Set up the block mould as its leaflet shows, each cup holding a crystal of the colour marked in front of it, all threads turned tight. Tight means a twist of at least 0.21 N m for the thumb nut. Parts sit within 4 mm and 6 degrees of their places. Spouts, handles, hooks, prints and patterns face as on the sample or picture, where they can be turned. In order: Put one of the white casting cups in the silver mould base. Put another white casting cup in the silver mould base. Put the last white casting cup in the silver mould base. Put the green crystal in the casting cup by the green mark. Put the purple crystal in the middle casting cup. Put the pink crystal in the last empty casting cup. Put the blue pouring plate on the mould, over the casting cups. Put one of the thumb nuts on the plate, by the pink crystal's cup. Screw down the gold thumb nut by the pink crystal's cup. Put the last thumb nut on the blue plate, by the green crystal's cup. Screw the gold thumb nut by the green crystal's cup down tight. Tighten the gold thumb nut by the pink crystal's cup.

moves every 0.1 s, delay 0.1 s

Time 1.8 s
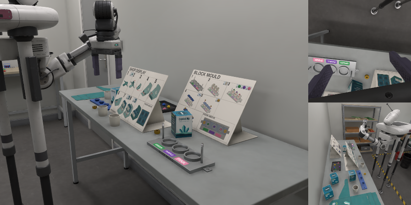C515 R456543506500600500423500564110e447510591

hold
R500497500
R500490500e500491500
R500483500e500482500
R500480500e500478500
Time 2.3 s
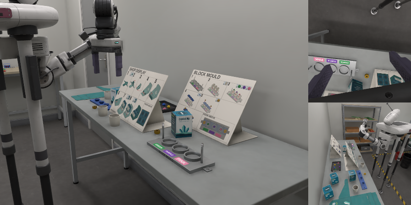C515 R457540506500600500423500564110e446509591

R500484500e500482500
R500491500e501490500
hold
hold
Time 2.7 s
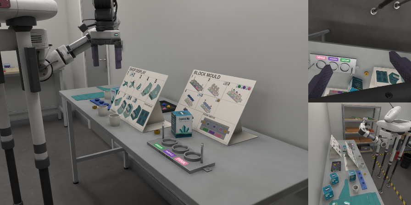C515 R456535506500600500423500564110e447501591

hold
hold
R499507510500497500470
R498515522500494500500
R497522533500491500500
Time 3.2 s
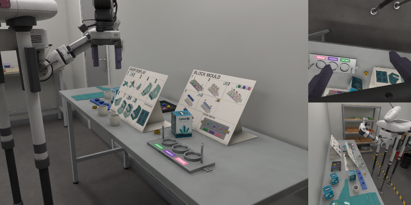C515 R456536507500600501422499562110e446502593

R497526539500489500500
R496529541500488500500
R496529542500487500500
R496529542500487500500
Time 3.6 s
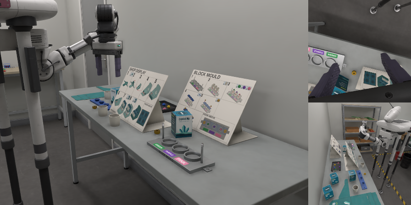C515 R455547523500600500413500550080e441507609

R496529542500488500500
R496530542500488501500
R497530542500488500500
R497529542500488500500
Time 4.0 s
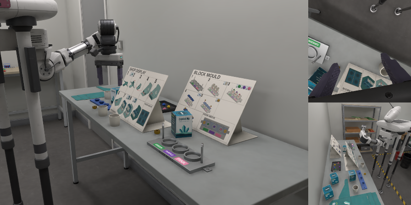C515 R454559541500600500405500533080e430515627

R496529542500488500500
R496530542501488500500
R496531541501488500500
R496531541500488500500
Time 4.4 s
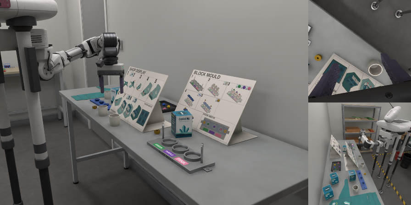C515 R452572559500600500401500515080e416524640

R496531541500488500500
R496531539500488500500
R497530536500488500500
R497528531501490500500
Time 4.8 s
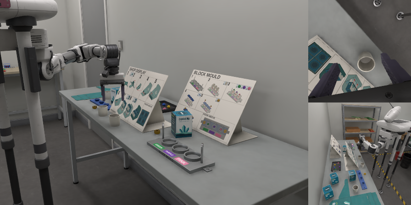C515 R451586576500600499400500497080e399532649

R498525525501492500500
R499522517501494500500
R499518511500495500500
R499510505500497500500
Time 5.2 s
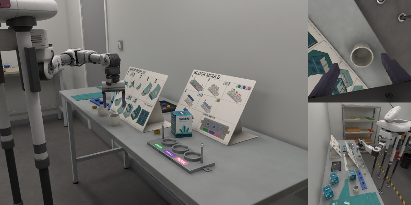C515 R450597587500600500401500484080e389538653

R500503502
hold
hold
R498507502e498507500
R497515503
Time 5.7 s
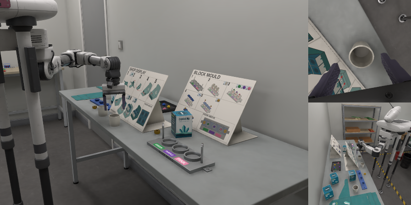C515 R450599588500600500402500482080e388539653

R497520502
R499521501
R500520501
R500517500
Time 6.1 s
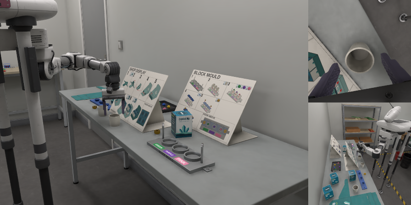C515 R449607589500600500402500482080e386544653

R500513500
R500509500
R500505500
hold
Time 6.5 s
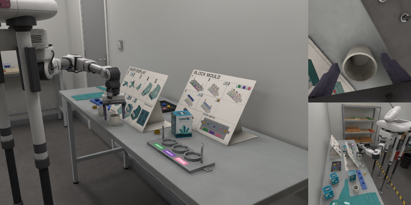C515 R449613589500600500402500482080e386546653

hold
hold
R500500500500500500474
hold
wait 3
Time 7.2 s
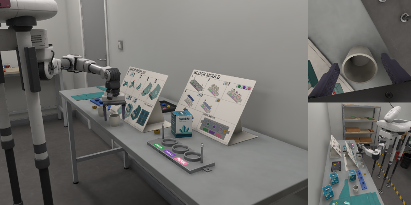C515 R449613589500600500402500482075e386547653

hold
hold
hold
R501493497
R503482492500499500500
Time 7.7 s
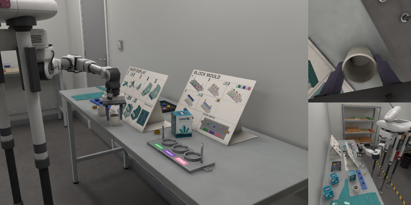C515 R449613589500600500402500482056e386547653

R507476480500498500500
R514477465500497500500
R519481455500496500500
R522485452500495500500
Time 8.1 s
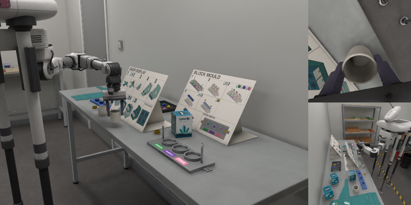C515 R452605581500600500402500479056e396543651

R524487452500495500500e558497473
R526487452500496500500
R527488453499496500500
R529489455500496500500
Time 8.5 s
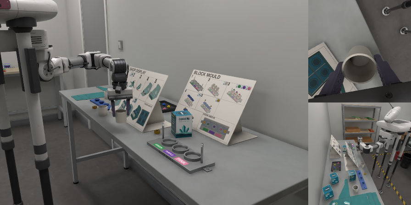C515 R462599560500600500404500473056e421540640

R532489456500496499500
R534489457500496499500
R535490459499495500500
R537491461499495500500
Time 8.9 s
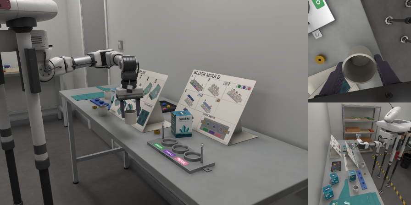C515 R475594541500600501406500467056e439537623

R539491463500496499500
R541492464500496499500e526498456
R543492466500496499500e523501456
R544493468500496499500e520500455
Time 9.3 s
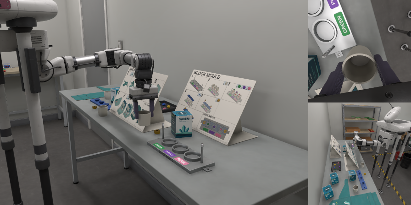C515 R492590524500600500408500460056e452535604

R545494471500496499500e517498454
R546495473500496499500
R543497476500496499500
R539499481500497499500
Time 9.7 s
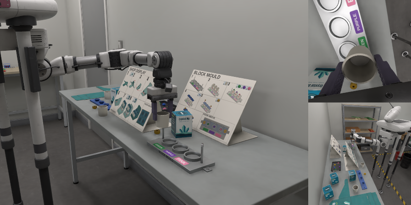C515 R510587510500600500411500455056e459534584

R532503486500497499500
R524508491
R515509496500499499500
hold
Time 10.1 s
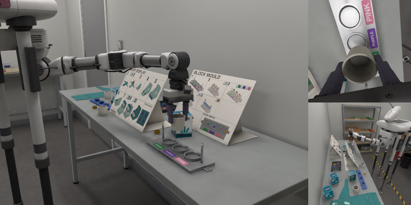C515 R524588503500600500413500451056e461535567

hold
hold
hold
R501508499
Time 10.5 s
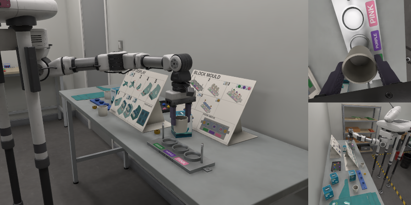C515 R525589503500600500413500451056e461536566

R501517499
R501525499
R500528499
R500527500
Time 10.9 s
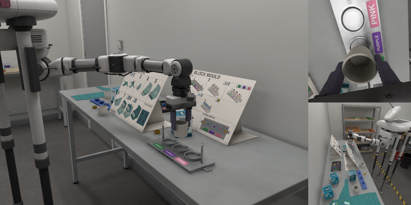C515 R526595502500600500413500451056e461539566

R500524500
R500520500
R500517500
R500512500
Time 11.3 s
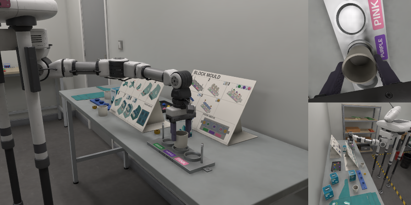C515 R526606502500600500413500451056e462544566

R500508500
R500504500
R500502500
hold
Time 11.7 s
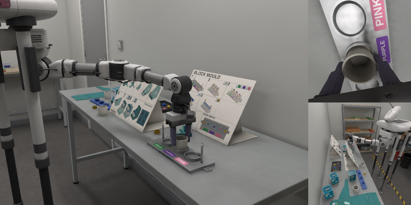C515 R526610502501600500413500451056e461546565

hold
R500501500500500500524
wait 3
R500500500
hold
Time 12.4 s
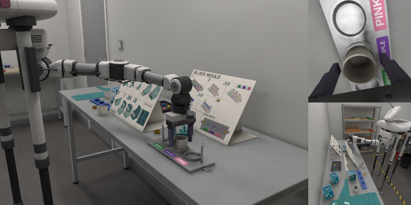C515 R526610502500600500413500451080e461546565

R500491500
R500478500
R494470508500498500500
R484472521500494500500
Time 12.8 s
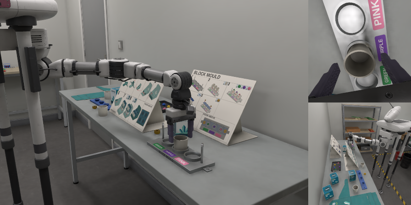C515 R526604502501600500413500450080e462544566

R474479534500490501500
R469487540500489501500
R466492543500489501500
R465495544500489501500
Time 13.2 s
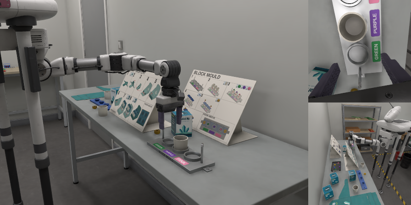C515 R514596517500600500421500439080e459539584

R465496544500488501500
R465497544500488501500
R466497544500489501500e472501548
R466498544500489500500
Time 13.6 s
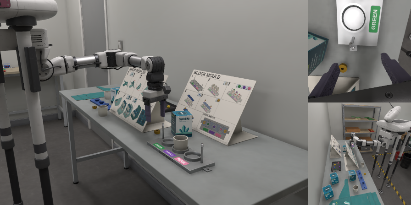C515 R500594536500600500432500426080e450536607

R465498545500489500500
R465498545500488501500
R465499544500488501500
R466499544500489501500
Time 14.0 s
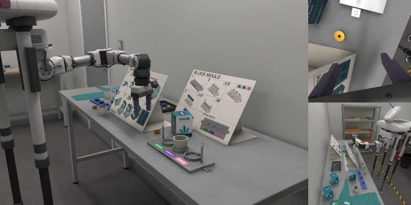C515 R485593555500600500446500416080e436536627

R466499544500489501500
R466499544500489501500
R465499544500490501500e448504529
R465499545500492501500
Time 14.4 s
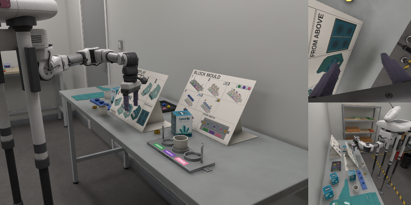C515 R471593574500600500460500408080e416535642

R466500545500495500500
R466500544
R466500543
R466500544
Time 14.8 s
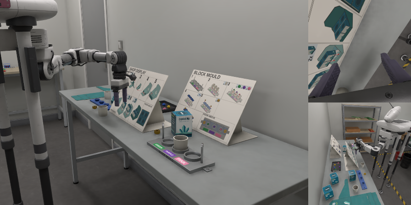C515 R456593593500600500465500406080e392537652

R466501544
R465502544e440506499
R466502544e443508495
R466503543
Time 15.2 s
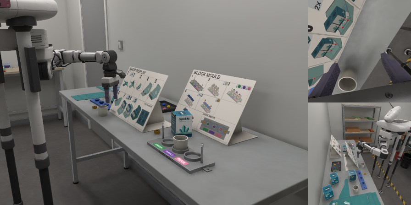C515 R442593612500600500465500406080e365539654

R469505539
R473506535
R479507528
R484509520501500501500
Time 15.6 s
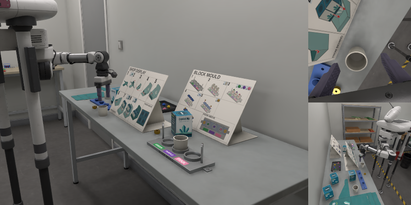C515 R430595628500600499465499406080e344541650

R491509512
R496505505
hold
hold
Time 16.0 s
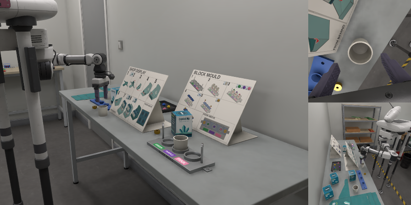C515 R426598633499600500465500406080e338542648

hold
R501508498
R502516497
R502522498
R501523499500500499500
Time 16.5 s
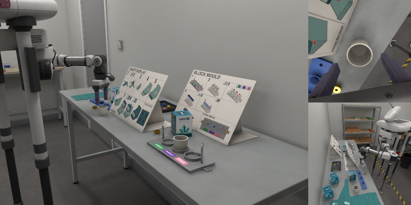C515 R427602632499600500465500406080e338544648

R500521500e499516498
R500518500e499512499
R500514500e500506500
R500510500e499504500
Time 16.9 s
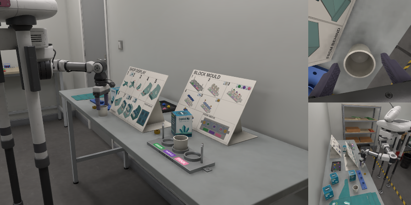C515 R427610632500600500465500406080e338549648

R500505500e500505499
Re500501500
hold
hold
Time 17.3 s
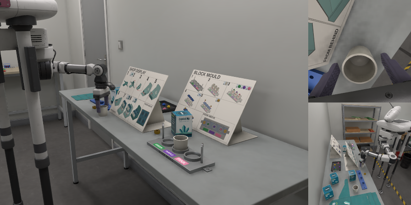C515 R427613632500600500465500406080e338551648

hold
hold
R500500500500500500474
hold
hold
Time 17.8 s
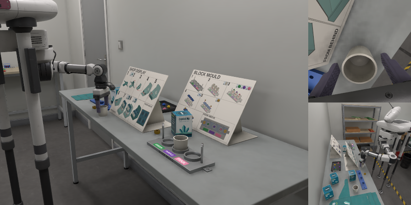C515 R427613632500600500465500406080e338550648

hold
hold
hold
R500493499
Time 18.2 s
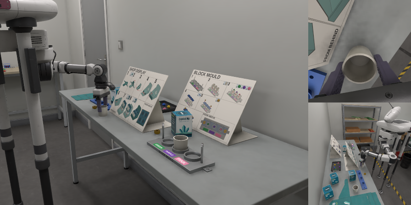C515 R427613632500600500465500406056e338550648

R501480498500501500500
R503469490
R508464478500502500500
R513467466500503500500
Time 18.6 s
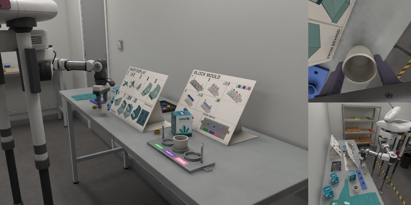C515 R427606630500600500465500407056e339546649

R516472459500504500500
R519478456499504500500e542490510
R521482455499503500500
R524486454499503500500
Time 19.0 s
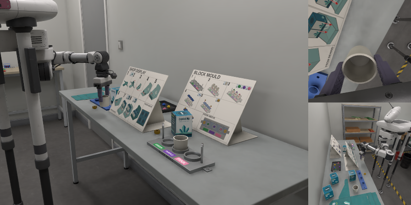C515 R433593614500600500460500409056e352540652

R526489454500504500500
R529490456500504500500
R531491457499503500500
R534492459499503500500
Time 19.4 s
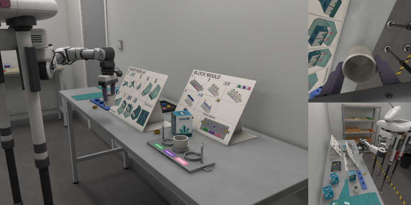C515 R444588594500600500455500411056e377535654

R536493461500503500500
R538495464500503500500e558495482
R540495466500504499500e554498479
R542495469500504499500
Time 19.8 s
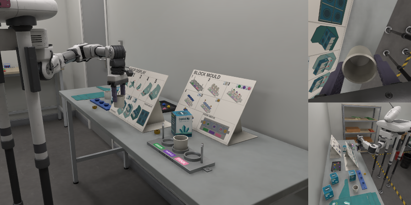C515 R459585577499600500451500413056e403531648

R544495471500503500500
R546496474499503500500
R548496478500504499500
R549496482500504499500
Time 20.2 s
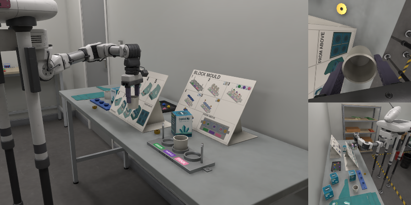C515 R478583564499600500447499415056e424529636

R550496484500503499500
R551496486500503499500
R552496489500503500500
R552496493500503500500
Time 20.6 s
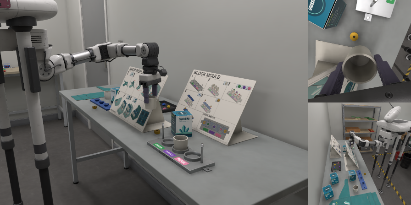C515 R499581557500600500442500418056e438529623

R551496496500503499500
R547497498500503499500
R542498499500503499500
R534498501500503499500
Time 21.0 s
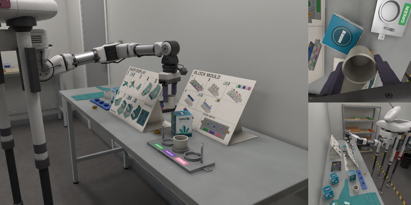C515 R520579553499600500439499421056e449529607

R527498502
R517499502
R508500501
hold
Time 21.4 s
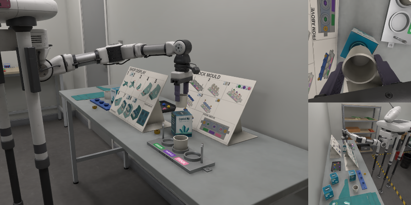C515 R532579553499600499437499422056e454529597

hold
hold
B500500496
B502500484
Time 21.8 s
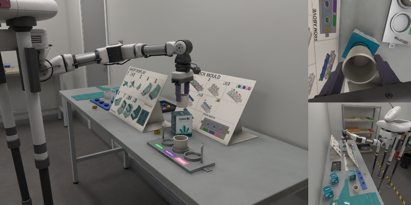C515 R533579553500600499437499422056e454529597

B503501468
B505501453
R500500500 B506501442
B506501435
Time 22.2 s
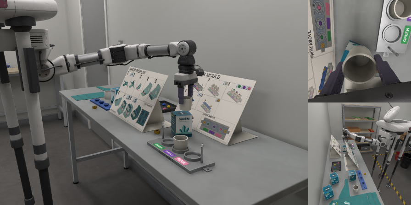C515 R535579537500600499431499428056e461529587

B506502434
B506502438
B505501447
B504501460
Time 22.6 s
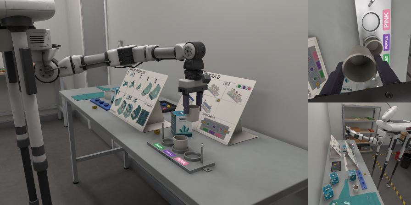C515 R537579501500600500418500443056e473529564

B503501476
hold
hold
hold
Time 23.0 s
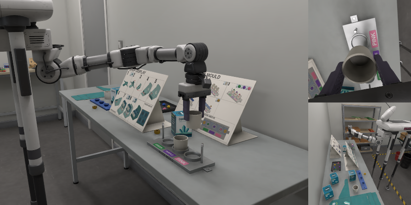C515 R535579485500600500414500450056e477529554

hold
hold
hold
R500511501
R501521501
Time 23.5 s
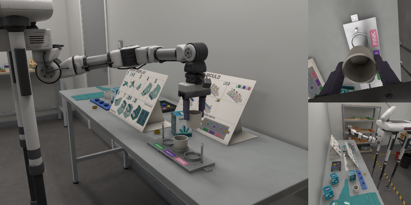C515 R535579486500600500414500449056e477529554

R501524501
R500519500
R500511500
R500504500
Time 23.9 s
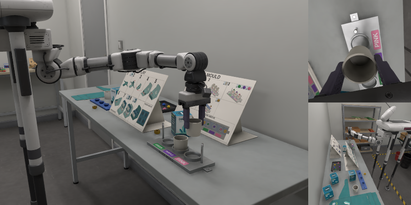C515 R536587486500600500414499449056e478534555

hold
R500500500
R500501500
R500508499
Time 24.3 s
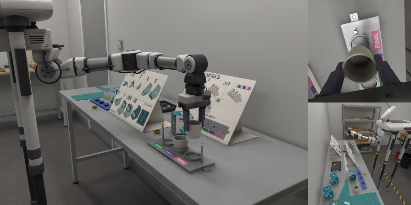C515 R536588486500600500414500449056e478534555

R500517498
R500524498
R500528498500500499500
R499527499
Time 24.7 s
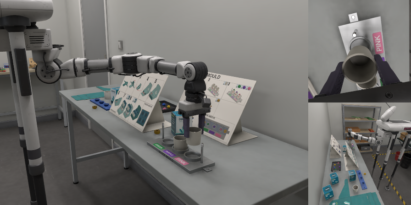C515 R536596485500600500414500449056e478537555

R500525500
R500520500
R500517500
R500513500
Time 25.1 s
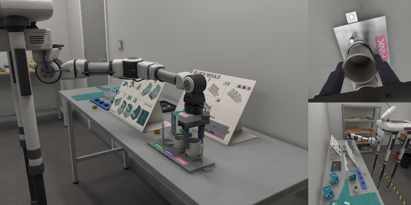C515 R535606485500600500414500449056e478542555

R500509500
R500505500
hold
hold
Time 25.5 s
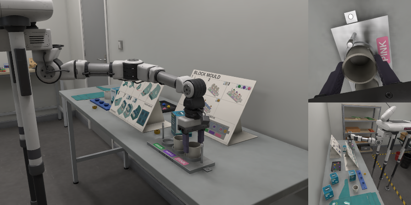C515 R536609485501600500414500449056e478544555

R500500500500500500524
hold
hold
hold
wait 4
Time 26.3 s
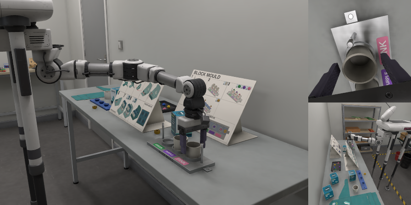C515 R536610485501600500414500449080e478544555

R500495500
R500485500
R500475500
R500469500
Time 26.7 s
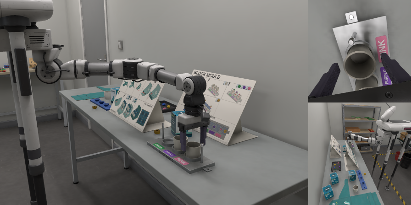C515 R536605485501600499414500449080e478543555

R500469500
R500472500
R500476500
R500481500501500501500
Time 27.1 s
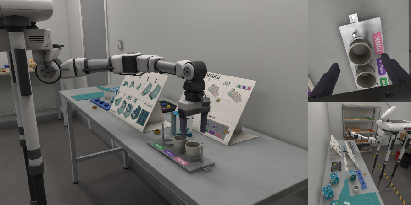C515 R535593485501600500414500449080e478537555

R500487500
hold
hold
hold
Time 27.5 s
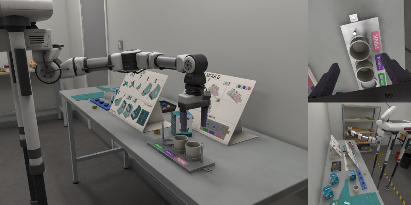C515 R535588485500600500414500449080e478534554

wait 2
B502504500
B506511500
B511519500
B515526500
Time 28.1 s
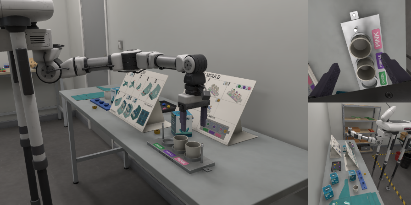C515 R535588488500600501414500449080e478534556

B518532500
B520537500
B521539500
B522539500
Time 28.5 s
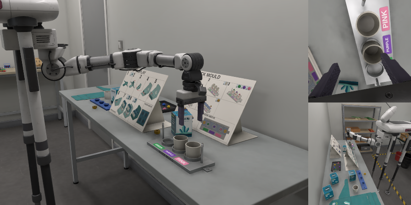C515 R535588505500600501414500449080e477534571

B522538500
B520535499
B517530499
B513524500
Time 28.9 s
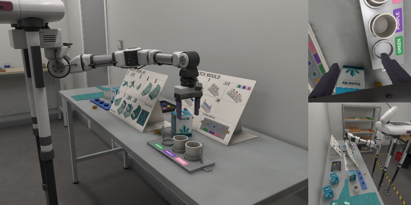C515 R535588523500600500414500449080e477534590

B510518500
B506510500
hold
hold
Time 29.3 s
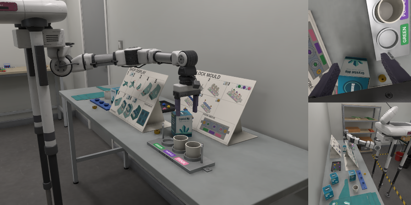C515 R535588531500600500414500449080e477534599

hold
hold
hold
hold
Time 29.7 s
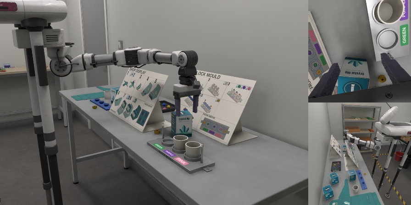C515 R535588530500600500414500449080e477534599

hold
R496487503500497500500
R490475507500494500500
R480468515500492500500
R471470522500491500500
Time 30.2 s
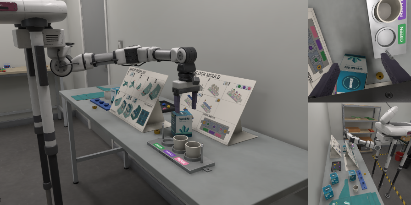C515 R533583531500600500416500446080e477531601

R465474528500490500500
R462479531500490501500
R460484533499490501500
R460487534500490501500
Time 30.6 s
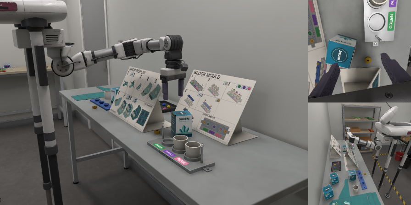C515 R519572543500600501424501434080e473524619

R459489536500489501500
R460491537500489501500
R461493538500490501500
R461494538500490501500
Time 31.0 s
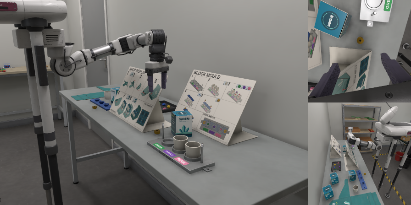C515 R502567558501600500436501423080e464519639

R462494539500489501500e468498541
R463495540500489501500e465500540
R464496541500490501500e462501539
R464496541500490501500
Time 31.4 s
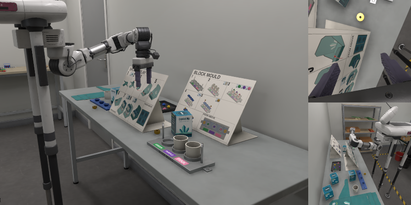C515 R486565575500600500448500414080e450518657

R465497542500490501500
R466498543500490500500
R467499544500489500500
R468499545500489501500
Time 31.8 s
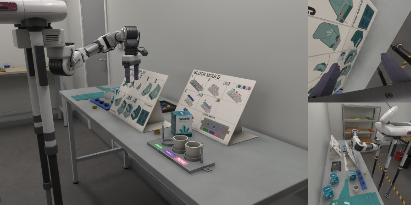C515 R472564593500600500461500408080e431518672

R469499545500490501500
R470499546500490501500e433500518
R471499547500490501500e431499512
R472499547500489500500e428498506
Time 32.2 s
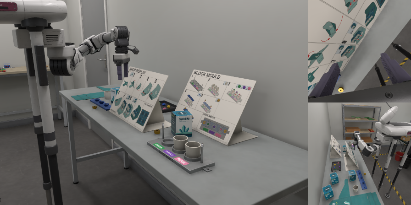C515 R459563612500600500476500403080e405521683

R473501547500490500500e429497499
R474501548501490501500
R474501548501490501500e439503491
R476502549500489500500e441501486
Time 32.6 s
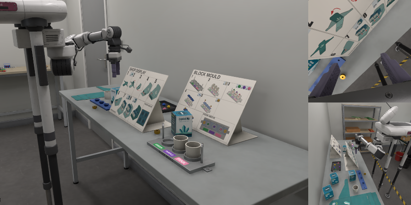C515 R447563632500600500491500400080e375521684

R477503550500489500500e447500483
R478503550501490500500e453494480
R479503550501490500500e462495481
R480504551501490500500
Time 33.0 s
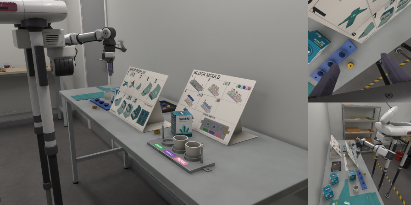C515 R438565653500600499507499400080e352521677

R481506551500490501500
R482507551500489501500
R483507551501489500500
R484508551501490500500
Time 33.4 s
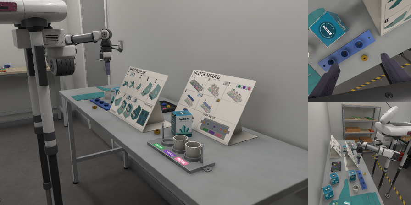C515 R430567675500600499522499403080e341524673

R485510551501490500500
R487512551501490500500
R488514551501490500500
R489516550500489500500
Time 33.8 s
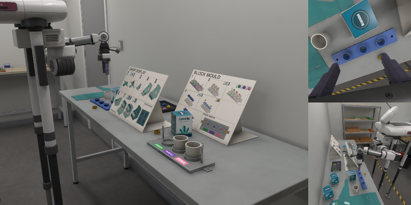C515 R423571697500600500537500407080e338527672

R491519549500489500500
R493523547501490500500
R494528544501490501500
R495532539501490501500
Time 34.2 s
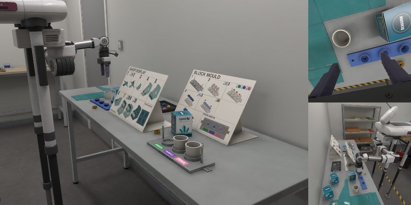C515 R419579718500600499551499414080e341531674

R497534529501492500500
R499533518501493500500
R501528510501494500500
R501522505501496500500
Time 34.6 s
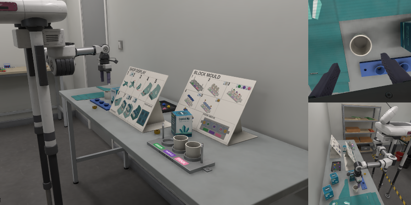C515 R417592731500600499562500421080e346537677

R501513502
hold
hold
hold
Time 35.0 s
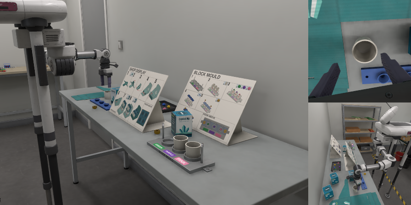C515 R417599733500600500565500424080e346540678

hold
R504506497
R508514495500500499500
R508521496
R505523498
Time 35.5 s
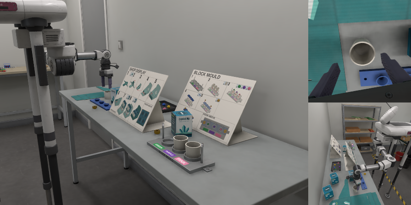C515 R419601731500600500564500424080e347542678

R502521499
R500518500
R500514500
R500511500
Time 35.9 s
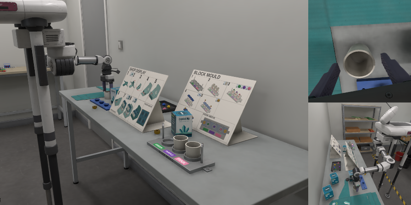C515 R420610731500600500565500424080e347546678

R500506500
hold
hold
R500500500500500500475
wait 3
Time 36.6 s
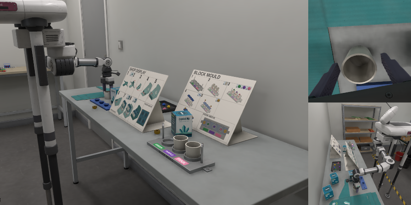C515 R420613731500600500564500424080e347548678

hold
hold
hold
hold
R500497500500500500496
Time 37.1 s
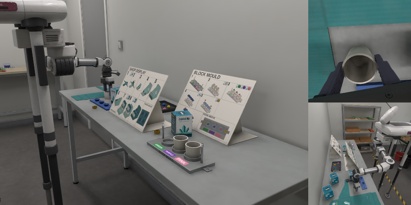C515 R420613731500600500565500424057e347548678

R500485499500501500500e498497499
R501471496500503500500
R502460489500507500500
R505454481499510500500
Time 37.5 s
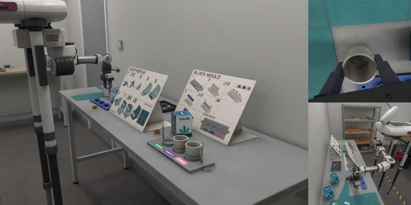C515 R421605730501600500562500422057e347546678

R508456472499511500500
R510461464500511500500
R511467457500510500500
R513472453499510500500
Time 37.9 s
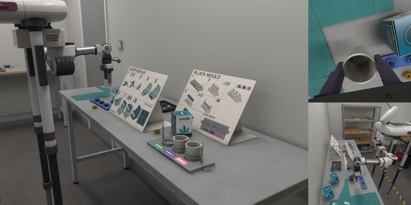C515 R424587717501600501549500413057e344536676

R514478451499511500500
R515482450499511500500
R516484449499511500500
R517486448499511500500
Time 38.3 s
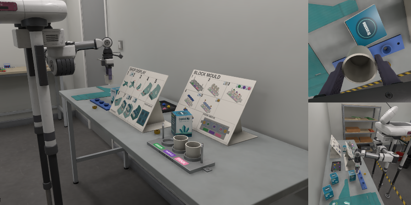C515 R429578696500600500534500406057e342530675

R517489447499511500500
R518491447500511500500e513497507
R519492447500511499500e518495508
R520494447499511500500e523492510
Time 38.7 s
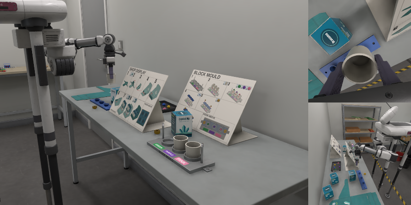C515 R436573673500600501518501402057e346527676

R521495448499511500500
R521495448499511500500
R521495448499511500500
R522496448499511499500
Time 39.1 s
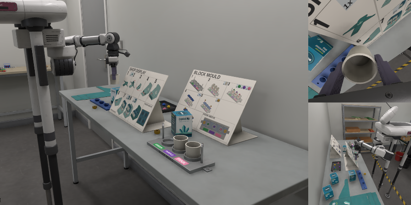C515 R444571651500600500502500400057e358523680

R522498448499511499500
R523499448499511500500
R524499448500510500500
R524499448500510500500
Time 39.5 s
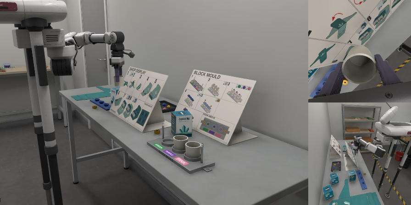C515 R453570629500600500486500401057e378517683

R523499449499511500500
R524500450499511499500e566502491
R525501450500511499500e569509488
R526501450500511500500e567504481
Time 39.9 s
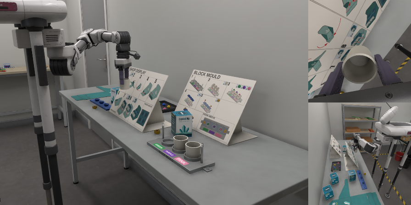C515 R463570607500600500470500405057e406512680

R526501450499511500500
R526501451499511499500
R527502452500511499500
R528502452500511500500
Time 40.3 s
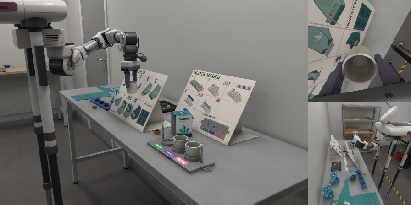C515 R474570586500600500455500411057e432512669

R529502452500511500500
R529503452500511499500
R529504453499511499500
R529504453499510500500
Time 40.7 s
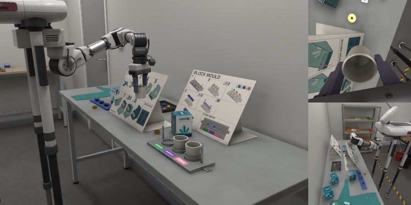C515 R486572565500600500441500419057e452511651

R530505454500510500500
R531507454500511499500
R531508455500511499500
R531509456500511499500
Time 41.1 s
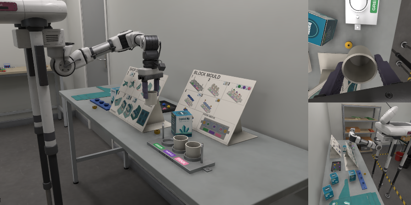C515 R498574544499600500429500430057e466514631

R532512458500511499500
R531515460499511499500
R526518466499509499500
R521520473500508500500
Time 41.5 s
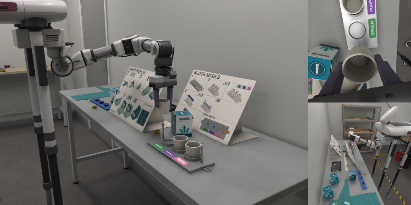C515 R511579526500600500419500442057e474520611

R515520483500506500500
R509519491500504499500
R504512498499502499500
hold
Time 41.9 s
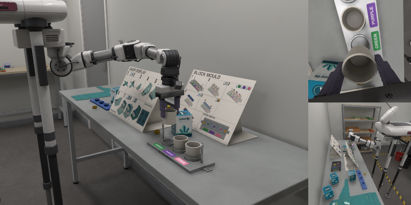C515 R516588519500600500414500449057e476526600

hold
hold
R500509500
R499518500
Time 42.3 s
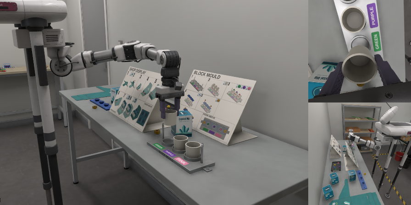C515 R516588519500600499414500449057e476527600

R499526500501500501500
R499529500
R499529500
R499526501
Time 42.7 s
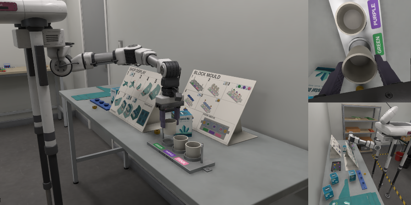C515 R516599519499600500414499449057e477531600

R500521500
R500518500
R500513500
R500509500
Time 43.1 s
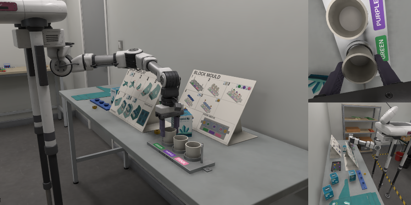C515 R516608519499600500414499449057e477536599

R500505500
hold
hold
R500500500500501500511
hold
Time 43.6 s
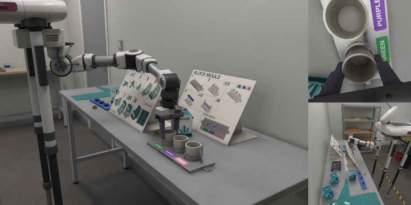C515 R516610519500600500414500449057e477537599

R500501500500500500500
hold
hold
hold
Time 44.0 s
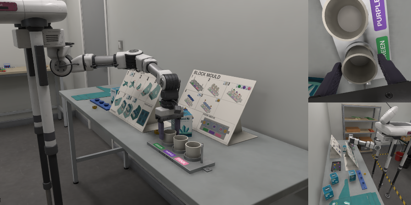C515 R516610519500600500414500449068e477538599

R500492500
R500478500
R502464502500499500500
R503455506
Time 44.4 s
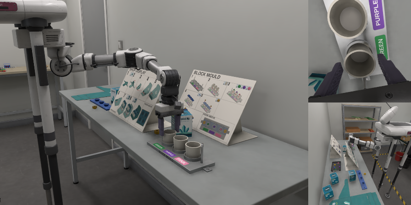C515 R516604519500600500414500449068e477535600

R507452514500498500500
R511455523500497500500
R516461532500497500500
R518468539500498500500
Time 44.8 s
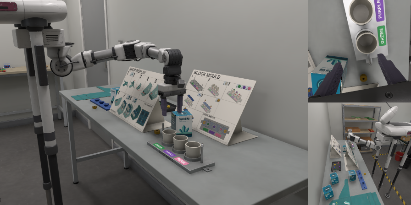C515 R519585527500600500416500446068e476526604

R519474544500498500500
R519480547500497501500
R518484549501497501500
R516487550501497500500
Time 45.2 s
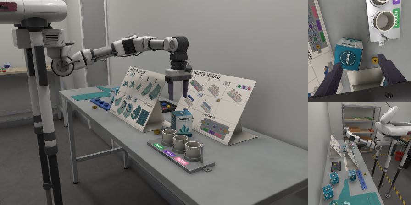C515 R528574545499600500418499443068e473520615

R514489551500497500500
R513491552500497500500
R512493553500498500500
R510495553500498500500
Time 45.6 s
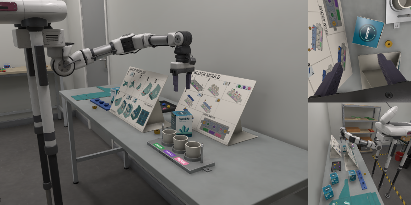C515 R534569567500600500420500440068e469518627

R507496554500497500500
R505497554501497500500
R503498554501497500500
R501499554500497500500
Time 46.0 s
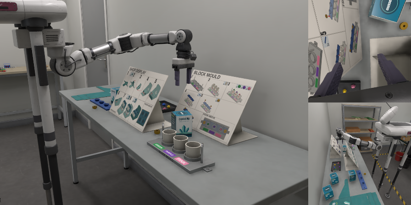C515 R537568590500600500423500437068e464518639

R499500554500497500500
R496501554
R494502554500498500500
R491502554500497500500
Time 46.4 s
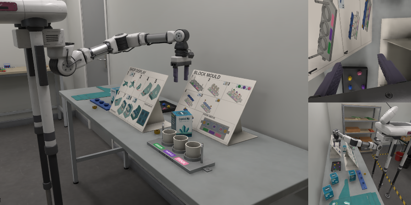C515 R537568614500600500425500434068e456518650

R489503553500497500500
R488505552501497500500
R486507552
R484508552500498500500
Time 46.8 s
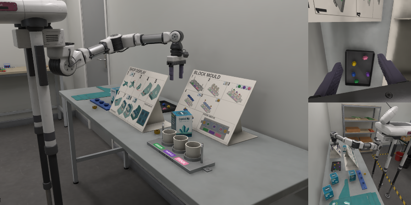C515 R532570636500600500428500431068e447519660

R481510551500497500500
R480512549500497500500e475511521
R479515547500497500500
R478519546500497500500
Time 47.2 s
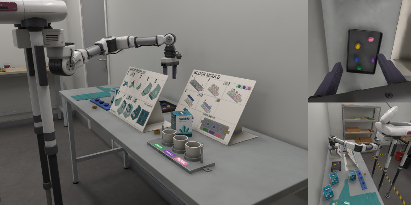C515 R525574658500600500430500428068e437522670

R477523543501497500500
R478528540501498500500
R480534536500498500500
R482539530500497500500
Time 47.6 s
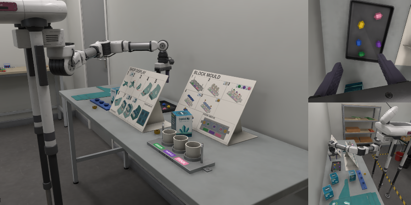C515 R515585676500600500433500426068e426528677

R486540522
R491537514500498500500
R495533508
R497527504500499500500
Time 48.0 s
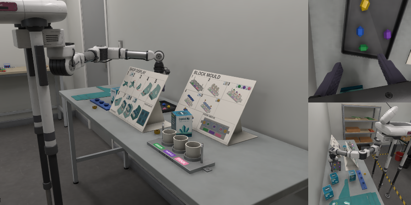C515 R510601685500600500436500423068e421536681

R499517502
R499507500
R500501500
hold
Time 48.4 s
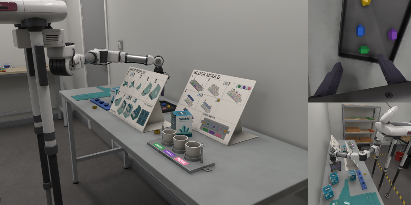C515 R510608685500600500436500423068e420540681

hold
Re502491499
Re504476497
Re507466494
Re509462491
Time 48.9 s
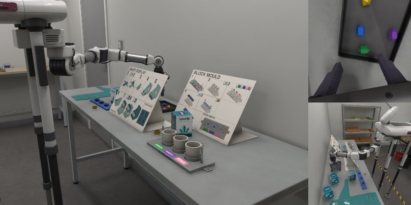C515 R510608685500600500436500423068e421535681

Re511463488
R501499500e512466486
Re513470485
Re514471483
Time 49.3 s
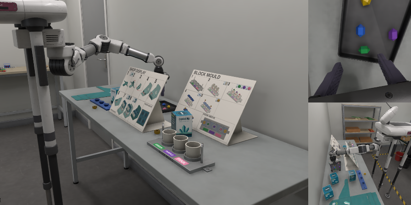C515 R510608685500600500436500423068e425520676

Re515474482
Re515476481
R500499500e516478480
Re516481480
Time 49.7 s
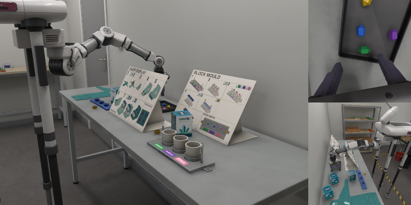C515 R510608685500600500437500423068e431509668

hold
hold
hold
hold
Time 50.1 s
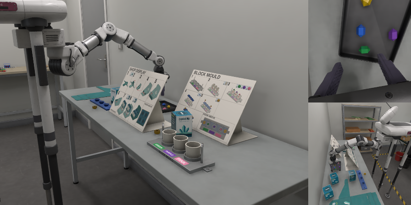C515 R510607685500600500437500423068e435504663

R500500500501500500460
R500500500501500500460
R500500500500500500460
R500500500500500500460
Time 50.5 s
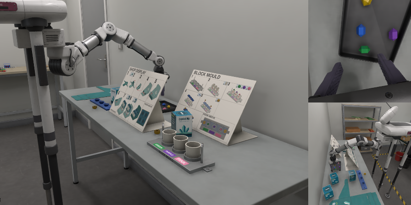C515 R510607686500600500437501423064e435503663

R500500500500500500460
R500500500500500500465
hold
hold
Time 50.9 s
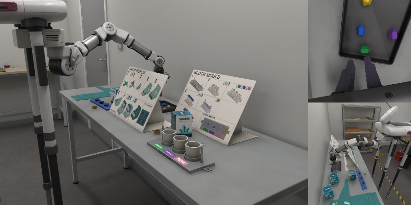C515 R510607686500600500437500423012e435503663

hold
R500501498500496500500
R500503495500489500500e500501500
R500505494500484500500e499503502
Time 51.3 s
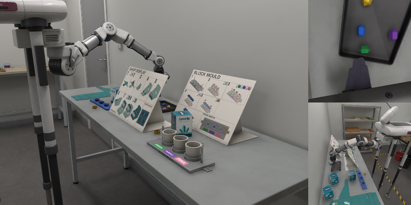C515 R510608685500600500438500421000e435503663

R500506495500482500500e498505504
R500506495500482500500e499505504
R500506496500482500500e498506505
R499507497500482500500e497507506
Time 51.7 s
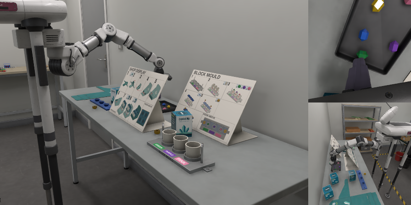C515 R510610683500600500460500408000e435505664

R499508497500482500500e497508506
R500508498500483500500e498508505
R501507499500483500500e498510506
R500507500500483500500e498510506
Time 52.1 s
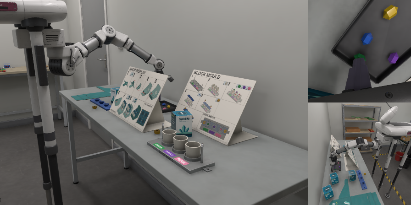C515 R510613682500600501485500401000e434508666

R500507501500485500500e496509506
R499505499500489499500e496507506
R499502495e496503504
R498501493500499500500e496502503
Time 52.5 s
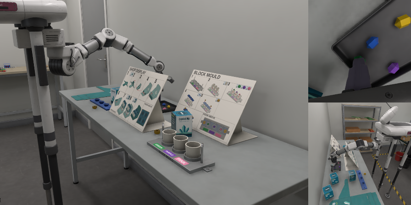C515 R510616682500600500507500400000e433512669

R498500493e495503504
R498500493e496502503
R498501494e497502503
R499499495500496500500e496503504
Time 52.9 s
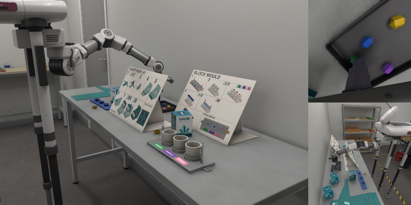C515 R509616679500600500508501400000e431513670

R499498498500489500500e495505505
R500496500500484500500e494506505
R500495500500483500500e495506505
R500495500500483500500e495506505
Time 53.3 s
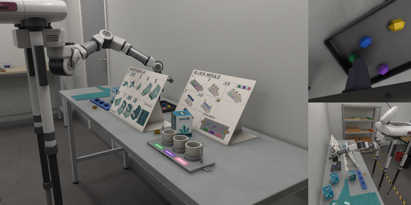C515 R508615678500600501521501402000e429515672

R500496500500483500500e495505504
R501496501500483499500e495507505
R500496501500484500500e494508505
R500496501500484500500e494508505
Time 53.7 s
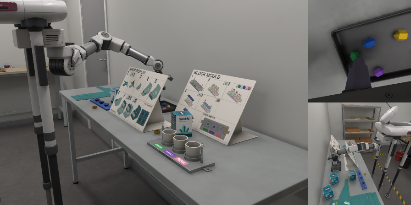C515 R509613678500600501545501411000e427517674

R501496501500483500500e496505503
R500497501500487500500
hold
hold
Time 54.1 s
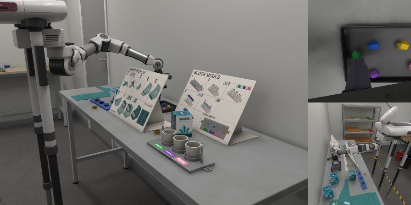C515 R509611678500600501564501423000e425520676

hold
Re503492496
Re508482490
Re512476485
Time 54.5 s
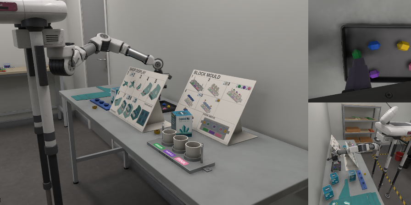C515 R508611678499600500565501424000e426518675

R501499499e514476483
Re515476481
Re515479481
Re514481481
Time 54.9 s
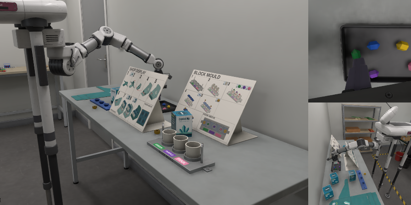C515 R509611678500600500565501424000e431508668

Re513486483
hold
hold
hold
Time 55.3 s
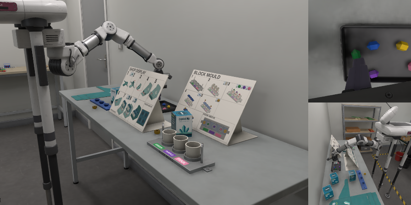C515 R509611678500600500565501424000e436502662

R500503505
R500507508
R500510507e497511508
R500510503500500499500e497511509
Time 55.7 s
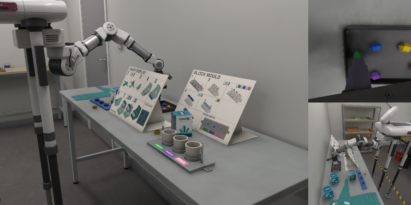C515 R509613680500600500565501424000e436504662

R500508501e497508507
R500506500e498507505
R499503499e497505504
R498502497e496503504
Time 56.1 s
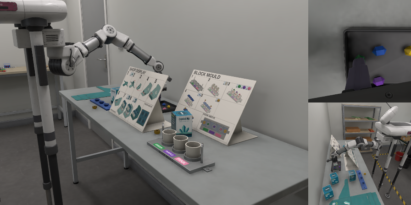C515 R509616680500600500565500424000e435508666

R498502495e496502504
R497502494e496502504
R497502495e496503504
R497502496e496503504
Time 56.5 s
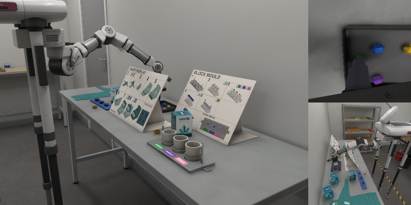C515 R508616679501600501565500424000e433508667

R499499496e496503504
R499495498499499500500e496501503
R500490500e495499503
R501487502e495499503
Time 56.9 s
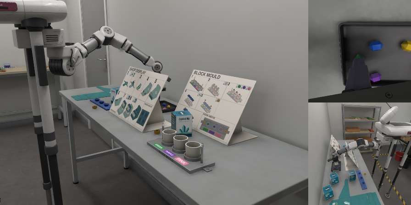C515 R507615678500600500565500424000e431509669

R501491501e497500502
hold
hold
hold
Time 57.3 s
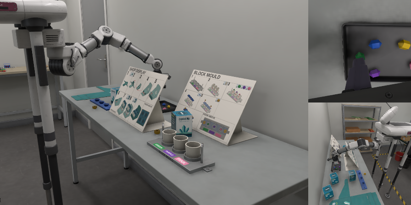C515 R507612678501600500566500424000e429509670

R500500500500500500526
hold
hold
hold
hold
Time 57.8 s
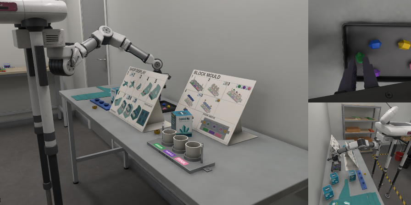C515 R507612678501600500566500424021e429509669

hold
R500503500
R499509499500500501500e501508503
R499513499e501512505
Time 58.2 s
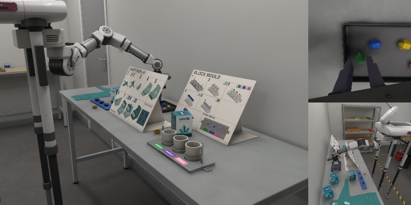C515 R507612678500600500566500424026e429509670

R500513499e500512505
R500511500e499511505
R500509500e498511505
R500506500e498508504
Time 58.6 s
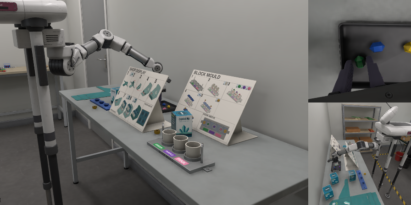C515 R507618678500600500566500425026e429514672

hold
hold
R500500500
hold
R500500500501500500490
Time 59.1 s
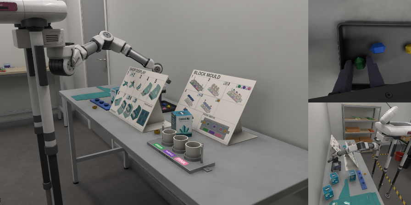C515 R507619678500600500566500424026e429516673

R500500500
R500500500500500500500
hold
hold
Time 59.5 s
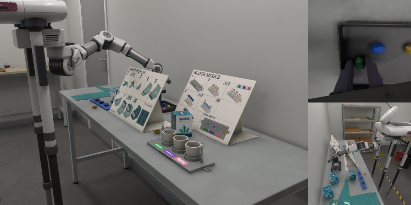C515 R507619678500600500566500424019e429516672

hold
R500493500e496500502
R500479500e489500506
R500465500e483499508
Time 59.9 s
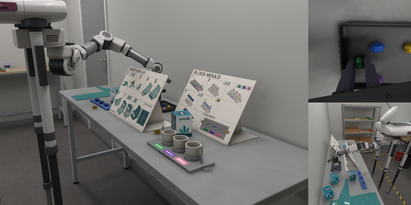C515 R507617678500600500565500424018e429516673

R500454500e482498508
R502449497500502500500e486492503
R505449492500506500500e492491500
R511455482500510500500e501498499
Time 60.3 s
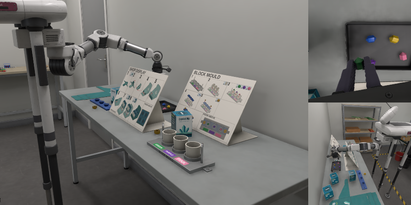C515 R508597677500600501564500423018e422514676

R519465471500513501500e513505496
R525475462500514501500
R527482457500515500500
R526486454500515500500
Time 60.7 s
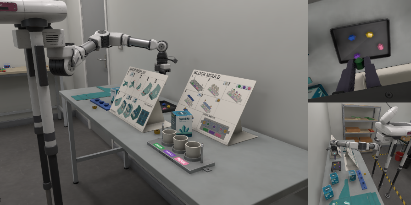C515 R516583664500600501548501412018e426514673

R525490453500515500500
R524492452500515500500
R522494450499515500500
R520495449499515500500
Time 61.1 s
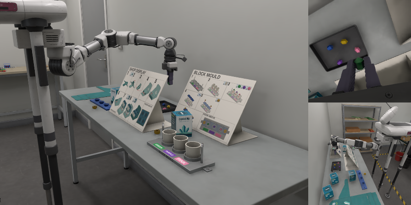C515 R526578644500600501527501404018e438513666

R518496449500515500500
R516497448500515500500
R513499448500515500500
R511499447500515500500
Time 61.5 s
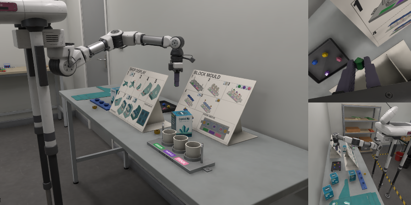C515 R533577621500600500505500400018e449514656

R509499447500515500500
R506500446500515500500
R503501446500515499500
R501501446499515499500
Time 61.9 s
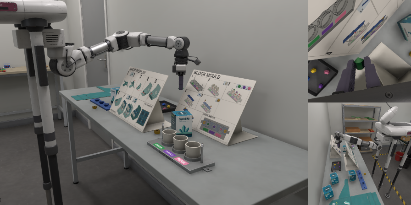C515 R536577598500600501482501402018e458515645

R499501446499515500500
R497501446500515500500
R494502446500515500500
R491503446500515500500
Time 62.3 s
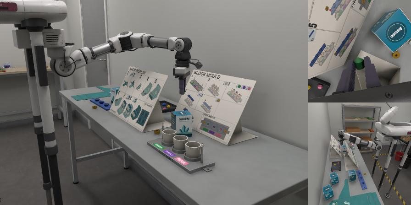C515 R535577575500600501461501408018e465516634

R490504447500515500500
R488505448500515500500
R486507448500515500500
R483508449500515500500
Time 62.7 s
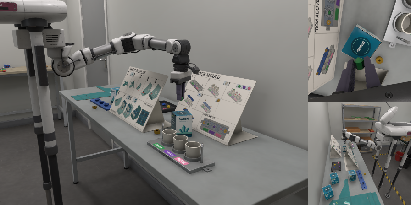C515 R530579553500600501441501419018e470517622

R482510450500515500500
R481513452499514500500
R480517454499514500500
R482520461500514500500
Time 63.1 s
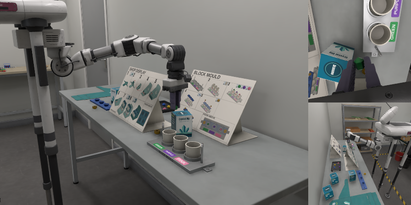C515 R522584532500600500425500434018e474520609

R485522469500512500500
R489523479500509500500
R494522488500507500500
R497516495499505500500
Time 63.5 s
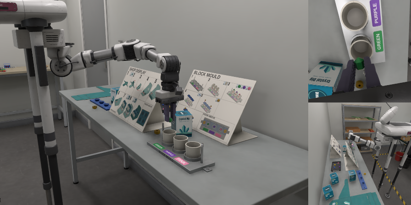C515 R516594520500600501415501447018e476525600

R499508498
hold
hold
hold
R501508501
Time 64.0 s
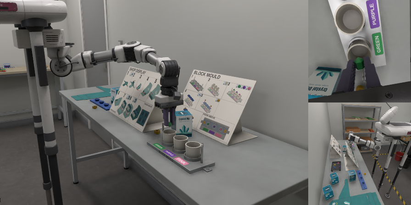C515 R515597519500600500414500450018e476528600

R501516501501500501500
R501522500
R500522500
R500520500
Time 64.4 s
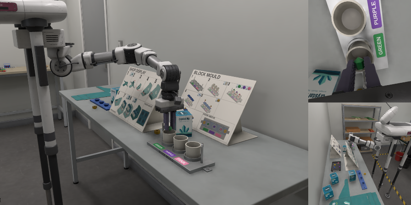C515 R516602519499600501414500450018e477531599

R500517500
R500512500
R500508501
R499504500
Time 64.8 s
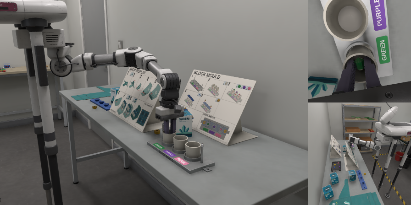C515 R516610519499600501414500450018e477534598

R500502500
hold
R500500500
R500499500500500500503
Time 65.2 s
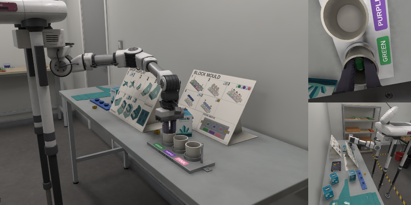C515 R516611519499600501414500450018e477535598

hold
R500500500
hold
hold
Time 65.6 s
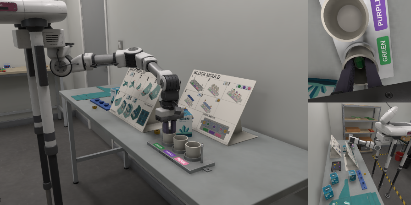C515 R516611519499600501414500450021e477535598

hold
hold
hold
R500500500500500500493
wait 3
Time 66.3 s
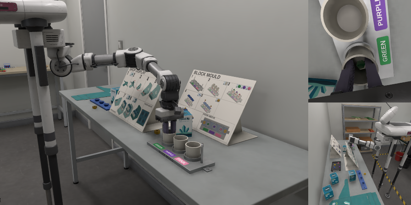C515 R516611519499600501414500450021e477535598

hold
hold
R500495500
R500486500
R500476500
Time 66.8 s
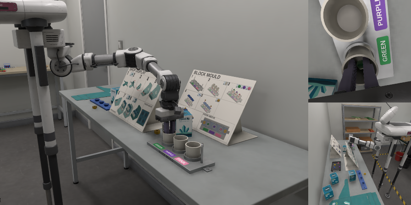C515 R516610519499600501414500450014e477535598

R500469500
R501468500
R500471500
R500479501
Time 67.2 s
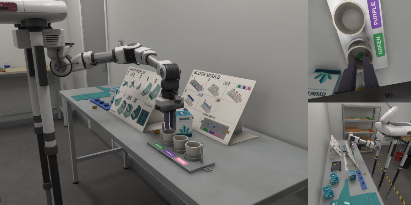C515 R516598519499600501414500450014e476529599

R500490500
hold
hold
hold
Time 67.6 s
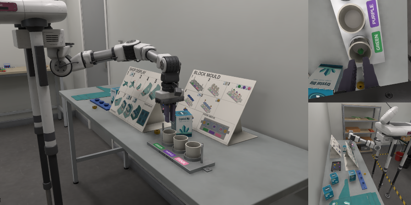C515 R516593519499600501414500450014e476526599

R499505501500500500486
R498511502
R498517503499500500500
R498520503
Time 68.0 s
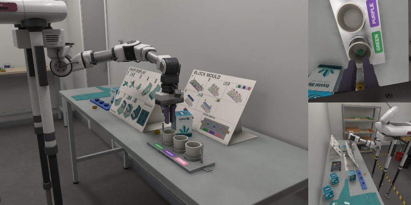C515 R515595520499600501414500450014e476527599

R499521502
R499521501
R499520500
R499518500
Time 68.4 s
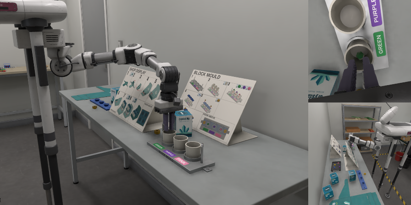C515 R515604521499600500414499450014e477531601

R500514500
R500511500
R500509500
R500507499
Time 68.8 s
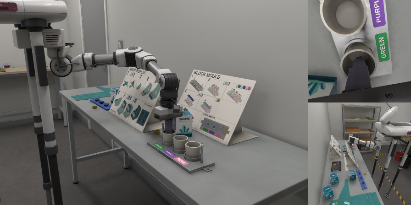C515 R515610521499600500414499450000e477534600

R501504499
R502505497
R502505497
R502504497
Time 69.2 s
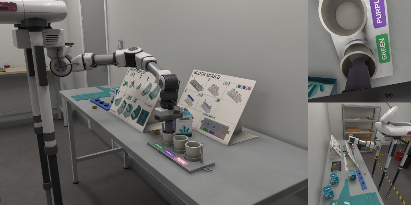C515 R515611520500600500414500450000e477535600

R501497498
R500488500
R500473500
R500464500
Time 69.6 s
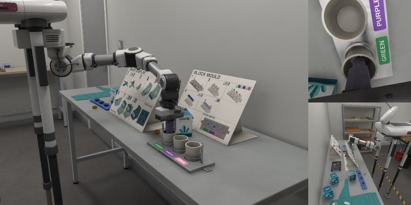C515 R516609519499600500414499450000e477534599

R501465500
R500471500
R500483500
R500494500
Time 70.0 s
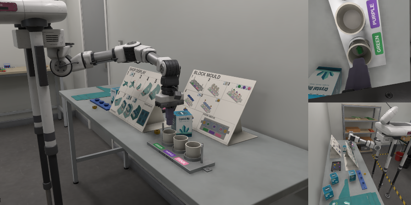C515 R516595519500600500414500450000e476527600

hold
hold
R502488503500499500500
R504474509
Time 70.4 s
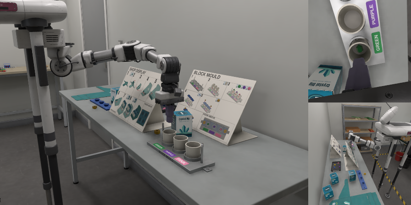C515 R516593519499600500414499450000e476526599

R509467520500498499500
R514468530500498500500
R518473538500498500500
R520479543500497500500
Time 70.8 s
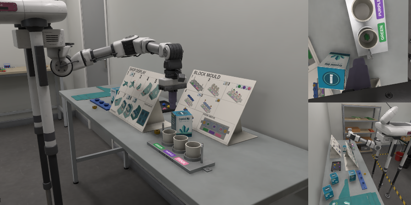C515 R520580529500600500415500447000e474520605

R519484547500497500500
R517487549500498500500
R515490550500498500500
R514493550500497500500
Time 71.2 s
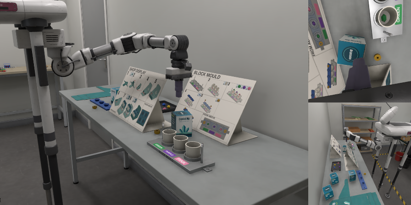C515 R528573549500600499417500444000e471517617

R512495551500497500500
R509496552500498500500
R506497553501498500500
R504497553501497500500
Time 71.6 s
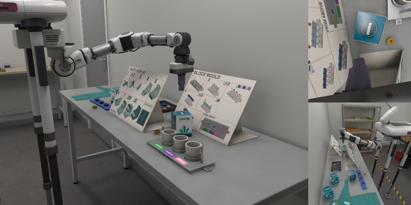C515 R533571571500600499419500441000e467516630

R502498552500497500500
R499500552500498500500
R496501553500498500500
R494501553500498500500
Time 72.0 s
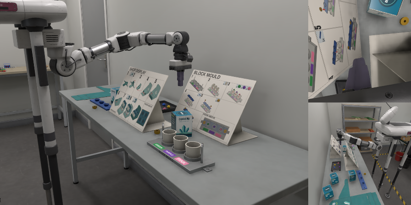C515 R534570593500600499421500438000e460516643

R491501552500497500500
R488502551
R485503550500498501500
R483504549500497501500e472497525
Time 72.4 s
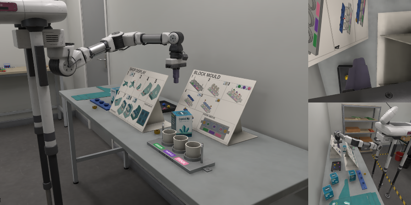C515 R530571616501600499423500436000e451516655

R481505549501497500500e471497524
R479506548501498500500
R477508547500498500500
R476510546500497500500
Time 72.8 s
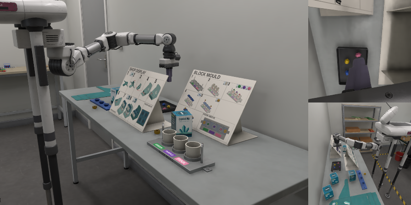C515 R522573636500600500426500433000e439516666

R474513544500497500500
R473517541
R473521538500498501500
R475525534500497501500
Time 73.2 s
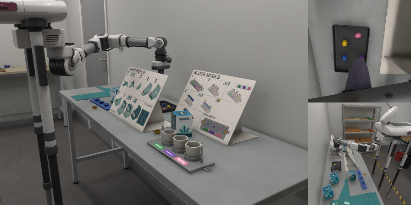C515 R511580655501600499428500431000e425518676

R480528526
R486529517500499500500
R492526509500499500500
R497520504
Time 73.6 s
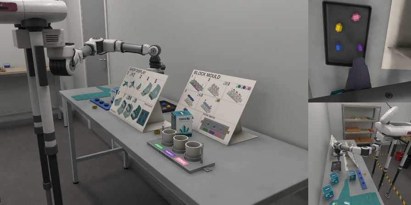C515 R503591665500600499430499428000e415524681

R499512501501499500500
hold
hold
hold
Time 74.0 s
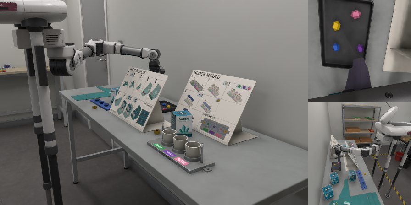C515 R503596666500600500431500428000e415526682

hold
Re502485496
Re505469491
Re505464488
Re506467487
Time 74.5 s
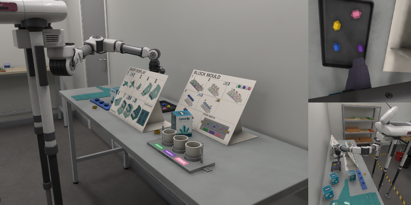C515 R503596665500600500431500428000e416520680

Re507468485
Re509468483
Re509471482
Re507481487
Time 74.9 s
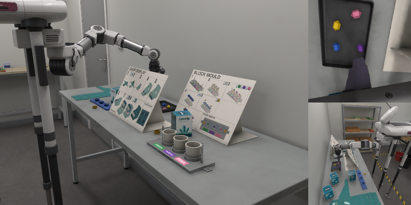C515 R503596666500600500431500428000e419506673

R500499501
R500500501
hold
hold
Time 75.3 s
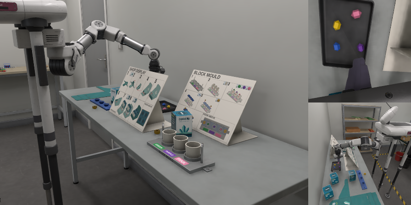C515 R503596666500600500431500427000e420501670

R500506499500501500500
R500512499e500511506
R499518499e499518510
R499521500e499523512
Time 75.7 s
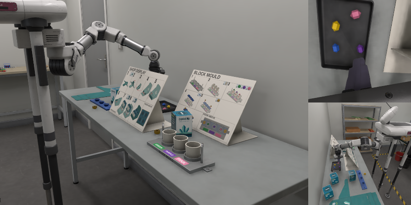C515 R503598665500600500431500428000e421503671

R499523500e499526512
R500523500e499527511
R500522500e499525509
R500519500e501519506
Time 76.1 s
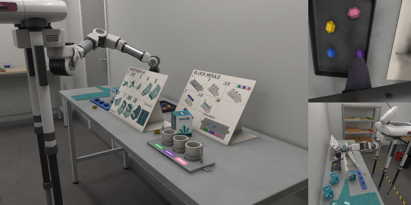C515 R502608665500600500431500428000e420514676

R500516500
R500513500
R500510500
R500506500
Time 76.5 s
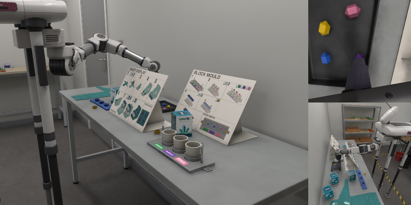C515 R503615665500600500431500428000e421520678

R502503502
R503503503
R504503505
R505503505
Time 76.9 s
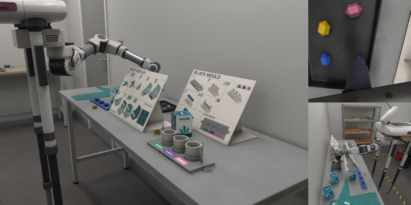C515 R503616666500600500431500428000e422521678

R505503505
R505503505
R504503505
R504502505
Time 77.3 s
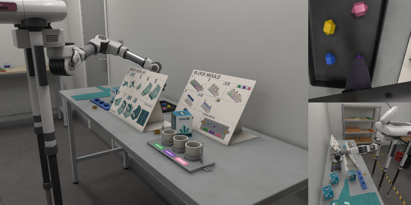C515 R505616668500600500431500428000e423522678

R503499503
R501495501
R500490499
R498488498
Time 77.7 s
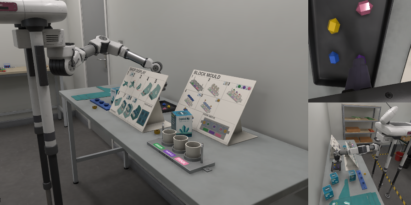C515 R506615669500600500431500428000e423522677

R498492499
hold
hold
hold
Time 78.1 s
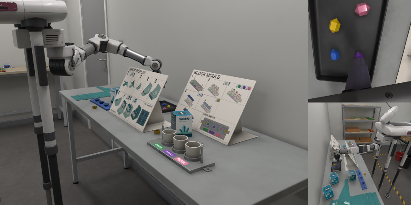C515 R506612668500600500431500428000e422520677

Re504492496
Re509480490
R501499499e514472484
Re514472482
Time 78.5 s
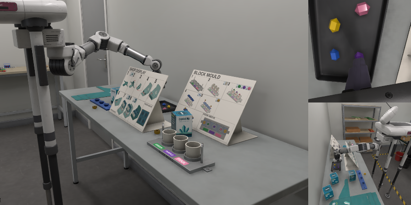C515 R506612669500600500431500428000e424516675

Re514474481
Re514476480
Re514479480
R500499501e510487487
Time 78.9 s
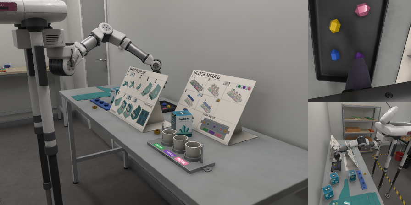C515 R506612668500600500431500428000e430505667

Re504495495
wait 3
R500500499500500500530
hold
hold
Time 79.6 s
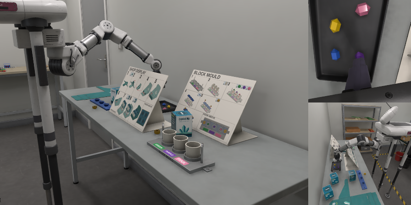C515 R506612668500600500431500428000e432501664

hold
hold
hold
hold
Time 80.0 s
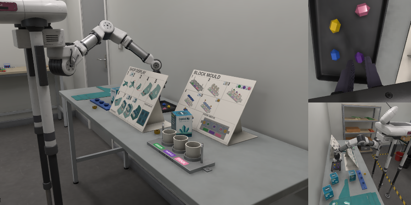C515 R506612668500600500431500428028e432501664

hold
R500505501
R500513501e501513507
R500517500e500518510
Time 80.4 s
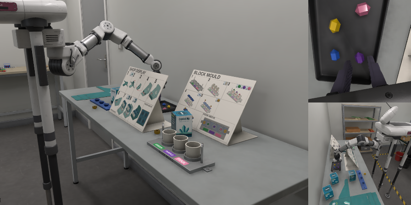C515 R506613669500600500431500428030e432502664

R500516500e500516509
R500510500e500509505
Re500504502
hold
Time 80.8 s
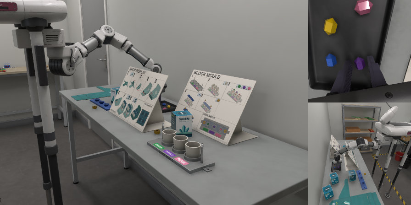C515 R506619669500600500431500428030e432508667

hold
R500500500
R500500500500500500486
hold
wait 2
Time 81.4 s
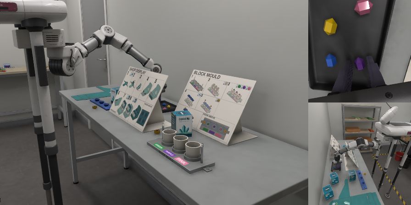C515 R506618669500600500431500428020e432508667

hold
hold
R500493500e496500503
R500479500e488497506
R500464500e481497509
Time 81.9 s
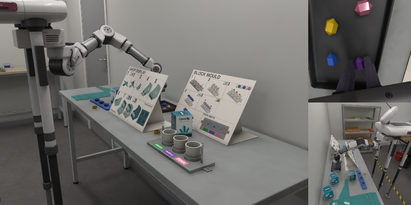C515 R506616669500600500431500428018e431508668

R500453499e477496510
R502449497e480500510
R507449492e487504508
R514458482500501501500e500513506
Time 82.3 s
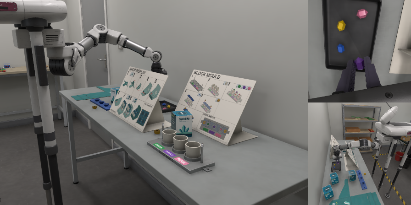C515 R506596668500600500431500428018e423507672

R523471469e515520502
R529483459500502500500e527524497
R531489455500503500500e533516489
R530492453
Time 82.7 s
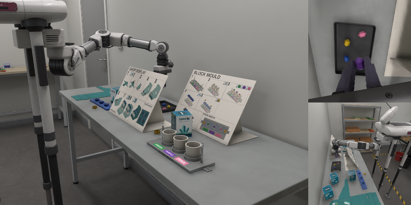C515 R516585654500600500429500430018e427514673

R528494452500502500500
R526495451500503500500
R525496450500503500500
R523497449500502500500
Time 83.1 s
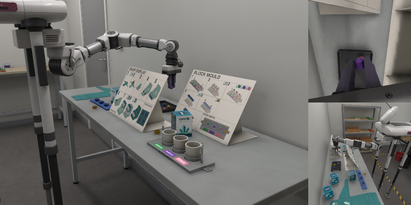C515 R528582633499600500426500433018e442515664

R521498448500502499500
R519499448500503499500
R517499447
R515499447500502500500
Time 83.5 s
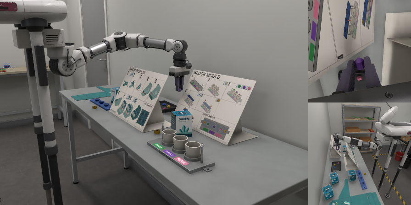C515 R536581611500600500424500435018e454516652

R512499446500503500500
R509500446
R507501445499502500500
R506501445499503500500
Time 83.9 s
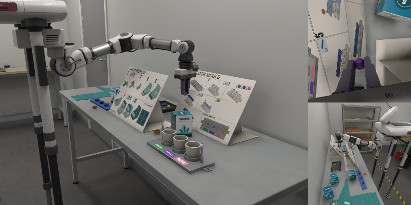C515 R541581587499600500422500438018e464518637

R504501445500503499500
R501501445500502499500
R498501445500502500500
R496502445500503500500
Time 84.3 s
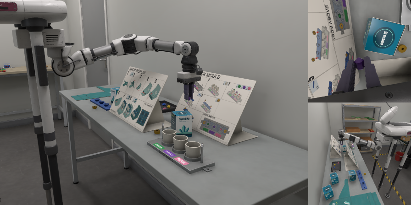C515 R541581564500600500420500441018e471519622

R494503445500503500500
R492504445
R490504446500502500500
R489505446500503500500
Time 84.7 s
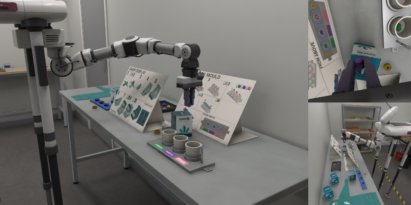C515 R538583540499600500418500443018e475521606

R487507447500503499500
R485509448499502499500
R484511450499502500500
R485514456500502500500
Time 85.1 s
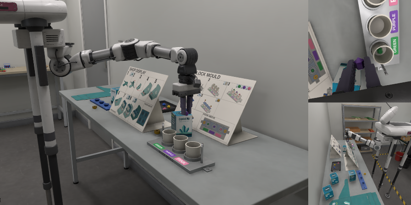C515 R532586518500600500416500446018e475524590

R486517463500502500500
R489519473500502500500
R493519483
R497515492
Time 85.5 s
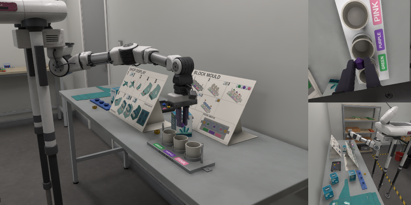C515 R526593504499600501414500449018e474529577

R499507497
hold
hold
hold
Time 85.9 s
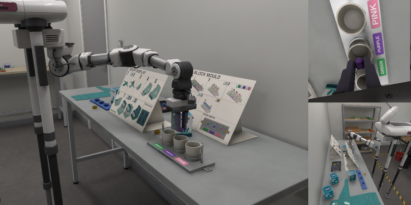C515 R526596502499600500414500449018e474531575

R501508501500501500500
R500517501
R500523500
R500523499
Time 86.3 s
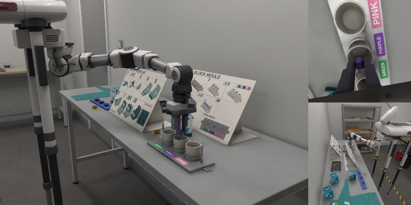C515 R526601502499600500413500450018e474533575

R500520500
R500517500
R500513500
R500509500499501500500
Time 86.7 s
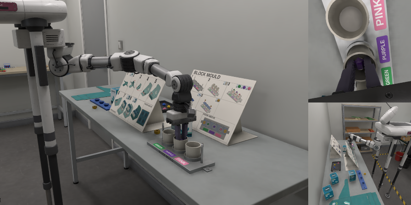C515 R526609502499600500414500450018e475537575

R500504500
R500501500500500500500
hold
hold
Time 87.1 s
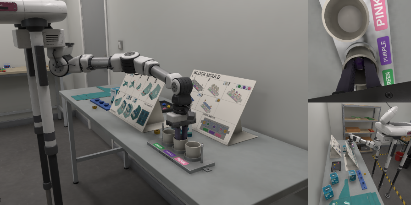C515 R526611502499600500413499450018e475539575

R500500500500500500503
hold
hold
hold
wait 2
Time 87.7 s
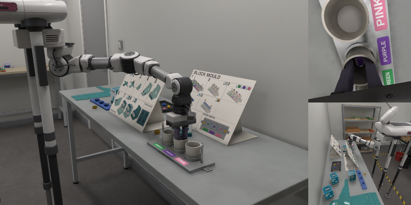C515 R526611502499600500413499450021e475539575

hold
R500500500500500500493
hold
hold
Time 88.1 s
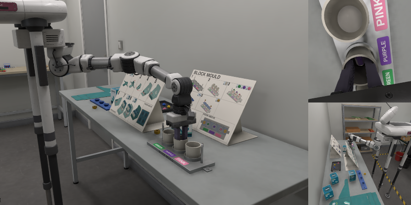C515 R526611502499600500413499450021e475539575

hold
R500498500
R500490500
R500480500
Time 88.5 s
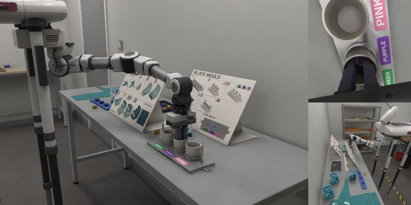C515 R526610502499600500413499450014e475538575

R500471500
R500467500
R501469500
R500475501e498484499
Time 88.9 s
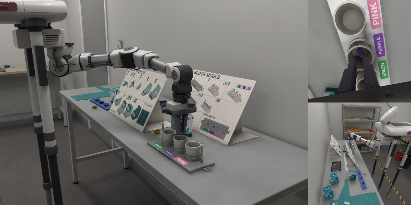C515 R526598502500600500413499450014e474533576

R500486500
hold
R500501500
hold
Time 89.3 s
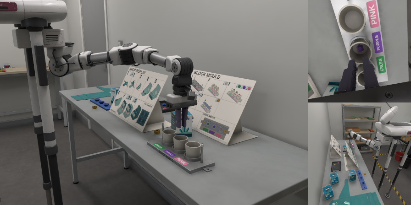C515 R526593502499600500413499450014e474529575

R500497501500499500516
R501486505500495500500
R503474513500490500500
R507470527500485500500
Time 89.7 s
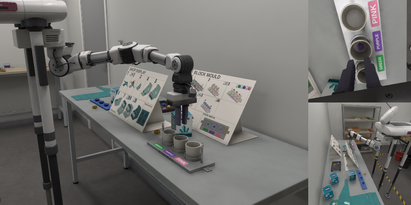C515 R526589504499600500416499446025e474527576

R509472540500483500500
R510477548500482500500
R510483551500482500500
R509488552500482500500
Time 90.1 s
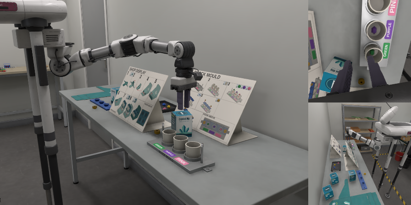C515 R530578521500600500432500427030e474519589

R507491553500482500500
R506493554500481500500
R505494555500481500500
R503496555500482501500
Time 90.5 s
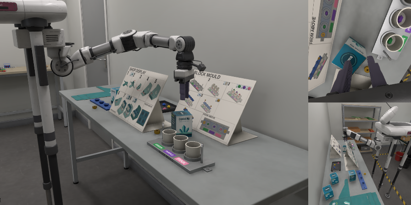C515 R534574544500600500455500411030e472514608

R502497555500482501500e489500541
R500498555500482500500e488502541
R499499555500482500500
R497499555500482500500
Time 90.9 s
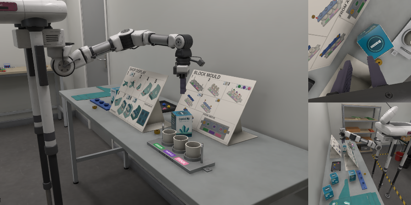C515 R534573568500600499480499402030e468513625

R495500555500482500500e483505538
R494501555500482501500e482508537
R493502555500481501500e480502533
R492502554500481500500e478497530
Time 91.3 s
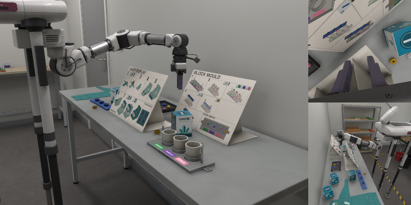C515 R533573591500600499507499400030e460514642

R490502554501482500500
R488503554501482500500
R487505553500482500500
R486506553500482500500
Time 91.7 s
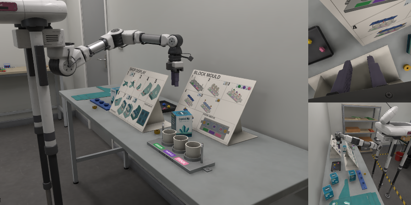C515 R528575614500600500534500406030e450512655

R484508552500482500500
R483510550500482500500
R484513547500483501500
R486516540500485501500
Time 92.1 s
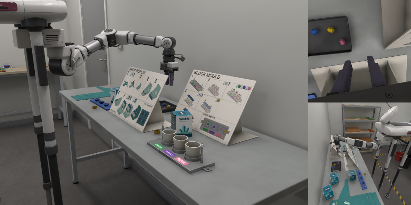C515 R522578636501600499558499419030e438512665

R488518531500487500500
R491519520501490500500
R495518511501493500500
R499511504500496500500
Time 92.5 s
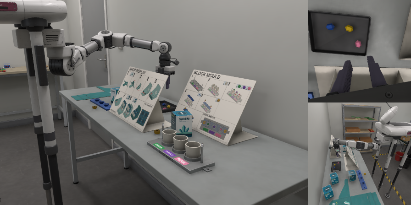C515 R518586648500600500572500430030e432514671

R500504501
hold
hold
R500514500
R500529500
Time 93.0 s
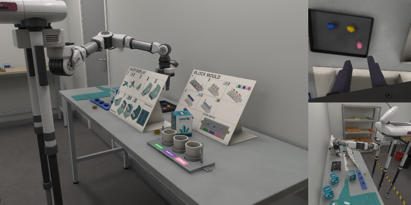C515 R517588649500600500573500432030e431516671

R500535500
R500533500
R500529500
R499524500501500500500
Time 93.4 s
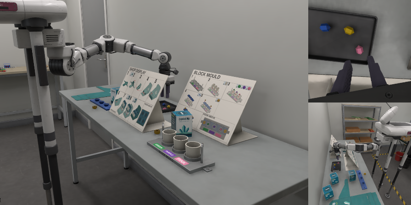C515 R517601649500600500573500432030e433522672

R500513500
R500504500
hold
hold
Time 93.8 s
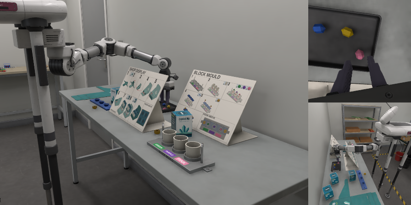C515 R517607649500600500573500432030e434525672

Re501491497
Re505478491
R500500500500501500500e507470486
Re509467482
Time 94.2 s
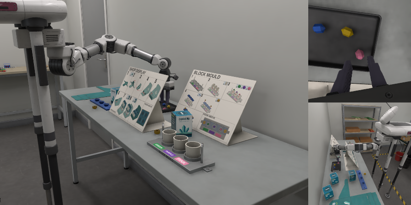C515 R517607649500600500573500432030e435521671

R500499500e510469480
Re510470478
Re510473477
Re510476477
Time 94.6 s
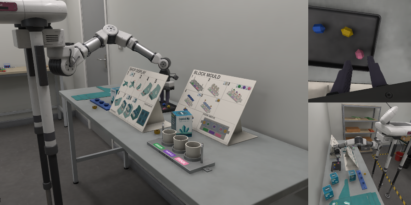C515 R517607649500600500573500431030e439507662

Re508483482
hold
hold
hold
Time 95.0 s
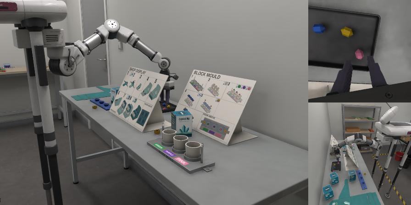C515 R517607648500600500573500432030e442500655

R500509501500500500496e501508505
R500518501e501517510
R500521500e501522513
R500519500e500520512
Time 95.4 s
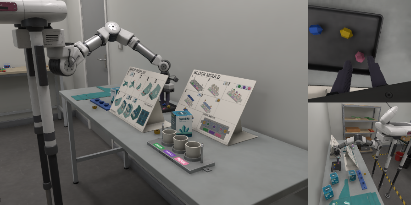C515 R517612649500600500573500431026e442504657

R500515500e500516509
R499512500e500512506
R500506499e500508504
R500502499e500503502
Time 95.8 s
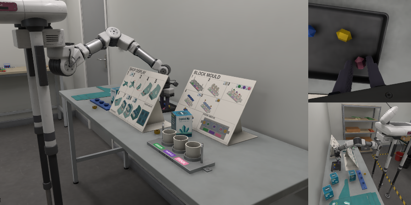C515 R517618649500600500573500432026e442511661

hold
hold
R500501500500500500490
hold
R500500500
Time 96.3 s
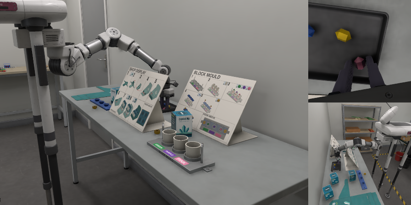C515 R517618649500600500573500431026e442512662

hold
R500497500
R500485500e493499505
R500471500e486498510
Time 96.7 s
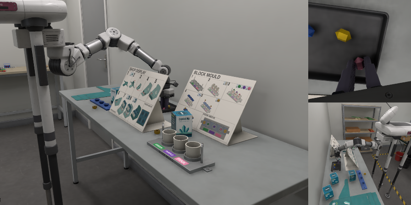C515 R517618649500600500573500432018e442511662

R500458500e481498513
R500449500e480499513
R500446501e481502513
R501446499e487505511
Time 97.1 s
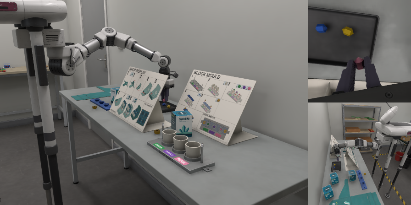C515 R517601649500600500573500431018e435511667

R507453487e499512506
R515462474e513510496
R521476462
R523485454
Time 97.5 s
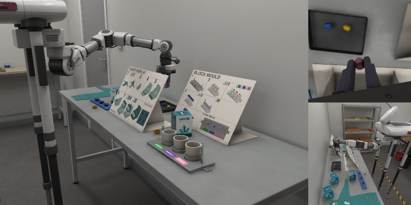C515 R520581643500600500573500431018e434514669

R522492449
R520494448
R517496448499502500500
R514498449499507500500
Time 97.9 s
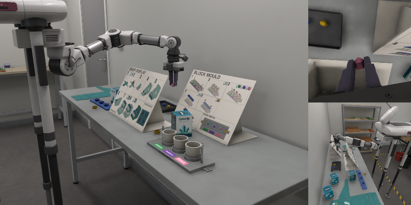C515 R529576623500600501573501431018e447513658

R510499454500517500500
R507500458500527499500
R505500460500532499500
R503500460500533500500
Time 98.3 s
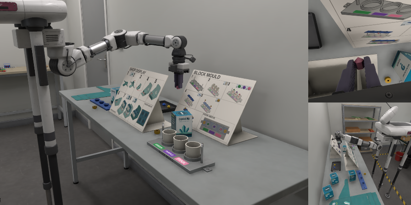C515 R533576603500600500555500416018e456514648

R502500460500532500500
R500501460500532500500
R498501460500532500500
R496502460500533500500
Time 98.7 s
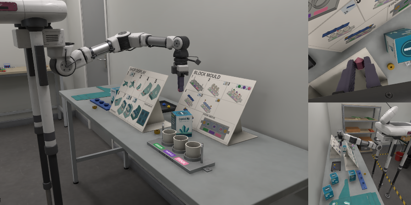C515 R534576586500600500509500400018e462516640

R495502461500533500500
R493503461500532500500
R492504461500532500500
R491505461500532500500
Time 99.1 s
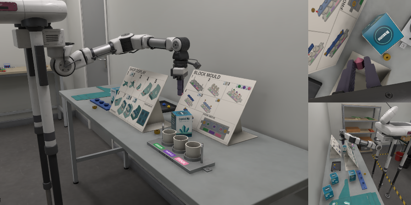C515 R532577569500600500462500408018e467518632

R490507463499531500500
R490509467499530500500
R492512475500525500500
R494513483500519500500
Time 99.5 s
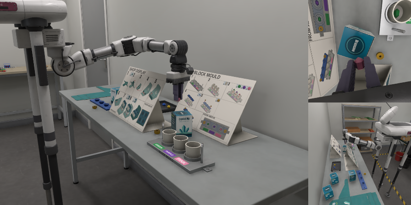C515 R527580553500600500424500435018e471522624

R497509492500511500500
hold
hold
R500500500
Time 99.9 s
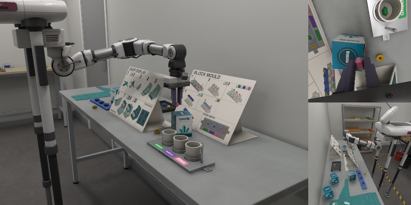C515 R526583549500600500413500450018e472524621

hold
B499497500
B497491500
B494485500
B491479500
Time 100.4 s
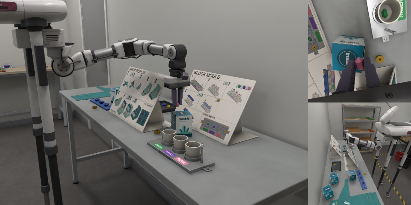C515 R526583547500600499414500450018e472524620

B489474500
B488469500
B487465500
B485462500
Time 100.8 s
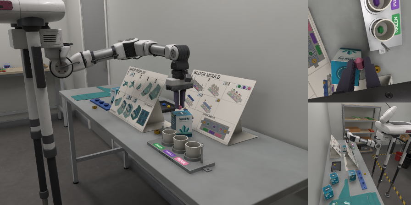C515 R528583534500600500414500450018e474524608

B484460500
B484458500
B484458500
B484459499
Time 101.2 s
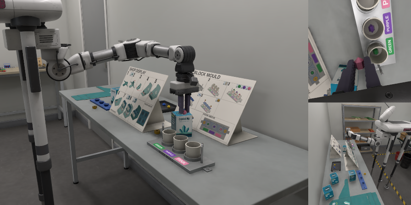C515 R531583515500600500414500450018e477524590

B484460499
B485462500
B486466500
B488471500
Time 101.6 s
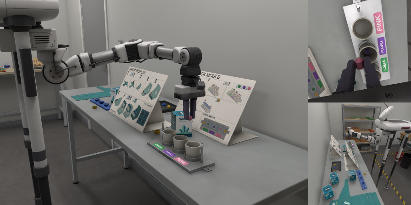C515 R533583497500600500413500450018e480524572

B490475500
B493480500
B495486500
B497493500
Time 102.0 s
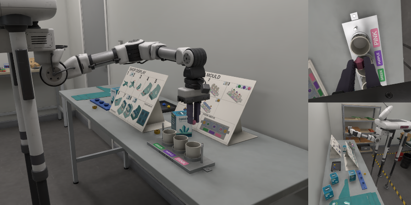C515 R535583486500600500413500450018e482524560

hold
hold
hold
hold
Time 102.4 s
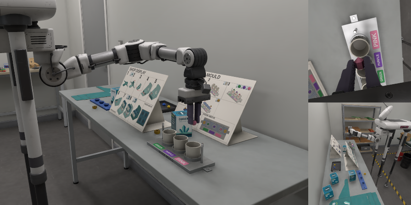C515 R535583485500600500413500450018e482524558

hold
hold
hold
R500509501
R500518502
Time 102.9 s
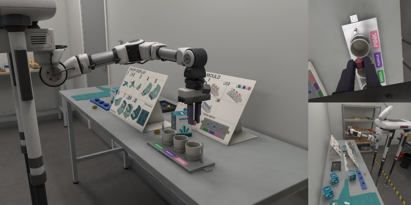C515 R535584485500600500413500450018e482524558

R500523503
R500522502500499500500
R500519502
R500515501
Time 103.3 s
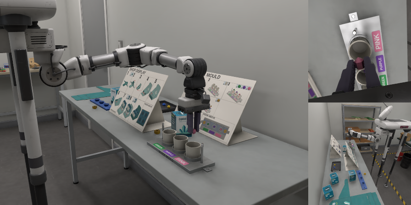C515 R535593486500600500414500449018e482528559

R500508501
hold
hold
hold
R501508498
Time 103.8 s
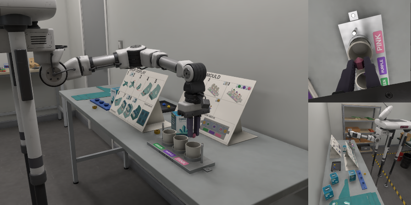C515 R535596487500600500414500449018e483530559

R501517496500501501500
R500523496
R500523498
R500521500
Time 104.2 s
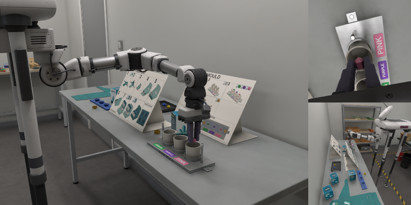C515 R535602485499600500413499450018e483533558

R500518500
R500513500
R500509500
R500505500
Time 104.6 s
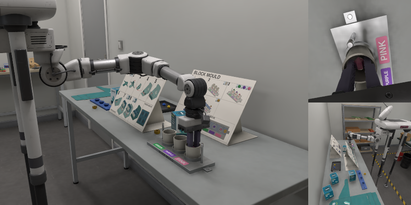C515 R535610485499600500413499450018e484537557

hold
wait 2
R500499500500500500503
hold
hold
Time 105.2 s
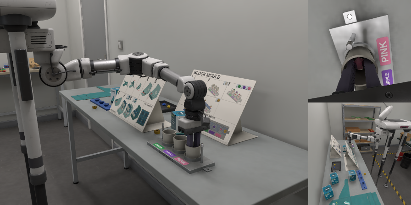C515 R535611485499600500413499450018e484538557

hold
hold
hold
R500500500500500500493
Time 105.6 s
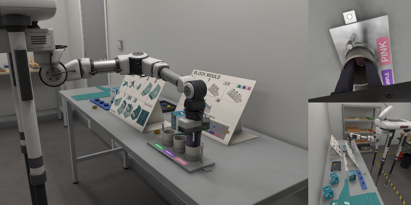C515 R535611485499600500413499450021e484537557

hold
hold
hold
hold
hold
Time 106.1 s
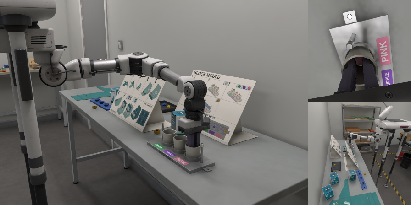C515 R535611485499600500413499450014e484537557

R500499500
R500491500
R500482500
R500473501
R500468501
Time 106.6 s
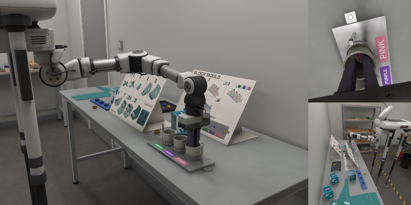C515 R535606485499600500413499450014e484536558

R500468500
R500474499
R500485500
hold
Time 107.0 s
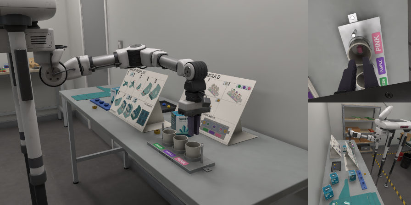C515 R535593485499600500413499450014e483529558

hold
hold
R491497510500500500540
R481493521500500500540
R473492531500500500540
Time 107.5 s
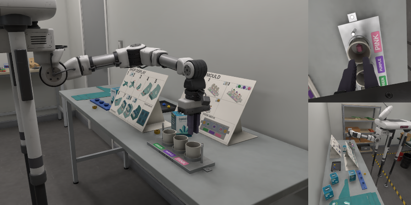C515 R534593487499600500413499450014e482528560

R467495537500500500540
R465497541500500500540
R464497542500500501537
R464497542
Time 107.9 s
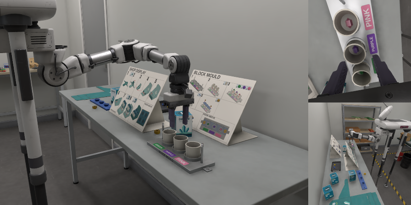C515 R521590502500600500413500450054e473524578

R465498543
R465498544500499500500
R465499544
R466499544
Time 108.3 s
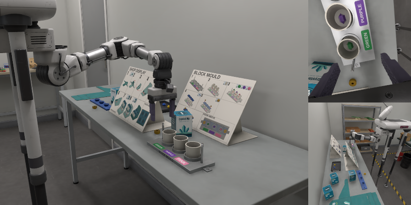C515 R506589521500600500414500449080e458521596

R467499544
R467499544
R468499545
R468500545e445505524
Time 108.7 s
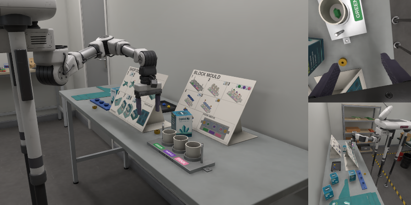C515 R492589539500600500414500449080e438520611

R468500545
R469500546
R469500546
R469499546
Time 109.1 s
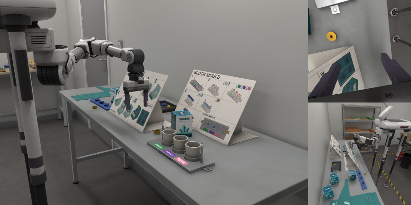C515 R479589559500600500414500449080e413522620

R470499547
R471500547501499500500
R471501547
R471500547
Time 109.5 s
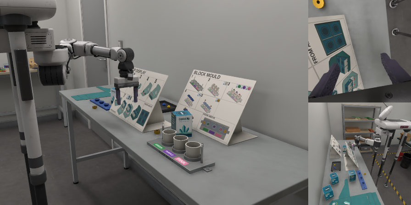C515 R466589579500600500414500449080e387524622

R471500548
R472500548
R473500548
R473500548e469508487
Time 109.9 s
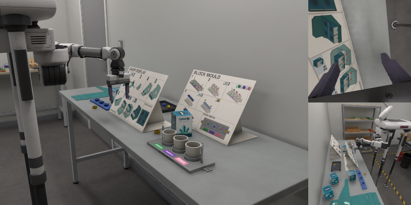C515 R454589599500600500414500449080e366527617

R473501549e473509488
R474501549500499501500e479507490
R474500549
R475500549
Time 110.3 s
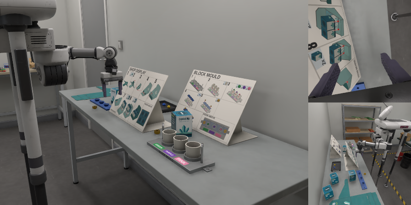C515 R443589620500600499415500448080e353530612

R475500549
R476500549
R477500550
R477500550
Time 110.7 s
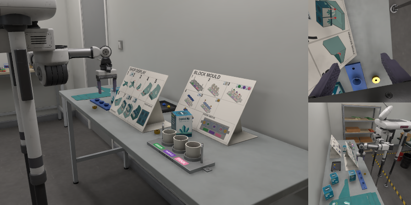C515 R433589642500600499415499448080e349532610

R477500550
R478501550
R479501551
R479503551501499500500
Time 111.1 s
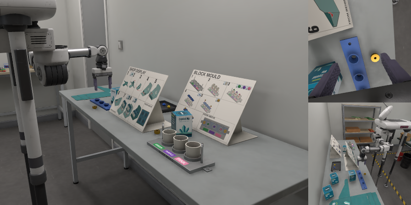C515 R423589663500600499415500448080e350533611

R480506550
R481511549
R483515546
R487521537501500501500
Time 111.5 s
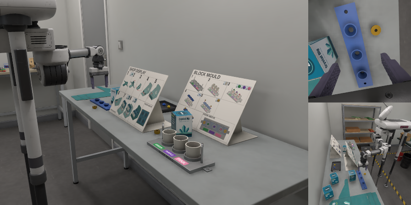C515 R415591685501600499415500447080e358535615

R491524528
R495524517
R498521508
R500513503
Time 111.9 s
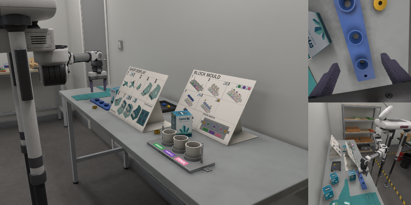C515 R410600698500600500415500447080e366540619

R501504501
hold
hold
R500509500
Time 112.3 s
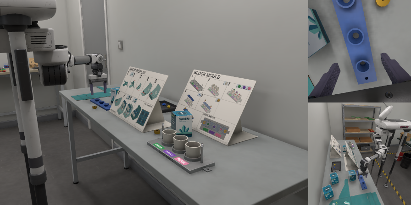C515 R410604698500600500415500447080e367542619

R500518500
R500524500
R500525500
R500523500500499500500
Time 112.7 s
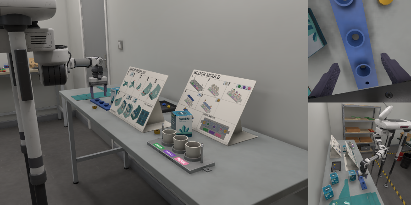C515 R410610698500600500415500447080e367545619

R500519500
R500514500
R500511500
hold
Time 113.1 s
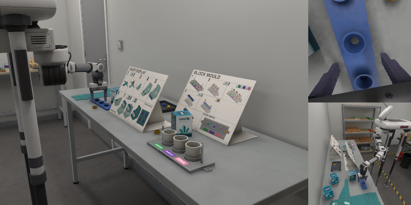C515 R410618698500600500416500446080e368549619

R500502499
hold
R500500500
R500500500500500500473
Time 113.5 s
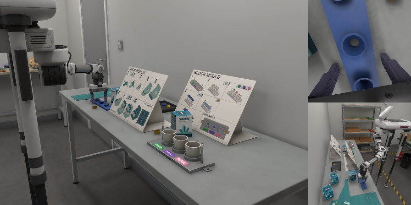C515 R410620698500600500416500446080e368550619

hold
R500500500
hold
hold
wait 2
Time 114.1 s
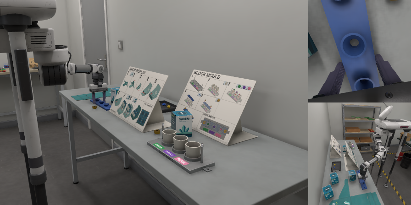C515 R410620698500600500416500446058e368550619

hold
R500498500500500500493
R500485500500500500504
R500470500
R500456498
R501448496
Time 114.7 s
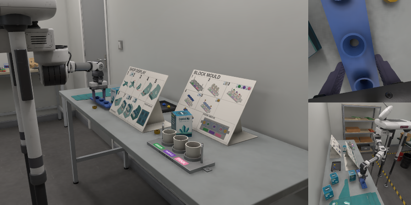C515 R410614698500600500416500446058e367547619

R503445491
R504446487
R506448480
R508452473499501499500e485480491
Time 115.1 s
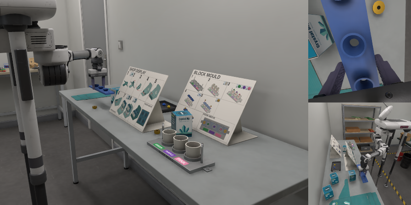C515 R411592695500600501415500447058e364535618

R510460464e480482487
R512469458e479483486
R514479452e479487486
R517487449e480493487
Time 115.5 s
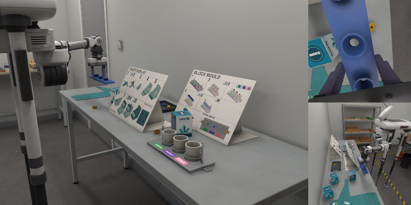C515 R415574680500600500415500447058e356527613

R518495447
R519498447
R519500447
R520500447499501499500
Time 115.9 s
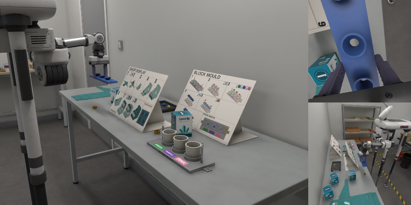C515 R422571658499600500415500447058e348524608

R521500447
R522500448
R523500448
R524499448
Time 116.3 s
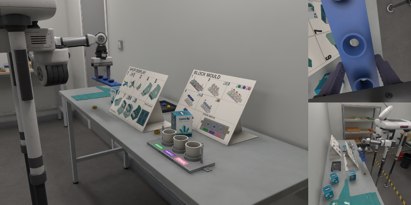C515 R430571635500600500415500448058e346522606

R524499448
R524500448
R525500449
R526500449499501499500e523487509
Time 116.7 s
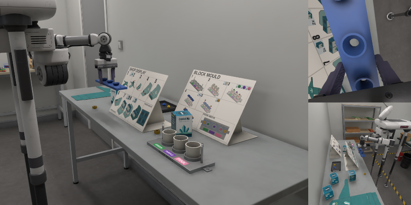C515 R439571613499600501415500448058e350518607

R527499449
R527499449
R528500450e541495517
R528500450e548503520
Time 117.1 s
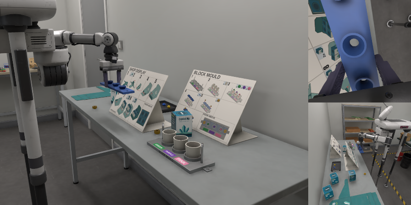C515 R449571592499600501414500449058e362512611

R529500450
R529501451e558498512
R530502451e563503510
R531502452e565502505
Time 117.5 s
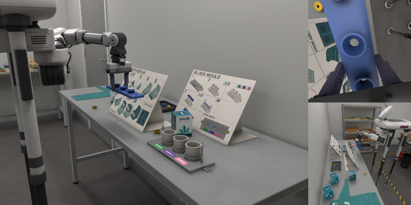C515 R461571571499600501414500449058e385511618

R531502452499501499500e568507501
R530502452e568505494
R531504453
R532504454e564502482
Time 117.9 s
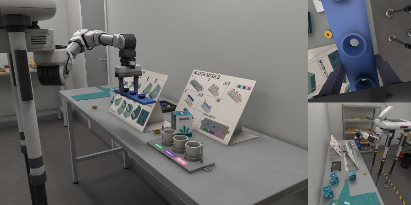C515 R474572550500600500414500449058e414513617

R532505454e564513480
R532507455
R533509456499501500500
R533510457
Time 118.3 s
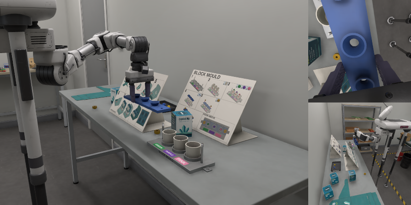C515 R487575530500600500414500449058e441515608

R532513458
R532515461
R528519467
R521521475
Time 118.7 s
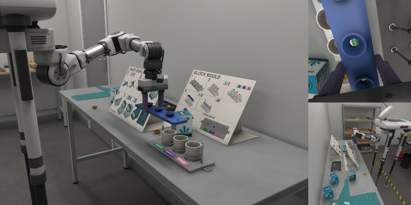C515 R500580512499600500413500450058e460516592

R514522485
R508519492
R503511497
hold
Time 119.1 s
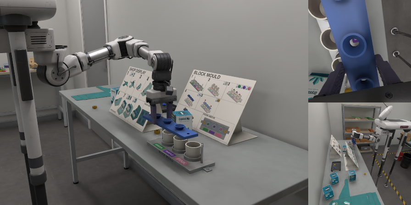C515 R507589504500600500414500450058e468521585

hold
hold
R508501505
R517503510
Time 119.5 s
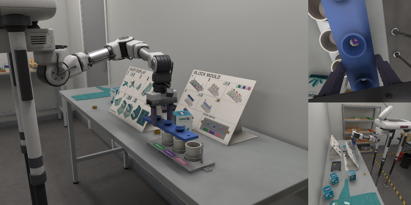C515 R507590504500600500413500450058e468521585

R522504513500500501500
R523505514
R520507512
R516508509501499500500
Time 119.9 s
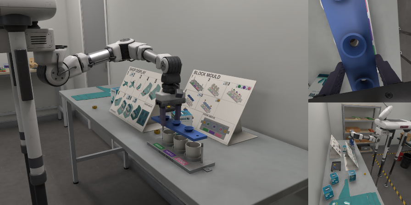C515 R517593509499600500413499450058e469523585

R510509505
R504509503500500500500
hold
R500501500
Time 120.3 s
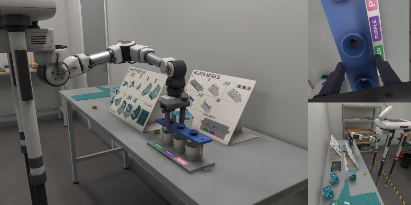C515 R520597511498600500414499450058e470526584

hold
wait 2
R500501500
R500504500
R499506499
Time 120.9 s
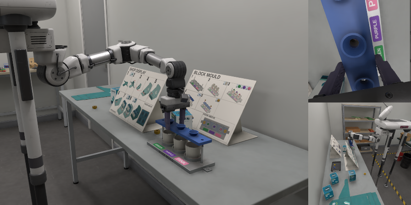C515 R520597511499600500414499450058e470526584

R499505499
R500505500
R500505500
R500506500
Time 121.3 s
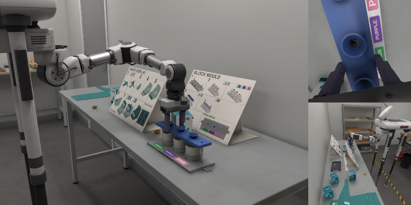C515 R520600511499600500414499450058e470527584

R500506500
R500505500
R500505500
R500506500
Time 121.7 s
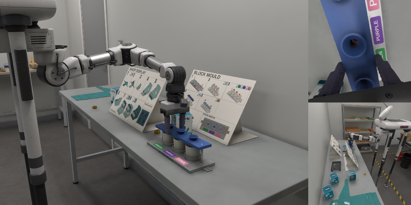C515 R520602511499600499414499450058e470529585

R500507500
R500506500
R500500500500500500500
hold
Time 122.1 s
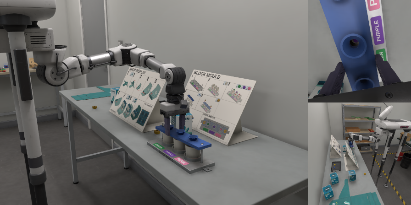C515 R520603511499600500414499450058e471529584

hold
R500499500500500500500
R500499500
hold
R500500500
R500502500500499500500
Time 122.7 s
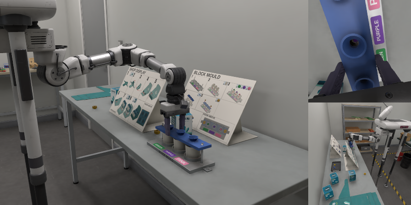C515 R520603511499600500414499450058e471529584

R500504500
R500505500
hold
hold
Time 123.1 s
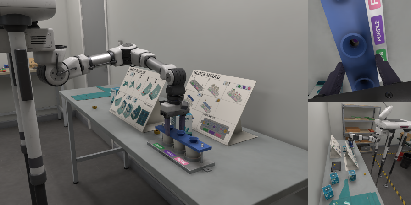C515 R520604511499600501414499449058e471529584

R500500500500500500500
hold
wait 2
R500500500500500500512
hold
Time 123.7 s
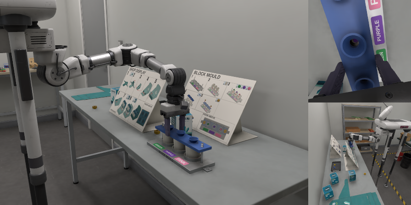C515 R520604511499600501414499449058e471529584

hold
hold
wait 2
R500496500
R500484500
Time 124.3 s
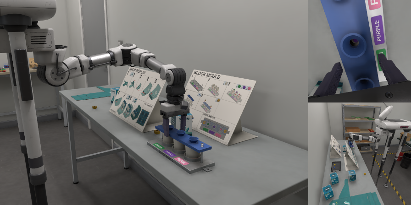C515 R520604511499600501414499449070e471529584

R499474503500495500500
R496471510498483499500
R492476517497472498500
R489485525497465497500
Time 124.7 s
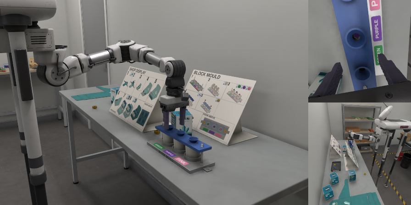C515 R519595513499600499420499440070e468524586

R486493530497462497500
R486498533498461496500
R486501533499461496500
R486503533499461496500
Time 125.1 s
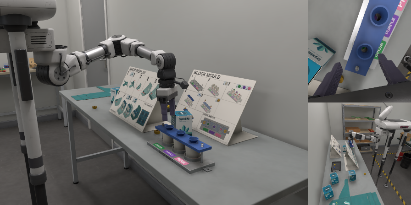C515 R514590525506600497463499407070e457519597

R486504534500461495500
R485506534501461495500e474500518
R486510532501461496500e478509518
R487515531501461496500e483506512
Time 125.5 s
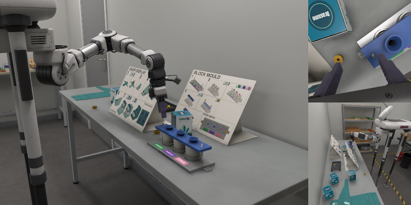C515 R508592539513599503520500402070e444515606

R488519528503461496500e489501507
R489523522504462497500e499501501
R492526516503466498500e506504498
R496524509503473498500
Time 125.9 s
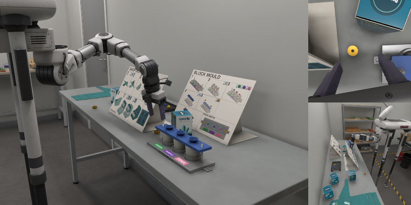C515 R503600551514598514570500428070e440517609

R498518505502480498500
R499509501501490499500
hold
hold
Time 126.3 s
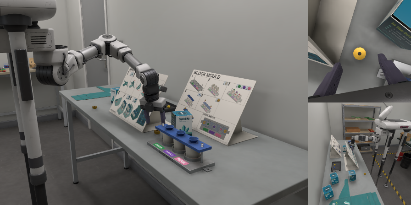C515 R502608554511597521588500452070e443519608

R503508505500500500478
R505516509
R504521508
R502521504
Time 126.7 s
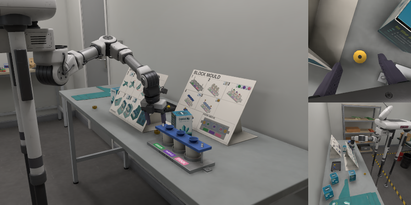C515 R503611556511597521588500452070e443521608

R501519502501501500500
R500514500
hold
R500502500
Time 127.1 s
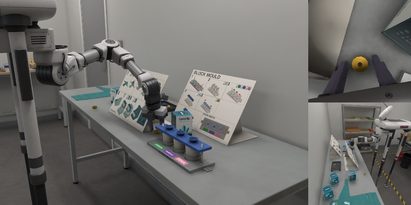C515 R504619557511597522588501452048e445526608

hold
hold
R500500500500500500474
hold
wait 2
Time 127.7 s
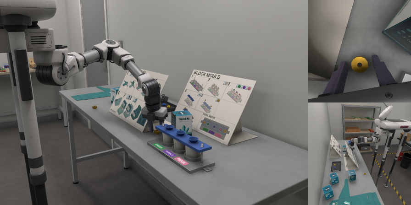C515 R504619557511597522588501452048e445526608

hold
hold
R500497500
R500486500500499500500
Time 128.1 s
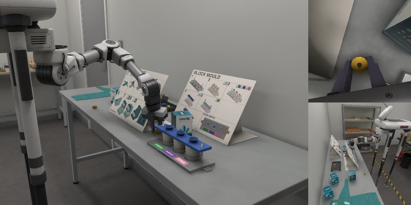C515 R504619557511597522588501452029e445526608

R501472498500497500500
R504460491500495500490
R508455482500494500500
R513458472500493500500
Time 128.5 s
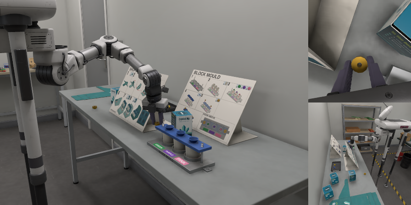C515 R505606554510597522590500456029e444520607

R516463465500492500500
R519470460500493500500e531499475
R520476457499493500500e534509474
R521482454499493500500e535507468
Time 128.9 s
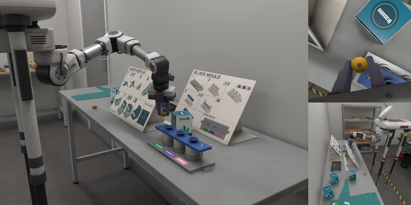C515 R511591539508597523594500466029e454515598

R522485453500493500500e534500462
R522487452500493500500e533499458
R523490452500493499500
R523492452500493499500
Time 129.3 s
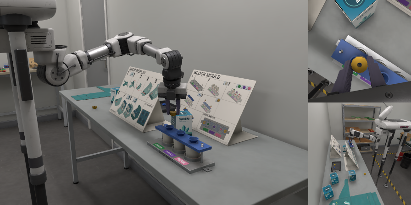C515 R521585518505597523597501477029e468516583

R523493451500493500500
R522494451500492500500
R522495452500493499500
R522495453500493499500e514501447
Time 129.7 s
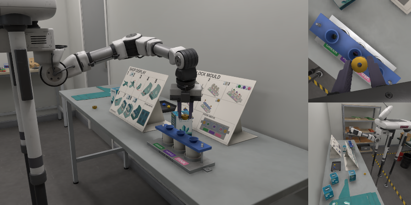C515 R530582497502597524599501488029e479518561

R521497454500493499500
R519499458500494499500
R516502465500495499500
R512507475500496499500
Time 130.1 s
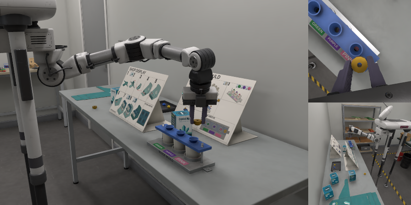C515 R538581478500597524600500497029e484520539

R508510484
R505507492499499500500
hold
R500500500
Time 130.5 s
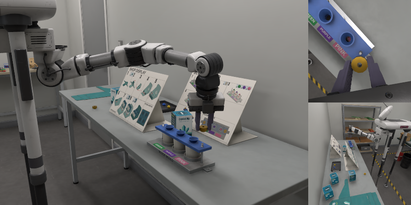C515 R541584472500597524600500501029e485524528

hold
R500501501
R500508504
R500516507
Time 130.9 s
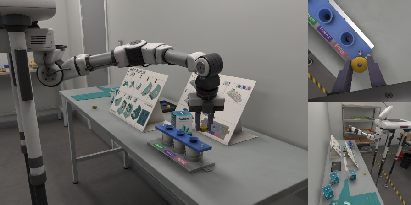C515 R541585473500597524600500500029e485524529

R500521507
R500521504
R500517502501500500500
R500512500
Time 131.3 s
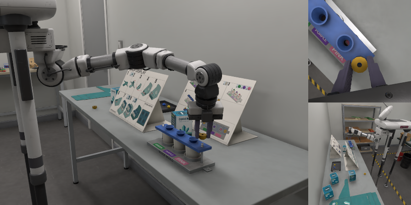C515 R541593475500597524600500501029e486527531

R500507499
hold
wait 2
R500500500
R500503500
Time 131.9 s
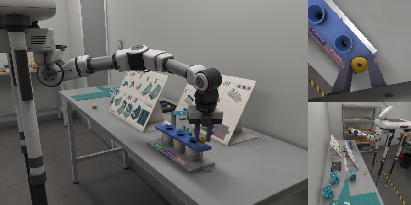C515 R541596475500597524600500500029e486529531

R500505500499500501500
R500506500
R500506501
R500506501
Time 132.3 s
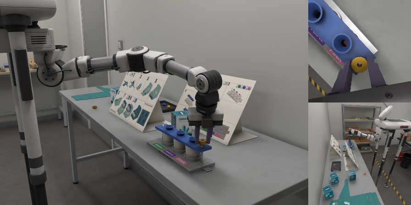C515 R542598475499597524600501500029e486530531

R500505500
hold
hold
R500500500
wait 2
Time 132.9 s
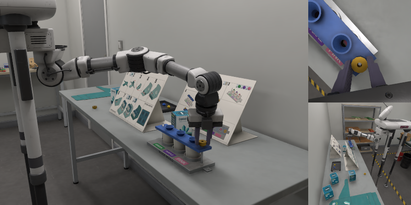C515 R542599475499597524600501500029e486531531

hold
R500501500500500500510
R500501500500500500508
hold
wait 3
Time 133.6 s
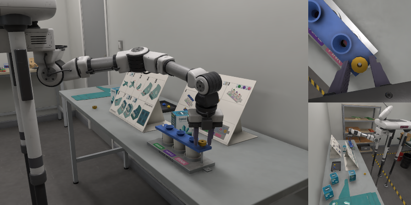C515 R542599475499597524600501500037e486531531

R500500500499500500500
R500501500494500500500
R500502500488500499500
R500502500485500499500
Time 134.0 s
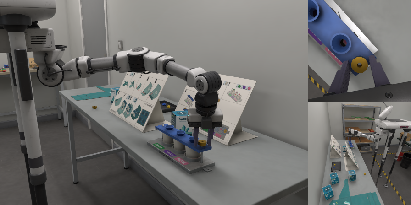C515 R541599475499598518600501500037e486531533

R500502500485500499500
R500501499490500500500
R500500500495500500500
hold
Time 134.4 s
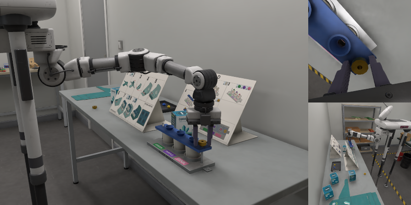C515 R541600475500600501600500500037e486533544

R500501500500500500500
R500500500501500500486
R500500500
R500500500500500500500
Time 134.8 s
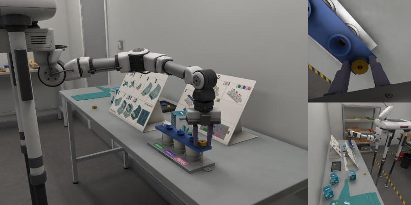C515 R541600475500600500600500500037e486533545

hold
hold
hold
R500500500500503500500
R500500500500521500490
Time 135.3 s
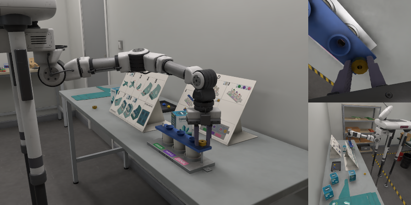C515 R542600475500600500600500500029e486533545

R500500500500542500500
R500500500500554500500
R500500500500557501500
R499500500501557501500
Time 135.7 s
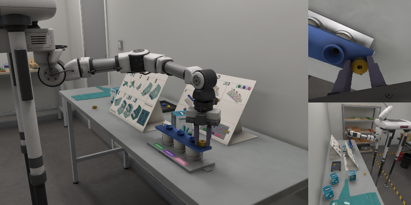C515 R542600475500600500587500451029e486534545

R499500500501556500500
R499500500500557500500
R499500500500557501500
R499500500501557501500
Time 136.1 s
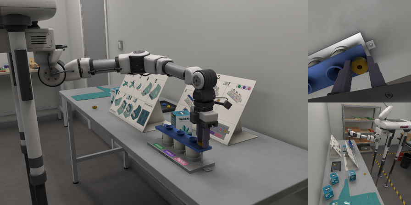C515 R542600475501600500522500402028e486535545

R500501500500556500500
R500501500500557500504
R500501500501557500500
R500501500501557500500
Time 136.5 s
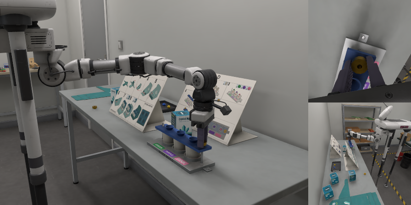C515 R542600475500600500442500418027e486536546

R500501500501557500500
R500501500501557500500
R499501500501556500500
R499501500500556500500
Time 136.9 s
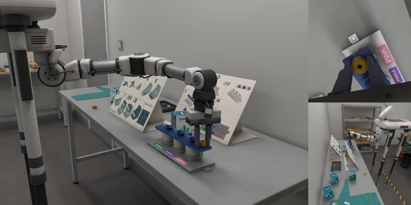C515 R542600475500600500401500488027e486537546

R499501500500557501500
R499501500501557501500
R499501500501557500500
R499501500501557501500
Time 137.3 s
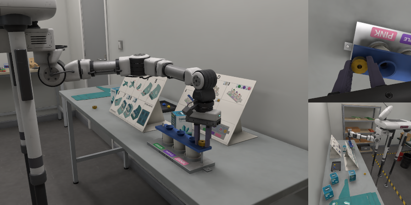C515 R542600475500600500424500566027e486538546

R499501500501557501500
R499501501501557501500
R499501501501557501500
R499501501501557500500
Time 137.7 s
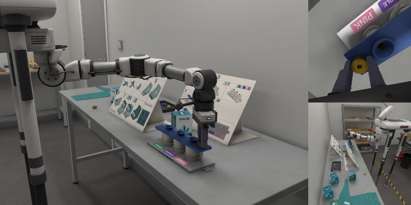C515 R542600474500600500498500600027e486539546

R499501501501554500500
R499501501501535500500
R499501501501514500500
hold
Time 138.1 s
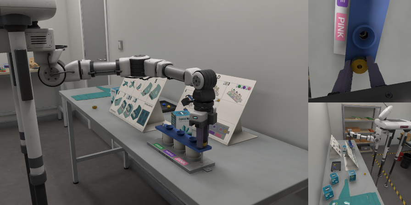C515 R542600474500600499564500577027e486539546

hold
R500500500500500500500
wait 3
R500500500500500500510
R500500500500500500508
hold
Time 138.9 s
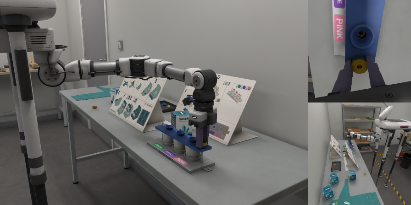C515 R542600474500600499567500574027e486539546

hold
hold
hold
R500500500500499500500
R500500501501483500500
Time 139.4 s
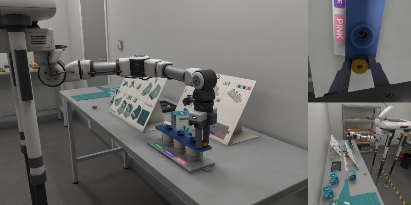C515 R542600474500600499567500575035e486539546

R499500501501460500500
R499500500500447500500
R500500500499444500500
R501500500500443500500
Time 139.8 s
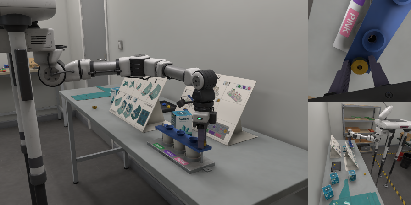C515 R541600475500600500524500597035e486539546

R500500500500443500500
R499500500500444500500
R500500500500444500500
R500500500500443499500
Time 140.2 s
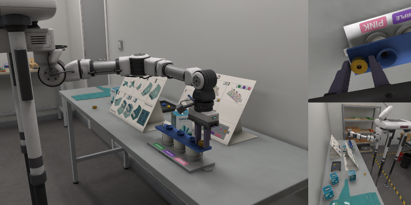C515 R541600475500600500445499583035e486538546

R500500500499443499500
R500500500499443499500
R501500500500443500500
R500500500500443500500
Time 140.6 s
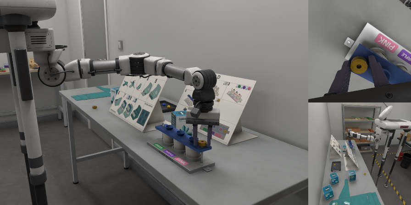C515 R541600475500600500401500514035e486537546

R500500500500444500500
R500500500499444500500
R500500500499443500500
R500500500500443500500
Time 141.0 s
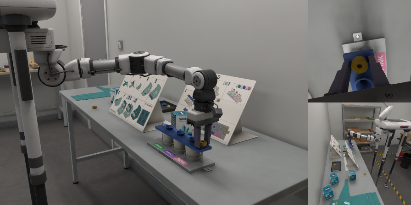C515 R541600475500600500423500436035e486535545

R500500500500443500500
R500500500500443499500
R500500500500444499500
R500499500500444500500
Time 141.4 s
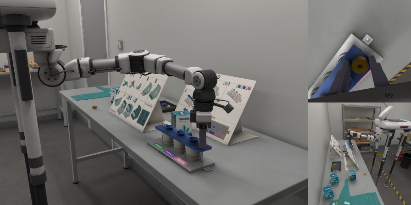C515 R541600475500600500496500400035e486534545

R500500500500443500500
R500500500500443500500
R500500499500444500500
R500499500500444500500
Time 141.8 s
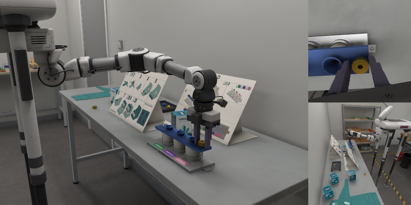C515 R541600475500600500571500430035e486532545

R500500500500444500500
R500500500500459500500
R500500500500482499500
hold
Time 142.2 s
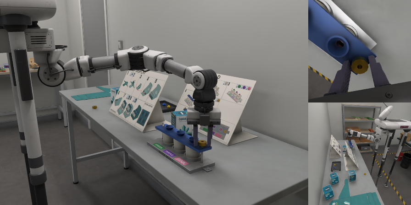C515 R541600475500600500600500497035e486530544

R500500500500500500500
hold
R500500500500500500487
hold
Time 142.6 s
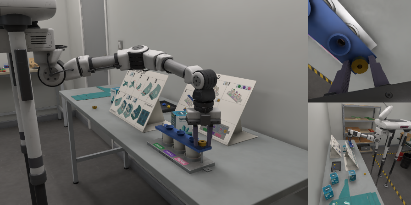C515 R541600475500600500600500501035e486530544

hold
hold
hold
hold
R500500500500501500500
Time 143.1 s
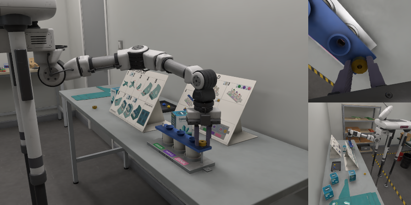C515 R541600475500600500600500501027e486530544

R500500500500517500493
R500500500500539501504
R500500500500553501500
R500501500500556500500
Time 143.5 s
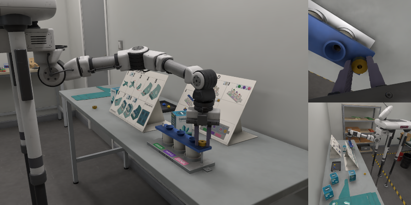C515 R542600475500600500593500464027e486530544

R499501500500556500500
R499500500501557501500
R499501500501557501500
R499501500500557501500
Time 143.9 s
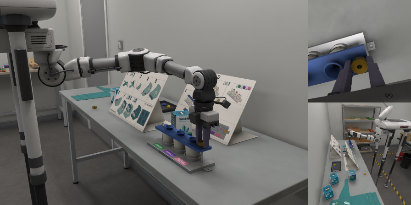C515 R542600475500600500536500407027e486532545

R499501500500557501500
R499501500501557500500
R499501501501557500500
R499501501501556501500
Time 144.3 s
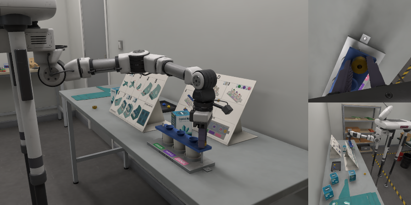C515 R542600474501600500455500411027e486534545

R499501501501556501500
R499501501501557500500
R499501501501557500500
R499501501501557500500
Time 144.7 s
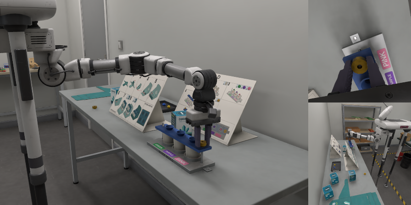C515 R542600474500600499404500474027e486536546

R500501501501557500500
R500501501501557500500
R500501501501556500500
R500501501501556500500
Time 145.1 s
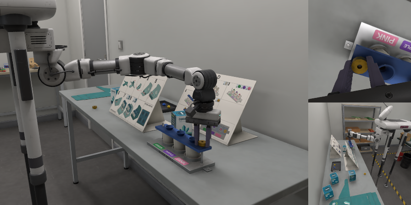C515 R541600474500600499416500554027e486537546

R500501501501557500500
R500501501501557500500
R500501501501557500500
R500501501501557500500
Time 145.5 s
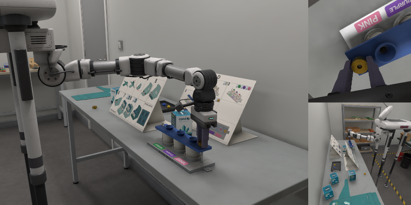C515 R541600474500600499484500599027e486538546

R500501501501557500500
R500501500501556500500
R500501500501540500500
R500501500501518499500
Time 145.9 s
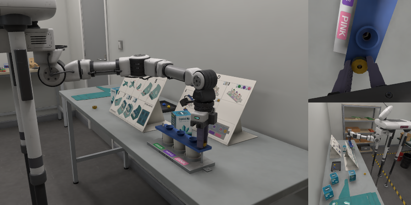C515 R541600475499600500560501580027e486539546

hold
hold
R500501500500499500510
R500501500500499500508
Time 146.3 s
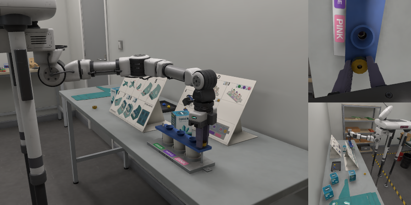C515 R541600475500600500566500575027e486539546

hold
R500500500
R500499500500493500500
R500499500500472500500
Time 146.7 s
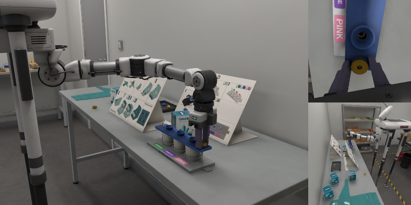C515 R541600475500600500565500576035e486539546

R500500500500453500500
R500500500500445500500
R500500499500444500500
R500500499500443500500
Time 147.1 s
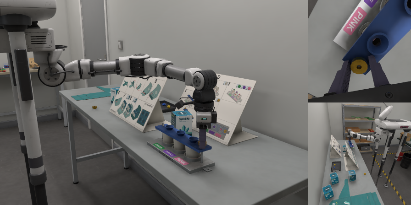C515 R541600475500600500504500600035e486538546

R500500500500443499500
R500500500500443499500e500501501
R500500500500443500500
R500500500499444500500
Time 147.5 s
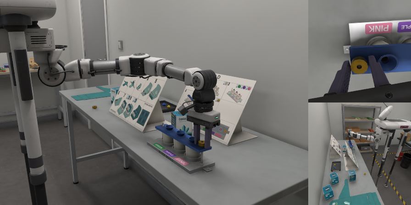C515 R541600475500600500428500570035e486537546

R500500500499444500500
R500500500500443500500
R500500500500443500500
R500500500500443499500
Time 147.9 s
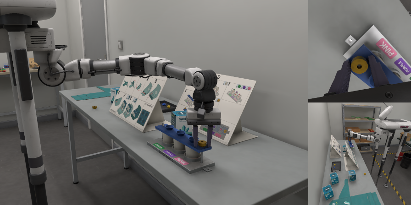C515 R541600475500600500400500493035e486537545

R500499501500443499500
R500499500500444500500
R500500500500444500500
R500500500500443500500
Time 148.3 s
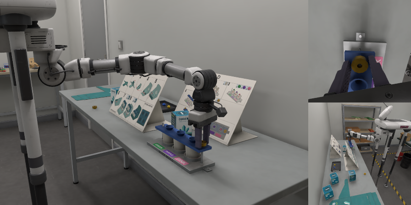C515 R541600475500600500438500422035e486535545

R500500500499443500500
R500500500499443499500
R500500500500444500500
R500500500500444500500
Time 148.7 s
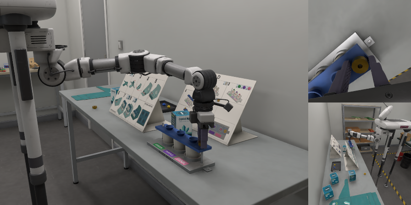C515 R541600475500600500517500401035e486534545

R500500500500443500500
R500500500500443500500
R500500500500443500500
R500500500500443500500
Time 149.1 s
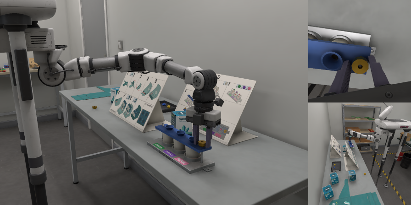C515 R541600475500600500584500446035e486532545

R500499500500450500500
R500500500500471500500
hold
hold
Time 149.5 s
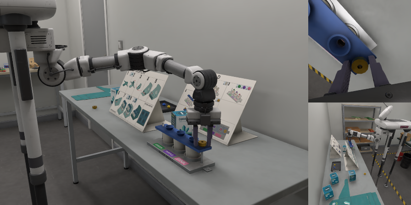C515 R541600475500600500600500501035e486530544

hold
R500500500500500500487
hold
hold
hold
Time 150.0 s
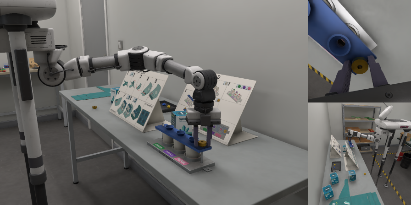C515 R541600475500600500600500501028e486531544

hold
hold
R500500500500507500493
R500500500500528500504
R500500500500547500500
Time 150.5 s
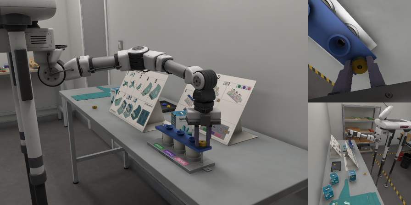C515 R541600475500600500600500497027e486531544

R500500500500555500500
R499500500500557500500
R499500500500557500500
R499500500501557500500
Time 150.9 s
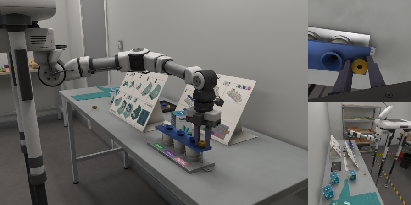C515 R542600475500600500571500429027e486532545

R499500500501557500500
R499500500500557500500
R499500500500557501500
R499500501501556501500
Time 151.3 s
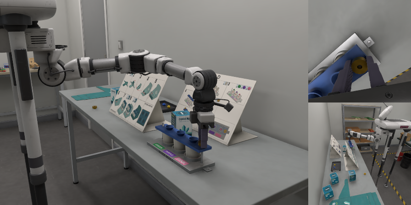C515 R542600474500600500495500400027e486534545

R499500501501556500500
R499500501501557500500
R499500501501557500500
R499500501501557500500
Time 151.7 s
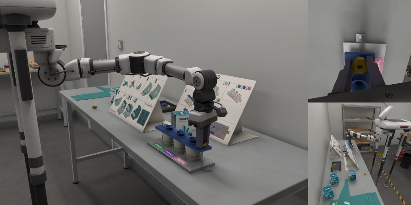C515 R542600474500600499423500437027e486535546

R499500501501557500500
R499500501501557500500
R500500501501556500500
R500500501501556500500
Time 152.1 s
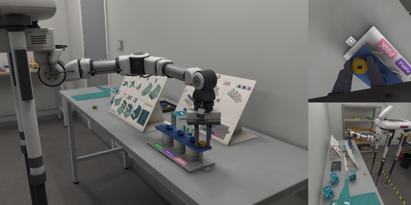C515 R541600474500600499401500516027e486537546

R500500501501557500500
R500500501501557500500
R500500501501557500500
R500500501501557500500
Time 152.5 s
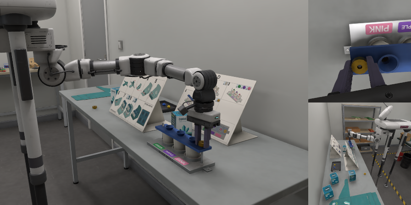C515 R541600474500600499445500584027e486538546

R500500501501557500500
R500500501501556500500
R500500501501556500500
R500500500501550500500
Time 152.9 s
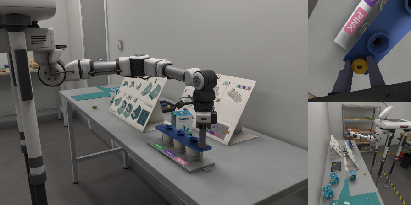C515 R541600475500600500525500597027e486538546

R500500500501529500500
R500500500501510500500
hold
hold
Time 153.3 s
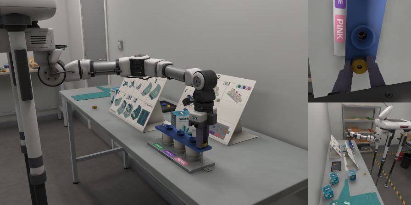C515 R541600475499600500566500575027e486539546

R500500500500500499510
R500500500500500499508
hold
hold
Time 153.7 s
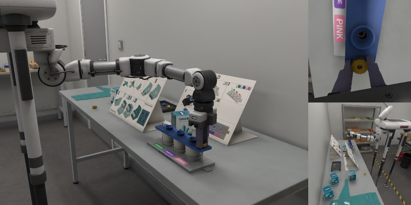C515 R541600475500600500566500575030e486539546

R500500500500493500500
R501500500500472500500
R501500500500453500500
R500500500500445500500
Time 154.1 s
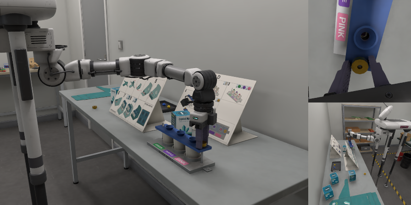C515 R541600475500600500552500585035e486539546

R499500500500443500500
R500500500500443500500
R500500500500443500500
R500500500500443500500e500503500
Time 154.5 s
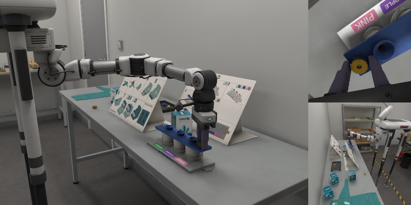C515 R541600475500600500473500596035e486538545

R500500500500444499500
R500500500499444499500
R500500500499443500500
R500500500500443500500
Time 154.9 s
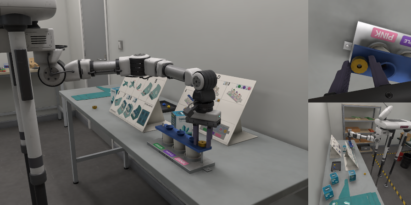C515 R542600475500600500410500545035e486538546

R500500500500443500500
R500500500500444499500
R500500500500444500500
R500500500500443500500
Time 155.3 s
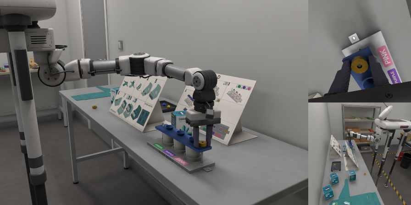C515 R542600475500600500407500463035e486537545

R500500500500443500500
R500500500500443499500
R500500500500443499500
R500500500499444500500
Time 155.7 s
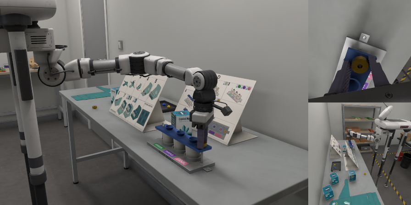C515 R542600475500600500465500406035e486535545

R500500500499444500500
R500500500500443500500
R500499500500443500500
R500499500500443500500
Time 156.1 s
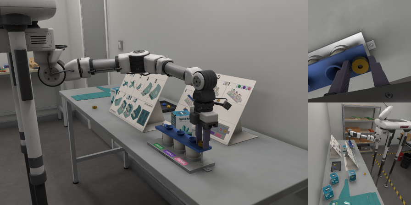C515 R541601475500600500546500411035e486534545

R500500500500443500500
R500501499500444500500
R500500500500451500500
R500499500500471500500
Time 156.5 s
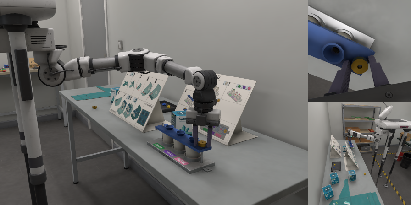C515 R541601475500600500597500475035e486532545

hold
hold
R500501500500500500487
hold
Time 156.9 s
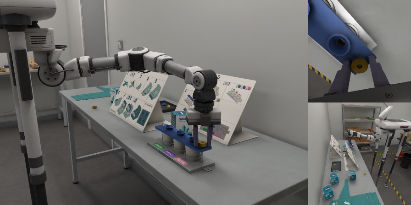C515 R542600475500600500600500500035e486531545

hold
hold
R500500500500501500500
R500500500500517500500
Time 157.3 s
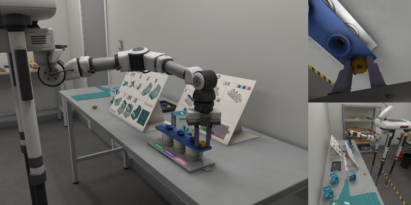C515 R541601475500600500600500500027e486532545

R500500500500539500493
R500500500500552500504
R500500500501555500500
R500500500501556500500
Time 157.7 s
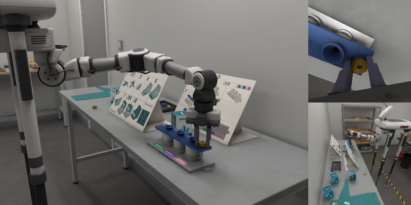C515 R542601475500600500589500455027e486533545

R500500500500557500500
R500500500500557500500
R500500500500556500500
R500500500500556500500
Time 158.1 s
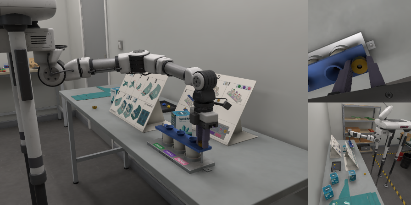C515 R542601475500600500527500404027e486534545

R500500501501556500500
R500500501501557500500
R499500501501557500500
R500500501501556500500
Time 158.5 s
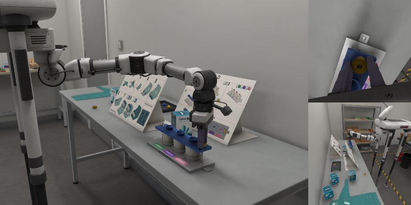C515 R542601474500600500447500415027e486536546

R500500501501556500500
R500500501501556500500
R500500501501556500500
R500500501501557500500
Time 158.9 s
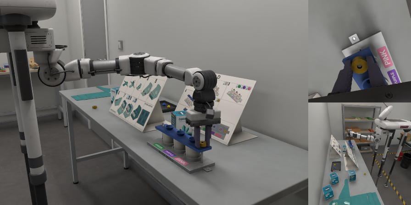C515 R542601474500600499402500482027e486537546

R500500501501557500500
R500500501501556500500
R500500501501556500500
R500500501501556500500
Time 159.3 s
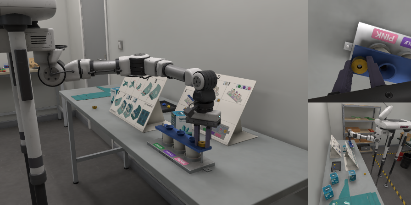C515 R542601474500600499420500561027e486538546

R500500501501557500500
R500500501501557500500
R500500501501556500500
R500500501501556500500
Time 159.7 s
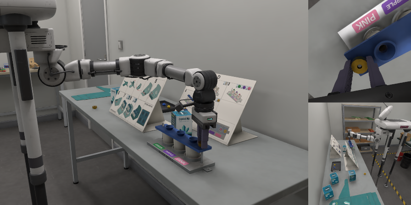C515 R542601474500600500491500600027e486539546

R500500501501556500500
R500500501501540500500
R500500500501518499500
hold
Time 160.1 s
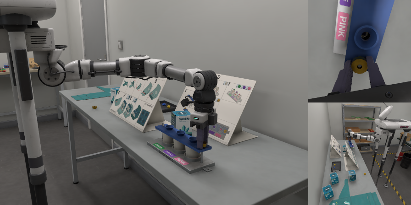C515 R542601475499600500561501579027e486539546

hold
R500500501500499500510
R500500501500499500508
hold
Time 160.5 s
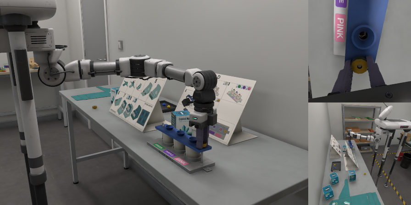C515 R542601475500600500563500577027e486539546

hold
hold
hold
R500496500
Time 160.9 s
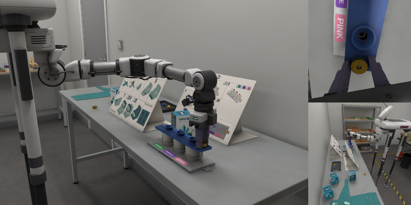C515 R542601475500600500563500578035e486539546

R499484501500499500500
R494475507500494500500
R483478522500483500500
R474487536500474500500
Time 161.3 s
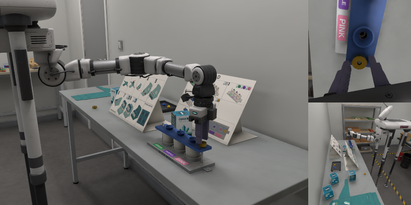C515 R541595476500600500560500580035e486536548

R469494544500469500500
R467498545500468500500e480498553
R467499544500468500500e476498552
R467500544499468501500
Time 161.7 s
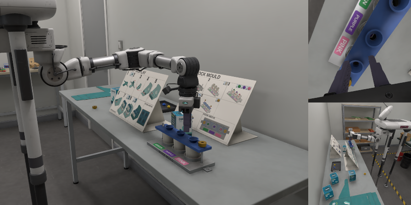C515 R528591493501600500522499597035e480532569

R468500545499468501500
R467501545500468501500
R467502545500468501500
R467502545500469501500
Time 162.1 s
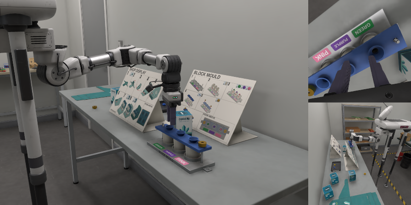C515 R515591512501600500476500597035e467531589

R468501545500469500500
R468501545500468500500
R467502545500468501500
R467502544500469501500
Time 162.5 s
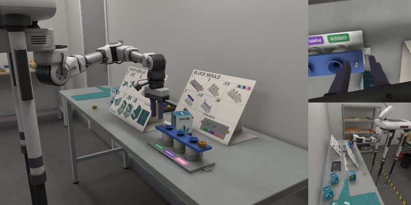C515 R501592532501600500434500575035e450528606

R468502544500469500500
R468502545500469500500
R468503545500469501500
R468503545500468501500
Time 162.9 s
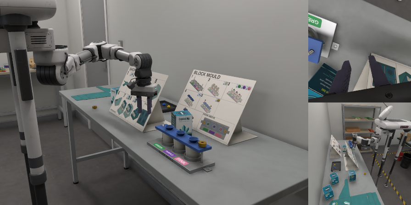C515 R487593551501600500407501538035e427527618

R468503545500468500500
R467502545500469500500
R467502544500469500500
R468503544500469500500
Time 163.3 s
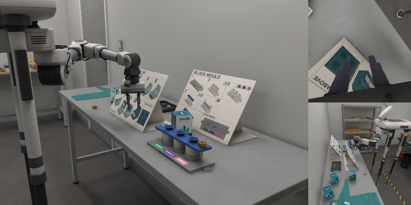C515 R474594570501600500400501492035e401525623

R468503545500469500500
R467503545500469500500
R467503545500469501500
R468504545500469501500e455503486
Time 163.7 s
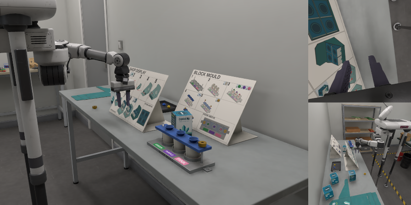C515 R460595589501600500415501447035e376525620

R468504545500469500500
R467504545501469500500
R467503544501469500500
R467503544500469500500
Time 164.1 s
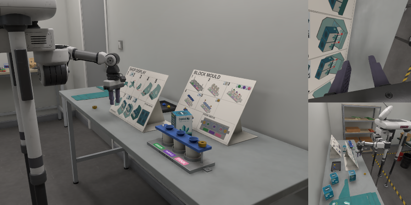C515 R447597609500600500448500415035e357526614

R467504544500469500500
R468505544500468500500
R468505544500469500500
R468505544500469500500
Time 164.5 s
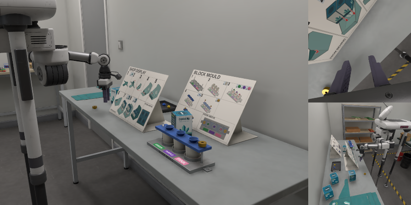C515 R433599628501600500492500400035e346526607

R468505545501469500500
R468506544501469501500
R468507543500470501500
R470507541500471500500
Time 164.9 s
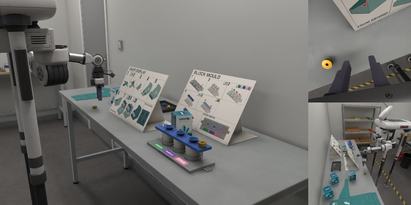C515 R420601647500600500538500407035e342527604

R473508536501474500500
R478508529501478500500
R484509522500483500500
R489509515500488500500
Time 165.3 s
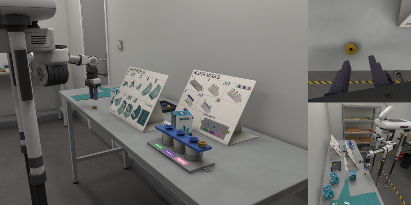C515 R408604663500600500570500429035e341530604

R495506507
hold
hold
hold
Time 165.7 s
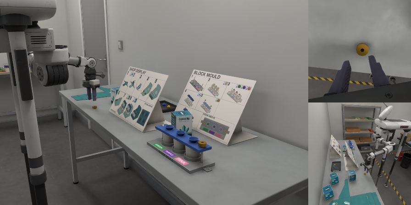C515 R405607667500600500577500437035e342531605

R504506501500500500513
R508513501
R508519501
R505521501
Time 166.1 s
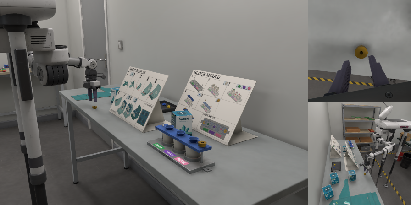C515 R407609667500600500577500437035e343533606

R503519501
R501516500
R500513500
R500510500
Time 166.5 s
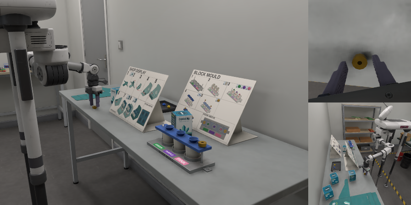C515 R409617667500600500577500437048e345537608

R500505500
hold
R500500500
hold
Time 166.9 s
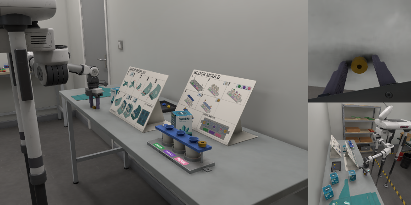C515 R409620667500600500577500437048e345538608

R500500500500500501474
hold
hold
hold
hold
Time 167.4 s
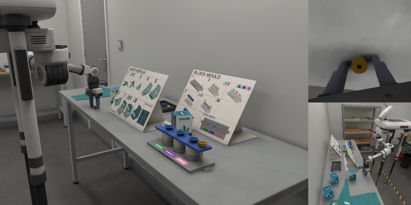C515 R409620667499600500577501437044e345538608

hold
R500498499
R503489496e496499497
R508480490500499499493e497492497
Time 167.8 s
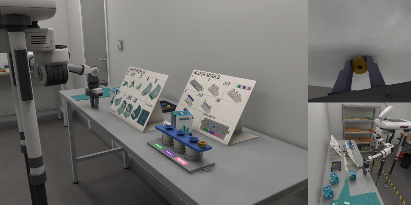C515 R409620667499600500577501437027e345538608

R517478478500498499500e498486497
R526480466500497500500e498486497
R530482460500497500500e501486499
R531485459500497500500
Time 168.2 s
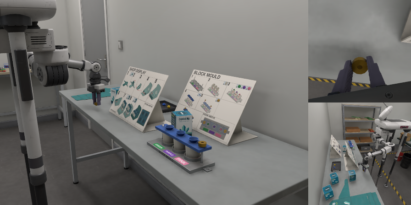C515 R415611658500600501579500439027e344533607

R531487459500497500504
R532488459499497500500
R532488458499497500500
R532488458499497500500
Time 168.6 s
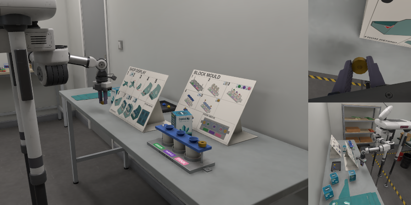C515 R428605640500600501582501442027e347528608

R532489458500497499500
R532489459500497499500
R531489458
R531489458499497500500
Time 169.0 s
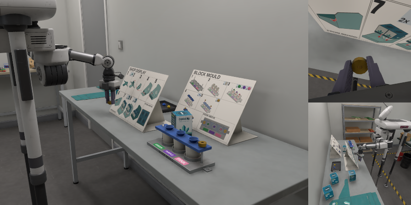C515 R441601622500600501584501446027e354523611

R532490458499497500500
R532490458500497500500e535495513
R532490458500497500500
R532490458500497500500
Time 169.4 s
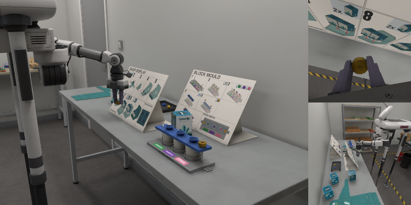C515 R455596604499600501586501450027e368520616

R532491458499497499500
R532491458499497499500
R532490458500497500500
R532490458500497500500
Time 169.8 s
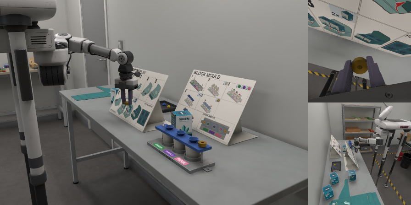C515 R468592586500600501589500454027e386516620

R532491457499497500500
R531492457499497500500e552505498
R531492458500497499500e553514497
R532492458500497499500e552508492
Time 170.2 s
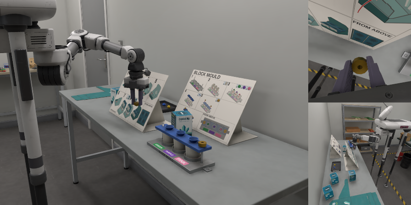C515 R481588567499600501591501458027e409514619

R532493458500497500500
R531493457500498500500
R531494458500498500500
R530495460499497500500
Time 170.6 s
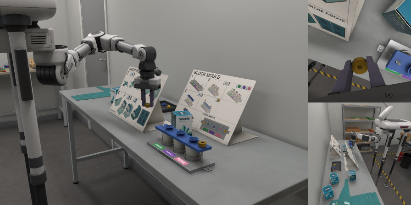C515 R494585549499600501592501461027e432515612

R527497465499497499500
R522500470500498499500
R516504478
R512506484500499500500
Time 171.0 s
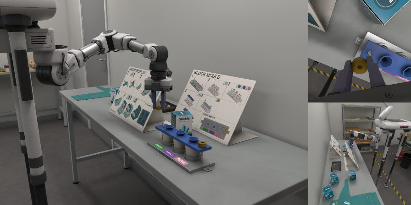C515 R506584534499600501594501465027e449514602

R506504492
hold
R500500501
hold
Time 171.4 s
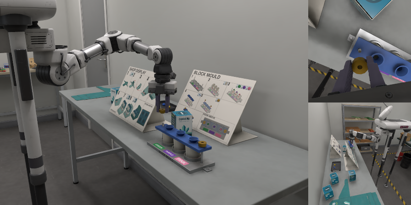C515 R509586529499600501594501466027e453515599

R500500500
hold
R500504501
R502512502
R502518503499500500500
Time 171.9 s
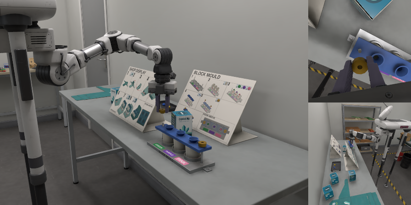C515 R509586530499600501594501466027e453515599

R501520502
R500517501
R500513500
R500509500
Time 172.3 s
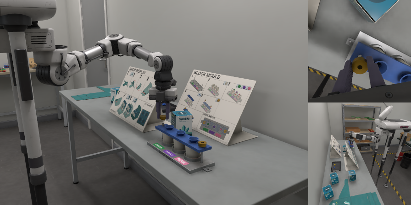C515 R509594530499600500594501466027e454519599

hold
hold
hold
R500501500
R500503500
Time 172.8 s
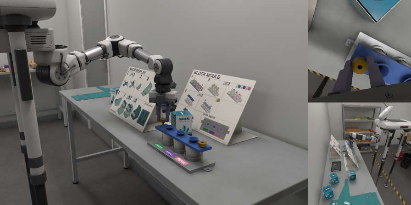C515 R509596530499600500594500466027e455520600

R501505500
R501506500
R500506500e502506500
R500506500e501506501
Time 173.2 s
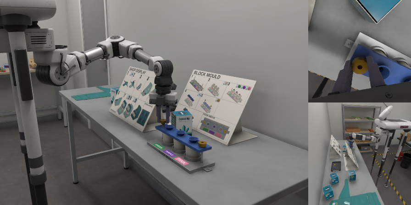C515 R510598530499600500594501466027e455521599

R500505500e501504500
R500500500
hold
hold
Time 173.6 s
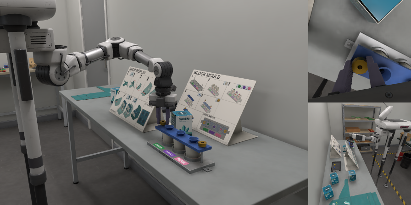C515 R509600530499600500594500466027e455522600

hold
hold
hold
R501500500500522500500
R501500499500544500500
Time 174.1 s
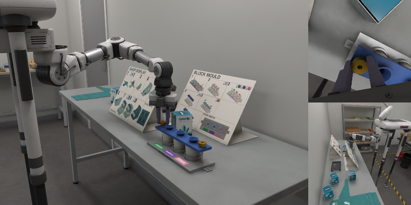C515 R509600530499600500593500463027e455522600

R501500499500552500500
R501500499500553500500
R500500499500553500500
R500500499500553500500
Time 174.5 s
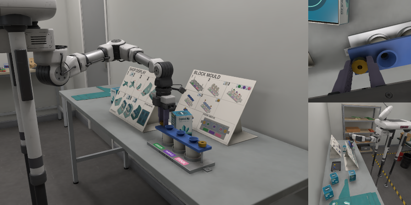C515 R510600530499600500541500409027e456525600

R500500499500553500500
R500500500500554500500
R499500500500554500500
R499500500500553500500
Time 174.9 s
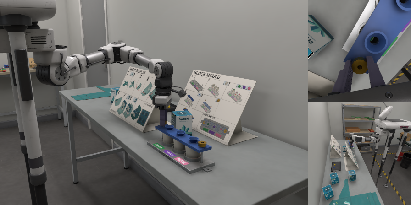C515 R510600530499600500464500407027e456528601

R499500500500553500500e500510502
R499500500500553500500
R499500500500553500500
R499500501500554500500
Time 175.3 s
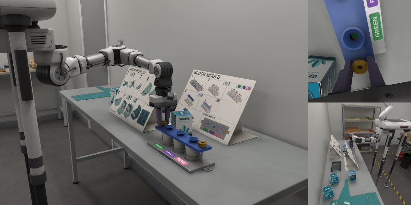C515 R509600529500600500409500459027e456531601

R499500501500554500500
R499500501500553500500
R500500501500553500500
R500500502500553500500
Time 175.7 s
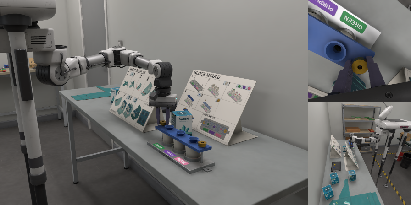C515 R509600529500600500407500536027e456533602

R500500502500553500500
R500500502500554500500
R501500502500554500500e499508502
R501500502500553500500
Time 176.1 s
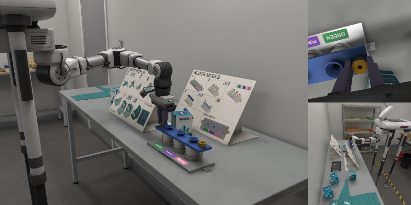C515 R509600530500600500460500592027e456534602

R501500501500553500500
R501500501500553500500
R501500501500553500500
R501500501500550500500
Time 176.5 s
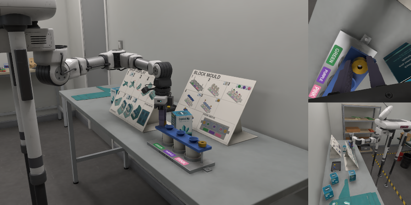C515 R509600530499600500536500593027e456537602

R501500501500532500500
hold
R501500500
hold
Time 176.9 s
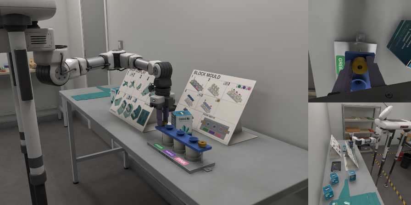C515 R509600530499600500568500573027e456537602

R501500500500500500510
R501500500500500500508
hold
hold
hold
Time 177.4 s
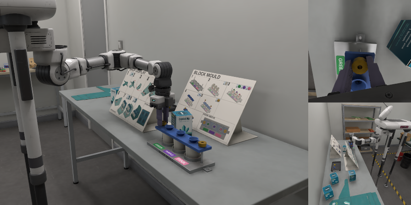C515 R509600530500600500569500573030e456537602

hold
R500500500500496500500
R500500500500476500500
R500500500500456500500
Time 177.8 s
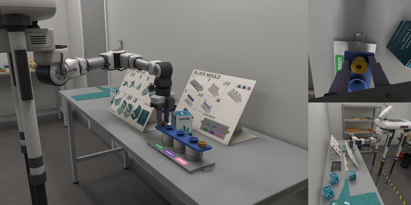C515 R509600530500600500564500577035e456537602

R500500500500446500500
R500500500500443500500
R500500500500443500500e500500500
R500500500500443500500
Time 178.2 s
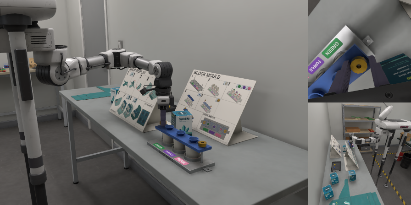C515 R509600530500600500490500599035e456535602

R500500500500443500500
R500500500500444500500
R500500500500444500500
R500500500500443500500
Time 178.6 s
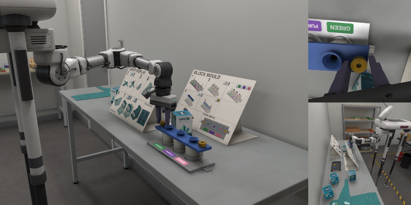C515 R509600530499600500420499560035e456534602

R500500500500443500500
R500500499500443500500
R500500500500443500500
R500500500500444500500
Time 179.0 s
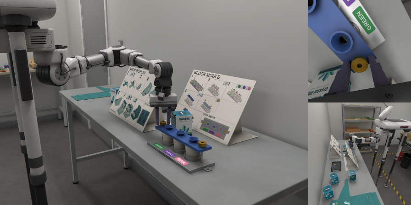C515 R509600530499600500402499480035e456532602

R500500500500444500500
R500500500500443500500
R500500500500443500500
R500500499500443500500e500498500
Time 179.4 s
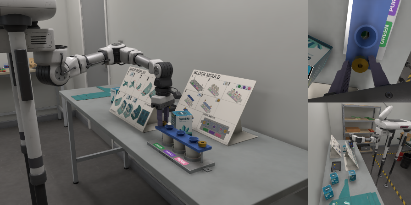C515 R509600530499600500449499414035e456529601

R500500499500444500500
R500500500500444500500
R500500500501443500500
R500500500501443500500
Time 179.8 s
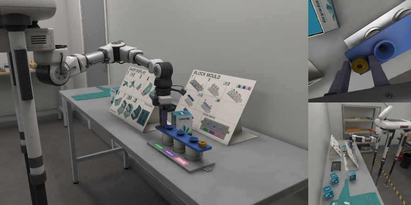C515 R509600530499600500530500404035e456528601

R501500500500443500500
R500500500500444500500
R500500500500444500500
R500500500500447500500
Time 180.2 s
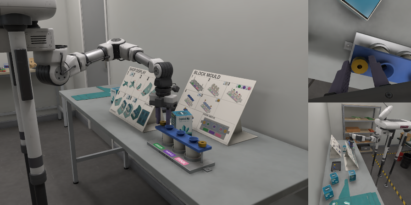C515 R509600530499600500591501458035e456524600

R500499500500466500500
R500500500500487500500
R500500500
hold
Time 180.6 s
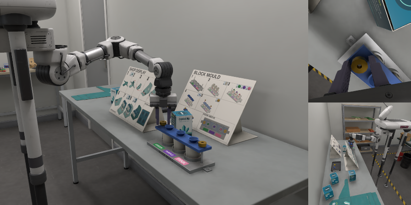C515 R509600530499600500600501498035e456521599

R500500500500501500487
hold
hold
hold
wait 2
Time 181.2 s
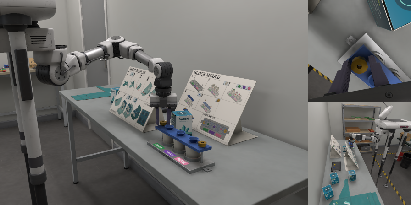C515 R509600530499600500600501497035e456521599

hold
hold
R501500500500504500500
R501500500500523500493
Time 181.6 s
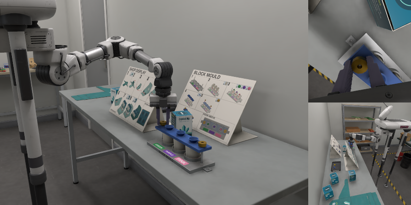C515 R509600530499600500600501497027e456521599

R501500500500544500500
R500500500500554500504
R500500500500556500500
R500500500500557500500
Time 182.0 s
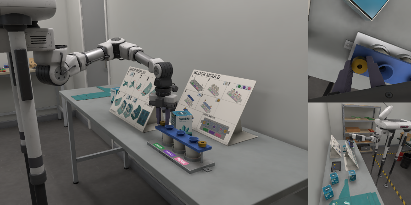C515 R509600530499600500585501447027e456523600

R500500500500557500500
R500500500500557500500e500513503
R500500500500557500500
R500500500499557500500
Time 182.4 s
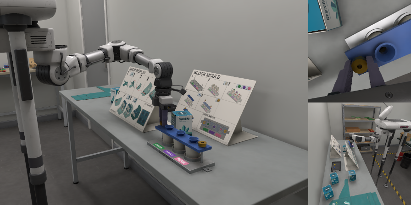C515 R509600530499600500517500401027e456527601

R500500500500557500500
R500500501500556500500
R500500501500556500500
R500500501500557500500
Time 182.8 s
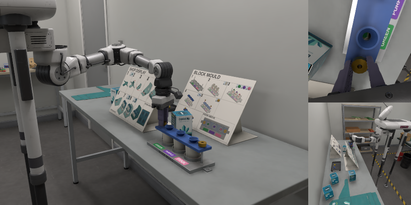C515 R509600530500600500438500421027e456530601

R500500501500557500500
R500500501500557500500
R500500501500557500500
R500500501500557500500
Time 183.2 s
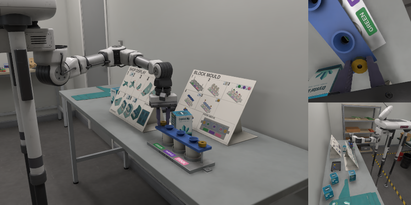C515 R509600530500600500400500493027e456532602

R501500501500556500500e500508501
R501500501500556500500
R501500501500557500500
R501500501500557500500
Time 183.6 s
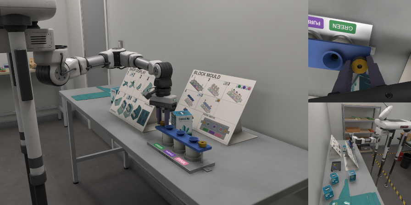C515 R509600530500600500428500569027e456535602

R501500501500557500500
R501500501500557500500
R501500501500556500500
R501500501500556500500
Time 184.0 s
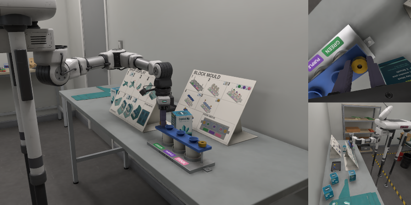C515 R509600530499600500504500600027e456536602

R501500500500553500500
R501500500500534500500
R501500500500513500500
hold
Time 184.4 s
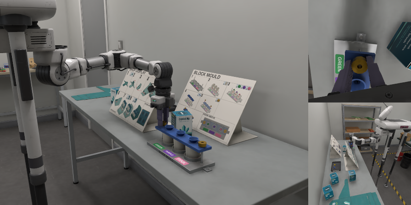C515 R509600530499600500567501574027e456537602

hold
R501500500500499500510
R501500500500499500508
hold
hold
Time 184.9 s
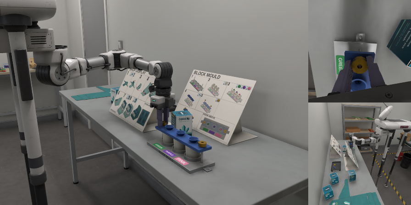C515 R509600530499600500569501573031e456537602

R500500500500496500500e501504499
R500500500500477500500
R500500500500456500500
R500500500500445500500
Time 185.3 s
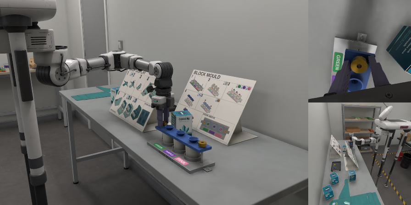C515 R509600530499600500550500586035e456538602

R500500500500443500500
R500500500500443500500
R500500500500444500500
R500500500500444500500
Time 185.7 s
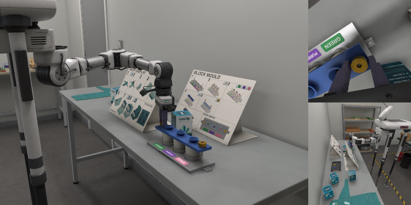C515 R509600530499600500470500595035e456536602

R500500500500443500500
R500500500500443500500
R500500500500443500500e501499499
R500500500500443500500
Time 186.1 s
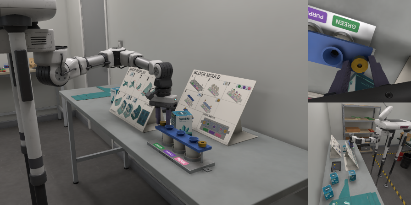C515 R509600530500600500409500541035e456534602

R500500500500444500500
R500500500500444500500
R500500500500443500500
R500500500500443500500
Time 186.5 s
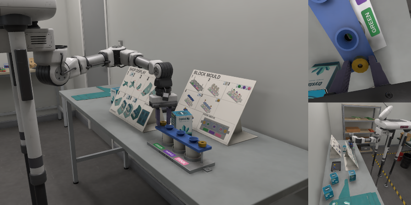C515 R509600530500600500408500460035e456532602

R500500500500443500500
R500500500500443500500
R500500500500444500500
R500500500500444500500
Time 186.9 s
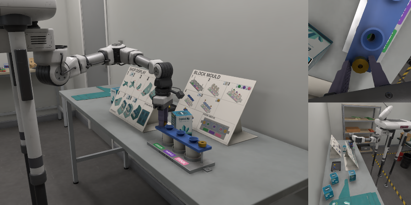C515 R509600530499600500468500405035e456530601

R500500500500443500500
R500500500500443500500
R500500500500443500500
R500500499500444500500
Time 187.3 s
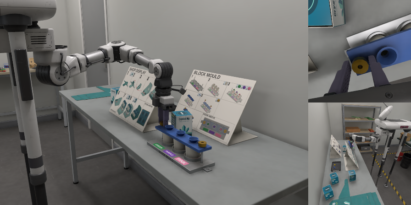C515 R509600530499600500549500413035e456527601

R500499500500444500500
R500500500500443500500
R500500500500447500500e500494498
R500500500500467500500
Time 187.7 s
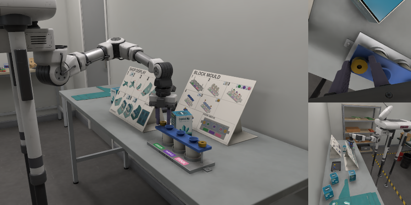C515 R509600530500600500597500477035e455523600

R500500500500487500500
hold
hold
R500500500500501500487
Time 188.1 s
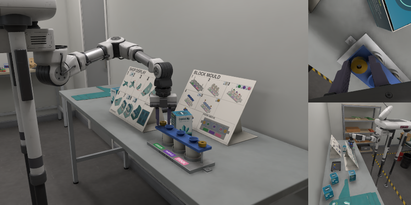C515 R509600530500600500600500498035e455522599

hold
hold
hold
hold
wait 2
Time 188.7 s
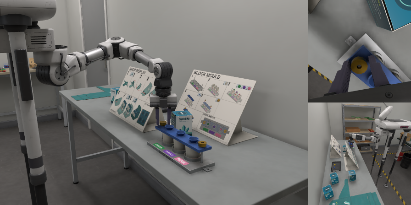C515 R509600530500600500600500497035e456522599

R501500500500500500500
R501500500500504500500
R501500500500523500493
R501500500500544500504
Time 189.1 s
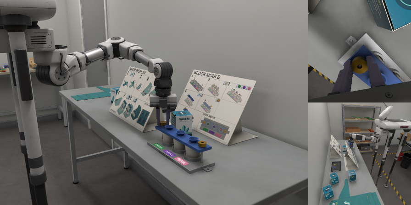C515 R509600530499600500600501495027e455522599

R500500500500554500500
R500500500500557500500
R500500500500557500500
R500500500500557500500
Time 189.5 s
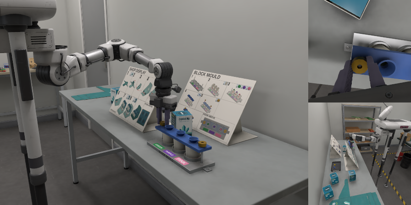C515 R509600530499600500572500430027e456525600

R500500500500557500500e500512503
R500500500500557500500
R500500500500556500500
R500500500500556500500
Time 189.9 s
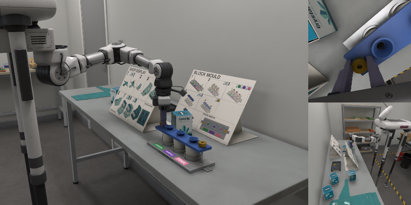C515 R509600530500600500496500400027e456529601

R500500501500557500500
R500500501500557500500
R500500501500557500500
R500500501500557500500
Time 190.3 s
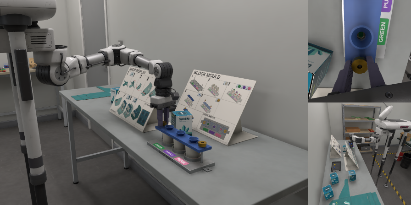C515 R509600530500600500423500436027e456531601

R500500501500557500500
R500500501500556500500
R500500501500556500500e500508501
R501500501500557500500
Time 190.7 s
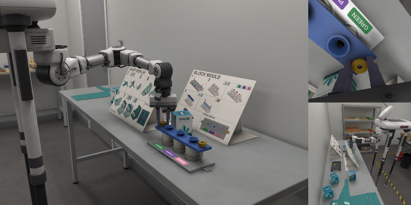C515 R509600530500600500401500514027e456533602

R501500501500557500500
R501500501500557500500
R501500501500557500500
R501500501500556500500
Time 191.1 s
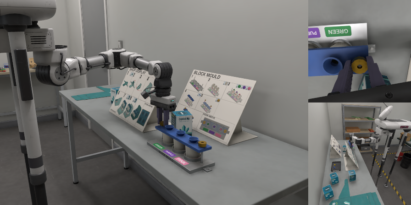C515 R509600530500600500444500583027e456535602

R501500501500556500500
R501500501500557500500
R501500501500557500500e501506499
R501500500500553500500
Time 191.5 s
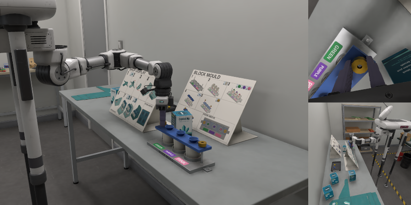C515 R509600530500600500524500597027e456536602

R501500500500533500500
R501500500500513500500
hold
hold
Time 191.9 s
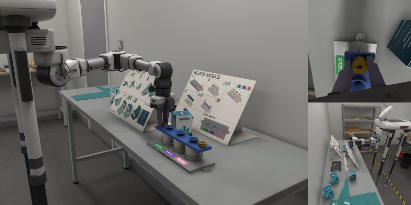C515 R509600530500600500569500573027e456538602

R501500500500499500510
R501500500500499500508
hold
hold
R500500499500496500500
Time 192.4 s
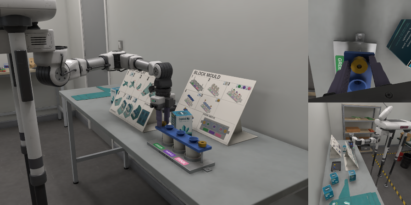C515 R509600530500600500569500573037e456538602

R500500500500476500500
R500500500500455500500
R500500500500445500500
R500500500500444500500
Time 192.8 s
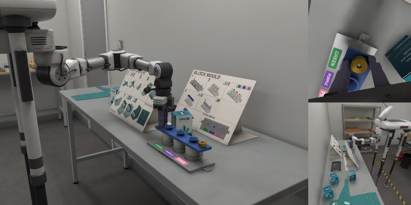C515 R509600530500600500531500595035e456537602

R500500500500444500500
R500500500500443500500
R500500500500443500500e501500499
R500500500500444500500
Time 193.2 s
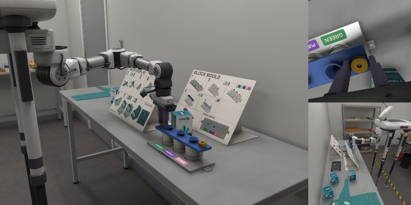C515 R509600530500600500450500587035e456535602

R500500500500444500500
R500500500500443500500
R500500500500443500500
R500500500500443500500
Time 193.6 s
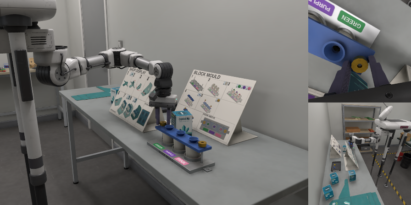C515 R509600530499600500402499522035e456534602

R500500500500443500500
R500500500500443500500
R500500500500444500500
R500500500500444500500
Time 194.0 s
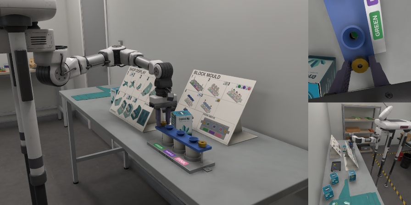C515 R509600530499600500419499442035e456532601

R500500500500443500500
R500500500500443500500e500498500
R500500500500444500500
R500500500500444500500
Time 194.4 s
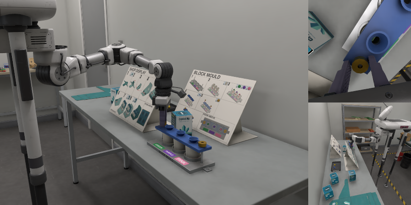C515 R509600530499600500488500401035e456530601

R500500500501443500500
R500500500501443500500
R500500500500443500500
R500500500500443500500
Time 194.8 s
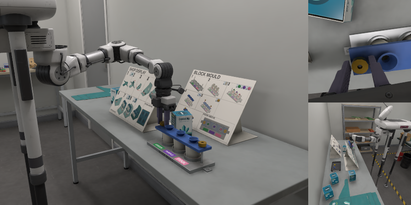C515 R509601530499600500566501425035e456527600

R500500500500443500500
R500500500500448500500
R500500500500467500500
hold
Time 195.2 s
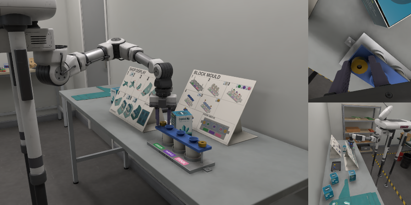C515 R509601530499600500600501492035e456523600

R500500500500498500500
hold
hold
R500499500500500500487
hold
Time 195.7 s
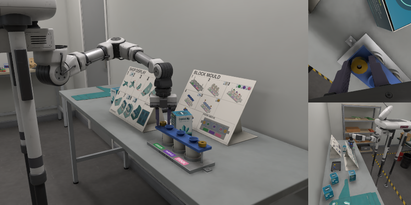C515 R509601530499600500600501497035e456522600

R500500500
hold
hold
hold
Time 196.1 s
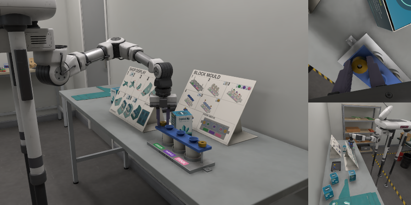C515 R509600530499600500600501497027e456522600

R501500500500504500500
R501500500500523500493
R501500500500544500504
R500500500500555500500
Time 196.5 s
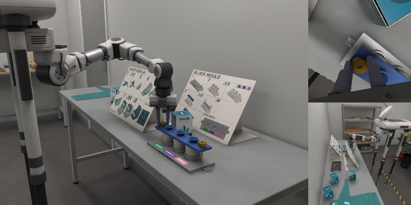C515 R509600530499600500597501475027e456523600

R500500500500557500500
R500500500500557500500e500512503
R500500500500557500500
R500500500500557500500
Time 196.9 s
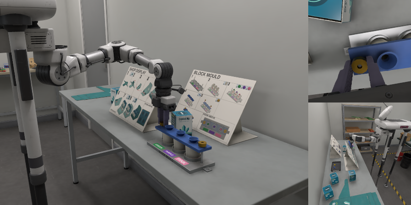C515 R509600530499600500546501411027e456527600

R500501500499557500500
R500501500499556500500
R500501500500556500500
R500501501500557500500
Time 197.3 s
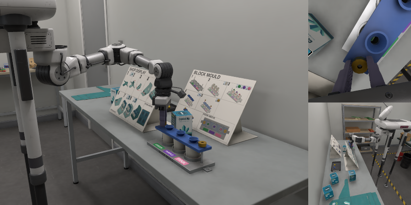C515 R509600530499600500466500406027e456530601

R500501501500557500500
R500501501500557500500
R500501501500557500500
R500501501500556500500e500509501
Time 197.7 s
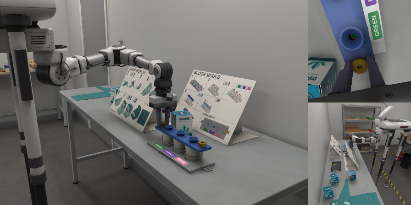C515 R509600530500600500407500463027e456532601

R500501501500556500500
R500501501500557500500
R500501501500557500500
R501501501500557500500
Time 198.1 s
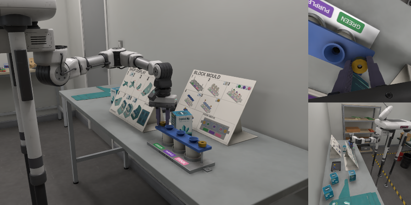C515 R509600530500600500410500544027e456534602

R501501501500557500500
R501501501500556500500
R501501501500556500500
R501501501500557500500e500507501
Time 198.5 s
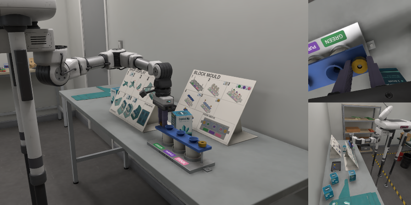C515 R509600530500600500472500596027e456536602

R501501501500557500500
R501501501500557500500
R501501500500553500500
R501501500500533500500
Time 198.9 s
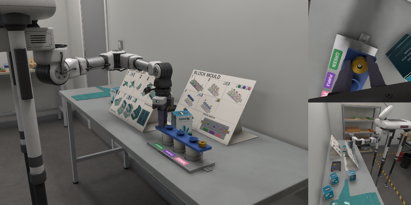C515 R509601530500600500553500585027e456537602

R501501500500512500500
hold
R501501500500500500500
hold
R501501500500500500510
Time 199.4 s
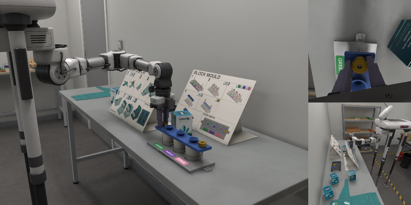C515 R509601530499600500569501573027e456538602

R501501500500500500508
hold
R501501500500499500500
hold
hold
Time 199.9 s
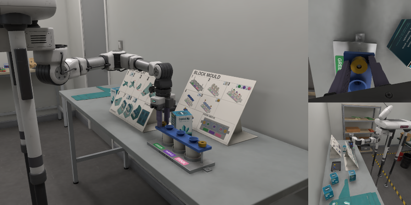C515 R509601530499600500569501573035e456538602

R500499500500496500500
R500500500500478500500
R500500500500459500500
R500500500500449500500
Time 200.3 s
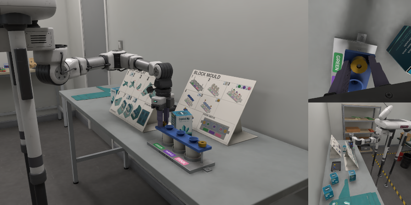C515 R509601530500600500551500586035e456537602

R500500500500447500500
R500500500500447501500
R500500500500447501500e500500500
R500500500500446500500
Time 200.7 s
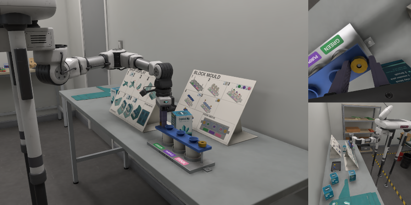C515 R509601530499600500476500597035e456536602

R500500500500446500500
R500499500500447500500
R500500500500447500500
R500500500500447500500
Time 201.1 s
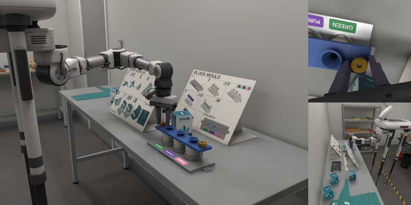C515 R509601530499600500414500552035e456535602

R500500500500447500500
R500500500500447500500
R500500499500447500500
R500500500500447500500
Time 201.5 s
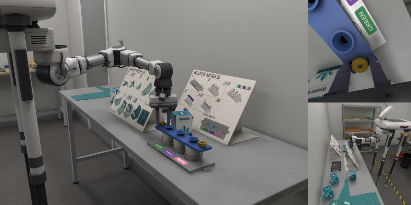C515 R509601530500600500403499476035e456533602

R500500500500447500500
R500500500500447500500e500499500
R500500500500447500500
R500500500500447500500
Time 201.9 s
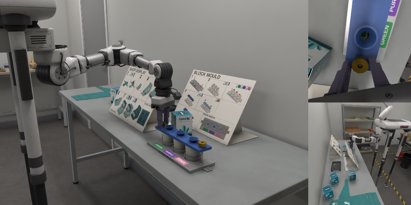C515 R509601530500600500448500414035e456531602

R500500500500447500500
R500500500500447500500
R500500500500446500500
R500500500500446501500
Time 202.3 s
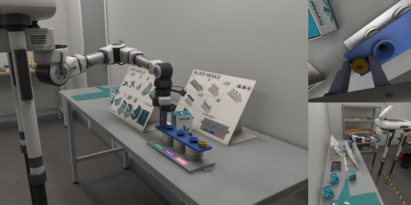C515 R509601530500600500524500403035e456529601

R500500500500447501500
R500500500500447500500
R500500500500447500500
R500499500500447500500
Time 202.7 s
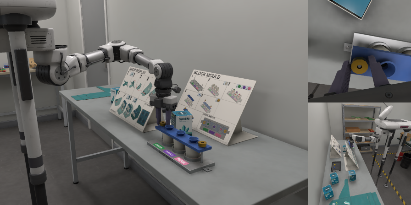C515 R509601530499600500586500448035e456526600

R500499500501451500500
R500500500500469500500
R500500500500488500500
R500500500
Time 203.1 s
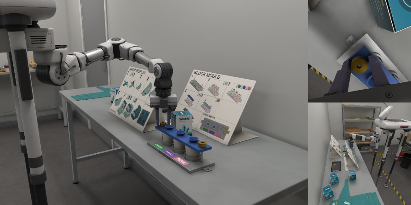C515 R509601530499600500600501503035e456523600

hold
R500500500500500500487
hold
hold
hold
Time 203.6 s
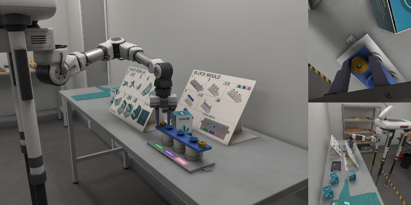C515 R509601530499600500600501504035e456523600

hold
hold
R501500500500504500493
R501500500500522500504
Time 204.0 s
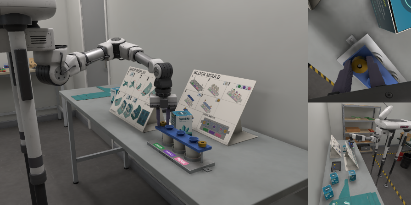C515 R509601530499600500600501503027e456523600

R501500500500541500500
R501500500500551500500
R500500500500553500500
R500500500500553500500e500510502
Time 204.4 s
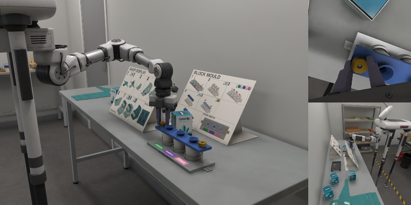C515 R509601530499600500585501447027e456525600

R500500500500553500500
R500500500500553500500
R500500500499553500500
R500500500499553500500
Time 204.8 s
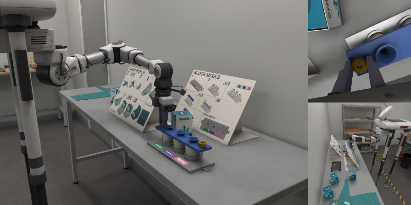C515 R509601530499600500523500403027e456528601

R500500500500553500500
R500500500500552500500
R500500500500552500500
R500500501500553500500
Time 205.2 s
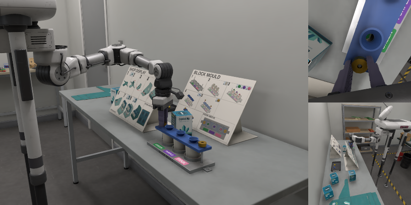C515 R509601530499600500448500414027e456530601

R500500501500553500500e499510503
R500500501500553500500
R500500501500553500500
R500500501500553500500
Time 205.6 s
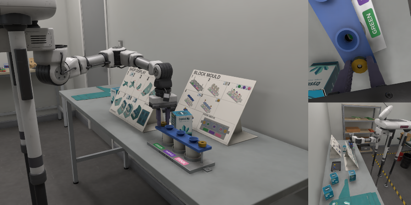C515 R509601530500600500403500476027e456533602

R500500501500552501500
R500500501500552501500
R501500501500553500500
R501500501500553500500
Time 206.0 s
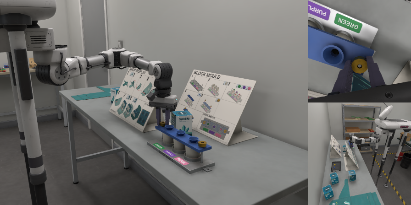C515 R509601530500600500414500551027e456535602

R501500501500553500500
R501500501500553500500e501506499
R501500501500550500500
R500500500500532500490
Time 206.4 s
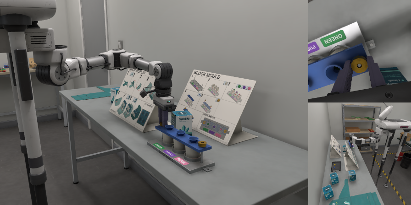C515 R509601530500600500472500596029e456536602

R499500500500513500490
R499500500500503500490
R499500500500501501490
hold
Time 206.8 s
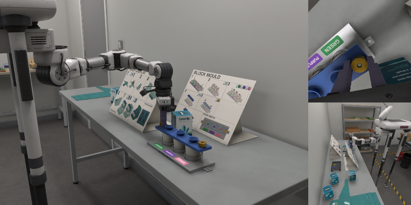C515 R510601530500600500491500600029e456537602

hold
hold
R499500500500516500500
R499500500500529500500
R500500501500522500500
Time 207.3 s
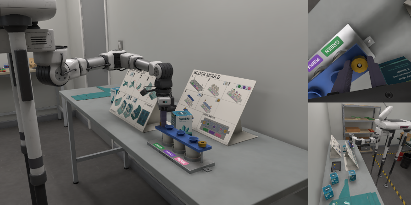C515 R509601530499600500500500600029e456537602

R500500501500508500500
hold
hold
R500500500500515500500
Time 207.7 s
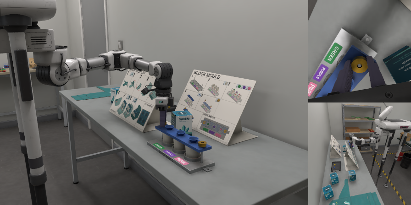C515 R509601530499600500520501598028e456537602

R500500500500528500500
R501500500500522500500
hold
hold
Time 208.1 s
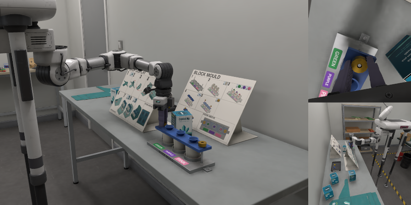C515 R509601530499600500543501590028e456538602

hold
R500500501500502499510
R500500501500502499508
hold
hold
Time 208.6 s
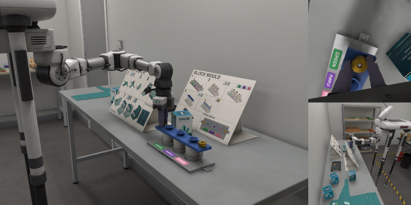C515 R509601530499600499545501589028e456538602

hold
hold
R500493499500499500500
R500481499500496500500
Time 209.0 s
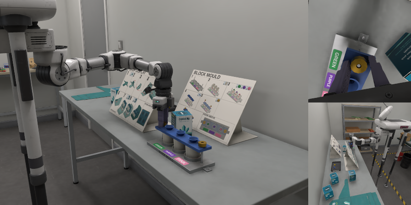C515 R509601530500600500546500589036e456538602

R501476497500486500500
R504480493500471500500
R507487489500461500500
R509492486500459500500
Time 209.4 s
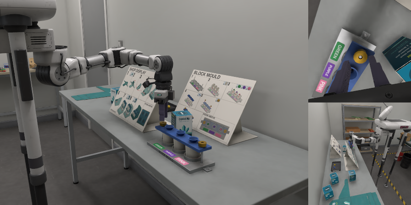C515 R510593529500600500525500597036e456533601

R509495485499459500500
R509496485499458500500
R509497485500458500500
R510498484500458500500
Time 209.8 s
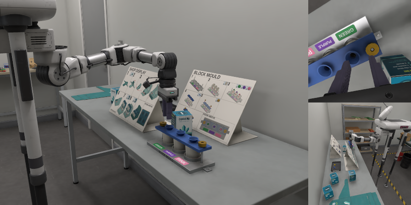C515 R514590522500600499465501594036e461529596

R510498484499458500500
R510498484499458500500
R509499484500458500500
R509500484500458499500
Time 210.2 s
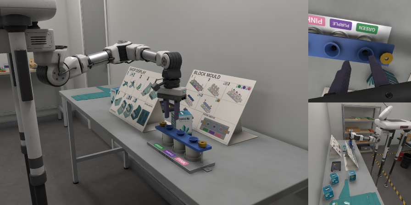C515 R518589516500600499417501555036e466526590

R510499484500458499500
R510499485500458500500
R509500484499459500500
R509500484499459500500
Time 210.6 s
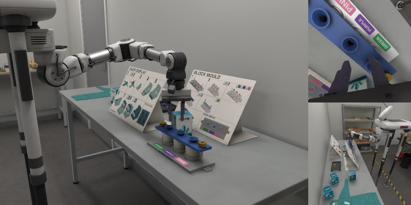C515 R522589509501600500400501497036e470523583

R510500485500458500500
R510500485500458499500
R509500484500458499500
R509500484499458500500
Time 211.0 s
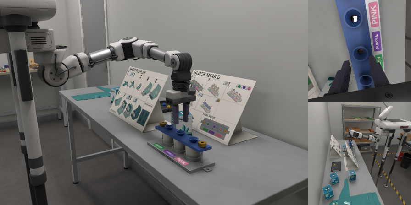C515 R526589502501600500420501439036e474521575

R509500484499458500500
R509501484500458500500
R509501484500459500500
R510501484499459499500
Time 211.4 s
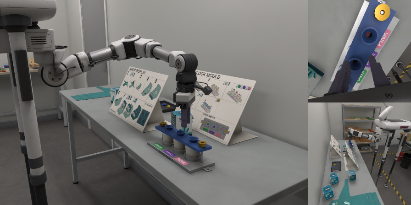C515 R530589495500600501471501404036e477519567

R510502485499458499500
R509501485500458500500
R509502484500458500500
R509502484500458500500
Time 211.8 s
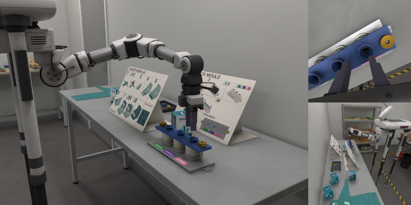C515 R534589488500600501531500405036e480518559

R509503484499458500500
R510503485499459499500
R509505485500459499500
R509506485500458500500
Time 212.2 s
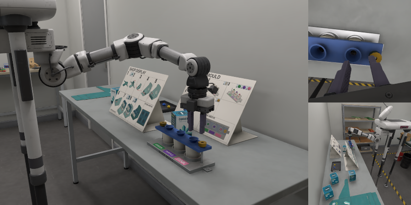C515 R538591482500600500581500441036e482518551

R508508486499459500500
R506511490499461499500
R504510494500470499500
R502506497500485500500
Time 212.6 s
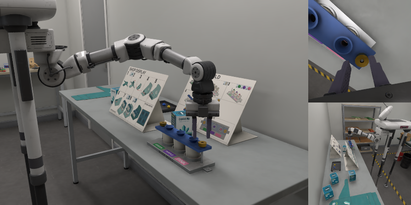C515 R541594476500600500600500497036e483519543

hold
hold
R500499501
hold
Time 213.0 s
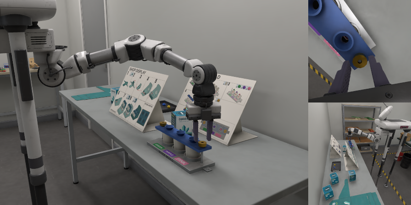C515 R541596475500600500599500510036e484519542

hold
hold
R500499500
hold
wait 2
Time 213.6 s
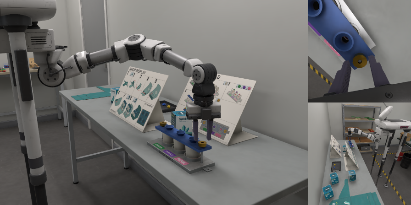C515 R541595475500600500599500510036e483519542

R500507499
R500513498500501500500
R500514499
R500510500
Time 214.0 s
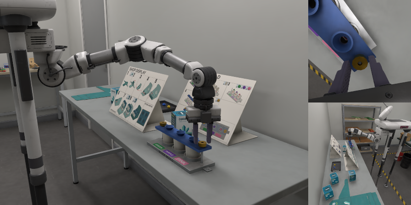C515 R541599475500600500600500509036e484520542

R500505500
R500502500
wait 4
R500500499
hold
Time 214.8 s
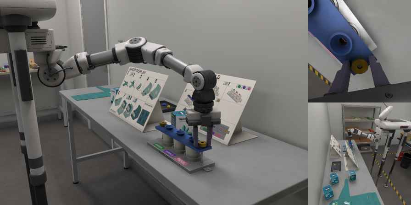C515 R541601475500600500600500509036e484522542

hold
hold
R500500500500500500487
hold
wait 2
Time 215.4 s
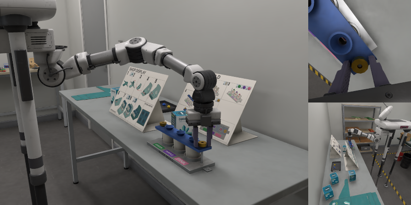C515 R541601475500600500600500509030e484522541

hold
hold
R500500500500511500493
R500500500500531500500
R500500500501546501504
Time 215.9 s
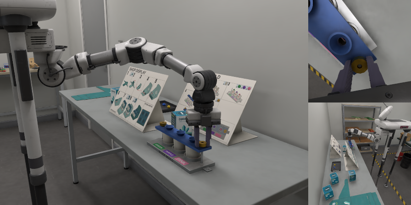C515 R541601475500600500600500503027e484522541

R499500500501551501500
R499500500501551500500
R499500500500551500500
R499500501500551501500
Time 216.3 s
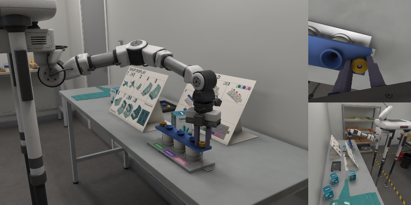C515 R541601475500600500578500438027e485525543

R499500501501552501500
R499500501501552501500
R499500501501551500500
R499501501501551500500
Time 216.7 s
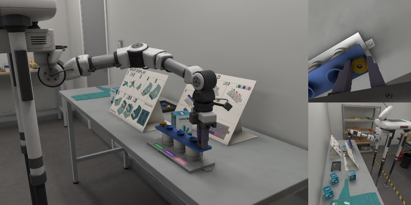C515 R541601475500600500514500401027e485528544

R499501501501551501500
R499501501501552501500
R499501502501552500500
R499501502501552500500
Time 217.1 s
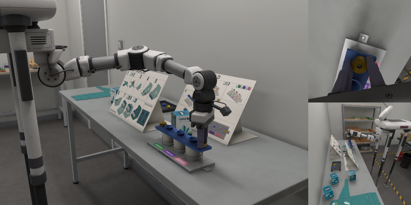C515 R541601474500600500443500418027e486530545

R499501502501551500500
R499501502501551500500
R500501502501552500500
R500501502502552500500
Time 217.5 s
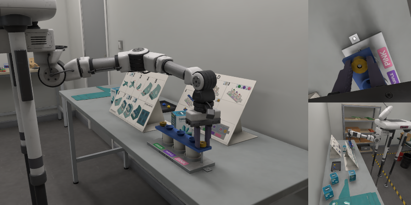C515 R541601474500600499402500479027e486532545

R500501502502552500500
R500501502501540500500
R500501501500521500490
R499501499500507500490
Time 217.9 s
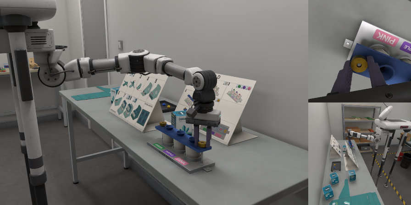C515 R542601475500600500411500545029e486534545

R499501499501502500490
hold
hold
hold
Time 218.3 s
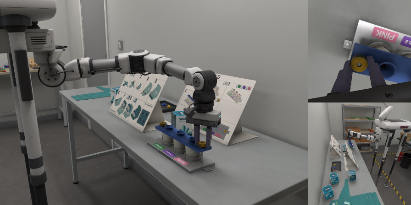C515 R542601475501600501414500551029e486534545

hold
hold
R498501499500500501510
R498501499500500501507
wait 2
R500492500
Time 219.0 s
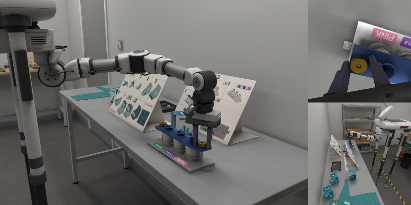C515 R541601475500600501414500551036e486534545

R501480500
R499467503
R495459507499499500500
R493459511
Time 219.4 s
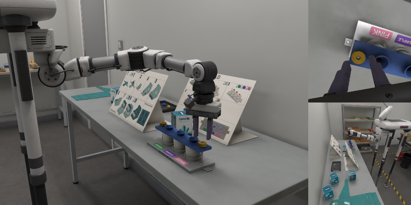C515 R541591476500600500414500551036e485530546

R493463512
R494470510
R495476508
R497484505
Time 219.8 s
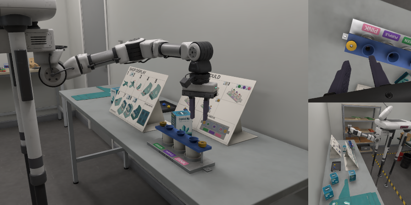C515 R538576480500600500413500550036e483522551

R499493503
hold
hold
hold
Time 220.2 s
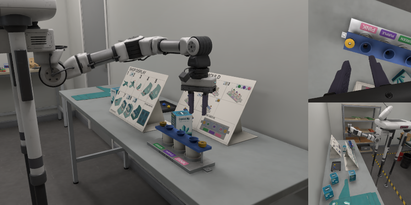C515 R538573481500600500413500550036e482520552

hold
hold
hold
hold
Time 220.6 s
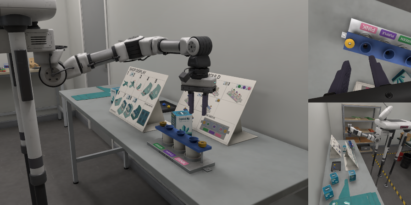C515 R538573481500600500413500550036e482520552

hold
hold
hold
hold
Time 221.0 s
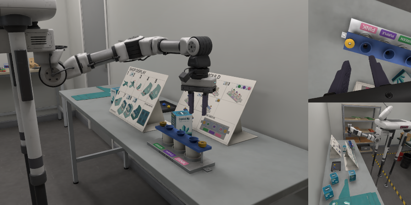C515 R538573481500600500413500550036e482520552

done
